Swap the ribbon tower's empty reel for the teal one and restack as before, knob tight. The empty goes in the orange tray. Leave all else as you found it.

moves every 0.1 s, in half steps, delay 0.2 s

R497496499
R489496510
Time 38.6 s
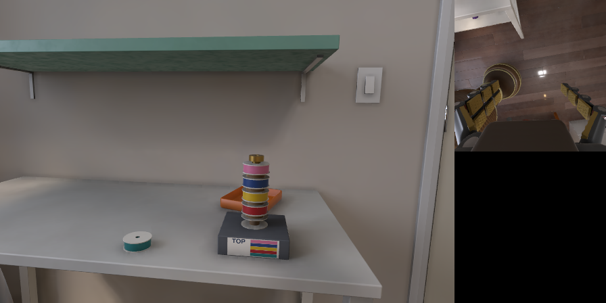C507 R570510294500600499597500476132e503363271

R478496528500498500500
R463494553500494500500
R449492575500492500500
R442492587500492500500
R440492588502492499500
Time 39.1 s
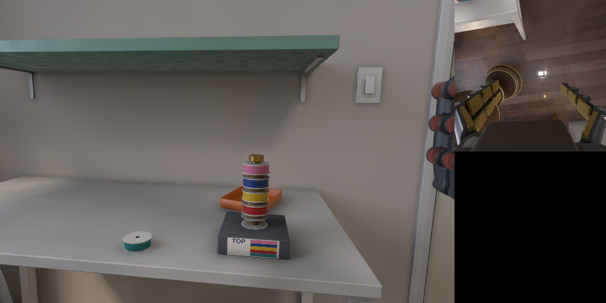C507 R561509307500600499598499480132e499362276

R442492587503492501500
R441490585503492501500
R442490587503492501500
R440492588501492502500
R441492590501492502500
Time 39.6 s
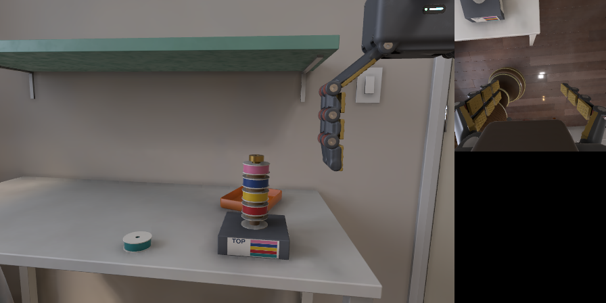C507 R548508329501600499599499486132e491361286

R441492590503490501500
R442492587503490501500
R442492587503492501500
R442490589503492501500
R440492588503492501500
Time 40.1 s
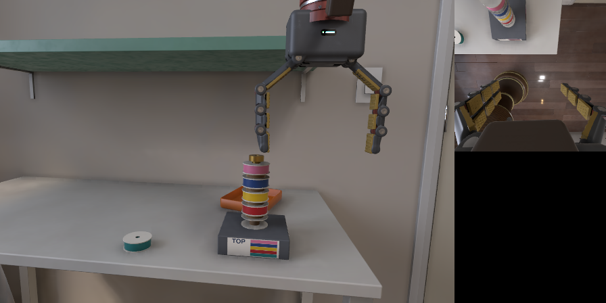C507 R531507356501600499600499495132e485363296

R448492578501492502500
R462492560501494502500
R477494535
hold
hold
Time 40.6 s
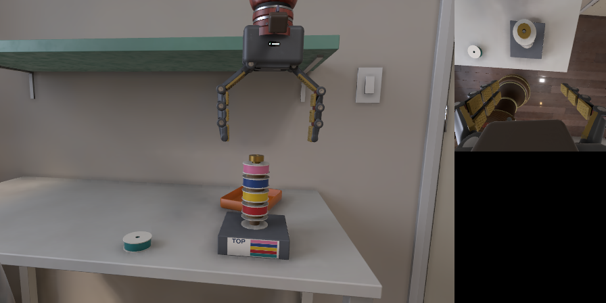C507 R521506372501600499600499500132e480365305

R501496497503500501500
hold
hold
hold
hold
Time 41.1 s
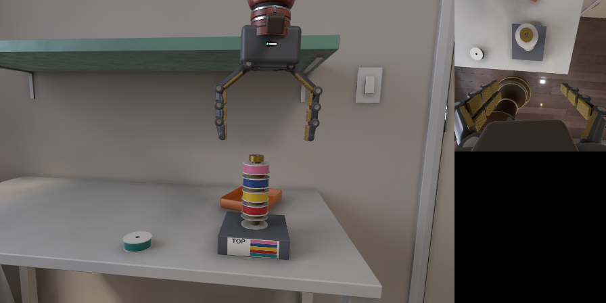C507 R521506372500600500600500500132e480365305

R498494496
hold
R498496496
hold
hold
R499498507500520500460
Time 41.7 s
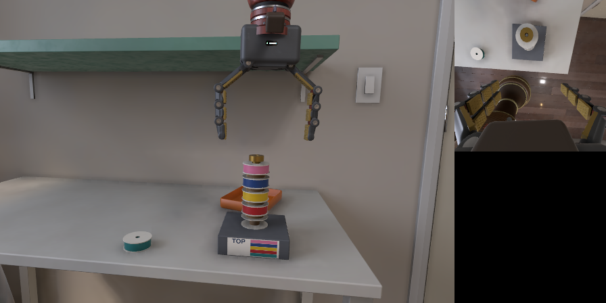C507 R521506371500600500600500500132e480365305

R498498519500544500460
R498500534500568500460
R496500544500588500500
R497500546500598500460
R496500544500600500460
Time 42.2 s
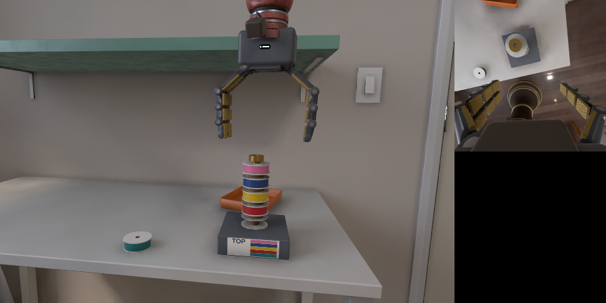C507 R520506378500600500589500454125e481368309

R497500541500600500460
R497500537500600500460
R498500534502600499460
R497500532502600499460
R497500532503600501468
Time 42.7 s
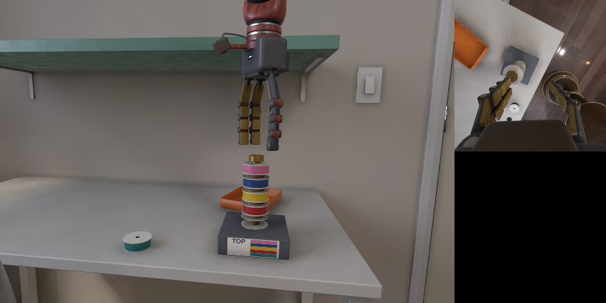C507 R520507391500600499506499400076e482373316

R497502530501600502500
R498500528500600500500
R499500525500596500500
R498500519500578500500
R499500512500556500500
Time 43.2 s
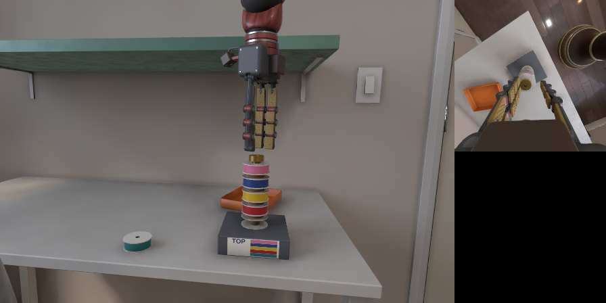C507 R520508398500600500430500428048e482377321

R500498504502530499500
R500496500502510499500
R499496498
hold
hold
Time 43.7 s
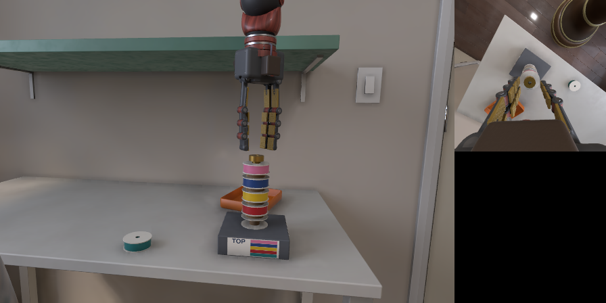C507 R520509400500600500414500449048e482378322

R499508498
R499518498
R501526497
R501522497
R499514498
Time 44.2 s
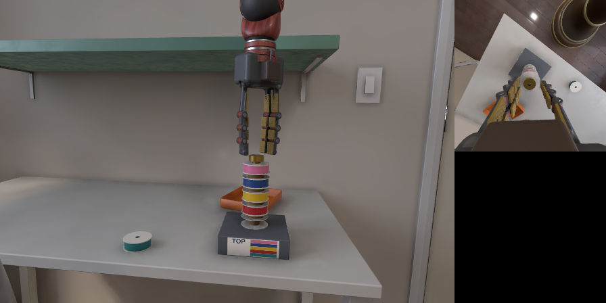C507 R520513400500600500414500449048e483380324

R499502498
hold
R498496496500500500474
R499496498
hold
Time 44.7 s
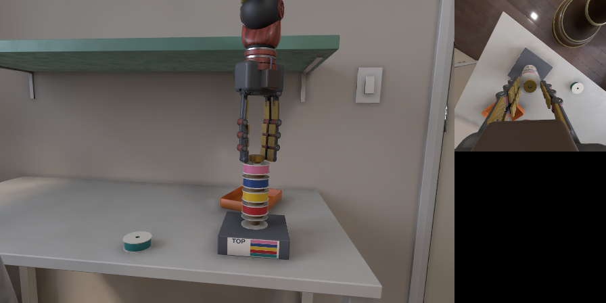C507 R520515400500600500414500449048e483381324

hold
hold
hold
hold
hold
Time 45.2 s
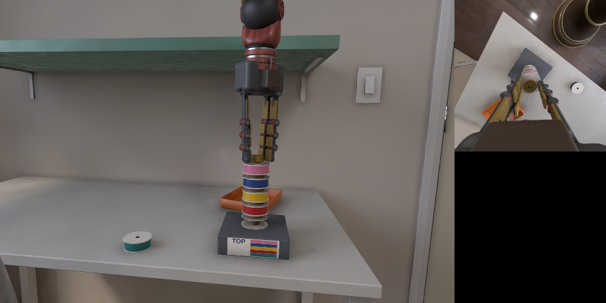C507 R520515400500600500414500449030e483381324

hold
hold
R498496496500500500490
hold
hold
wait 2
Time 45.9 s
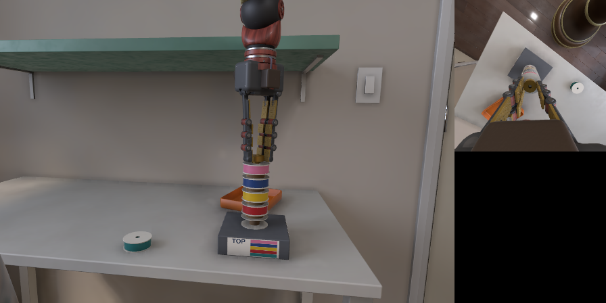C507 R520515400500600500414500449030e483381324

hold
hold
R499496498500462500500
R499496498502428499500
R499496498502444499500
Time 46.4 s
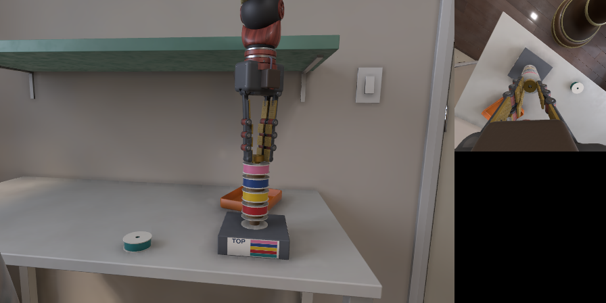C507 R520515400500600500419500441029e483381324

R499496498500480500500
hold
hold
R499496498500454500500
R499496498500408500500
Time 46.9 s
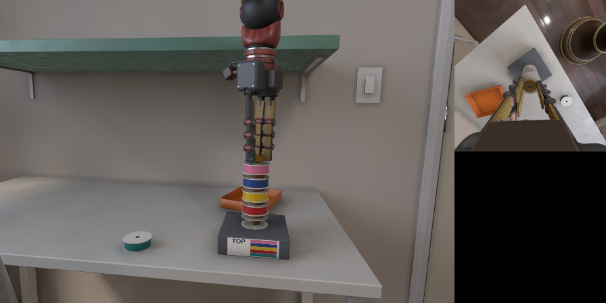C507 R520515400500600500437500423029e483381324

R499496498500390500500
R499496498502390499500
R499496498502390499500
R499496498500390500500
R499496498501388502500
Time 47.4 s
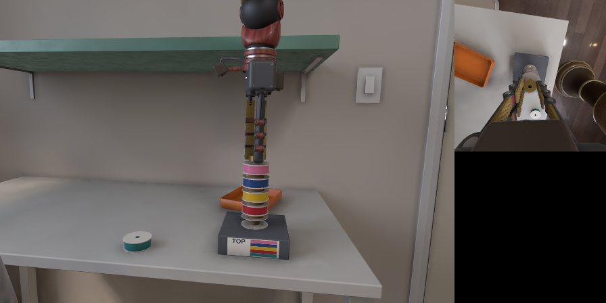C507 R520514400500600500525500403029e483381324

R499496498501388502500
R497496499502388499500
R497496499502390499500
R496496497501390502500
R498496496500388500500
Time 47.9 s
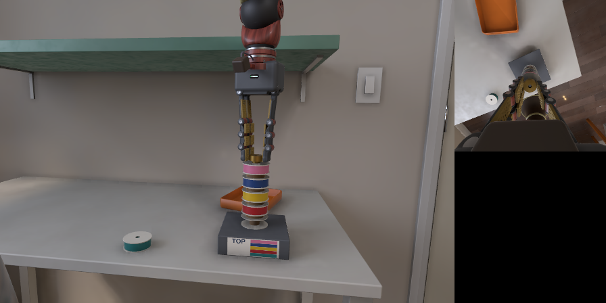C507 R520514400500600500598500482029e483381324

R498496496500388500500
R498496496500390500500
R498496496500390500500
R498496496500388500500
R498496496500388500500
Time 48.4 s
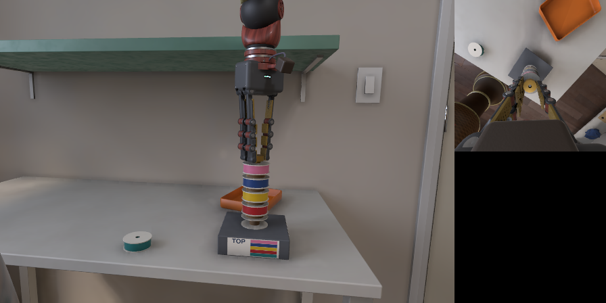C507 R520514400500600500566500575029e483381324

R498496496500388500500
R498496496500388500500
R498496496503390501500
R498496496503390501500
R498496496500396500500
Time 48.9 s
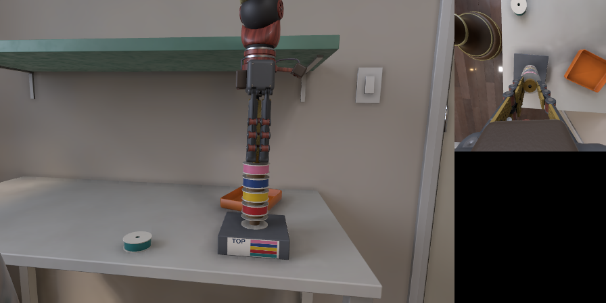C507 R520514401500600500480500598029e483381324

R498496496500434500500
R500496496500476500500
hold
hold
R500496496500504500511
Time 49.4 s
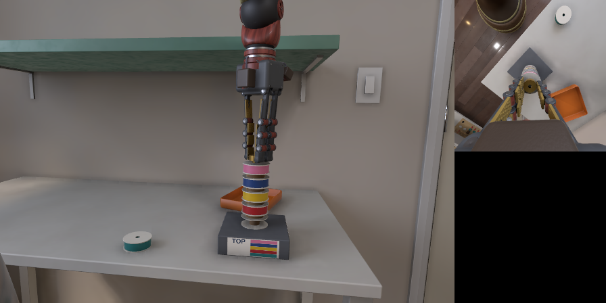C507 R520514400500600500435500576029e483381324

R500496496500508500500
R500496496500510500500
R500496496500518500500
R500496496500554500500
R500496496500590500500
R500496496500608500500
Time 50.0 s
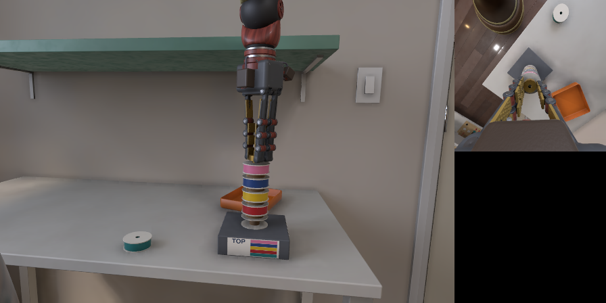C507 R520514400500600500445500583029e483381324

R499496498500612500500
R500498500500612500500
R500498500500612500500
R499498498500610500500
R499496498500610500500
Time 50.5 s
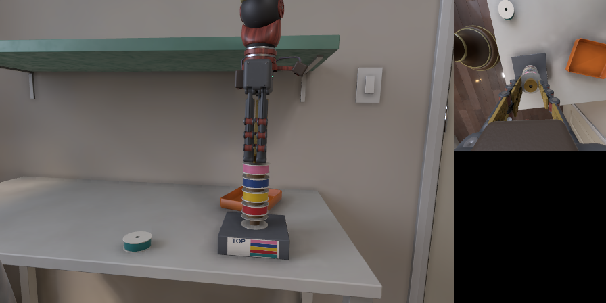C507 R520514400500600500540500592040e483381324

R499496498498610501500
R499496498498610501500
R499498498500612500500
R499498498500612500500
R498496496500610500500
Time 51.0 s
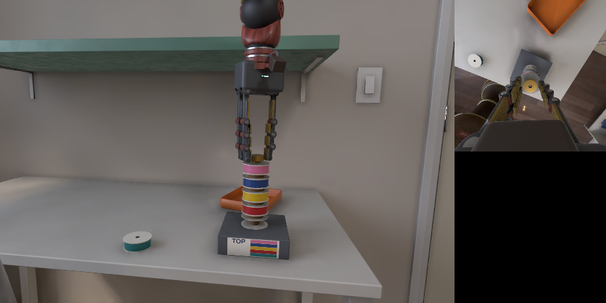C507 R520514400500600500599500514040e483382324

R498496496500610500500
R499496498500610500500
R499498498500610500500
R499498498500610500500
R499498498500612500500
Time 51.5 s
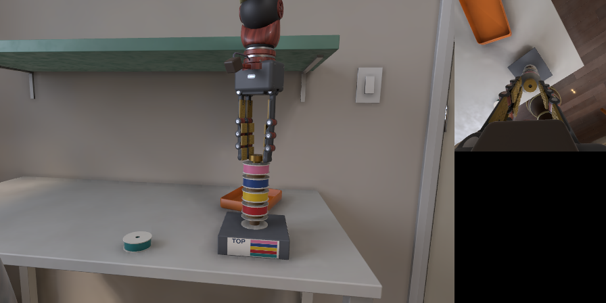C507 R520514400500600500563500422040e483382324

R499496498500612500500
R498496496501610502500
R498496496501610502500
R501498497498610501500
R501498497498610501500
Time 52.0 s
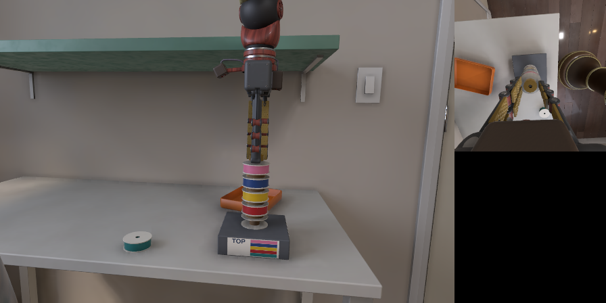C507 R520514400500600500456500410040e483382324

R499498498500610500500
R499496498500610500500
R499496498500604500482
R499496498500570500500
R499496498500530500500
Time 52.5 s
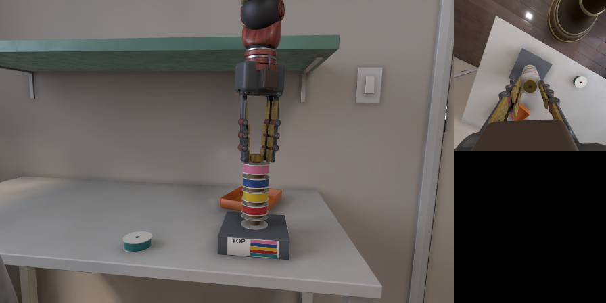C507 R520515400499600500402499480040e483382324

R499496498499504498500
R499496498499488498500
R499498498500448500500
R499496498503410501500
R499496498502392499500
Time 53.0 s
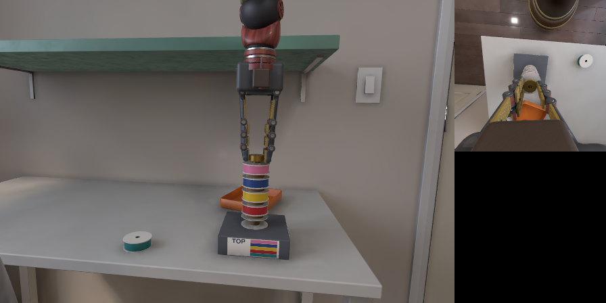C507 R520515400500600499400500494030e483382324

R499496498500388500500
R499496498500386500490
R499496498500388500500
R499496498500388500500
R499496498500388500500
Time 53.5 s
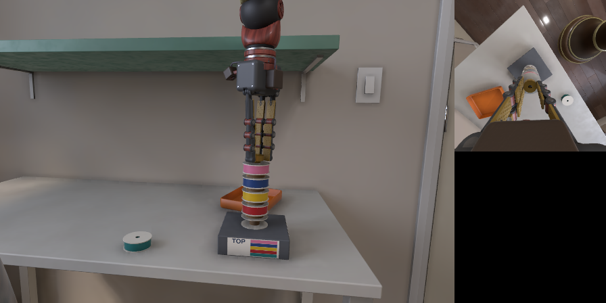C507 R520514400500600500452500412029e483382324

R499496498503388501500
R499496498503388501500
R499496498502388499500
R496496497502388499500
R496496497500386500500
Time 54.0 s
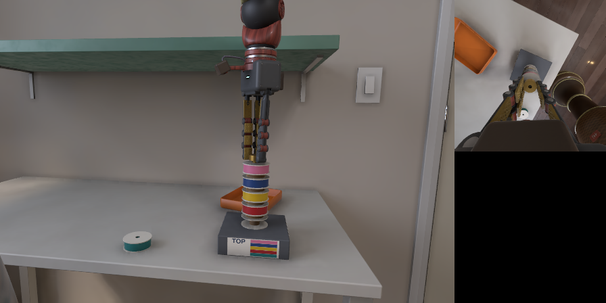C507 R520514400500600500559500420029e483382324

R498496496500386500500
R498496496500388500500
R498496496500388500500
R498496496500388500500
R498496496500388500500
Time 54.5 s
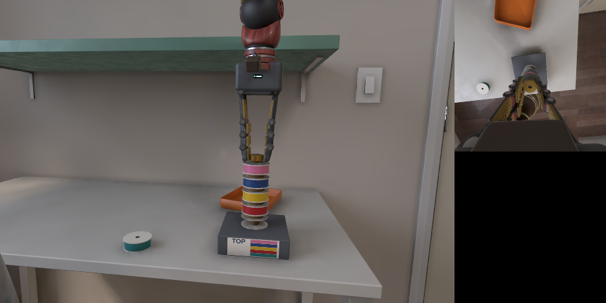C507 R520514400500600500599500511029e483382324

R498496496501388502500
R498496496501388502500
R498496496500388500500
R498496496500388500500
R498496496502388499500
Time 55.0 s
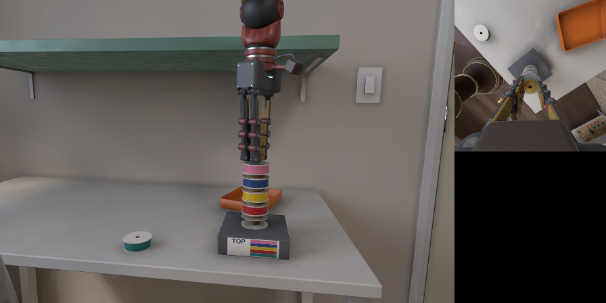C507 R520514400500600500541500591029e483382324

R500496496502386499500
R500496496502386499500
R501496497502396499500
R501496497500434500500
hold
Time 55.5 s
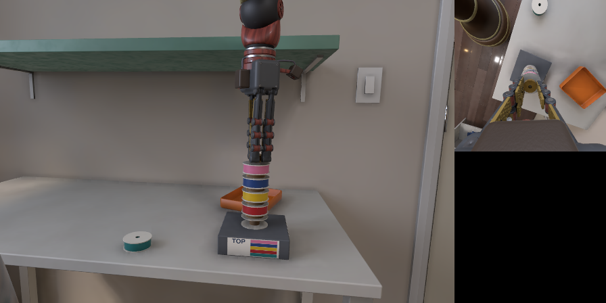C507 R520514400500600500444500583029e483382323

Re506492517
Re506492517
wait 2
R501496497500504500511
R501496497500508500500
R501496497500510500500
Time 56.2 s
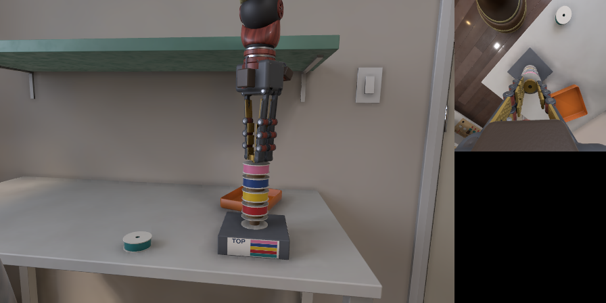C507 R520514400500600500436500577029e483382324

R501496497500516500500
R499498498500550500500
R497498499500588500500
R497498499500608500500
R499496498500612500500
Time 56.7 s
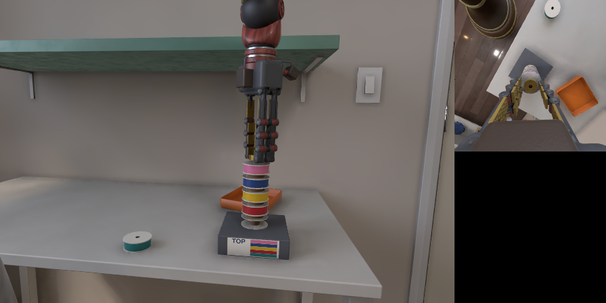C507 R520514400500600500479500598040e483382324

R501496497500610500500
R501496497500610500500
R499496498500610500500
R499496498500610500500
R498498496500610500500
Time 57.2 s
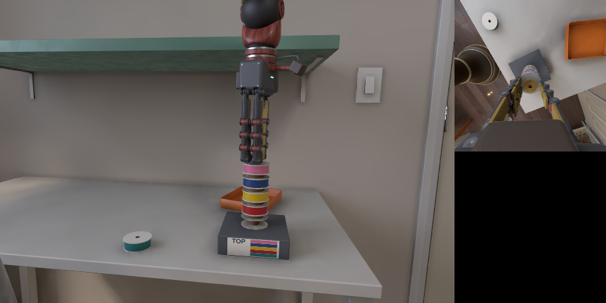C507 R520514400500600500565500576040e483382323

R498498496498612501500
R499496498498612501500
R500496500500610500500
R499498498500610500500
R498496496500610500500
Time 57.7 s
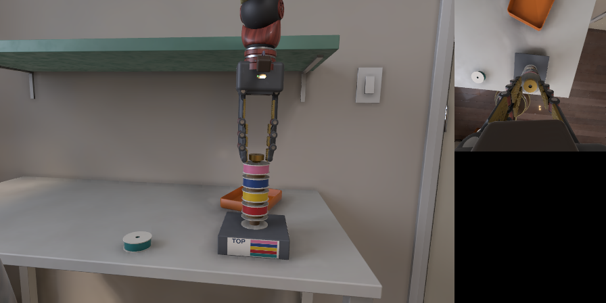C507 R520514400500600500599500483040e483382323

R499496498500610500500
R499496498500610500500
R499498498500612500500
R499498498500612500500
R499496498500610500500
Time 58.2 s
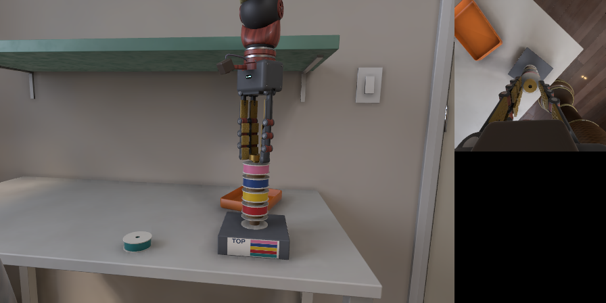C507 R520515400500600500526500404040e483382323

R498496496500610500500
R499496498501610502500
R499498498501610502500
R499498498500610500500
R498498496498612501500
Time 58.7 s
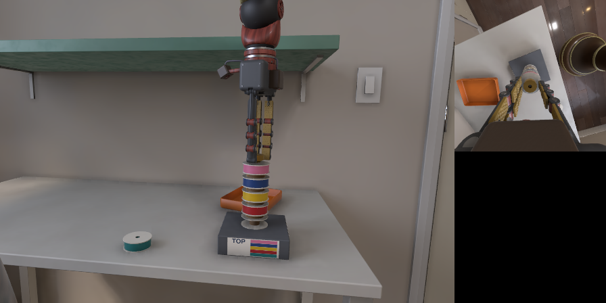C507 R520514400500600500439500420040e483383323

R499496498498612501500
R501496497500604500482
R499496498500568500500
R498496496500530500500
R499498498500504500500
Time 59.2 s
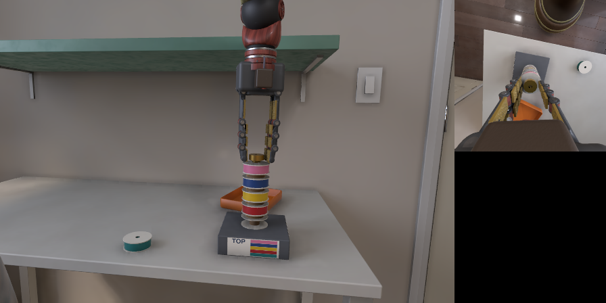C507 R520514400500600500400500501039e483383323

R499498498500486500500
R499498498500448500500
R499496498502410499500
R499496498502392499500
R499496498502388499490
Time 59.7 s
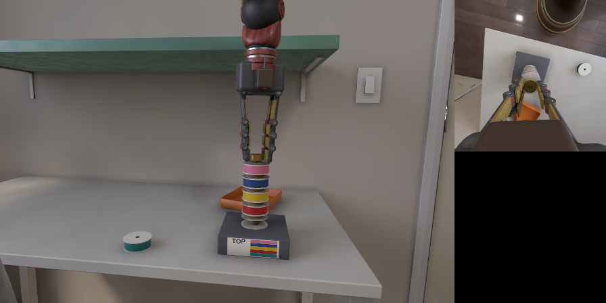C507 R520515400500600500410500457029e483383323

R499496498502388499500
R499496498502388499500
R498496496502388499500
R498496496502388499500
R498496496502388499500
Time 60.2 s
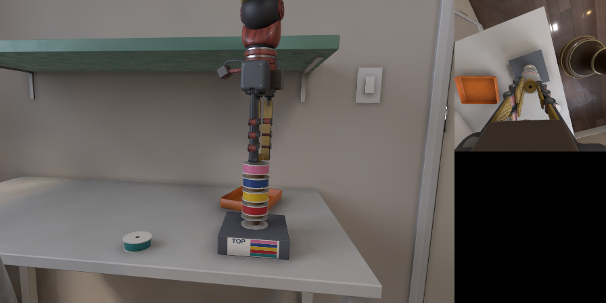C507 R520514400500600499491499400029e483383323

R498496496503388501500
R498496496503388501500
R498496496503386501500
R498496496503386501500
R498496496503388501500
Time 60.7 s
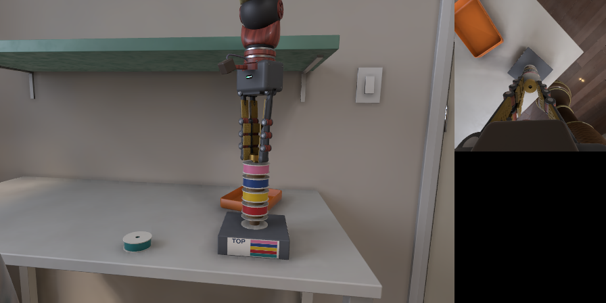C507 R520514400500600499575499434029e483383323

R498496496501388502500
R498496496501388502500
R498496496501388502500
R498496496501388502500
R498496496501388502500
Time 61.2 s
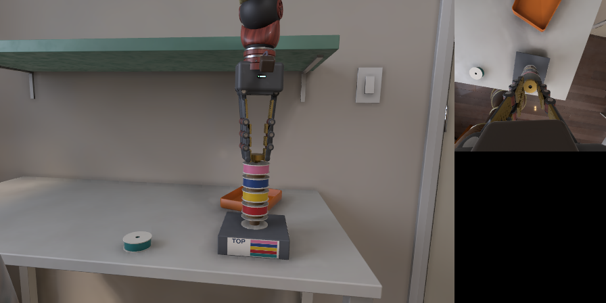C507 R520514400501600500591499541029e482383323

R499496498501388502500
R499496498501388502500
R499496498501388502500
R499496498500388500500
R499496498500388500500
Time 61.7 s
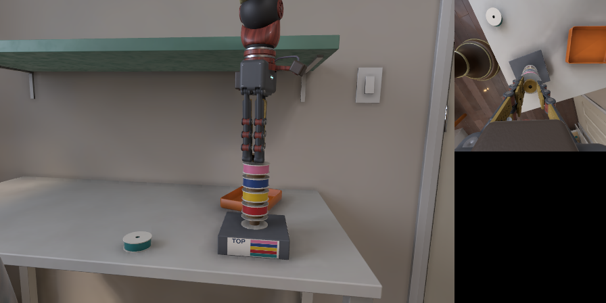C507 R520514400500600500511500599029e483383323

R499496498500388500500
R499496498500394500500
R499496498501434502500
R499496498501476502500
hold
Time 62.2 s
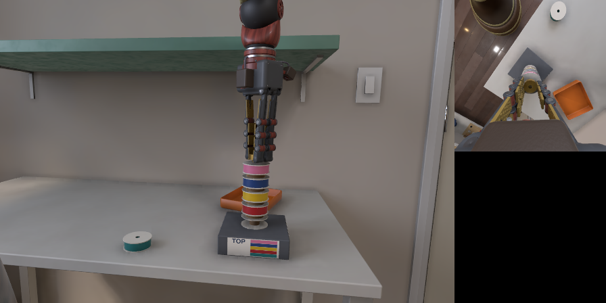C507 R520514400500600500436500577029e483383323

hold
R499496498500504500511
R499496498500508500500
R499496498501510502500
R499496498500516500500
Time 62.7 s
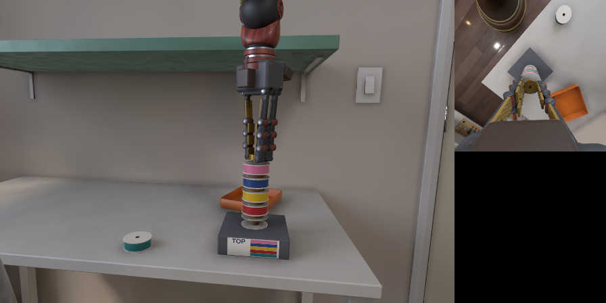C507 R520514400500600500438500578029e483383323

R499496498500550500500
R498496496500588500500
R498498496500608500500
R499498498500612500500
R499498498500610500500
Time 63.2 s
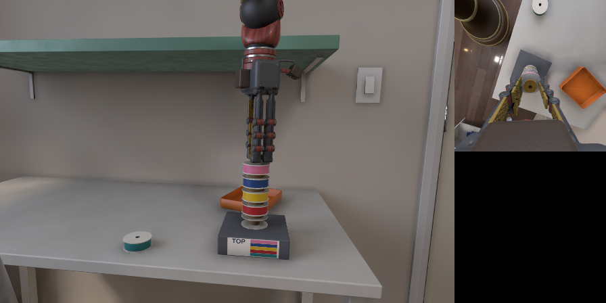C507 R520514400500600500489500599040e483383323

R499496498500610500500
R499496498500610500500
R499496498500610500500
R499498498498612501500
R499496498498612501500
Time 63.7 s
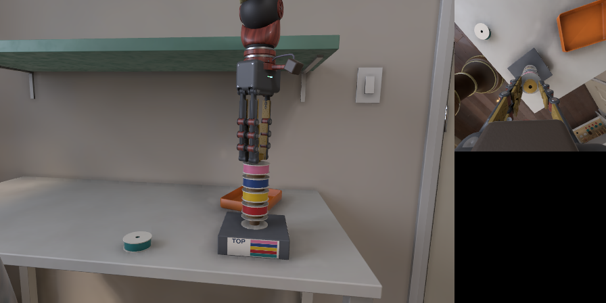C507 R520514400500600500579500561040e482383323

R501496497500610500500
R501496497500610500500
R498498496500610500500
R498498496500610500500
R499496498500610500500
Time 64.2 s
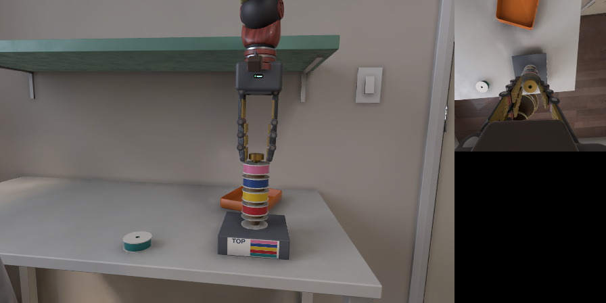C507 R520514400500600500589500454040e483383323

R499496498500612500500
R499496498500612500500
R498498496500610500500
R499496498500610500500
R499498498500610500500
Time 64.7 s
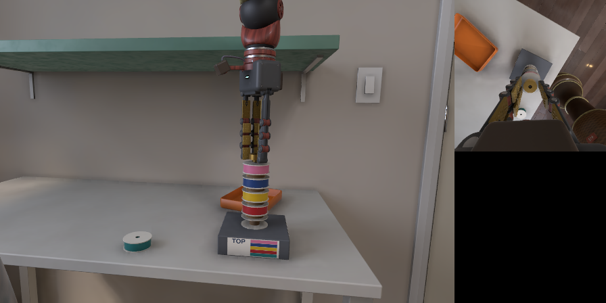C507 R520515400500600500507500400040e483383323

R499496498500610500500
R498498496500612500500
R499496498500612500500
R499496498500610500500
R499496498500610500500
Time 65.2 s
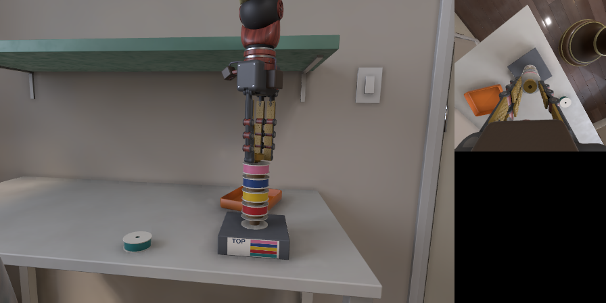C507 R520515400500600500424500435040e483383323

R499498498500604500482
R499498498500568500500
R499496498500530500500
R499496498500506500500
R499496498500488500500
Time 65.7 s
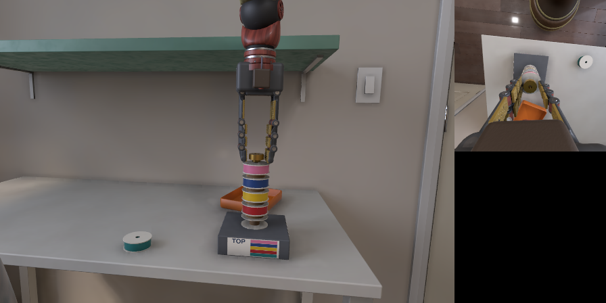C507 R520515400500600500400500501037e483383323

R498496496500448500500
R498496496502410499500
R498496496503390501500
R498496496500388500490
R498496496500388500500
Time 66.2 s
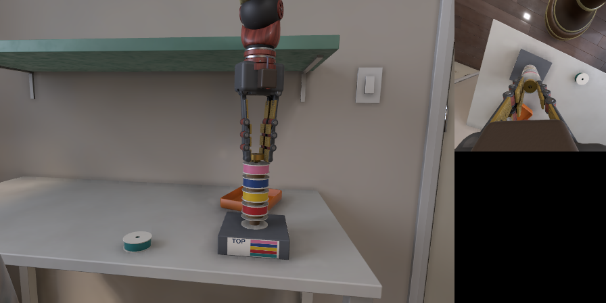C507 R520515400500600500415500448029e483383323

R498496496500388500500
R499496498500388500500
R499496498500386500500
R499496498500386500500
R499496498502388499500
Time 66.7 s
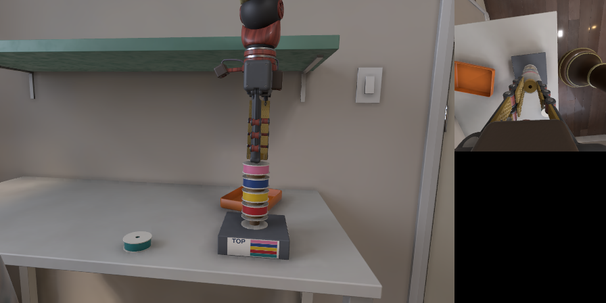C507 R520514400500600500502500400029e483383323

R499496498502388499500
R499496498500388500500
R499496498500388500500
R499496498500388500500
R499496498501388502500
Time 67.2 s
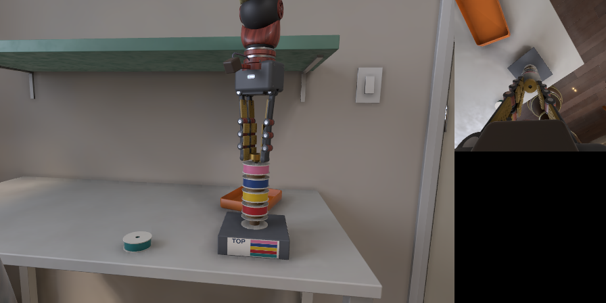C507 R520514400500600500587500451029e482383323

R499496498503388501500
R499496498502388499500
R499496498500388500500
R499496498500386500500
R499496498502386499500
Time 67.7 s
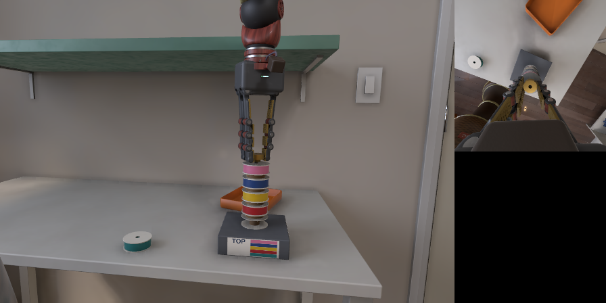C507 R520514400500600500587500550029e483383323

R499496498500388500500
R499496498500388500500
R499496498502388499500
R498496496502388499500
R498496496503388501500
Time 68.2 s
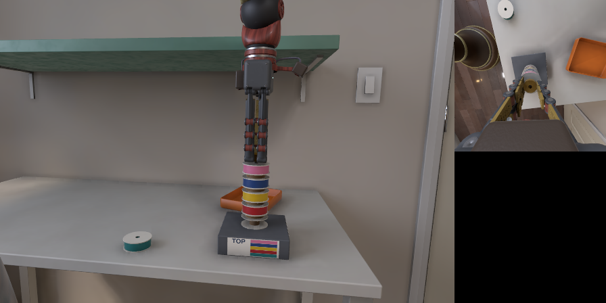C507 R520514400500600500500500600029e483383323

R498496496503396501500
R498496496503434501500
R498496496501474502500
Re504500514
hold
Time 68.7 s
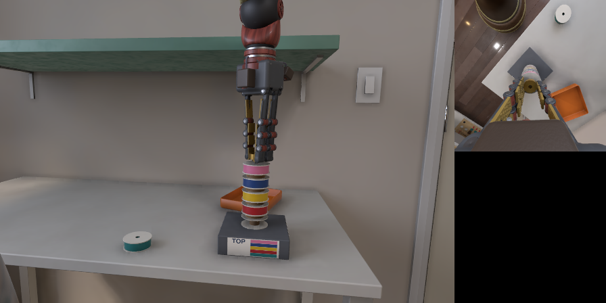C507 R520514400500600500434500576029e482383323

hold
R498496496501506502511
R498496496501510502500
R498496496501510502500
R498496496501516502500
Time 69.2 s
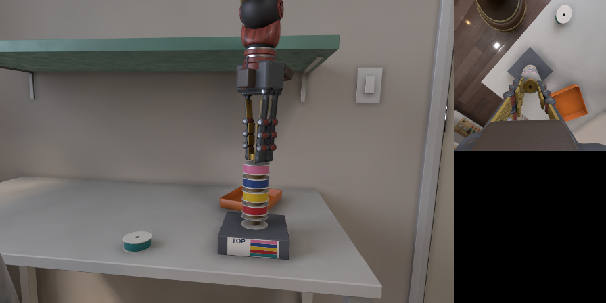C507 R520514400500600500437500578030e483383323

R499496498500552500500
R500498500500590500500
R500498500500608500500
R499498498500610500500
R498496496500610500500
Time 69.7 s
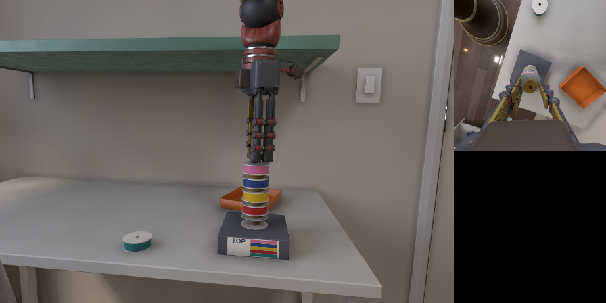C507 R520514400500600500500500600040e483383323

R498496496500610500500
R499496498500612500500
R500496500498612501500
R499496498498610501500
R499498498500610500500
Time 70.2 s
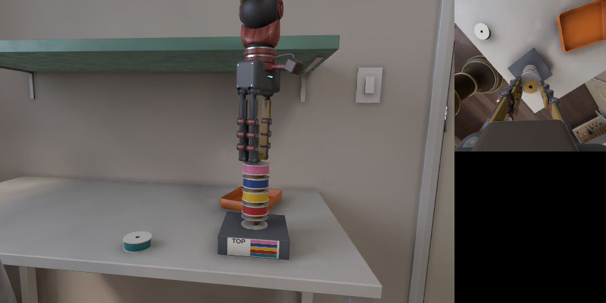C507 R520514400500600500580500560040e483383323

R498498496500610500500
R498496496500612500500
R501496497500612500500
R499496498500610500500
R499496498500610500500
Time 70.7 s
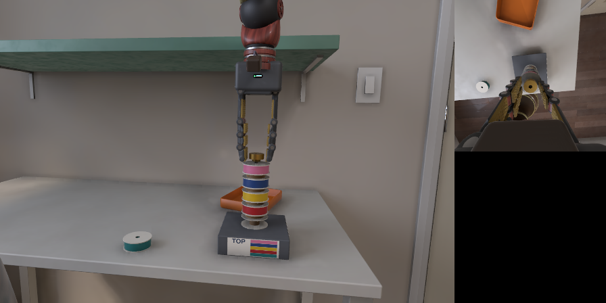C507 R520514400500600500593500463040e483383323

R499496498500610500500
R499496498500610500500
R499496498500612500500
R499498498500612500500
R498498496500610500500
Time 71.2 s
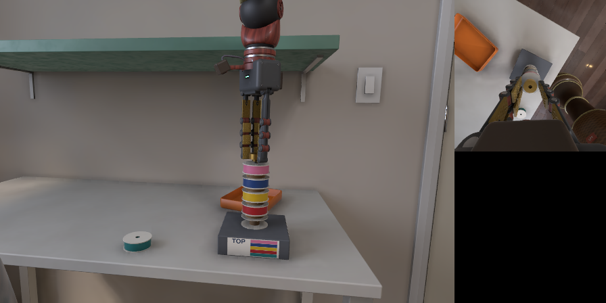C507 R520514400500600500506500400040e483383323

R498496496501610502500
R499496498500610500500
R501496497500612500500
R499496498500612500500
R499496498500610500500
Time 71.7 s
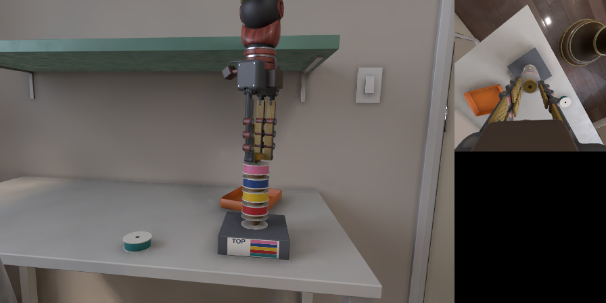C507 R520514400500600500424500435040e483383323

R499496498500602500482
R499498498500570500500
R499498498500530500500
R499496498500504500500
R499496498500488500500
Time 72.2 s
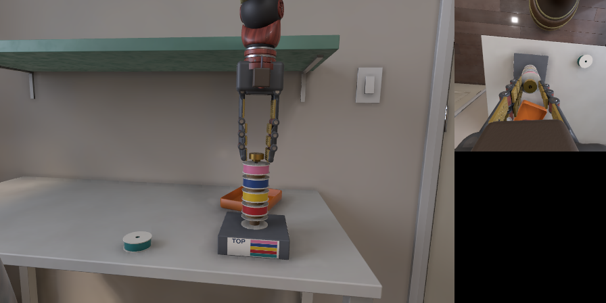C507 R520514400500600500400500502040e483383323

R499496498500448500465
R498496496500410500500
R500496496500390500500
R500496496500386500500
R500496496502388499500
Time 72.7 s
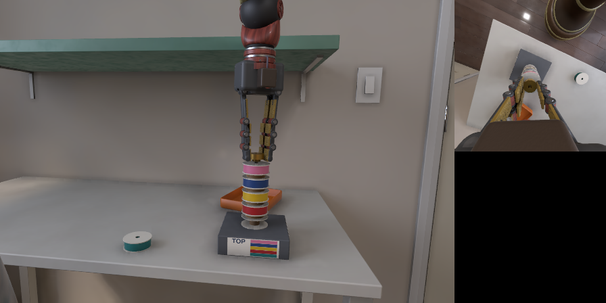C507 R520514400500600500414500448029e483383323

R501496497502388499500
R501496497500386500500
R501496497500386500500
R501496497503388501500
R501496497503388501500
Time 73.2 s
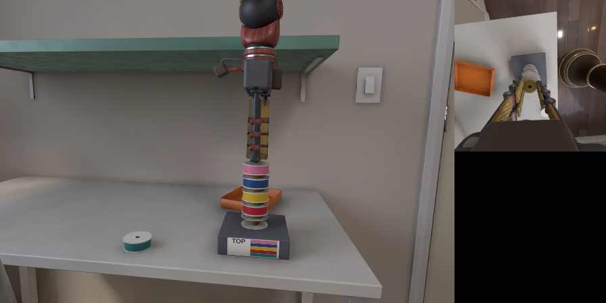C507 R520514400500600499502499400029e482383323

R500496500502386499500
R500496500502386499500
R500496500503388501500
R500496500501388502500
R499496498503388501500
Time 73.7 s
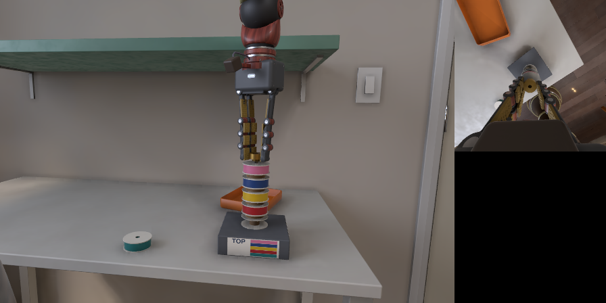C507 R520514400500600500592500461029e483383323

R497496499503386501500
R497496499500386500500
R497496499500388500500
R497496499500388500500
R497496499500386500500
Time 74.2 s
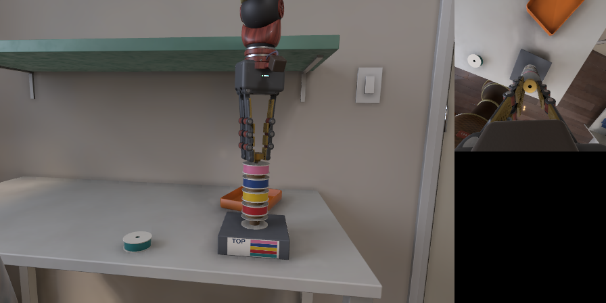C507 R520514400500600500580500560029e483383323

R496496497501386502500
R496496497500388500500
R496496497502388499500
R496496497503394501500
R498492496501432502500
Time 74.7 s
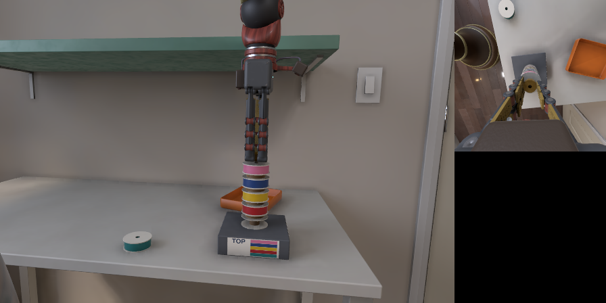C507 R520514400500600500488500599029e482383323

R498488496
hold
hold
R498496496
hold
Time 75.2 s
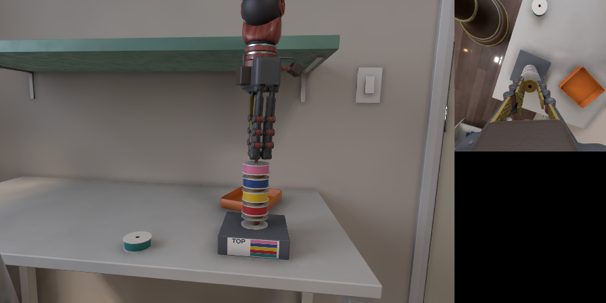C507 R520513400500600500469500595029e482382322

R498494496
R498484496
R496472497
R493464499
R486464504
R467470509499508498500
R446480517499522498500
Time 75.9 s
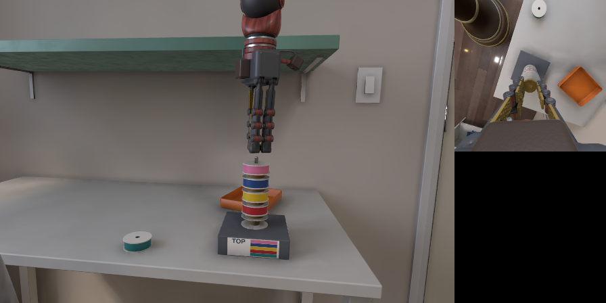C507 R519508400500600500469500595029e481380320

R430488520500554500500
R422496521501584502500
R423504519501598502500
R427516519498602501500
R437540516498602501500
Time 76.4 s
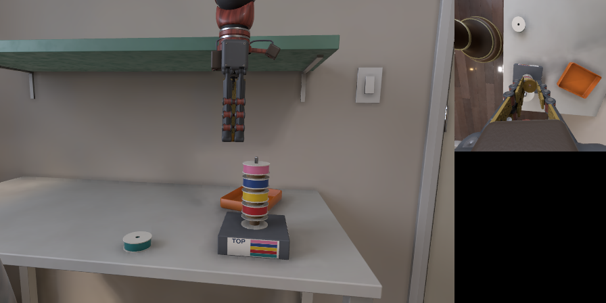C507 R501505406500600500524500597029e472378322

R449564513501598502500
R464586508501588502500
R478596504501576502500
R489604501500566500500
R499606498502560499500
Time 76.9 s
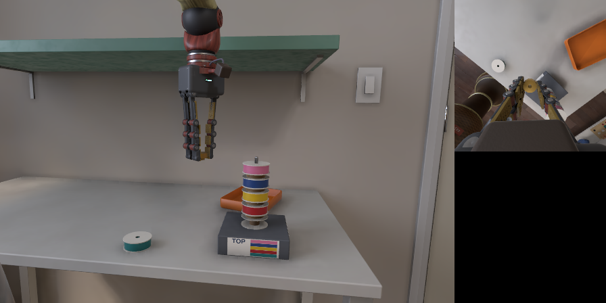C507 R489521410500600499586500552029e468387331

R503606496502556499500
R505602496503552501500
R503588496503544501500
R503570496502536499500
R503546496502522499500
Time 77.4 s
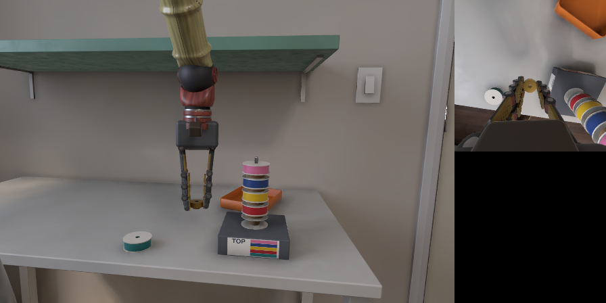C507 R487550410500600499600500502029e470404341

R502526495500508500515
R503508496
hold
hold
hold
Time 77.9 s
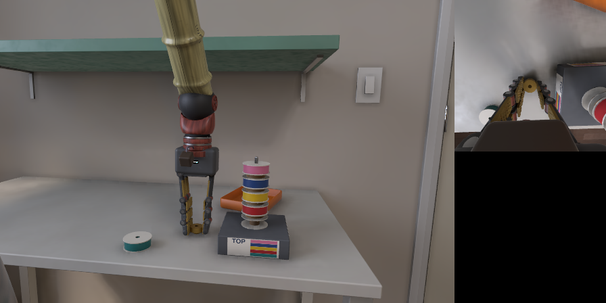C507 R487559410500600500599500488029e471409344

hold
hold
hold
hold
hold
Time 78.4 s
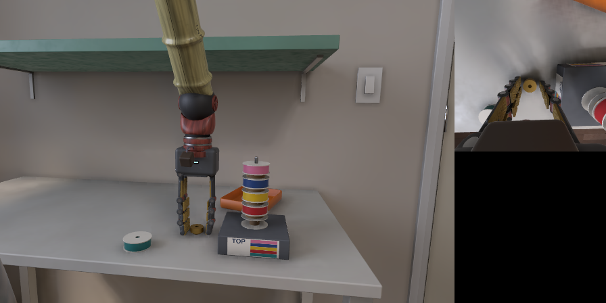C507 R488559410500600500599500489044e471409344

hold
hold
R504496498
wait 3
R501476497502500499532
R501450497
R501418497
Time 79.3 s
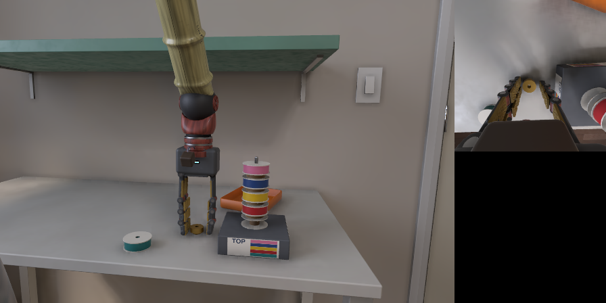C507 R488558410500600500599500489044e471408343

R500400496
R501390497
R501392497
R506392499
R514392496
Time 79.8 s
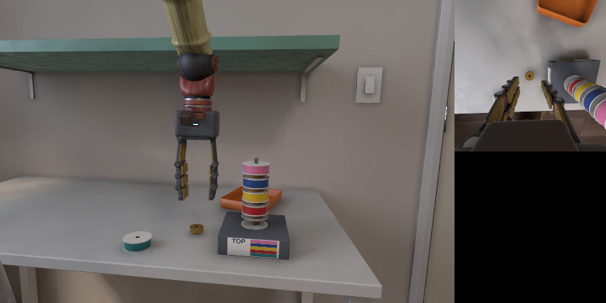C507 R488533410501600501599500489061e469392334

R531398490
R545408483498500501500
R570438476
R591466473
R602490467
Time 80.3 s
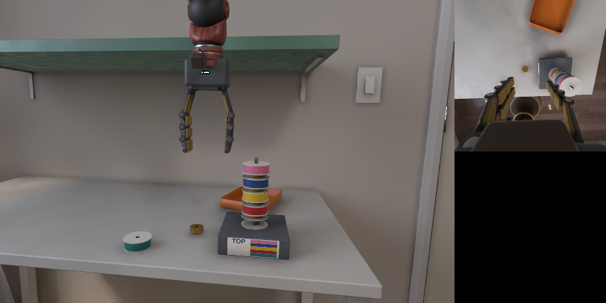C507 R500508406500600500599500489076e471380324

R598500469
R574510474
R547516482
R520512491
R505504496
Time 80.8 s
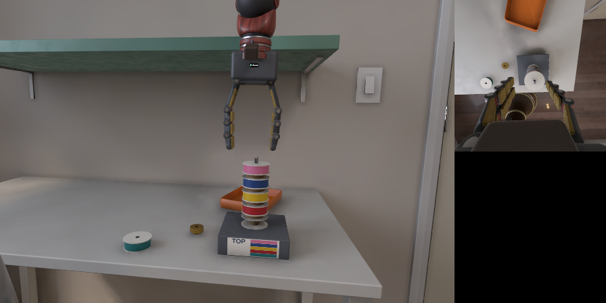C507 R519510400499600500599501489076e482381322

hold
hold
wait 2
R497496499
hold
hold
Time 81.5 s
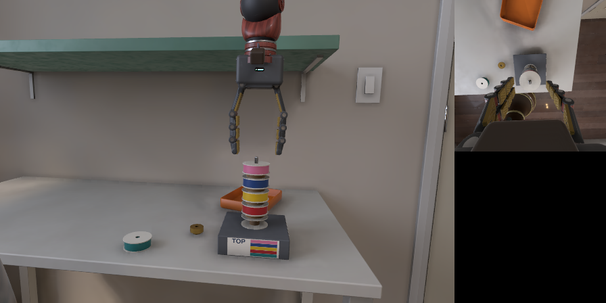C507 R520511400500600500599500489076e482382322

hold
R499514498
R499534498
R499556498
R500566500
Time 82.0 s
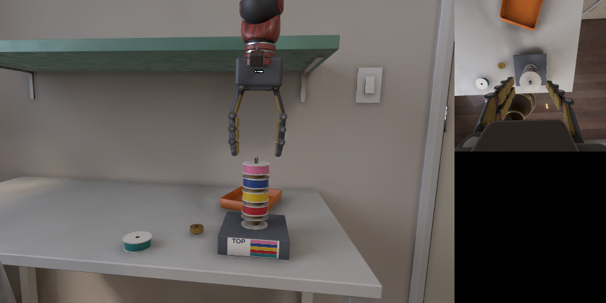C507 R520515400500600500599500489076e483384323

R499572498
R500570496
R500564496
R501556497
R499542498
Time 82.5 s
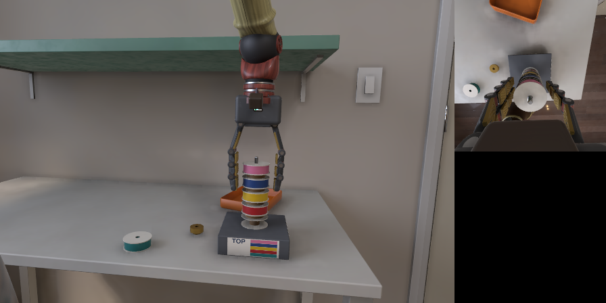C507 R520534400500600499599500489076e486394330

R498528496
R499512498
hold
R499496498
R498496496500500500476
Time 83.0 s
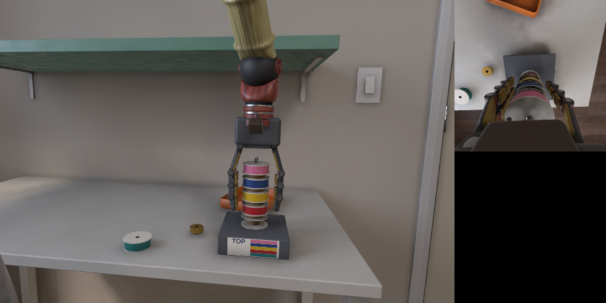C507 R520541400500600500599500489076e487398332

hold
hold
hold
hold
hold
hold
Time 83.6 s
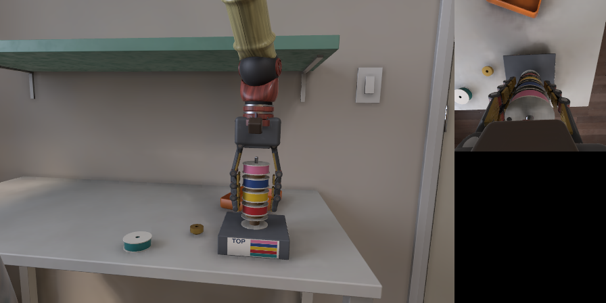C507 R520541400500600500599500489057e487398332

hold
R499498498500500500494
hold
hold
hold
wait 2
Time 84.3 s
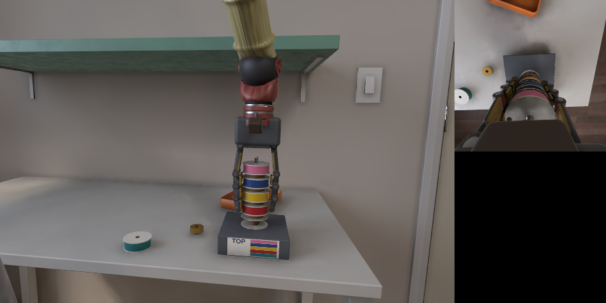C507 R520541400500600500599500489056e487398332

hold
R499480498
R499462498
R500444500
R498438496
R499436498
R497438499
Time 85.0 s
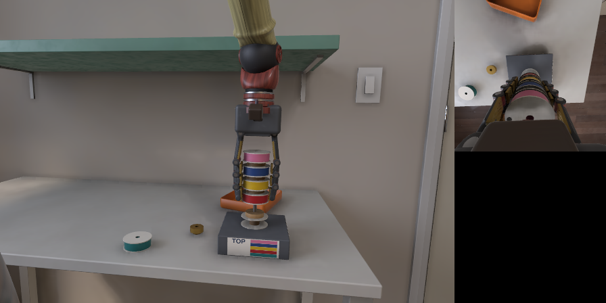C507 R520530400500600500599500489056e485392329

R497438499
R499438498
R499438498
R496438497
R497438499
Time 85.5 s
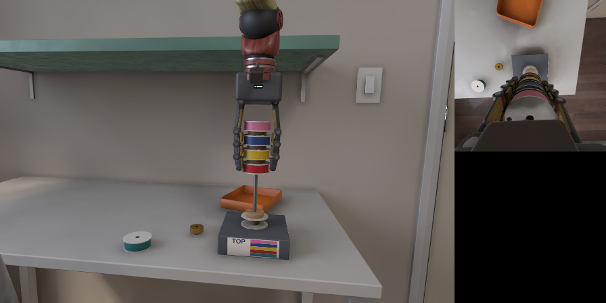C507 R520515400500600500599500489056e483384323

R499440498
R504450498
R513460500
R538472500
R564480501
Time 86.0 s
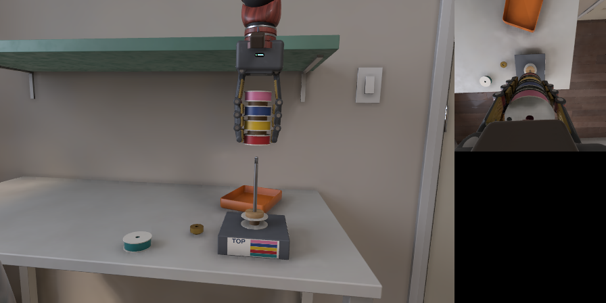C507 R521503400500600500599500489056e481378319

R586490499
R596498501
R596514501502500499500
R589530500
R571554500
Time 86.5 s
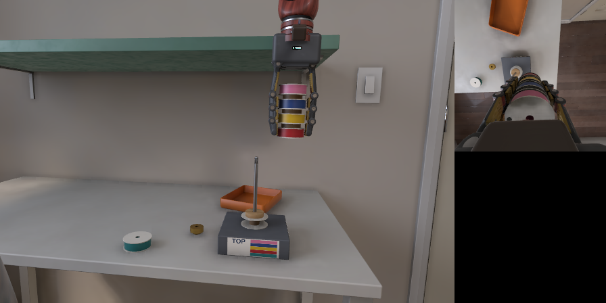C507 R543502401499600499599501489056e493385321

R551574500
R530590499
R517594499
R505596497
R499596498
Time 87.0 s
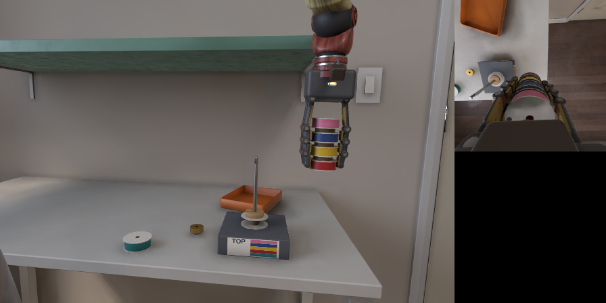C507 R557525401499600500599501488056e503400327

R495596498
R495596498
R495584498
R495572498
R497550499
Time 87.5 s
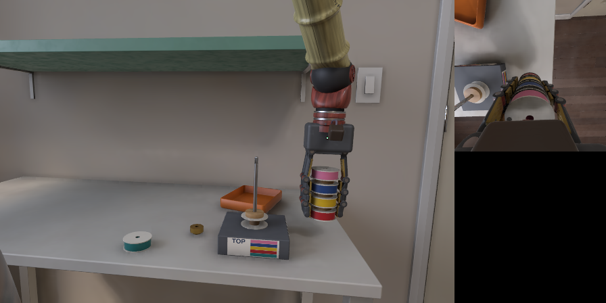C507 R557549401500600499599500489056e507415333

R496534497
R497518499
R496512497500500500520
hold
hold
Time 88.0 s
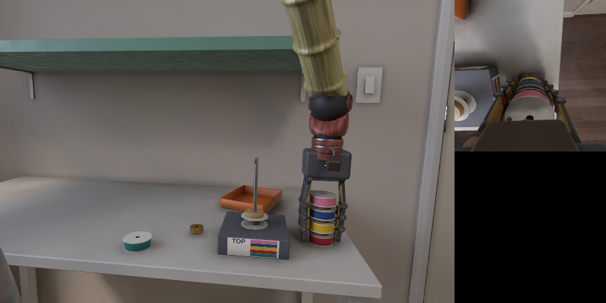C507 R556559401500600500599500489056e508422335

hold
R497498499
hold
hold
hold
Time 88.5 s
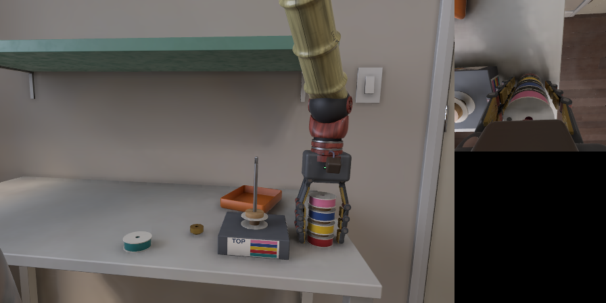C507 R556559401500600500599500489076e508422335

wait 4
R496494497
hold
hold
hold
R497472499
R497442499
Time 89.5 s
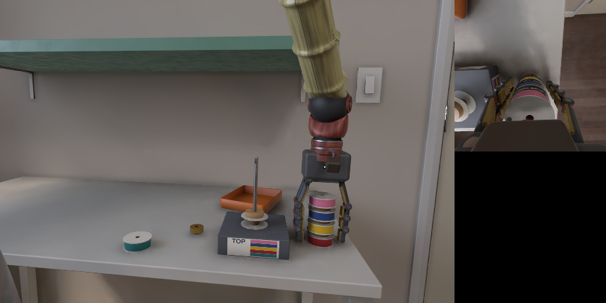C507 R556559401500600500599500489076e508422335

R498410501
R496394497
R499382498
R496384497
R490386498
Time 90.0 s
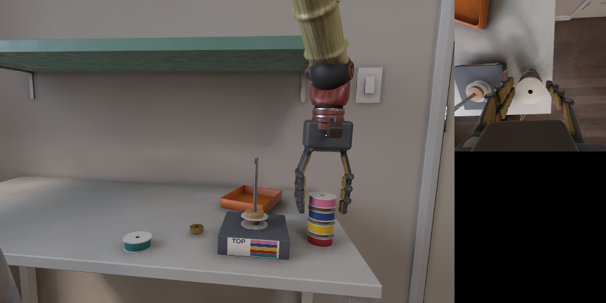C507 R556533401500600500599500489076e505407330

R479392499498500501482
R459404497
R434422496
R412450495
R396476496
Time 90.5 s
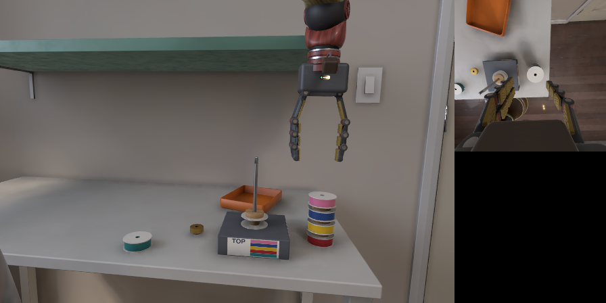C507 R548511401500600500599500489073e496390324

R392494496
R396498496
R420512495
R450520497
R479516497
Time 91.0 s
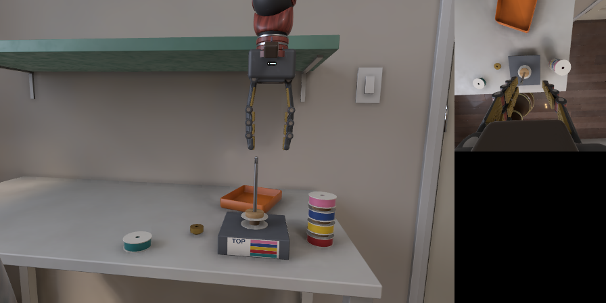C507 R522509400501600500599499489058e483381321

hold
R501496497
hold
hold
hold
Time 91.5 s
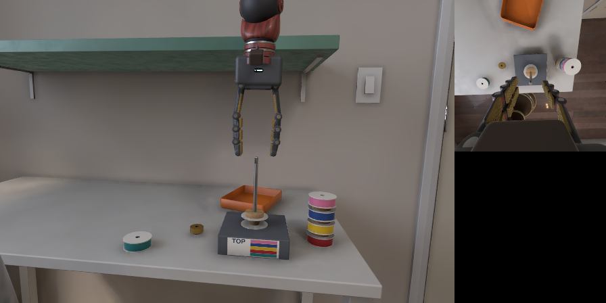C507 R520512400500600500599500489058e482382322

hold
R501498497
R501498497
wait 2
R499516498
R499538498
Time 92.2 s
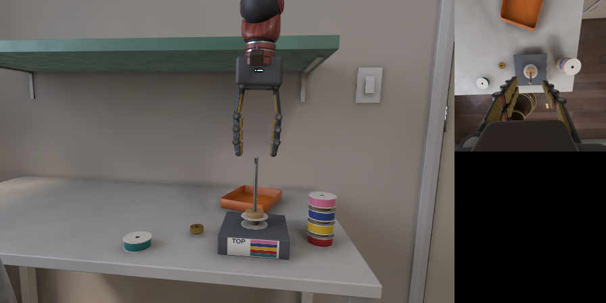C507 R520512400500600500599500489058e482382322

R499562498
R501572497
R500578496
R501576497
R499568498
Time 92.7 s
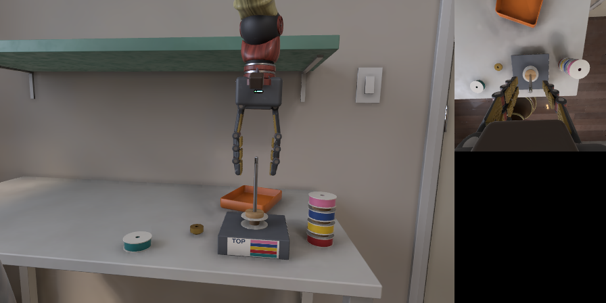C507 R520529400500600499599500489058e485391328

R498562496
R499546498
R501530497
R502510499
R498500496
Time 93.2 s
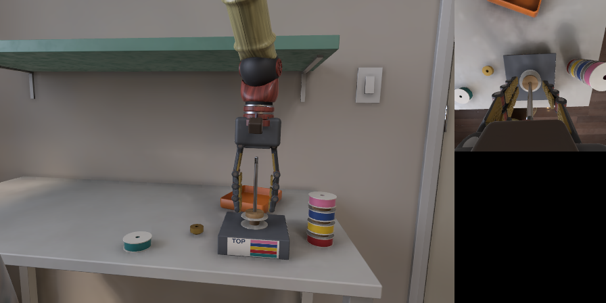C507 R520543400500600499599500489058e487400333

hold
R499496498502500499476
hold
R499498498500500500500
hold
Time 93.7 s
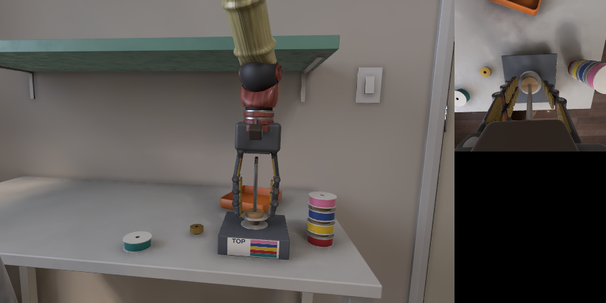C507 R520544400500600500599500489058e487400333

R499496498
hold
hold
hold
hold
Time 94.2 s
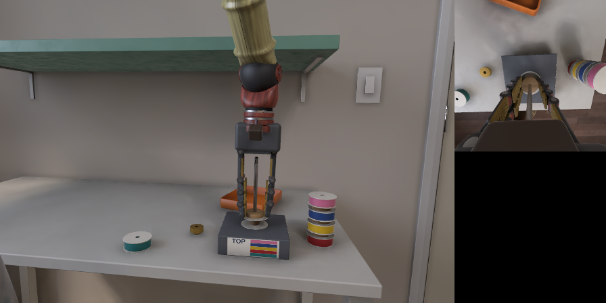C507 R520544400500600500599500489038e487400333

R499496498500500500495
hold
hold
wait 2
R499480498
R499462498
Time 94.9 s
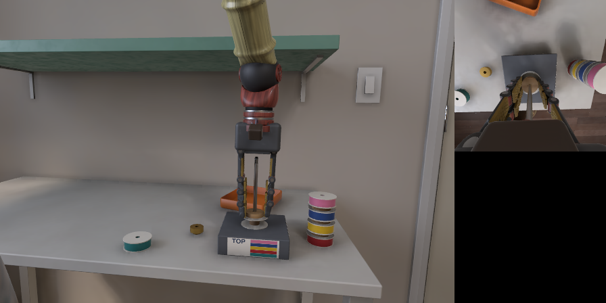C507 R520544400500600500599500489038e487400333

R499448498
R498446496
R499444498
R497446499
R497446499
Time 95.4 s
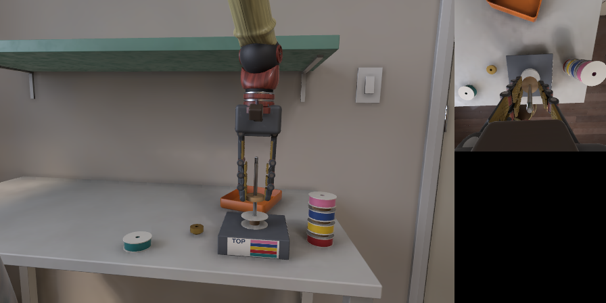C507 R520531400500600500599500489038e485393329

R499446498
R499444498
R496444497
R497444499
R497446499
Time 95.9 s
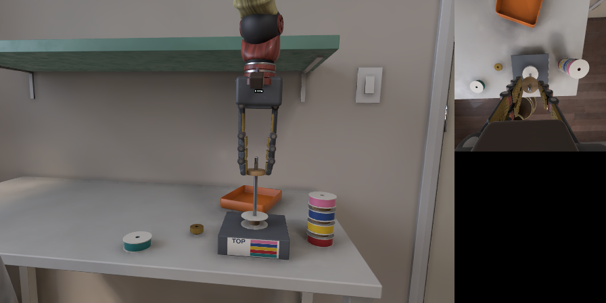C507 R520517400500600500599500489038e483385324

R497446499
R496446497
R495452498
R485460496
R458472491
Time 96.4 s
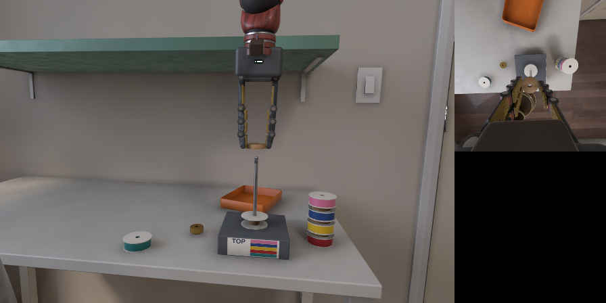C507 R519504400500600500599500489038e481379319

R430480489
R406490484
R393496484
R390500483
R393506484
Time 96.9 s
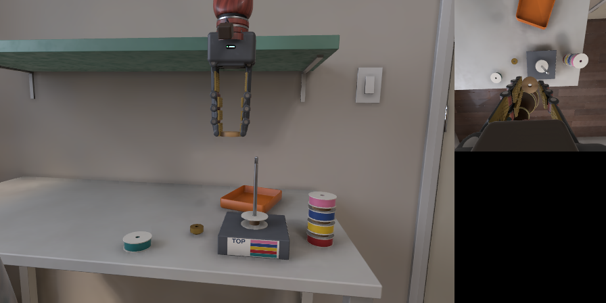C507 R497501397501600500599499489037e471373315

R397516484
R399524483
R404538483
R411552485
R430572487
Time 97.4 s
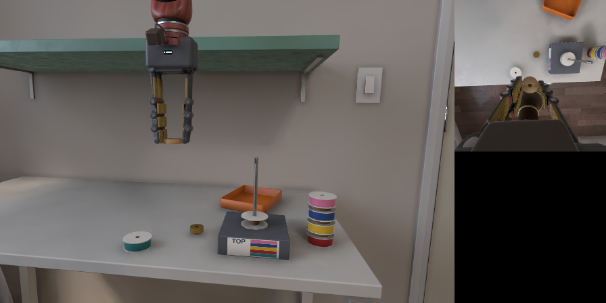C507 R472507394501600500599499489037e459371314

R448586489
R471596494
R488604494
R498606496
R503602496
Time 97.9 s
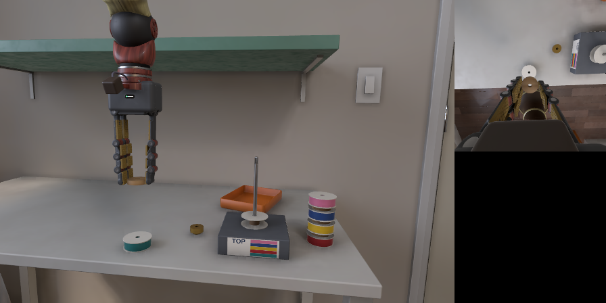C507 R459534392500600499599500489037e454382324

R504582498
R504558498
R504528498
R503508496
hold
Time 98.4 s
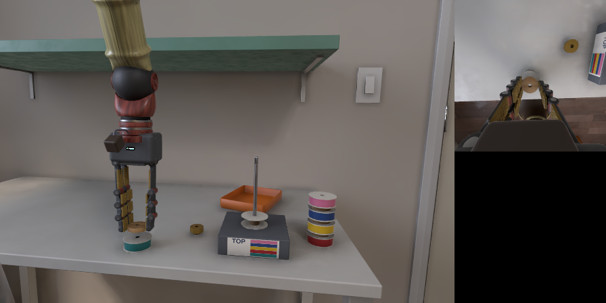C507 R459551392500600500599500489037e455394333

hold
hold
hold
R504496498
R504496498
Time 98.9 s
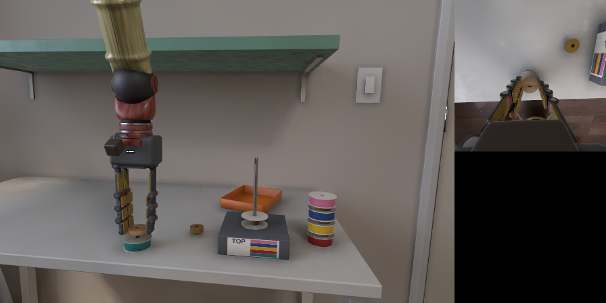C507 R459551392500600500599500489037e455394334

hold
hold
R498506501
R496512502
R497512499
R499504498500500500515
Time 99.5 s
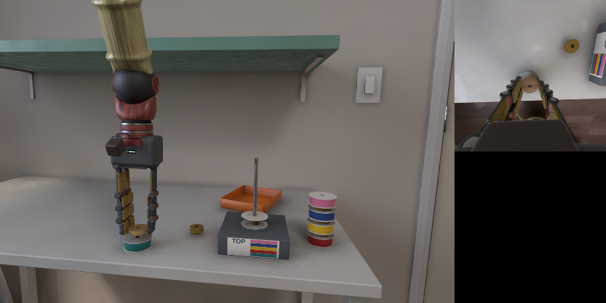C507 R459553393500600500599500489037e455396335

R500500496
R501498497
hold
hold
hold
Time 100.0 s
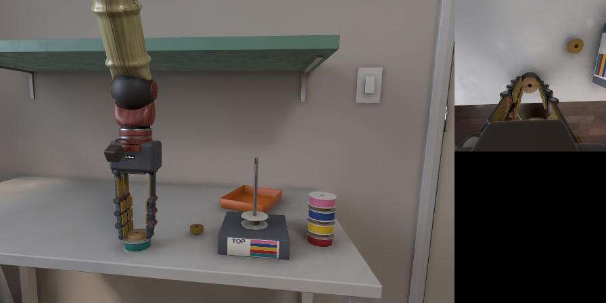C507 R459554393500600500599500489043e454397335

hold
hold
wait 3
R501476497502502499524
R501450497504504498500
R501422497508506498500
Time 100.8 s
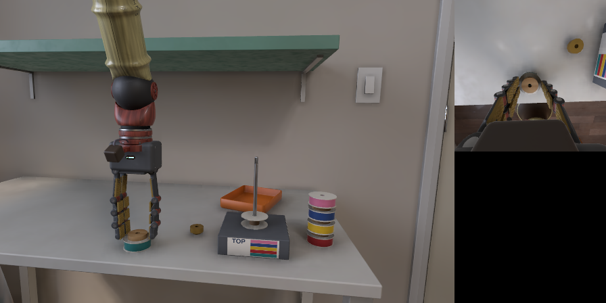C507 R459554393500600500599500489053e454395334

R501404497508508498500
R504394500508510498500
R512396501508510498500
R526402503508510498500
R544408504509512496500
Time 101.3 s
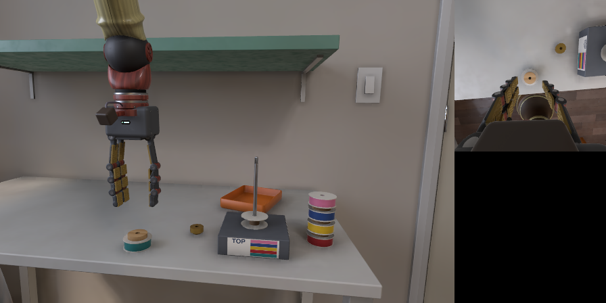C507 R460529393502600508598499481069e453379320

R564420505509512496500
R579434507510512498500
R590452508510512498500
R596466508511512495500
R601476508511510495500
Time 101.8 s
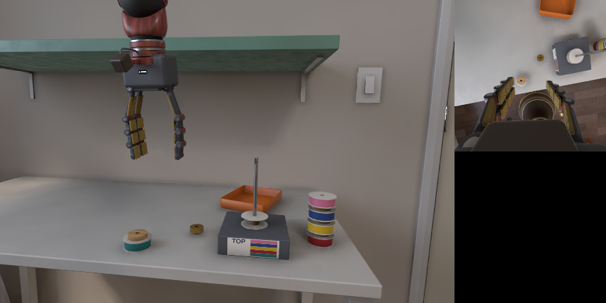C507 R474511395506599516596499471077e459369308

R604484509509510496500
R604492509507510497500
R604496509509510496500
R602498510509510496500
R596504508509510496500
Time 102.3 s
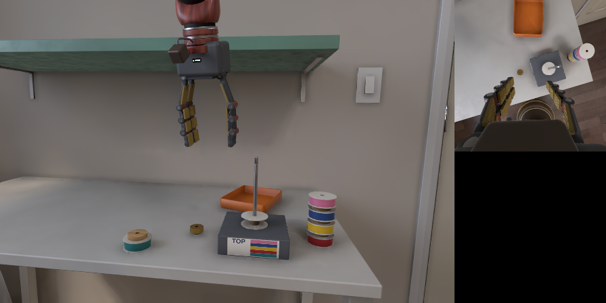C507 R504507398511596524592500461077e469370307

R569518505507506497500
R538530502
R513522500
hold
hold
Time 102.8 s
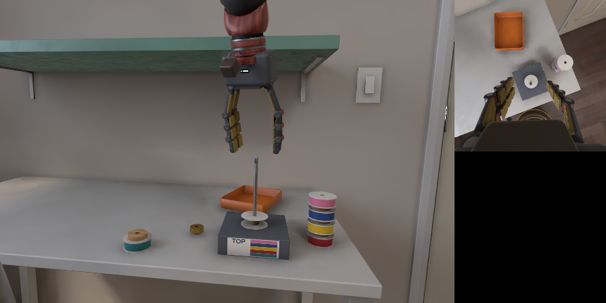C507 R520512400513595528590500457077e477374310

R497496495
hold
hold
R499498498
hold
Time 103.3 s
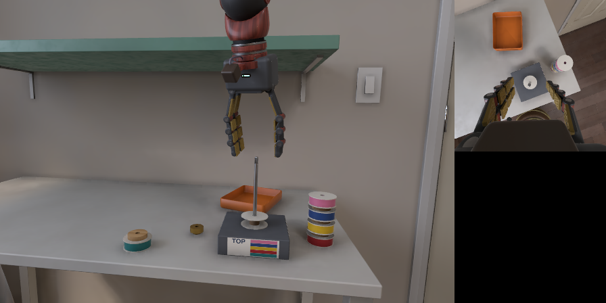C507 R520512399514595528590500457077e477374310

R496498497
hold
hold
hold
R501516497
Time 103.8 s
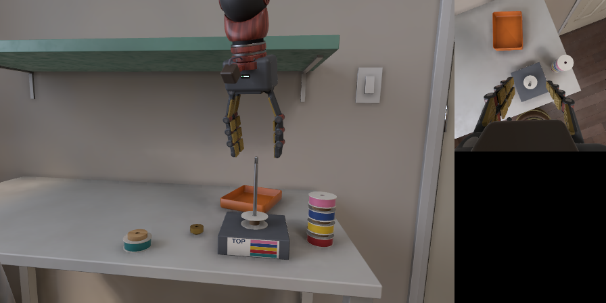C507 R520512399514595528590500457077e477374310

R501538497
R499564498
R500578500
R499588498
R501586497
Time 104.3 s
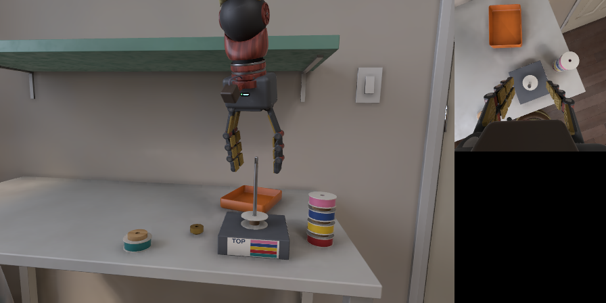C507 R520525399513595528590500457077e479381316

R501576497
R500564496
R498546496
R499530498
R499512498
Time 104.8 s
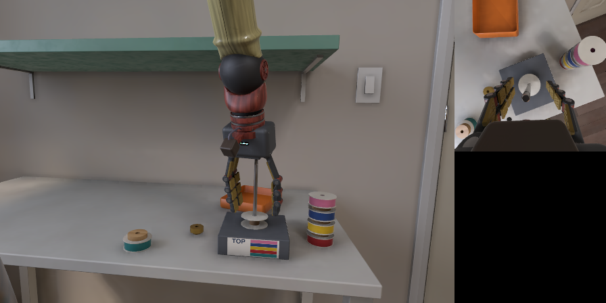C507 R520546399513595528590500457077e483393324

hold
R499496498
R499498498500500500464
hold
hold
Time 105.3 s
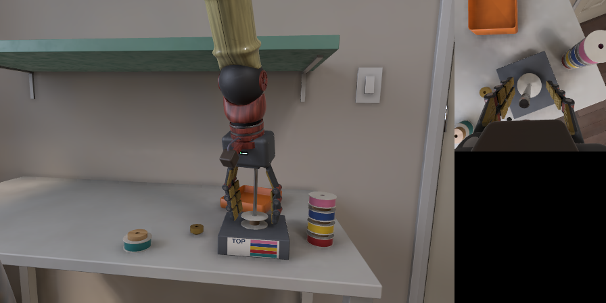C507 R520547399513595528590500457077e484395325

hold
hold
hold
hold
hold
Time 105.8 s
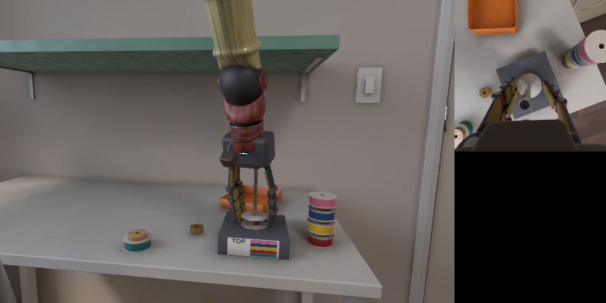C507 R519547399513595528590500457053e484395325

hold
hold
hold
hold
R501480497
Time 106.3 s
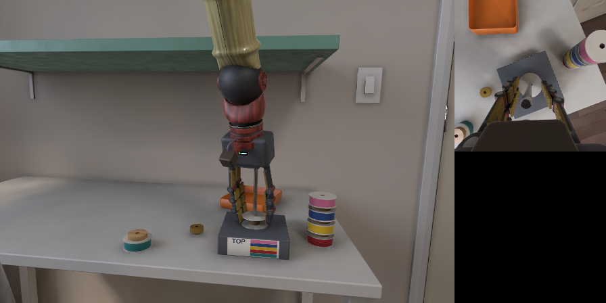C507 R519547399513595528590500457051e484395325

R501462497
R501448497
R501444497
R499444498
R499446498
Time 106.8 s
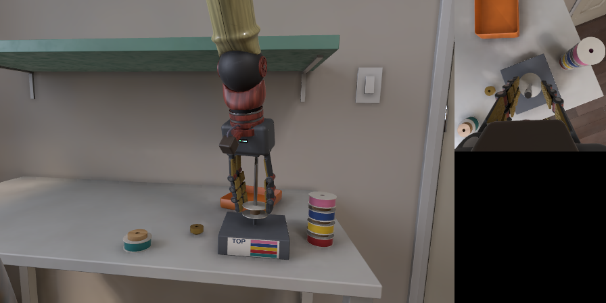C507 R519537399513595528590500457050e482389321

R500446500
R499446498
R499446498
R499446498
R497446499
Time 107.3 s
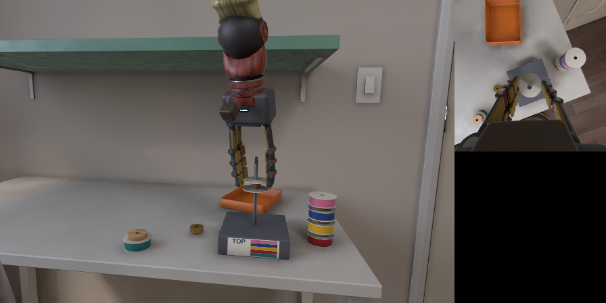C507 R519523399514595528590500457050e479380315

R497446499
R499446498
R499446498
R497446499
R497450499
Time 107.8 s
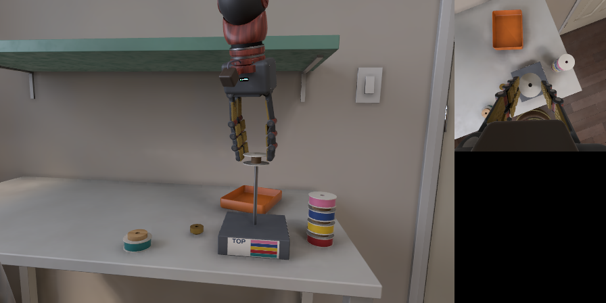C507 R519510399514595528590500457050e476373309

R499454503
R501464511
R503484539502500499500
R504510565504500498500
R503540582507500497500
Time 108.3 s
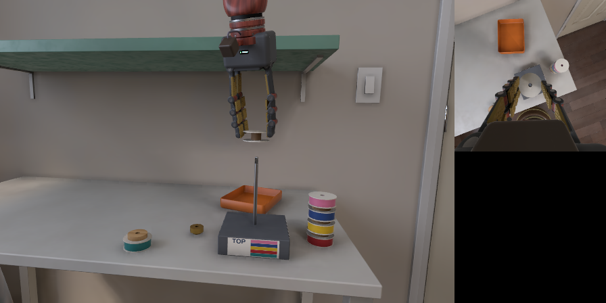C507 R519501405514595528590500457050e474371308

R504560584511500495500
R503568582513500494500
R504568580514500493500
R504568580514500493500
R503568582515500495500
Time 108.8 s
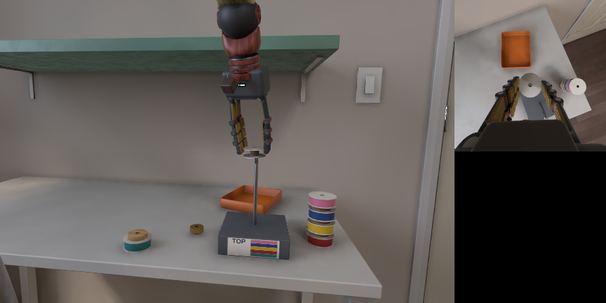C507 R520517426517592535590499457050e478386325

R503566587514500496500
R506564588511500495500
R507560590509500496500
R506554588507500497500
R504540573
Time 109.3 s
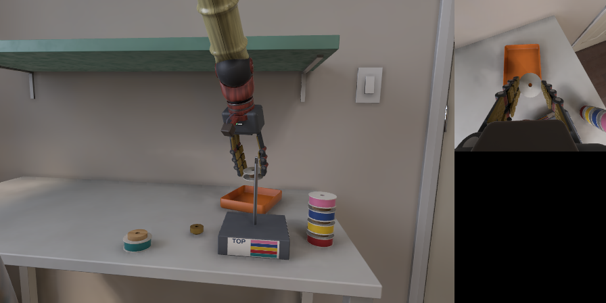C507 R522537452521588543590500456050e480408341

R503528554505500497500
R501512526
R501500506
hold
hold
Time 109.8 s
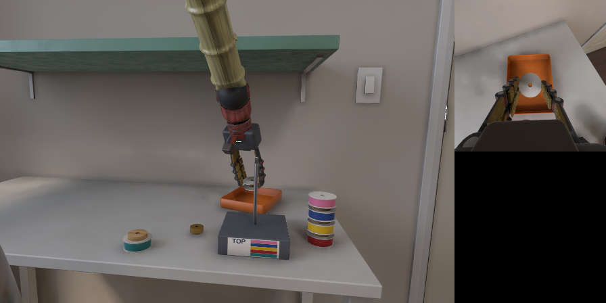C507 R522542462522586545590499456050e480421348

R501498497
hold
R501506497
R499524498
R497542499
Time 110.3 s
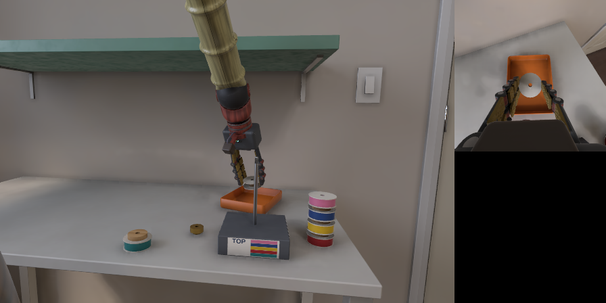C507 R522543462522587545590499456050e480422348

R498552501
R498546501
R499530498
R500514496501500502516
hold
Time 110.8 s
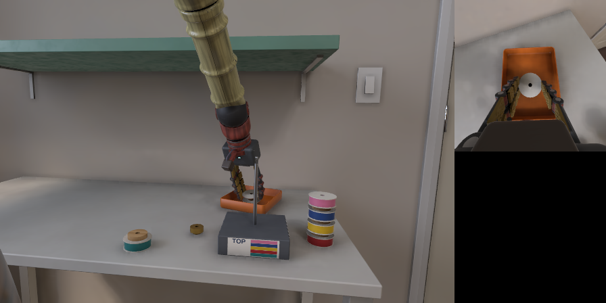C507 R522555463522587545590499456050e480431351

hold
hold
hold
hold
hold
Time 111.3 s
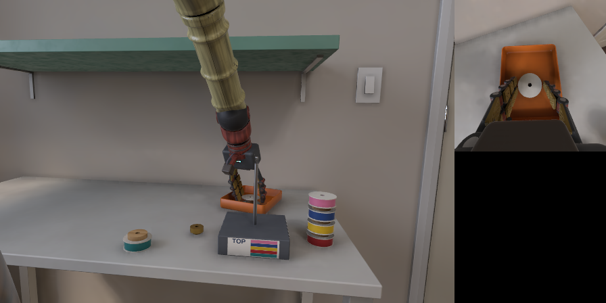C507 R522556463522587545590500456066e481431351

hold
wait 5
R499494498
hold
hold
R500496496
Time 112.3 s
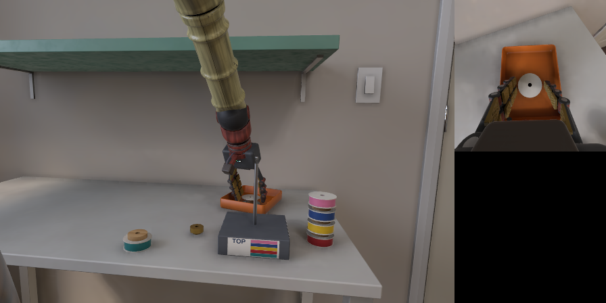C507 R522556463522587545590500456066e481431351

R500484496
R501460497
R490440489498498501510
R474434468494496501500
R453448447490494502500
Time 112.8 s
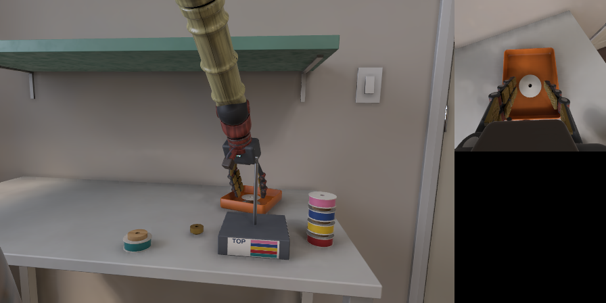C507 R521549462521587545590500457066e480425350

R435474429486492504500
R428496417482490504500
R424502414480488505500
R424502414481488507500
R423502412481488507500
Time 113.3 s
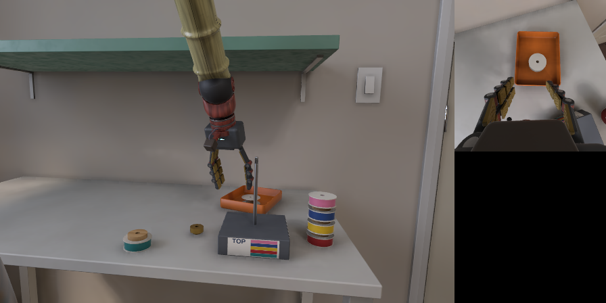C507 R503543442515593534594498466076e473408343

R423500412481488507500
R423500412479490508500
R423502412479490508500
R424502414481488507500
R426502413480488505500
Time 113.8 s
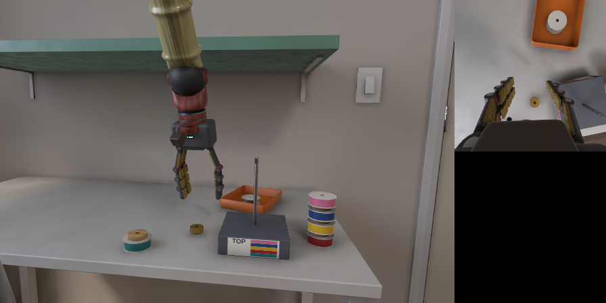C507 R484543422508597521597498474076e465398337

R424500414480488505500
R425500416479488508500
R429502416477488508500
R440508429481490507500
R458522449
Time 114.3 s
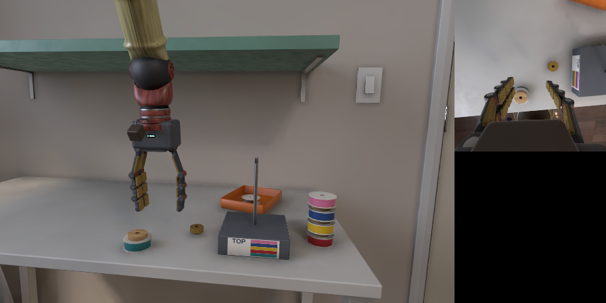C507 R463544398501600502599499487076e457391332

R477522469
R491512486
R498498496
hold
R501496497
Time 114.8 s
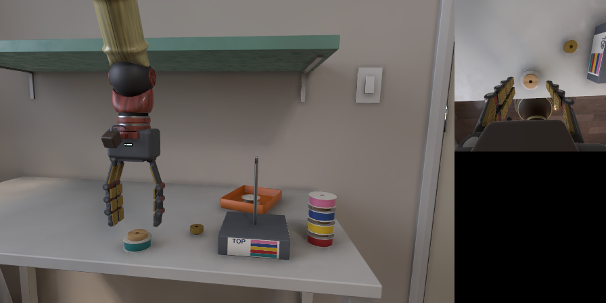C507 R458548393500600500599500488076e454392332

R501506497
R501520497
R501532497
R502534499
R504526498
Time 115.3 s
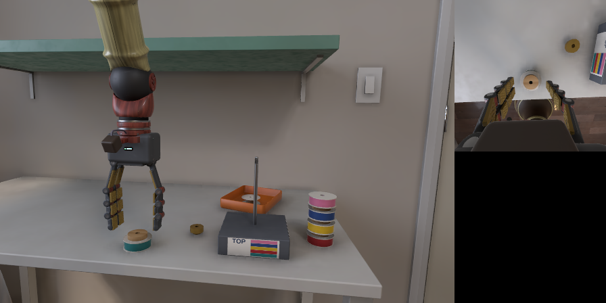C507 R458552393500600500599500488076e454395334

R503510496
hold
hold
R499496498500500500476
hold
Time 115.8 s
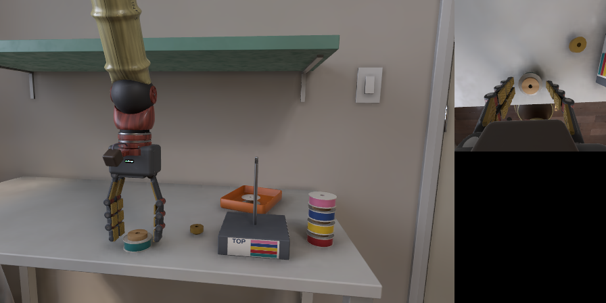C507 R458556392500600500599500488076e454398336

R502496499
hold
hold
hold
hold
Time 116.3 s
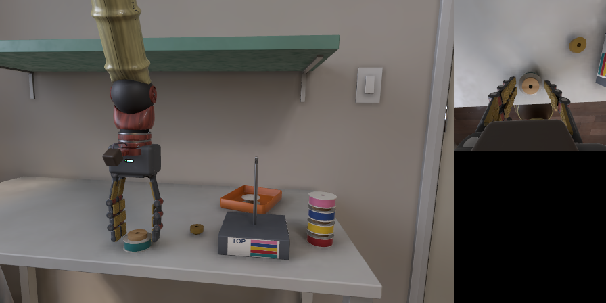C507 R458556393500600500599500488057e454398336

hold
hold
R501498497500500500494
hold
hold
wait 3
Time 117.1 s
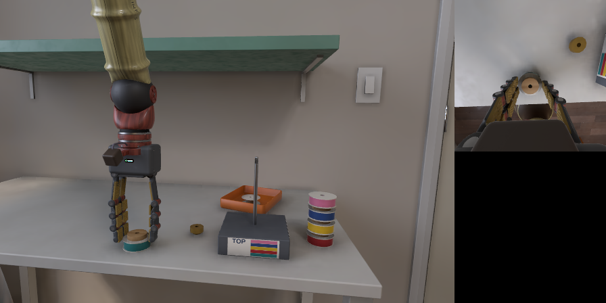C507 R458556393500600500599500488056e454398336

hold
R501476497
R501450497
R500418500
R501400497
R502390499
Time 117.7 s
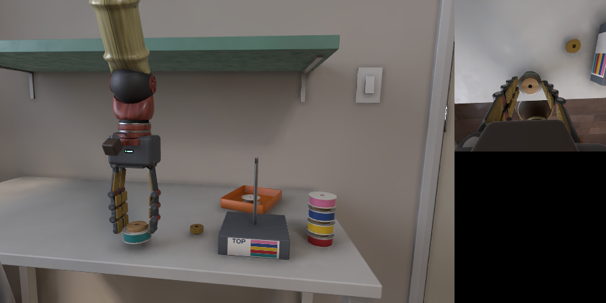C507 R458544393500600500599500488056e454391331

R506392499
R518396500
R534400502
R556410507
R575424509500500500500
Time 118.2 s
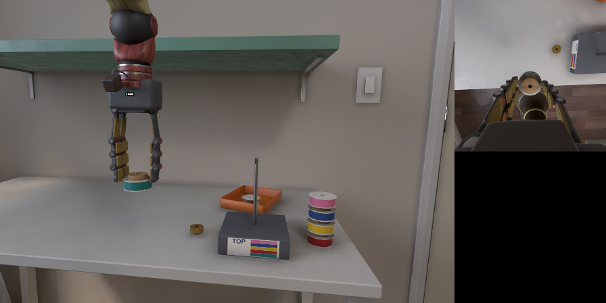C507 R463517393500600500599500488056e455375318

R590444508
R597456509
R602472510
R605480512
R606490510
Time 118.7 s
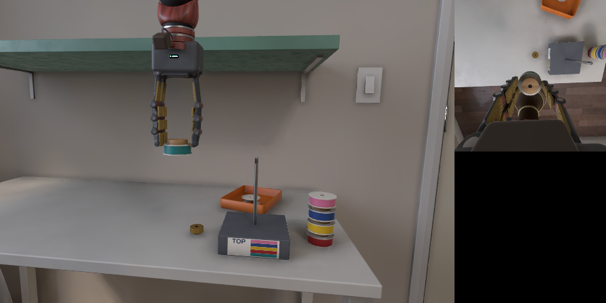C507 R485505396500600500599500488056e465372315

R604494510
R604496510
R600498510
R578508505
R550516503
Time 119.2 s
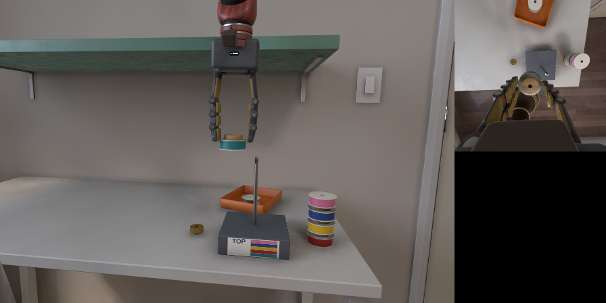C507 R513504399499600499599501488056e478377318

R522512501
hold
hold
hold
hold
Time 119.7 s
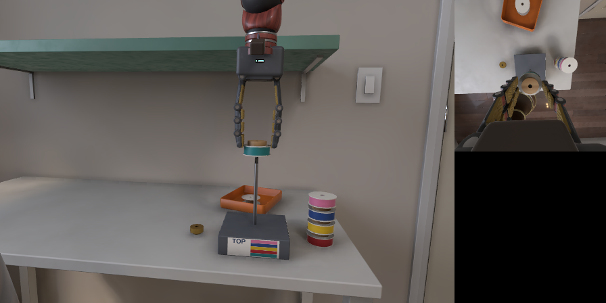C507 R520507400500600500599500488056e481380320

hold
R500498500
hold
hold
hold
R498500496
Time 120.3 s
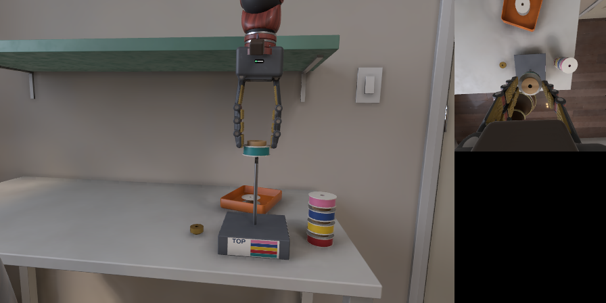C507 R520507400500600500599500488056e481380320

R498504496
R499508498
R501508497
R499506498
Re509498514
hold
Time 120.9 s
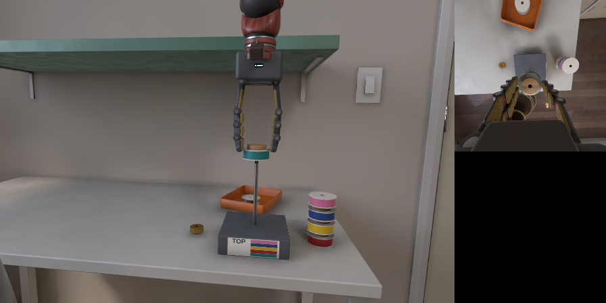C507 R520510400500600500599500488056e482381321

hold
R500506496
R500514496
R498522496
R499522498
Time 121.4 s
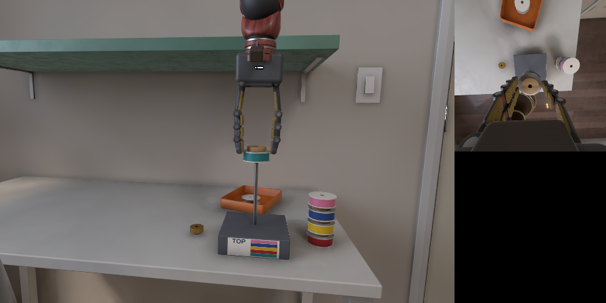C507 R520512400500600500599500488056e482381322

R499540498
R499562498
R498578496
R500562496
R499548494
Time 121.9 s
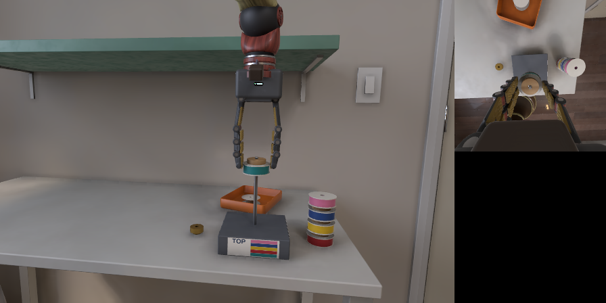C507 R520523400500600499599500488056e484387326

R499546494
R498550496
R498554496
R500552496
R500548496
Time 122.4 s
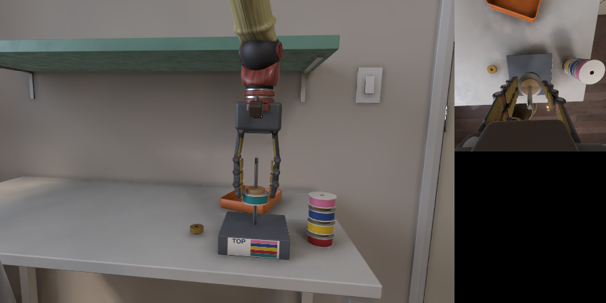C507 R520537400500600500599500488056e486395331

R500536496
R498522496500500500520
R500508496
hold
hold
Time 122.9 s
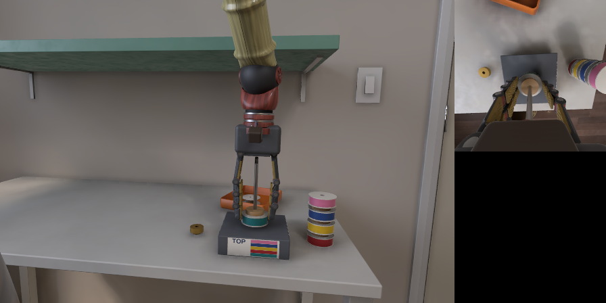C507 R520546400500600500599500488056e488400334

R499498498
hold
hold
hold
hold
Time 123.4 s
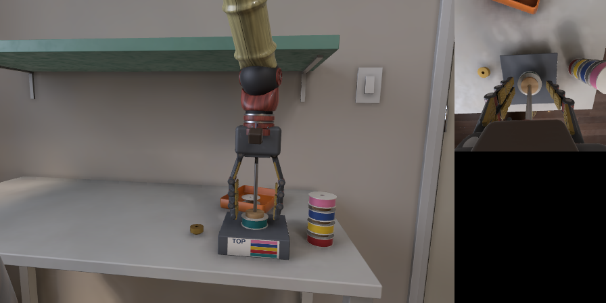C507 R520546400500600500599500488076e488401334

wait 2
R499474498
R499446498
R499414498
R498398496
R499390498
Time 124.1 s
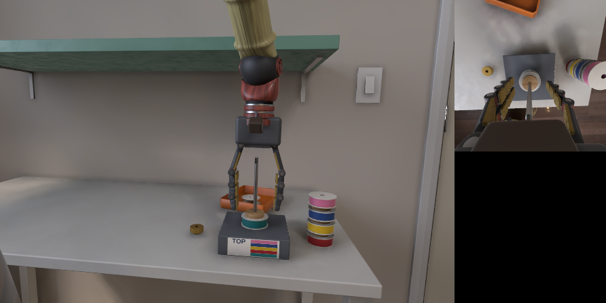C507 R520533400500600500599500488076e486394330

R499396498
R500410500
R506428499
R534444502
R568456503
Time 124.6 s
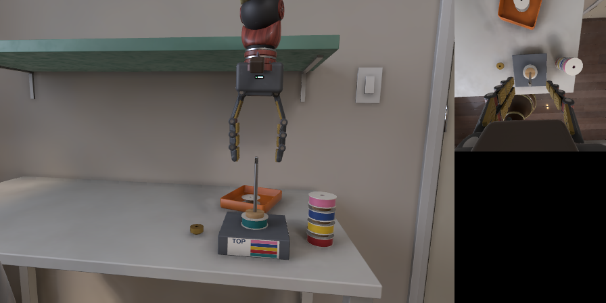C507 R520512400500600500599500488076e483382322

R597476503
R610494503
R607518502500498500500
R597538503502498499500
R572566502
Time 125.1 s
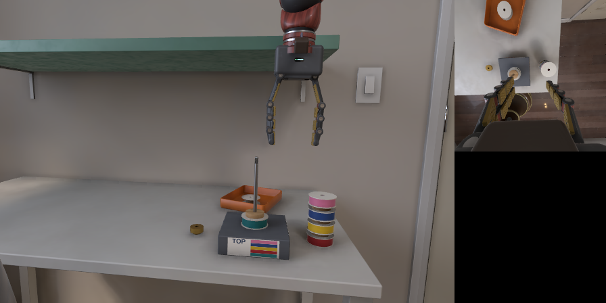C507 R547509401499600499599501489076e495388323

R545584501
R518582500
R502562499
R495532498
hold
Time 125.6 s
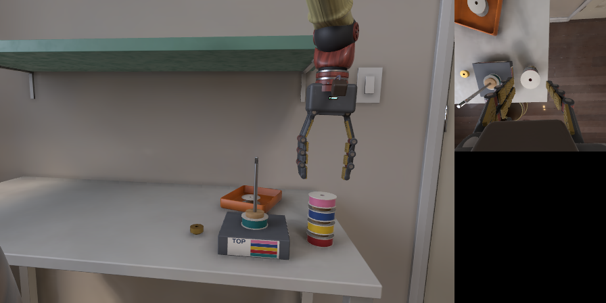C507 R557527402499600500599501489076e504402329

R497496499
hold
R497500499
R497514499
R498532496
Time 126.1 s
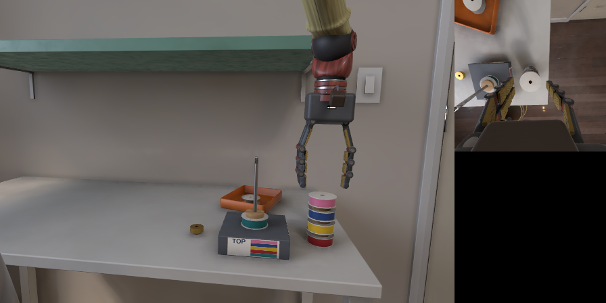C507 R556529402500600500599500489076e504403329

R498552496
R499564498
R496572497
R496570497
R498564496
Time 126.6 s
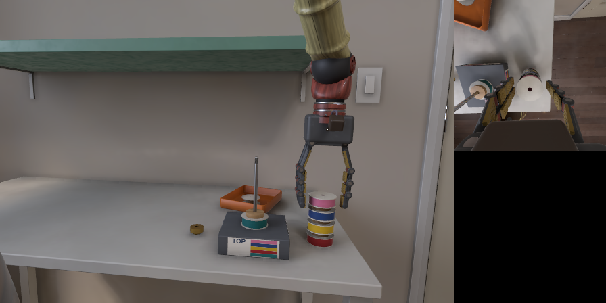C507 R557544402499600500599501489076e506412332

R498556496
R498540496
R497526499
R497510499
hold
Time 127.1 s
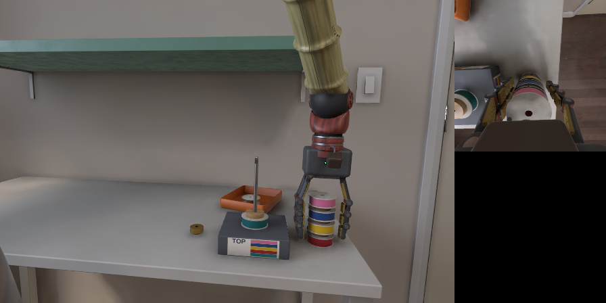C507 R556559401499600500599500489076e509421335

hold
R497496499500500500476
R499498498
hold
hold
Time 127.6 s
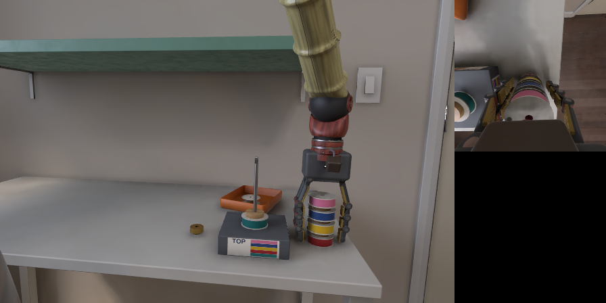C507 R557559401500600500599500489076e509422335

hold
hold
hold
hold
hold
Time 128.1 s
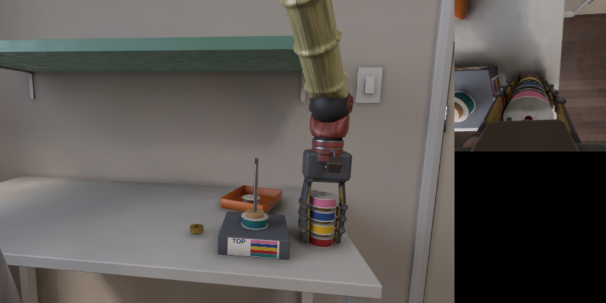C507 R557559401500600500599500489056e509422335

R497496499500500500494
hold
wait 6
R496494497
R495494498
hold
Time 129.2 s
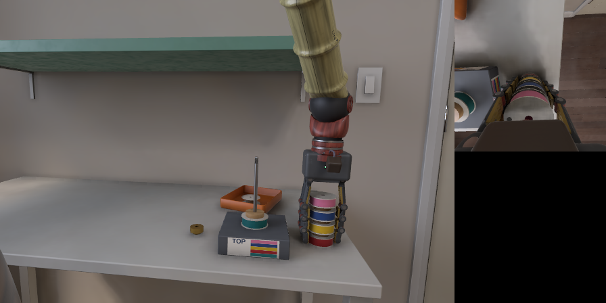C507 R557559401499600500599501489056e509422335

hold
hold
R499472498
R499446498
R499414498
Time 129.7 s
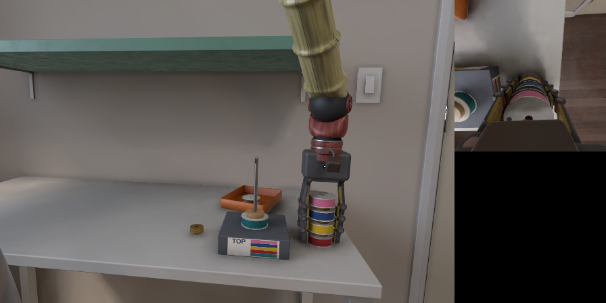C507 R556557401499600500599501489056e508420335

R496396497
R497386499
R496388500
R488390499
R479390499
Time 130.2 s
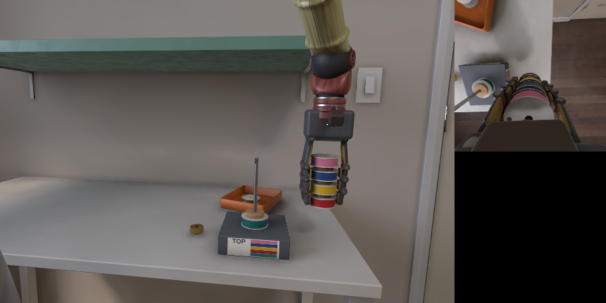C507 R556529401500600500599500489056e504404329

R461398496
R440412495
R416440495
R399468497
R392490496
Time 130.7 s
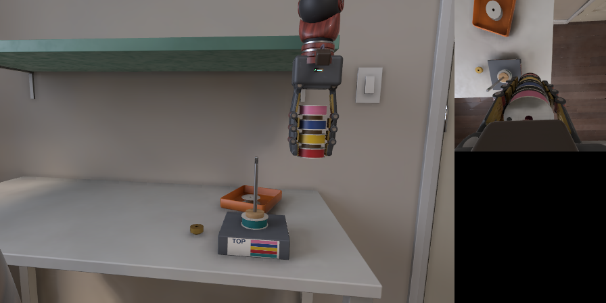C507 R541508401500600500599500489056e494387323

R395498494
R418508495
R445514495
R474512497
hold
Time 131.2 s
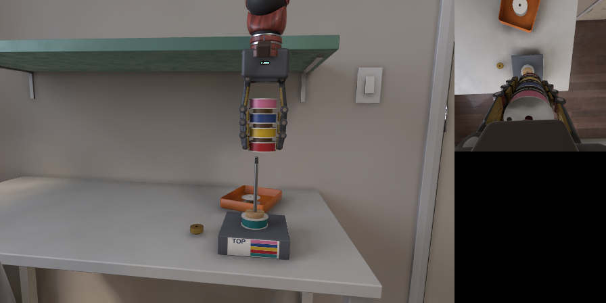C507 R520509400500600500599500489056e482381321

R501496497
hold
hold
hold
R499500498
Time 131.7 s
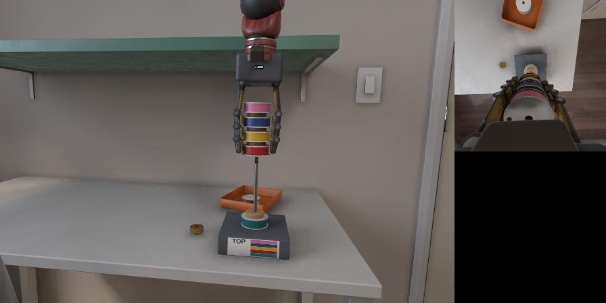C507 R520510400500600500599500489056e482381321

R501504497
R501508497
R499508498
R499504498
hold
hold
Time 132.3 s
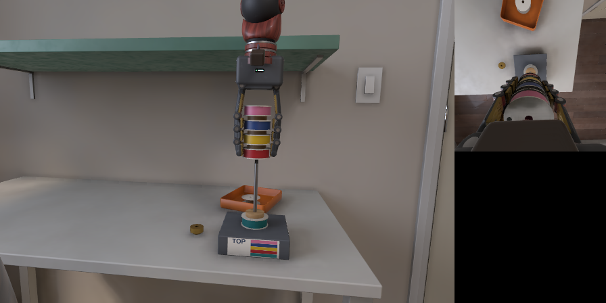C507 R520512400500600500599500489056e482382322

hold
R499506498
R499518498
R499528498
R499528498
R499538498
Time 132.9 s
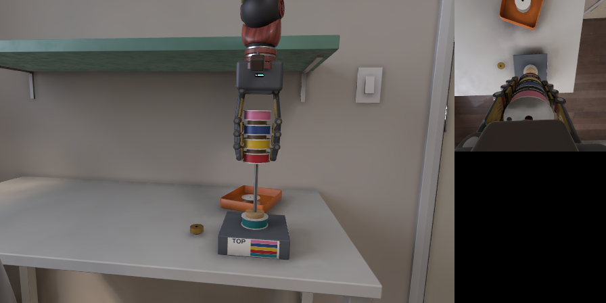C507 R520515400500600500599500489056e483384323

R499552498
R497538499
R498524496
R498522496
R498526496
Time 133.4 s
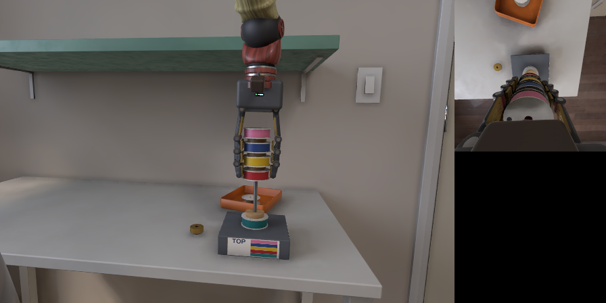C507 R520524400499600500599501489056e485388327

R499526498
R499522498
R498512496
hold
hold
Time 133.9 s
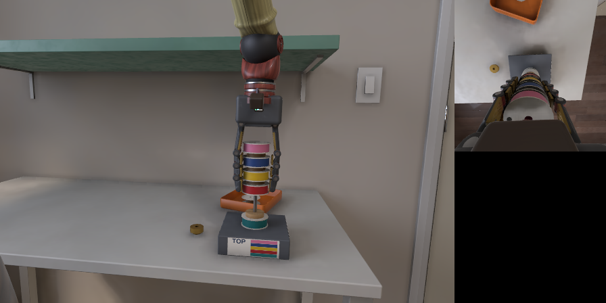C507 R520532400499600500599501489056e486392329

R499504498
R499516498
R499530498
R499538498
R499532498
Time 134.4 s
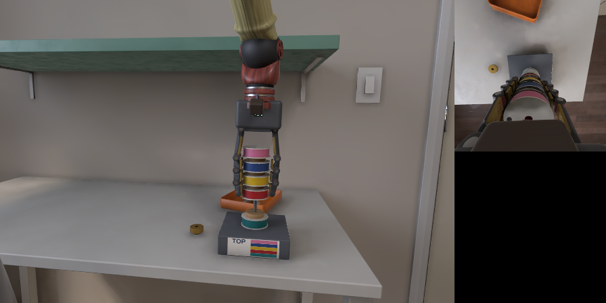C507 R520535400499600500599501489056e486395330

R499522498502500499520
Re506512517
R498500496
hold
hold
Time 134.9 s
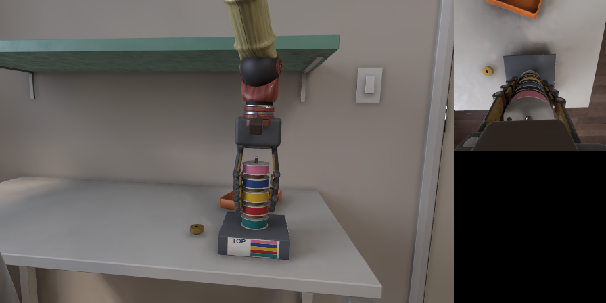C507 R520541400500600500599500489061e487397332

hold
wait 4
R501496497
hold
hold
hold
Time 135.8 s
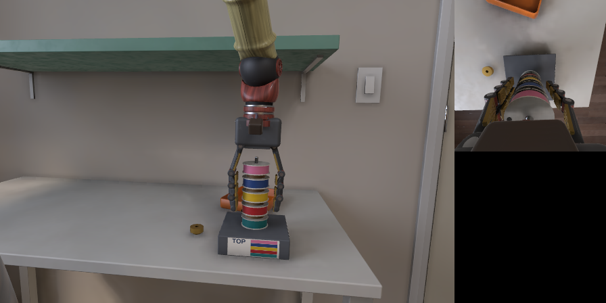C507 R520542400500600500599500489076e487398332

R499478498
R499454498
R499426498
R498410496
R499402498
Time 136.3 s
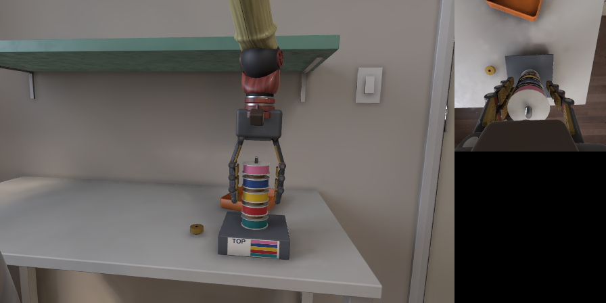C507 R520533400500600501599500489076e486392329

R499406498
R499420498
R494436501498500501472
R468448508
R438458518
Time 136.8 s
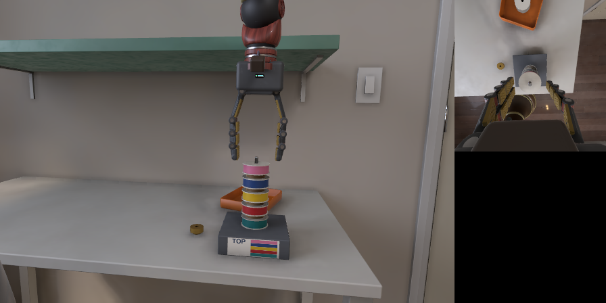C507 R520511400500600501599500489076e482381322

R412474524
R402492526
R404520526
R415546522
R437572516
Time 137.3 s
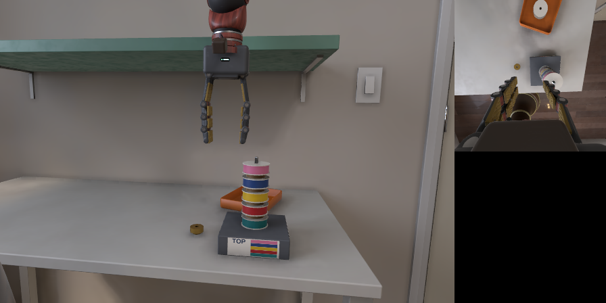C507 R498508407500600500599500489052e471379323

R460588510
R479600503
R492602502
R499602498502502499500
R501600497
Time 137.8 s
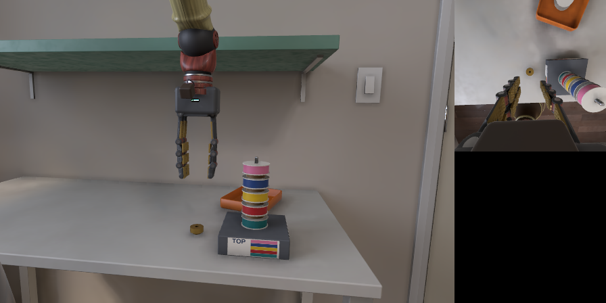C507 R487534410500600499599500489048e469391334

R503582496
R503558496
R503528496
R503508496
hold
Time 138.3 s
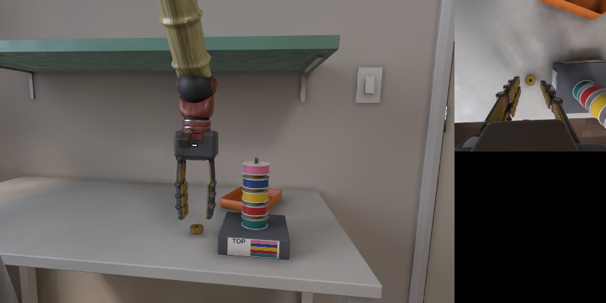C507 R487551410500600500599499488048e470403341

hold
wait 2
R504496498
hold
hold
R501498497
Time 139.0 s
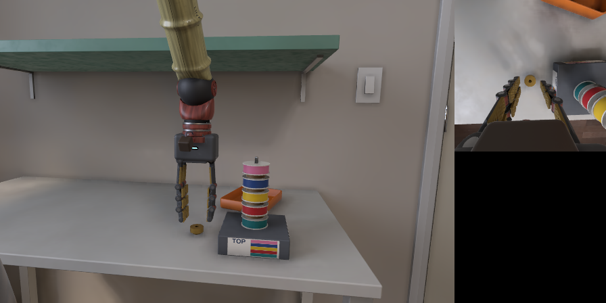C507 R488551410501600500599499488048e470403341

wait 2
R501512497
R501526497
R499536498
R500532500
R500518500
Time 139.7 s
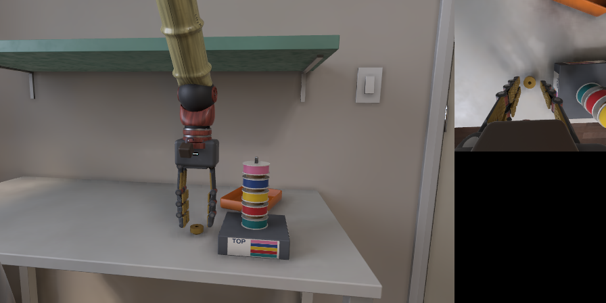C507 R488557410500600500599500488048e471407343

hold
hold
R501496497500500500460
R501496497500500500460
R501496497501500502460
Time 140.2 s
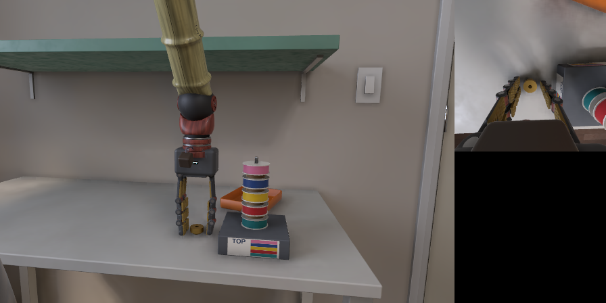C507 R487559410501600500599499488048e471409344

hold
R502496499500500500500
R502496499500500500460
R501496497500500500461
hold
hold
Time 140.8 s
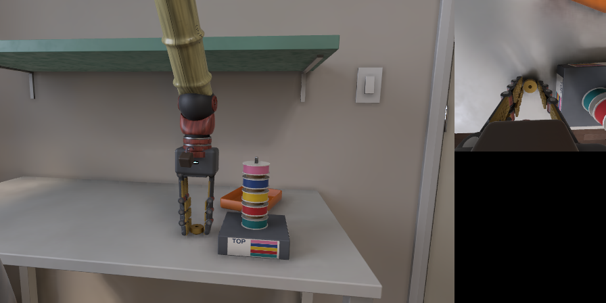C507 R487559410500600500599500488031e471409344

hold
hold
hold
R502476499500486500500
R501450497500472500500
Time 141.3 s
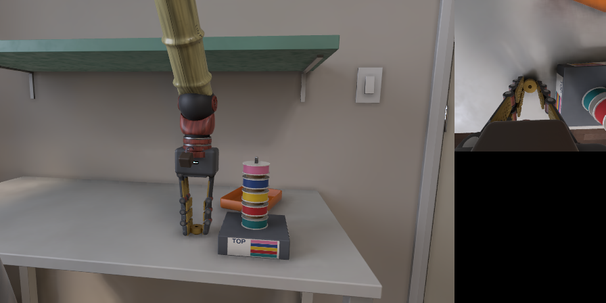C507 R487559410500600500599500488029e471409344

R502420499500456500500
R501402497500442500500
R501392497500436500500
R503392496500434500500
R507394497498430501500
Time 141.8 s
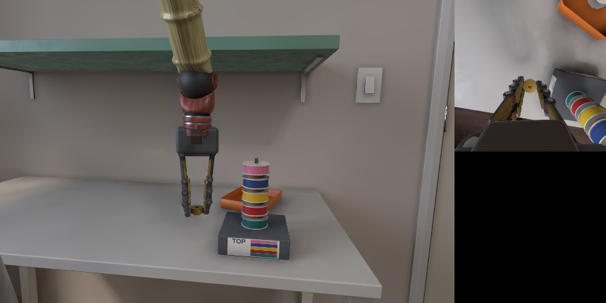C507 R488542410500600501597499525029e469395337

R514396496498424501500
R524404491498416501500
R538416487500410500500
R551438482500404500500
R565462478500402500500
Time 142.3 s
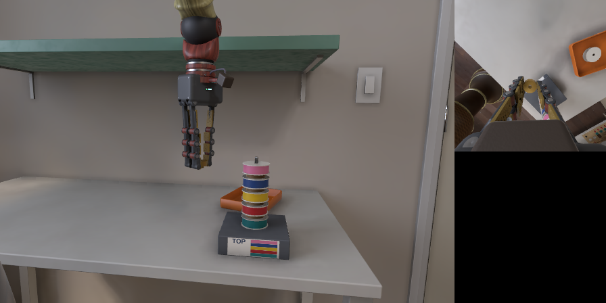C507 R492513409500600500550500587029e469381326

R576482478500402500500
R582492477502402499500
R577498475502402499500
R566498476502408499500
R551504481499436498500
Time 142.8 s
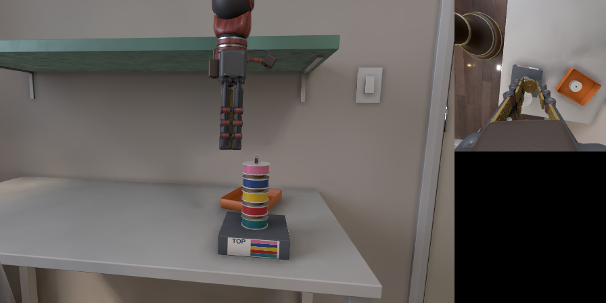C507 R512509403499600500463500593029e478380322

R535510486499466498500
R518508491
hold
hold
hold
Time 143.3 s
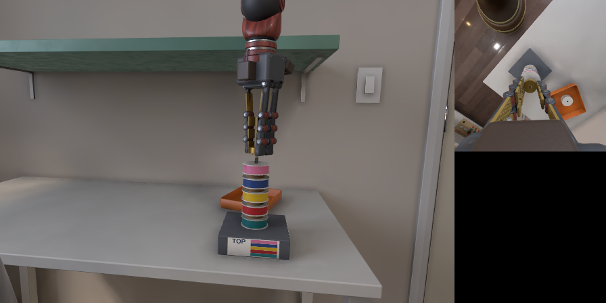C507 R520511400500600500436500577029e482381322

R499496498500498500500
hold
R499498498
R497502499
R497506499
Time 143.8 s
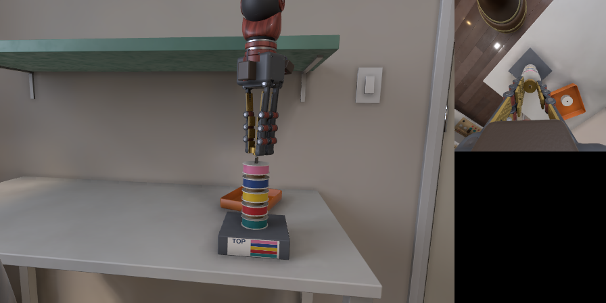C507 R520511400500600500435500576029e482382322

R499510498
R499508498
hold
R499498498
hold
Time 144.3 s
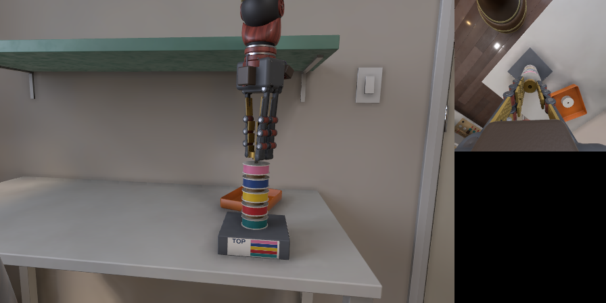C507 R520514400500600500435500576029e483383323

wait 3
R496496497
hold
hold
R496498497
R497502499500508500500
R498502496500548500500
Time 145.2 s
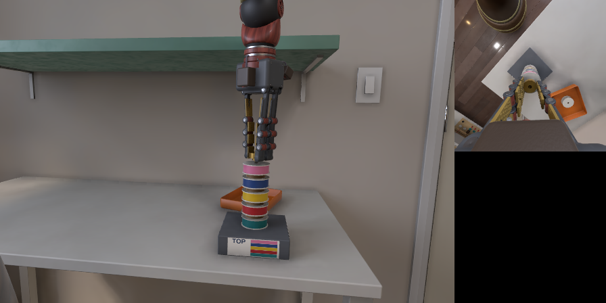C507 R520514400500600500435500576029e482383323

R498500496501590502500
R498502496500608500500
R498502496500612500500
R498502496501614502500
R498502496499614503500
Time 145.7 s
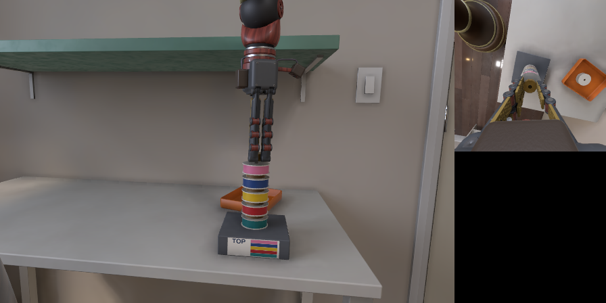C507 R520514400501600500504500600029e482383323

R498502496498614501500
R498502496500614500500
R498502496500614500500
R498502496498614501500
R498502496498614501500
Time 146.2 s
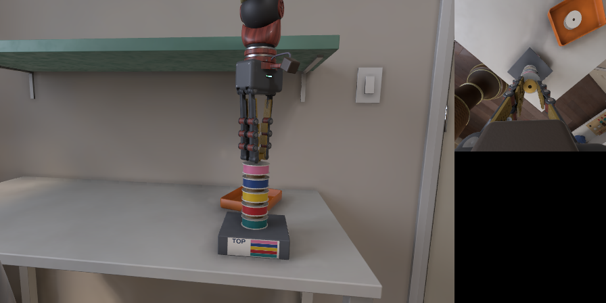C507 R520514400500600500593500537029e483383323

R498502496498614501500
R498502496501614502500
R498502496501614502500
R496502497499614503500
R496502497499614503500
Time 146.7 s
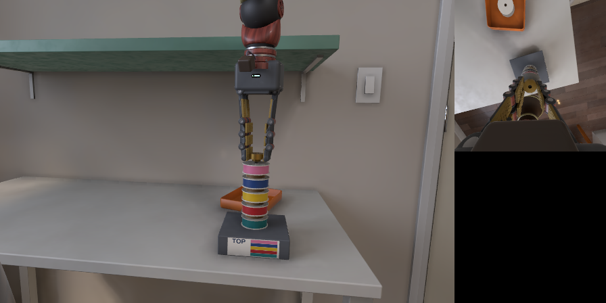C507 R520514400501600500578500438029e483383323

R496502497501614502500
R498502496500614500500
R498502496500614500500
R498502496501614502500
R498500496501614502500
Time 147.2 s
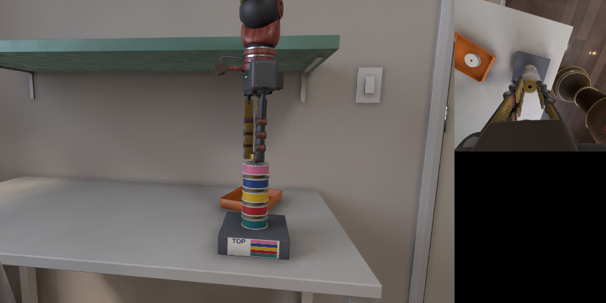C507 R520514400501600500496500400029e482383323

R498500496500614500500
R498498496498614501500
R498498496498614501500
R498498496500614500500
R498498496500606500500
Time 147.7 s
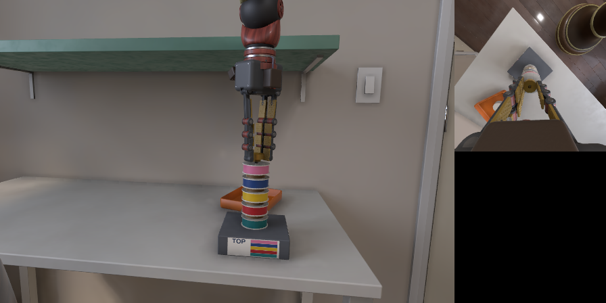C507 R520514400500600500407500464029e482383323

R498496496498566501500
R498496496498524501500
hold
hold
R498498496500496500511
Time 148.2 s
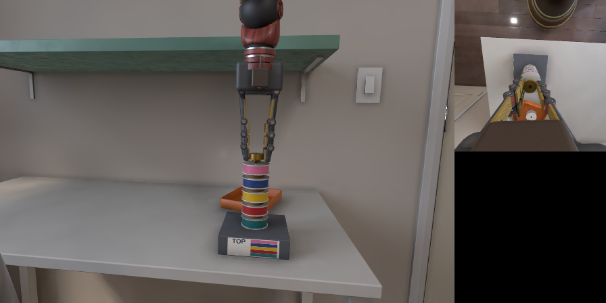C507 R520514400500600500400500503029e482383323

R498498496500492500500
R498498496501490502500
R498496496500482500500
R498496496500448500500
R499496498500410500500
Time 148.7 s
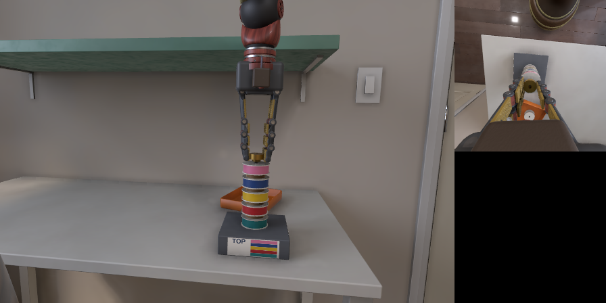C507 R520514400501600500400501490034e482383323

R499498498500392500500
R499498498500390500500
R499496498500390500500
R499494498500388500500
R499494498500388500500
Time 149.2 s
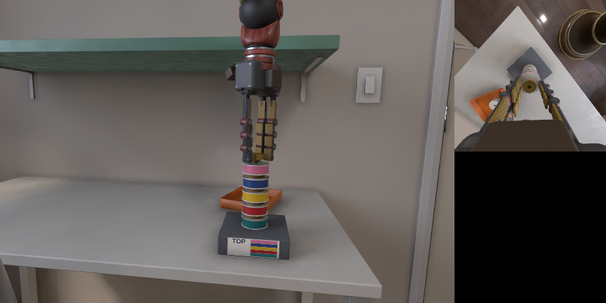C507 R520514400500600500444500417040e482383323

R499496498502390499500
R499496498503390501500
R499496498500390500500
R501496497500390500500
R499498498500388500500
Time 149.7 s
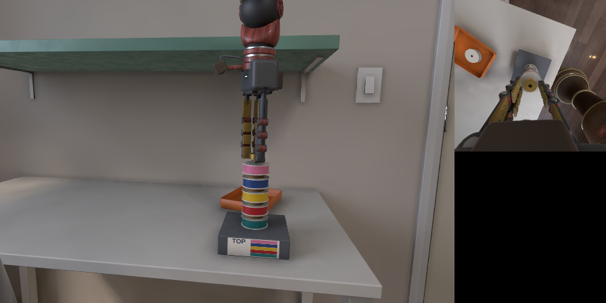C507 R520514400500600500542500409040e482383323

R499496498500388500500
R499496498502390499500
R501496497502390499500
R500496496500388500500
R499496498500388500500
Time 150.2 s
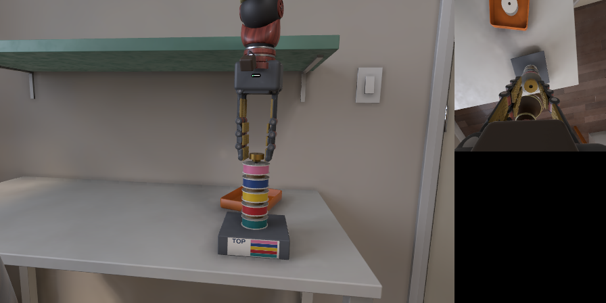C507 R520514400500600500599500490040e482383323

R499496498502390499500
R499496498502390499500
R499496498500390500500
R499496498500390500500
R499496498502388499500
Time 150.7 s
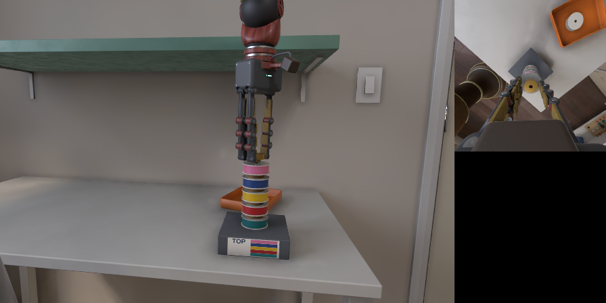C507 R520514400500600500560500580040e482383323

R499496498502388499500
R499496498500390500500
R499496498500390500500
R499496498502396499482
R498496496502430499500
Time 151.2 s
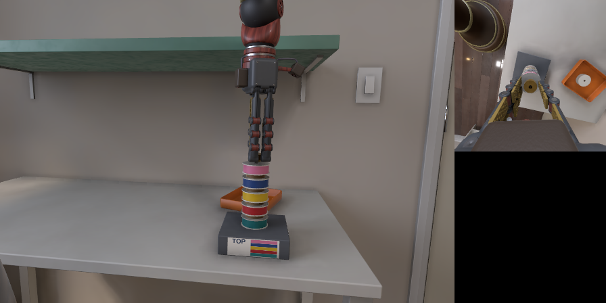C507 R520514400500600499463501593040e482383323

R498496496500470500500
R499498498500496500500
R499498498500512500500
R499498498500552500500
R499496498500590500500
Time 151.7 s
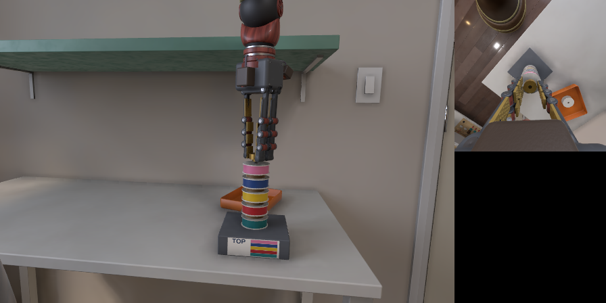C507 R520514400500600500442500581030e482383323

R499496498500608500500
R499496498500612500500
R499496498500614500490
R498496496500612500500
R498496496500612500500
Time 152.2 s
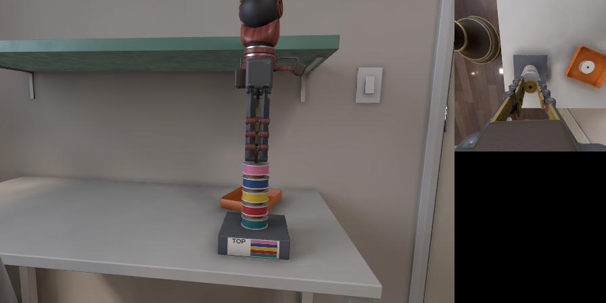C507 R520514400500600500527500596029e482383323

R500496496499612503500
R500496496499612503500
R497496495498612501500
R497496495498612501500
R497496495498614501500
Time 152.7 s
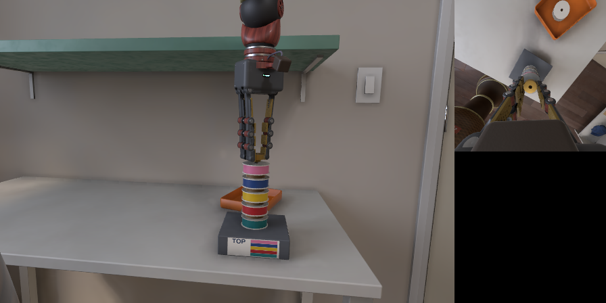C507 R520514401500600500597500525029e482383322

R497496495498614501500
R497496495499612503500
R496496495499612503500
R496496495499612503500
R496496495499612503500
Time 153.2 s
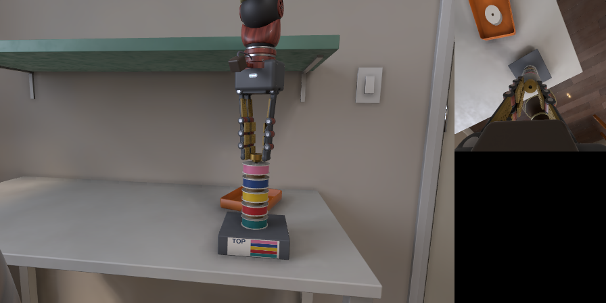C507 R520514401501600500571500429029e482383322

R496496495499612503500
R496496495499612503500
R494496496499612503500
R494496496501614502500
R495496498501614502500
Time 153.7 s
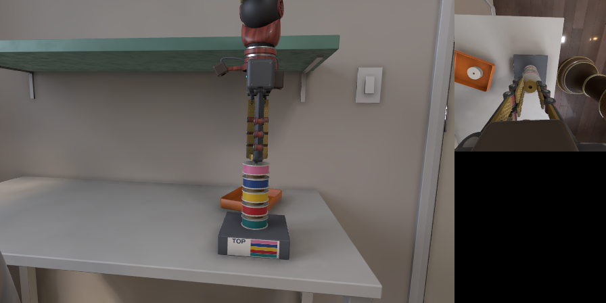C507 R520514400501600500475500403029e482383322

R495496498501612502500
R495496498501612502500
R495496498501612502500
R496496500501604502500
R496496500501566502500
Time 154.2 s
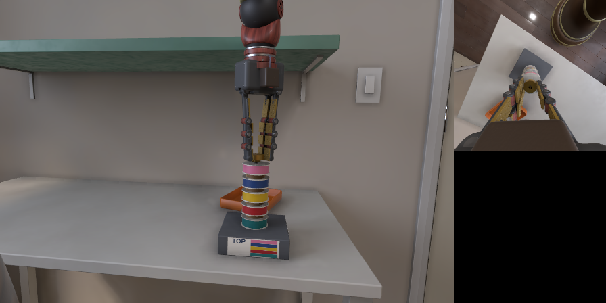C507 R520514400501600500402501483029e482383322

R497496499501526502500
hold
hold
R497496499501494502511
R497496499501490502500
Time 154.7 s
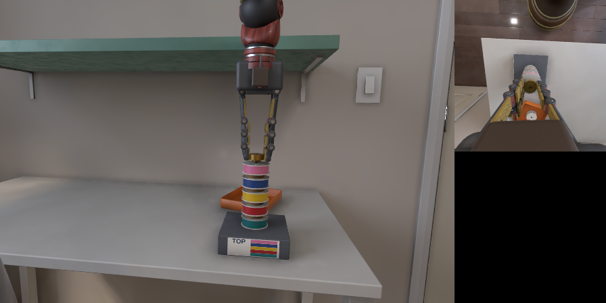C507 R520514400501600500400501503029e482383323

R497496499501490502500
R497496499501484502500
R497496499501448502500
R497496499501410502500
R499498498500392500500
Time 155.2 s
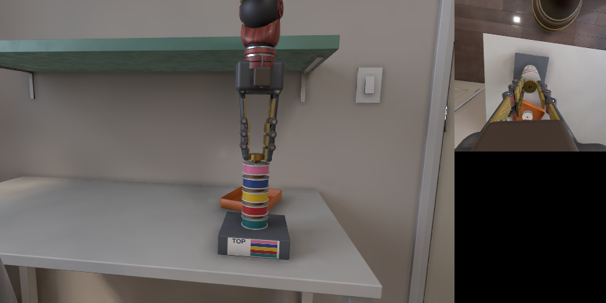C507 R520514400500600500402500482037e482383323

R499498498502390499500
R498496496502390499500
R500496496500390500500
R499496498500388500500
R499498498500388500500
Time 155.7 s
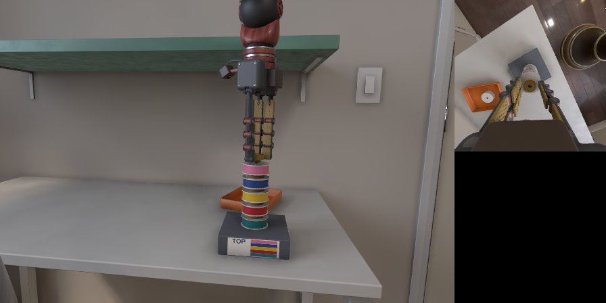C507 R520514400500600500473500404040e482383322

R499496498500390500500
R499496498500390500500
R499496498500388500500
R500498496500388500500
R499498498501390502500
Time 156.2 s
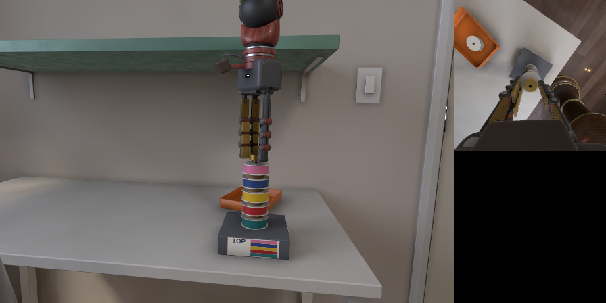C507 R520514400500600500569500428040e482383323

R499496498503390501500
R501496497502390499500
R500496496502388499500
R499498498500388500500
R499498498500390500500
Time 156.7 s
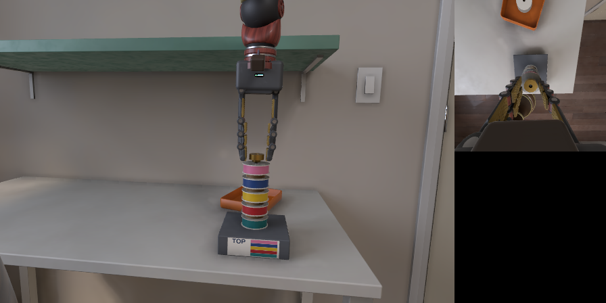C507 R520514400500600500599500511040e482383322

R499498498502390499500
R499496498502390499500
R498496496502388499500
R499496498502388499500
R499496498500390500500
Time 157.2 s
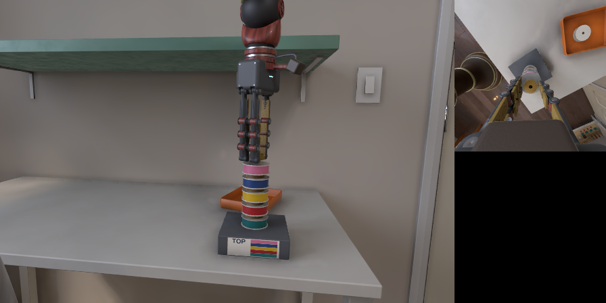C507 R520514400500600500542500591040e482383322

R499496498500390500500
R499498498502390499500
R499498498502396499482
R498496496500430500500
R498496496500470500500
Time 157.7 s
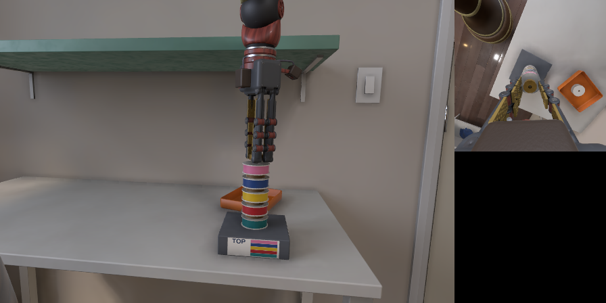C507 R520514400500600500440500580040e482383323

R499496498502496499500
R499496498500512500500
R499496498500550500500
R499496498500590500500
R499496498500610500500
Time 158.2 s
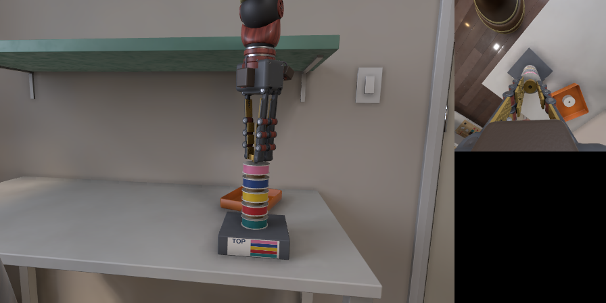C507 R520514400500600500456500590029e482383322

R499496498498612501490
R498496496498612501500
R498496496498612501500
R498496496498612501500
R498496496498612501500
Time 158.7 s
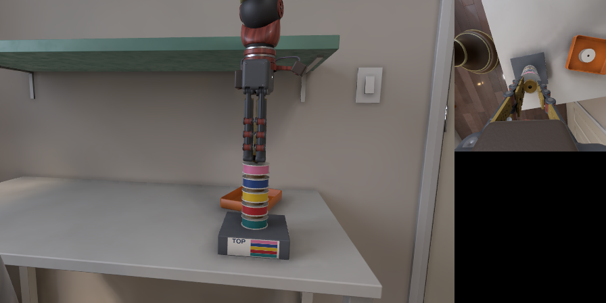C507 R520514401500600500546500589029e482383322

R497496495498614501500
R497496495498614501500
R497496495499612503500
R497498495499612503500
R497498495499612503500
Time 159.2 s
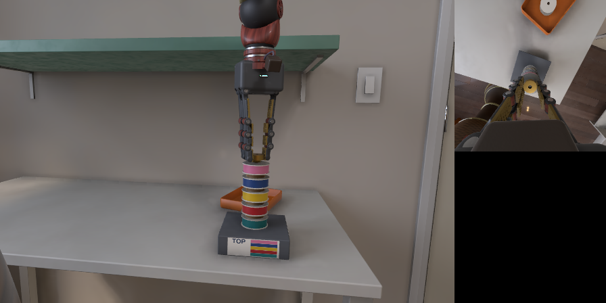C507 R520514401501600500600499495029e482383322

R496498495499612503500
R496498495499612503500
R496498495499612503500
R496498495501612502500
R494498496501614502500
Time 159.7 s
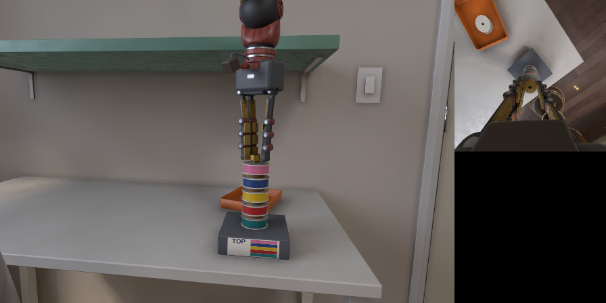C507 R520514400501600500555499417029e482383323

R494498496501614502500
R494498496501612502500
R495498498501612502500
R495498498501612502500
R495498498501612502500
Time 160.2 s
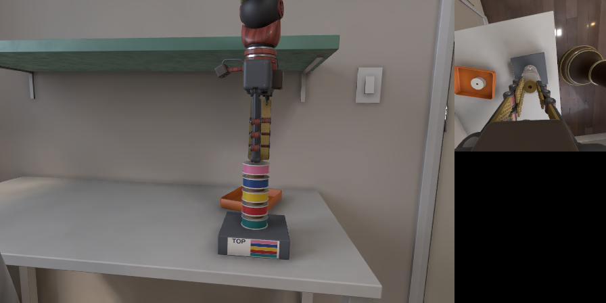C507 R520514400501600500447500415029e482383323

R496498500501612502500
R496498500500612500500
R496498500500606500500
R497498499501568502500
hold
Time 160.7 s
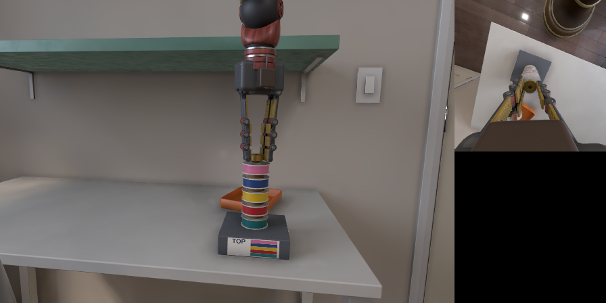C507 R520514400501600500400501497029e482383323

hold
hold
R497498499500496500511
R497498499500492500500
R497498499501490502500
R497498499501484502500
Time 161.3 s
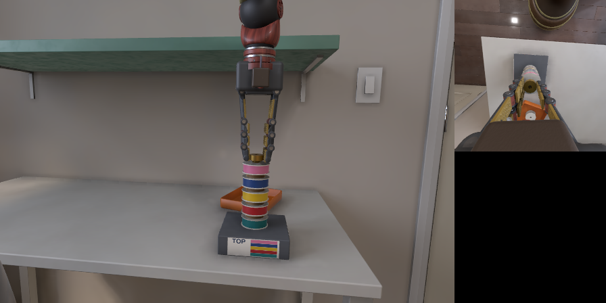C507 R520514400501600500400501499029e482383323

R497498499501448502500
R497496499500410500500
R499496498500392500500
R499496498500390500500
R501496497501390502500
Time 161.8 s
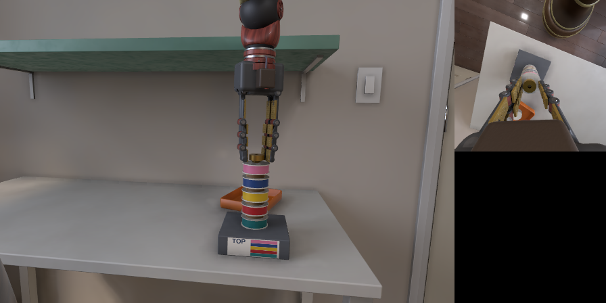C507 R520514400500600500411500453040e482383323

R501496497503390501500
R501496497502390499500
R498496496500390500500
R498496496500388500500
R499498498502388499500
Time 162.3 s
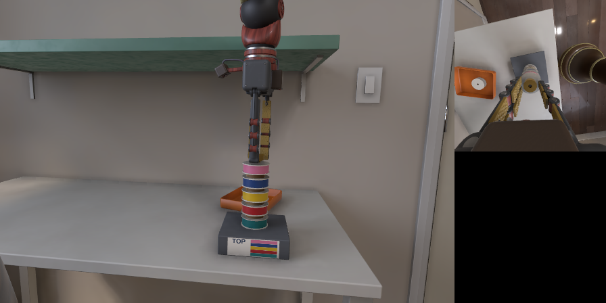C507 R520514400500600500504500400040e482383323

R499498498502390499500
R499496498500390500500
R499496498500390500500
R499496498500390500500
R499498498502390499500
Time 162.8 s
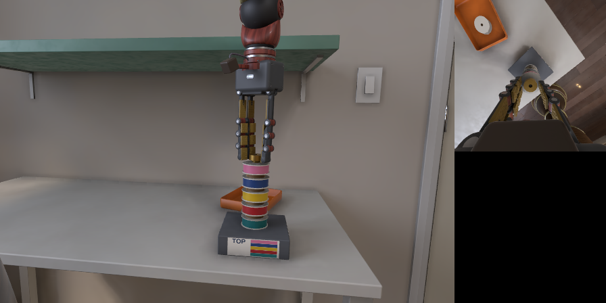C507 R520514400500600500582500443040e482383323

R499496498502390499500
R500496496500390500500
R499496498500388500500
R499498498502388499500
R499498498502390499500
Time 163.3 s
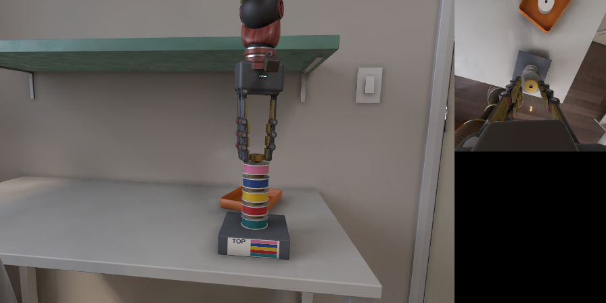C507 R520514400500600500592500540040e482384323

R499496498502390499500
R499496498500390500500
R499496498500390500500
R499498498502390499500
R499496498502390499500
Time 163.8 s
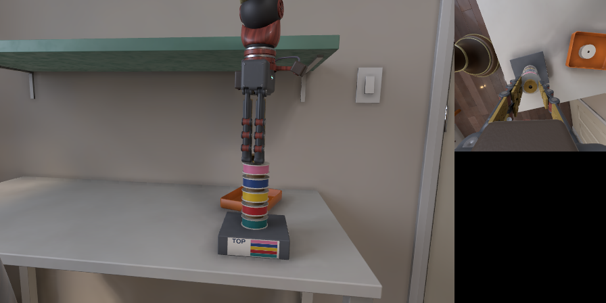C507 R520514400500600500513501599040e482384323

R498496496500396500482
R499496498500430500500
R499498498500470500500
R499496498500496500500
R499496498500512500500
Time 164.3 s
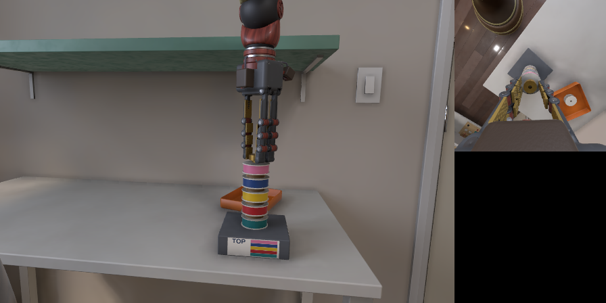C507 R520514400500600500436500577040e482384323

R499496498500552500500
R498498496500590500500
R498498496500608500500
R500498496500612500500
R500498496500614500500
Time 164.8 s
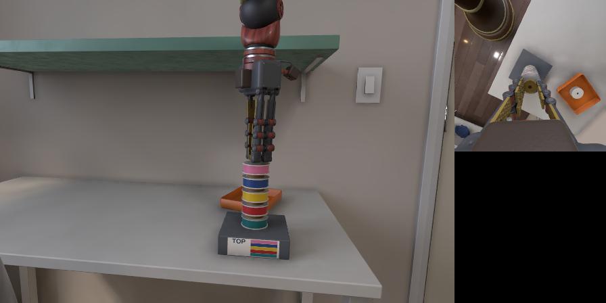C507 R520514400500600500486500599030e482384323

R498498496500612500490
R497498495498612501500
R497498495498612501500
R497498495498612501500
R497498495498612501500
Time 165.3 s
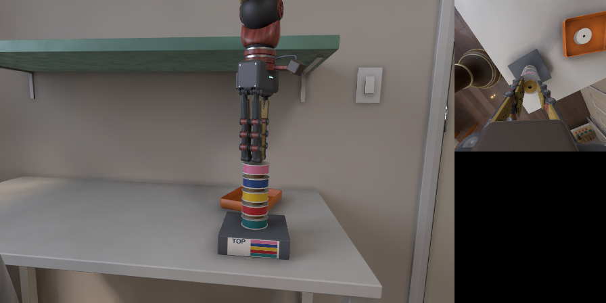C507 R520514401500600500572500570029e482383322

R497498495499614503500
R497498495499614503500
R496498495499612503500
R496498495499612503500
R496498495499612503500
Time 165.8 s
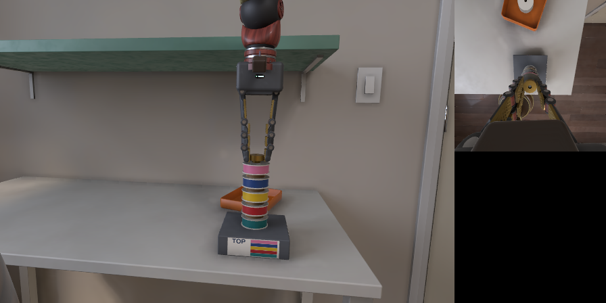C507 R520514400501600500593499464029e482383322

R494498496499612503500
R494498496499612503500
R494498496501612502500
R495498498501612502500
R495498498501612502500
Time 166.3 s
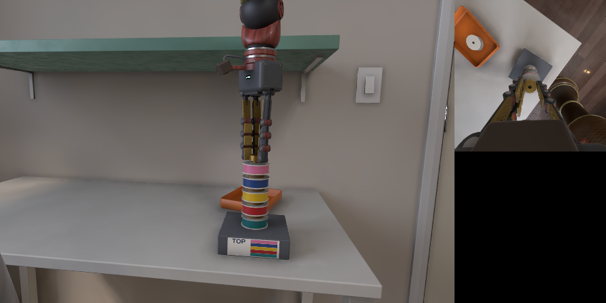C507 R520514400501600500526500403029e482383322

R495498498501614502500
R495498498501614502500
R496498500501612502500
R496498500500612500500
R497498499500612500500
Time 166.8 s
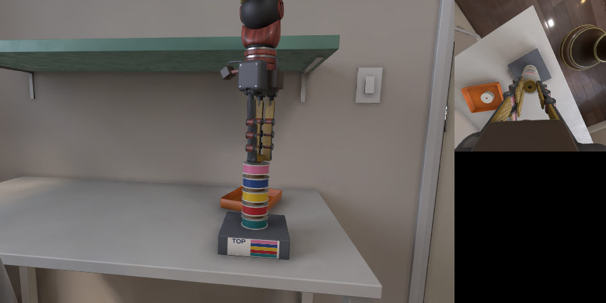C507 R520515400500600500430500429029e482383322

R497498499501604502500
R497498499501566502500
hold
R497498499500504500500
hold
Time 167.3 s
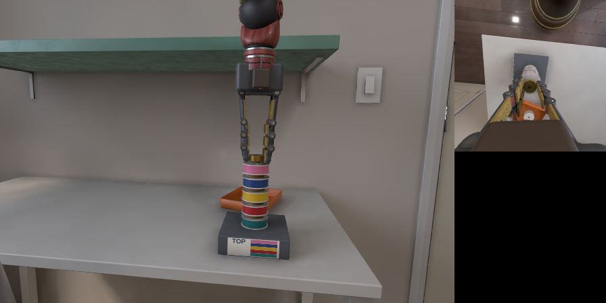C507 R520515400501600500400501502029e482383323

hold
R499498498501496502511
R499498498501492502500
R499498498500490500500
R497498499500484500500
R499496498500448500500
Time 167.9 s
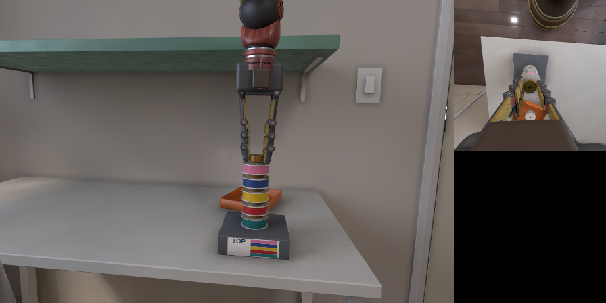C507 R520515400500600500400500499032e482384323

R499494498500410500500
R501494497500394500500
R498496496500390500500
R498498496500390500500
R499498498501390502500
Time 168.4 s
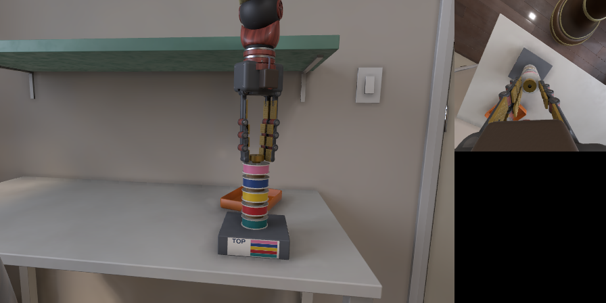C507 R520515400500600500422500437040e482384323

R499496498501388502500
R501496497502388499500
R501496497502390499500
R499496498500390500500
R499496498500390500500
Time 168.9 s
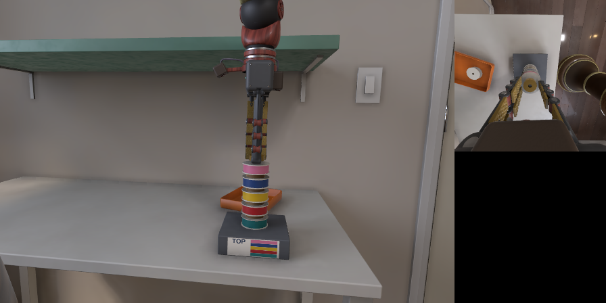C507 R520515400500600500514500401040e482384322

R499498498502388499500
R499498498502388499500
R498496496500390500500
R499496498500390500500
R499496498502390499500
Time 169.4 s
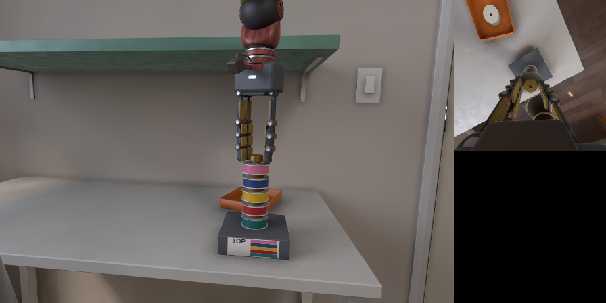C507 R520515400500600500595500470040e482384323

R499498498502390499500
R499496498500388500500
R499496498500388500500
R499496498502390499500
R501498497502390499500
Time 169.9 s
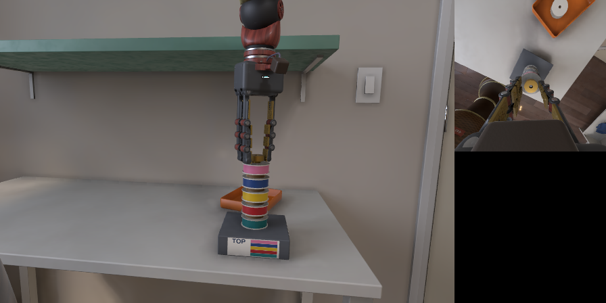C507 R520515400500600500575501566040e482384323

R499496498502390499500
R499496498500390500500
R499496498500390500500
R499498498502388499500
R499496498502396499482
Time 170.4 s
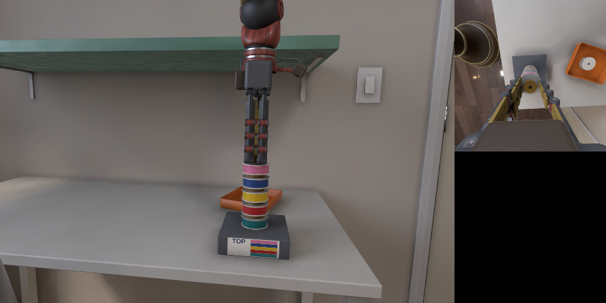C507 R520515400500600500493500600040e482384323

R498496496500432500500
R499496498500470500500
R499498498500494500500
R499496498500512500463
R499496498500550500500
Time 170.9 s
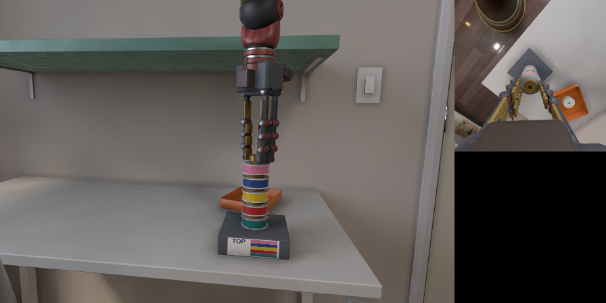C507 R520515400500600500435500576031e482384323

R498496496500588500500
R498496496500606500500
R500496496500608500500
R500496496500608500500
R500496496498608501500
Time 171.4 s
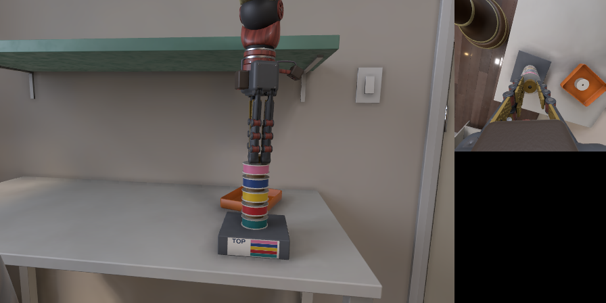C507 R520515400500600500504500600029e482384322

R498496496498608501500
R497496495498608501500
R497496495498608501500
R497496495498608501500
R497496495498608501500
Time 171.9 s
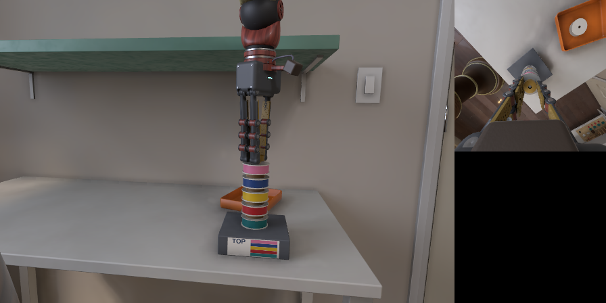C507 R520515401500600500581499559029e482384322

R497496495499608503500
R496496495499608503500
R496496495499608503500
R496496495499610503500
R496496495499610503500
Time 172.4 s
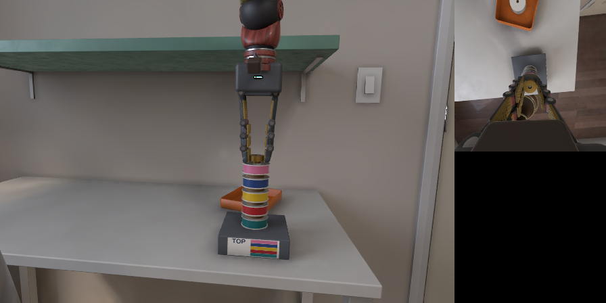C507 R520515400501600500589499454029e482384322

R494496496499608503500
R494496496499608503500
R494496496501608502500
R495496498501608502500
R495496498501608502500
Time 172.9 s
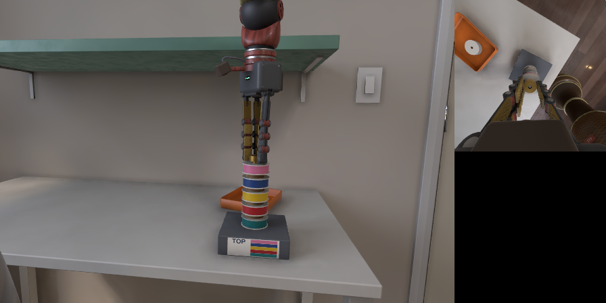C507 R520515400501600500519500402029e482384322

R495496498501602502500
R497496499498566501500
R499496498498526501500
hold
hold
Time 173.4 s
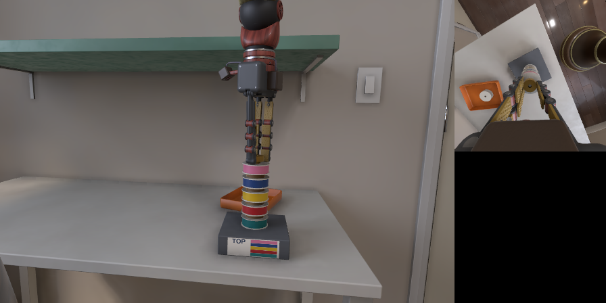C507 R520515400500600500445500417029e482384323

R500494496498540501500
R500494496498574501500
R500494496498558501500
R499494494500524500500
hold
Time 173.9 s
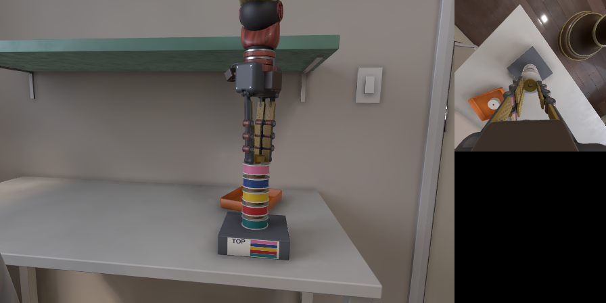C507 R520515401500600500422500437029e482384323

hold
R499494494500542500500
R499494494500574500500
R499494494498560501500
R498494496
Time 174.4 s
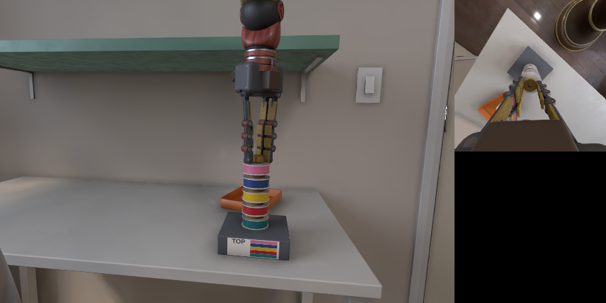C507 R520515400500600501408500462030e482383322

hold
hold
R497494499500504500522
hold
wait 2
R497494499500504500500
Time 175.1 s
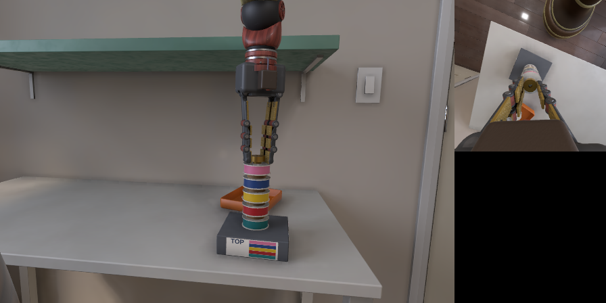C507 R520515400500600500404500471030e483384323

hold
hold
hold
R500486496500500500528
R498466492
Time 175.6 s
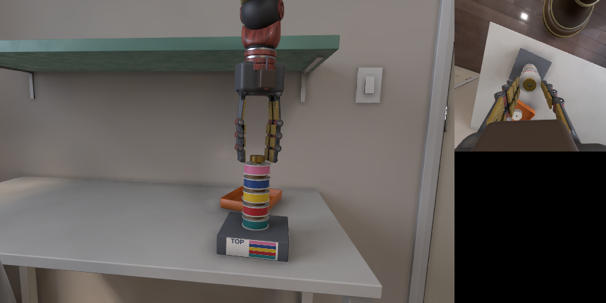C507 R520515400500600500404500473052e483384323

R497454470500500500540
R493458433500500500540
R489468406500500500540
R489472397500500500540
R490480408500500500540
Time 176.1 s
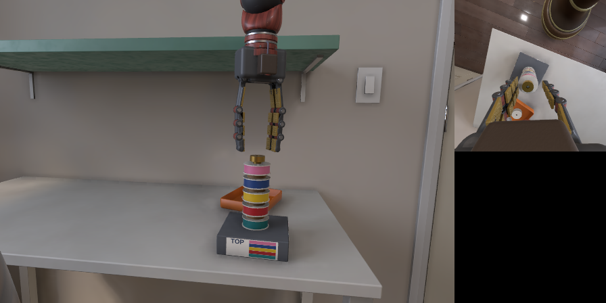C507 R519506388500600500404500473070e480374312

R493486428498500501540
R495492456498500501540
R499494483498500501536
hold
hold
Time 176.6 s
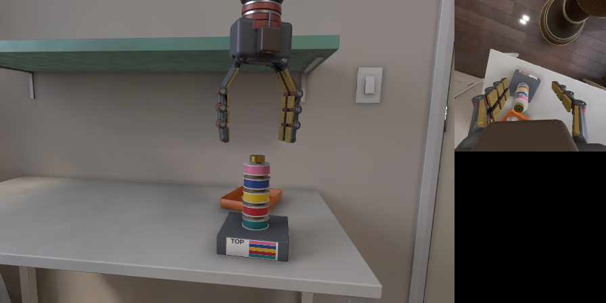C507 R517503372500600501404500473113e477367301

hold
R498496496
hold
hold
hold
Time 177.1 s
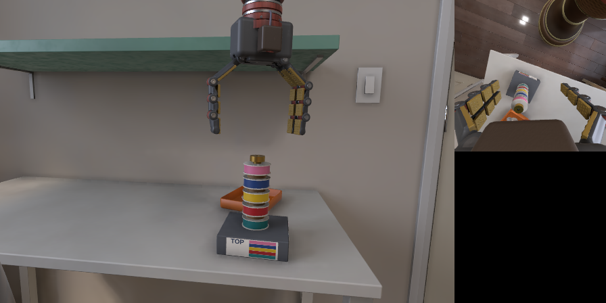C507 R517503372500600500404500473132e477367301

hold
hold
hold
hold
hold
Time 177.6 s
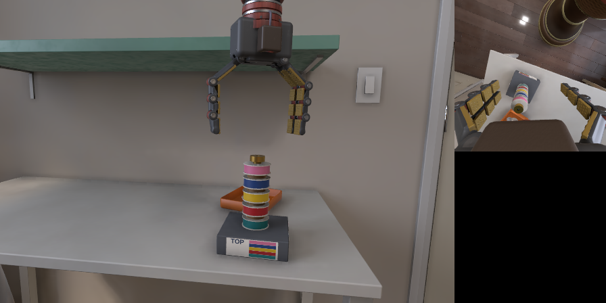C507 R517503372500600500404500473132e477367301

hold
hold
hold
hold
hold
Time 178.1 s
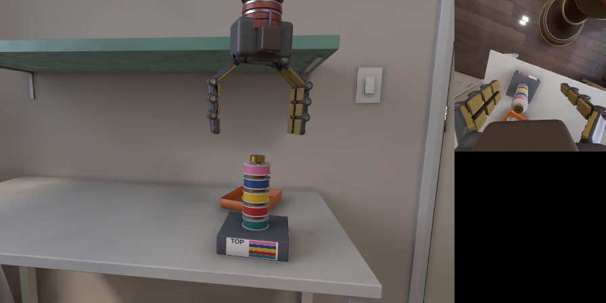C507 R517503372500600500404500473132e477367301

done
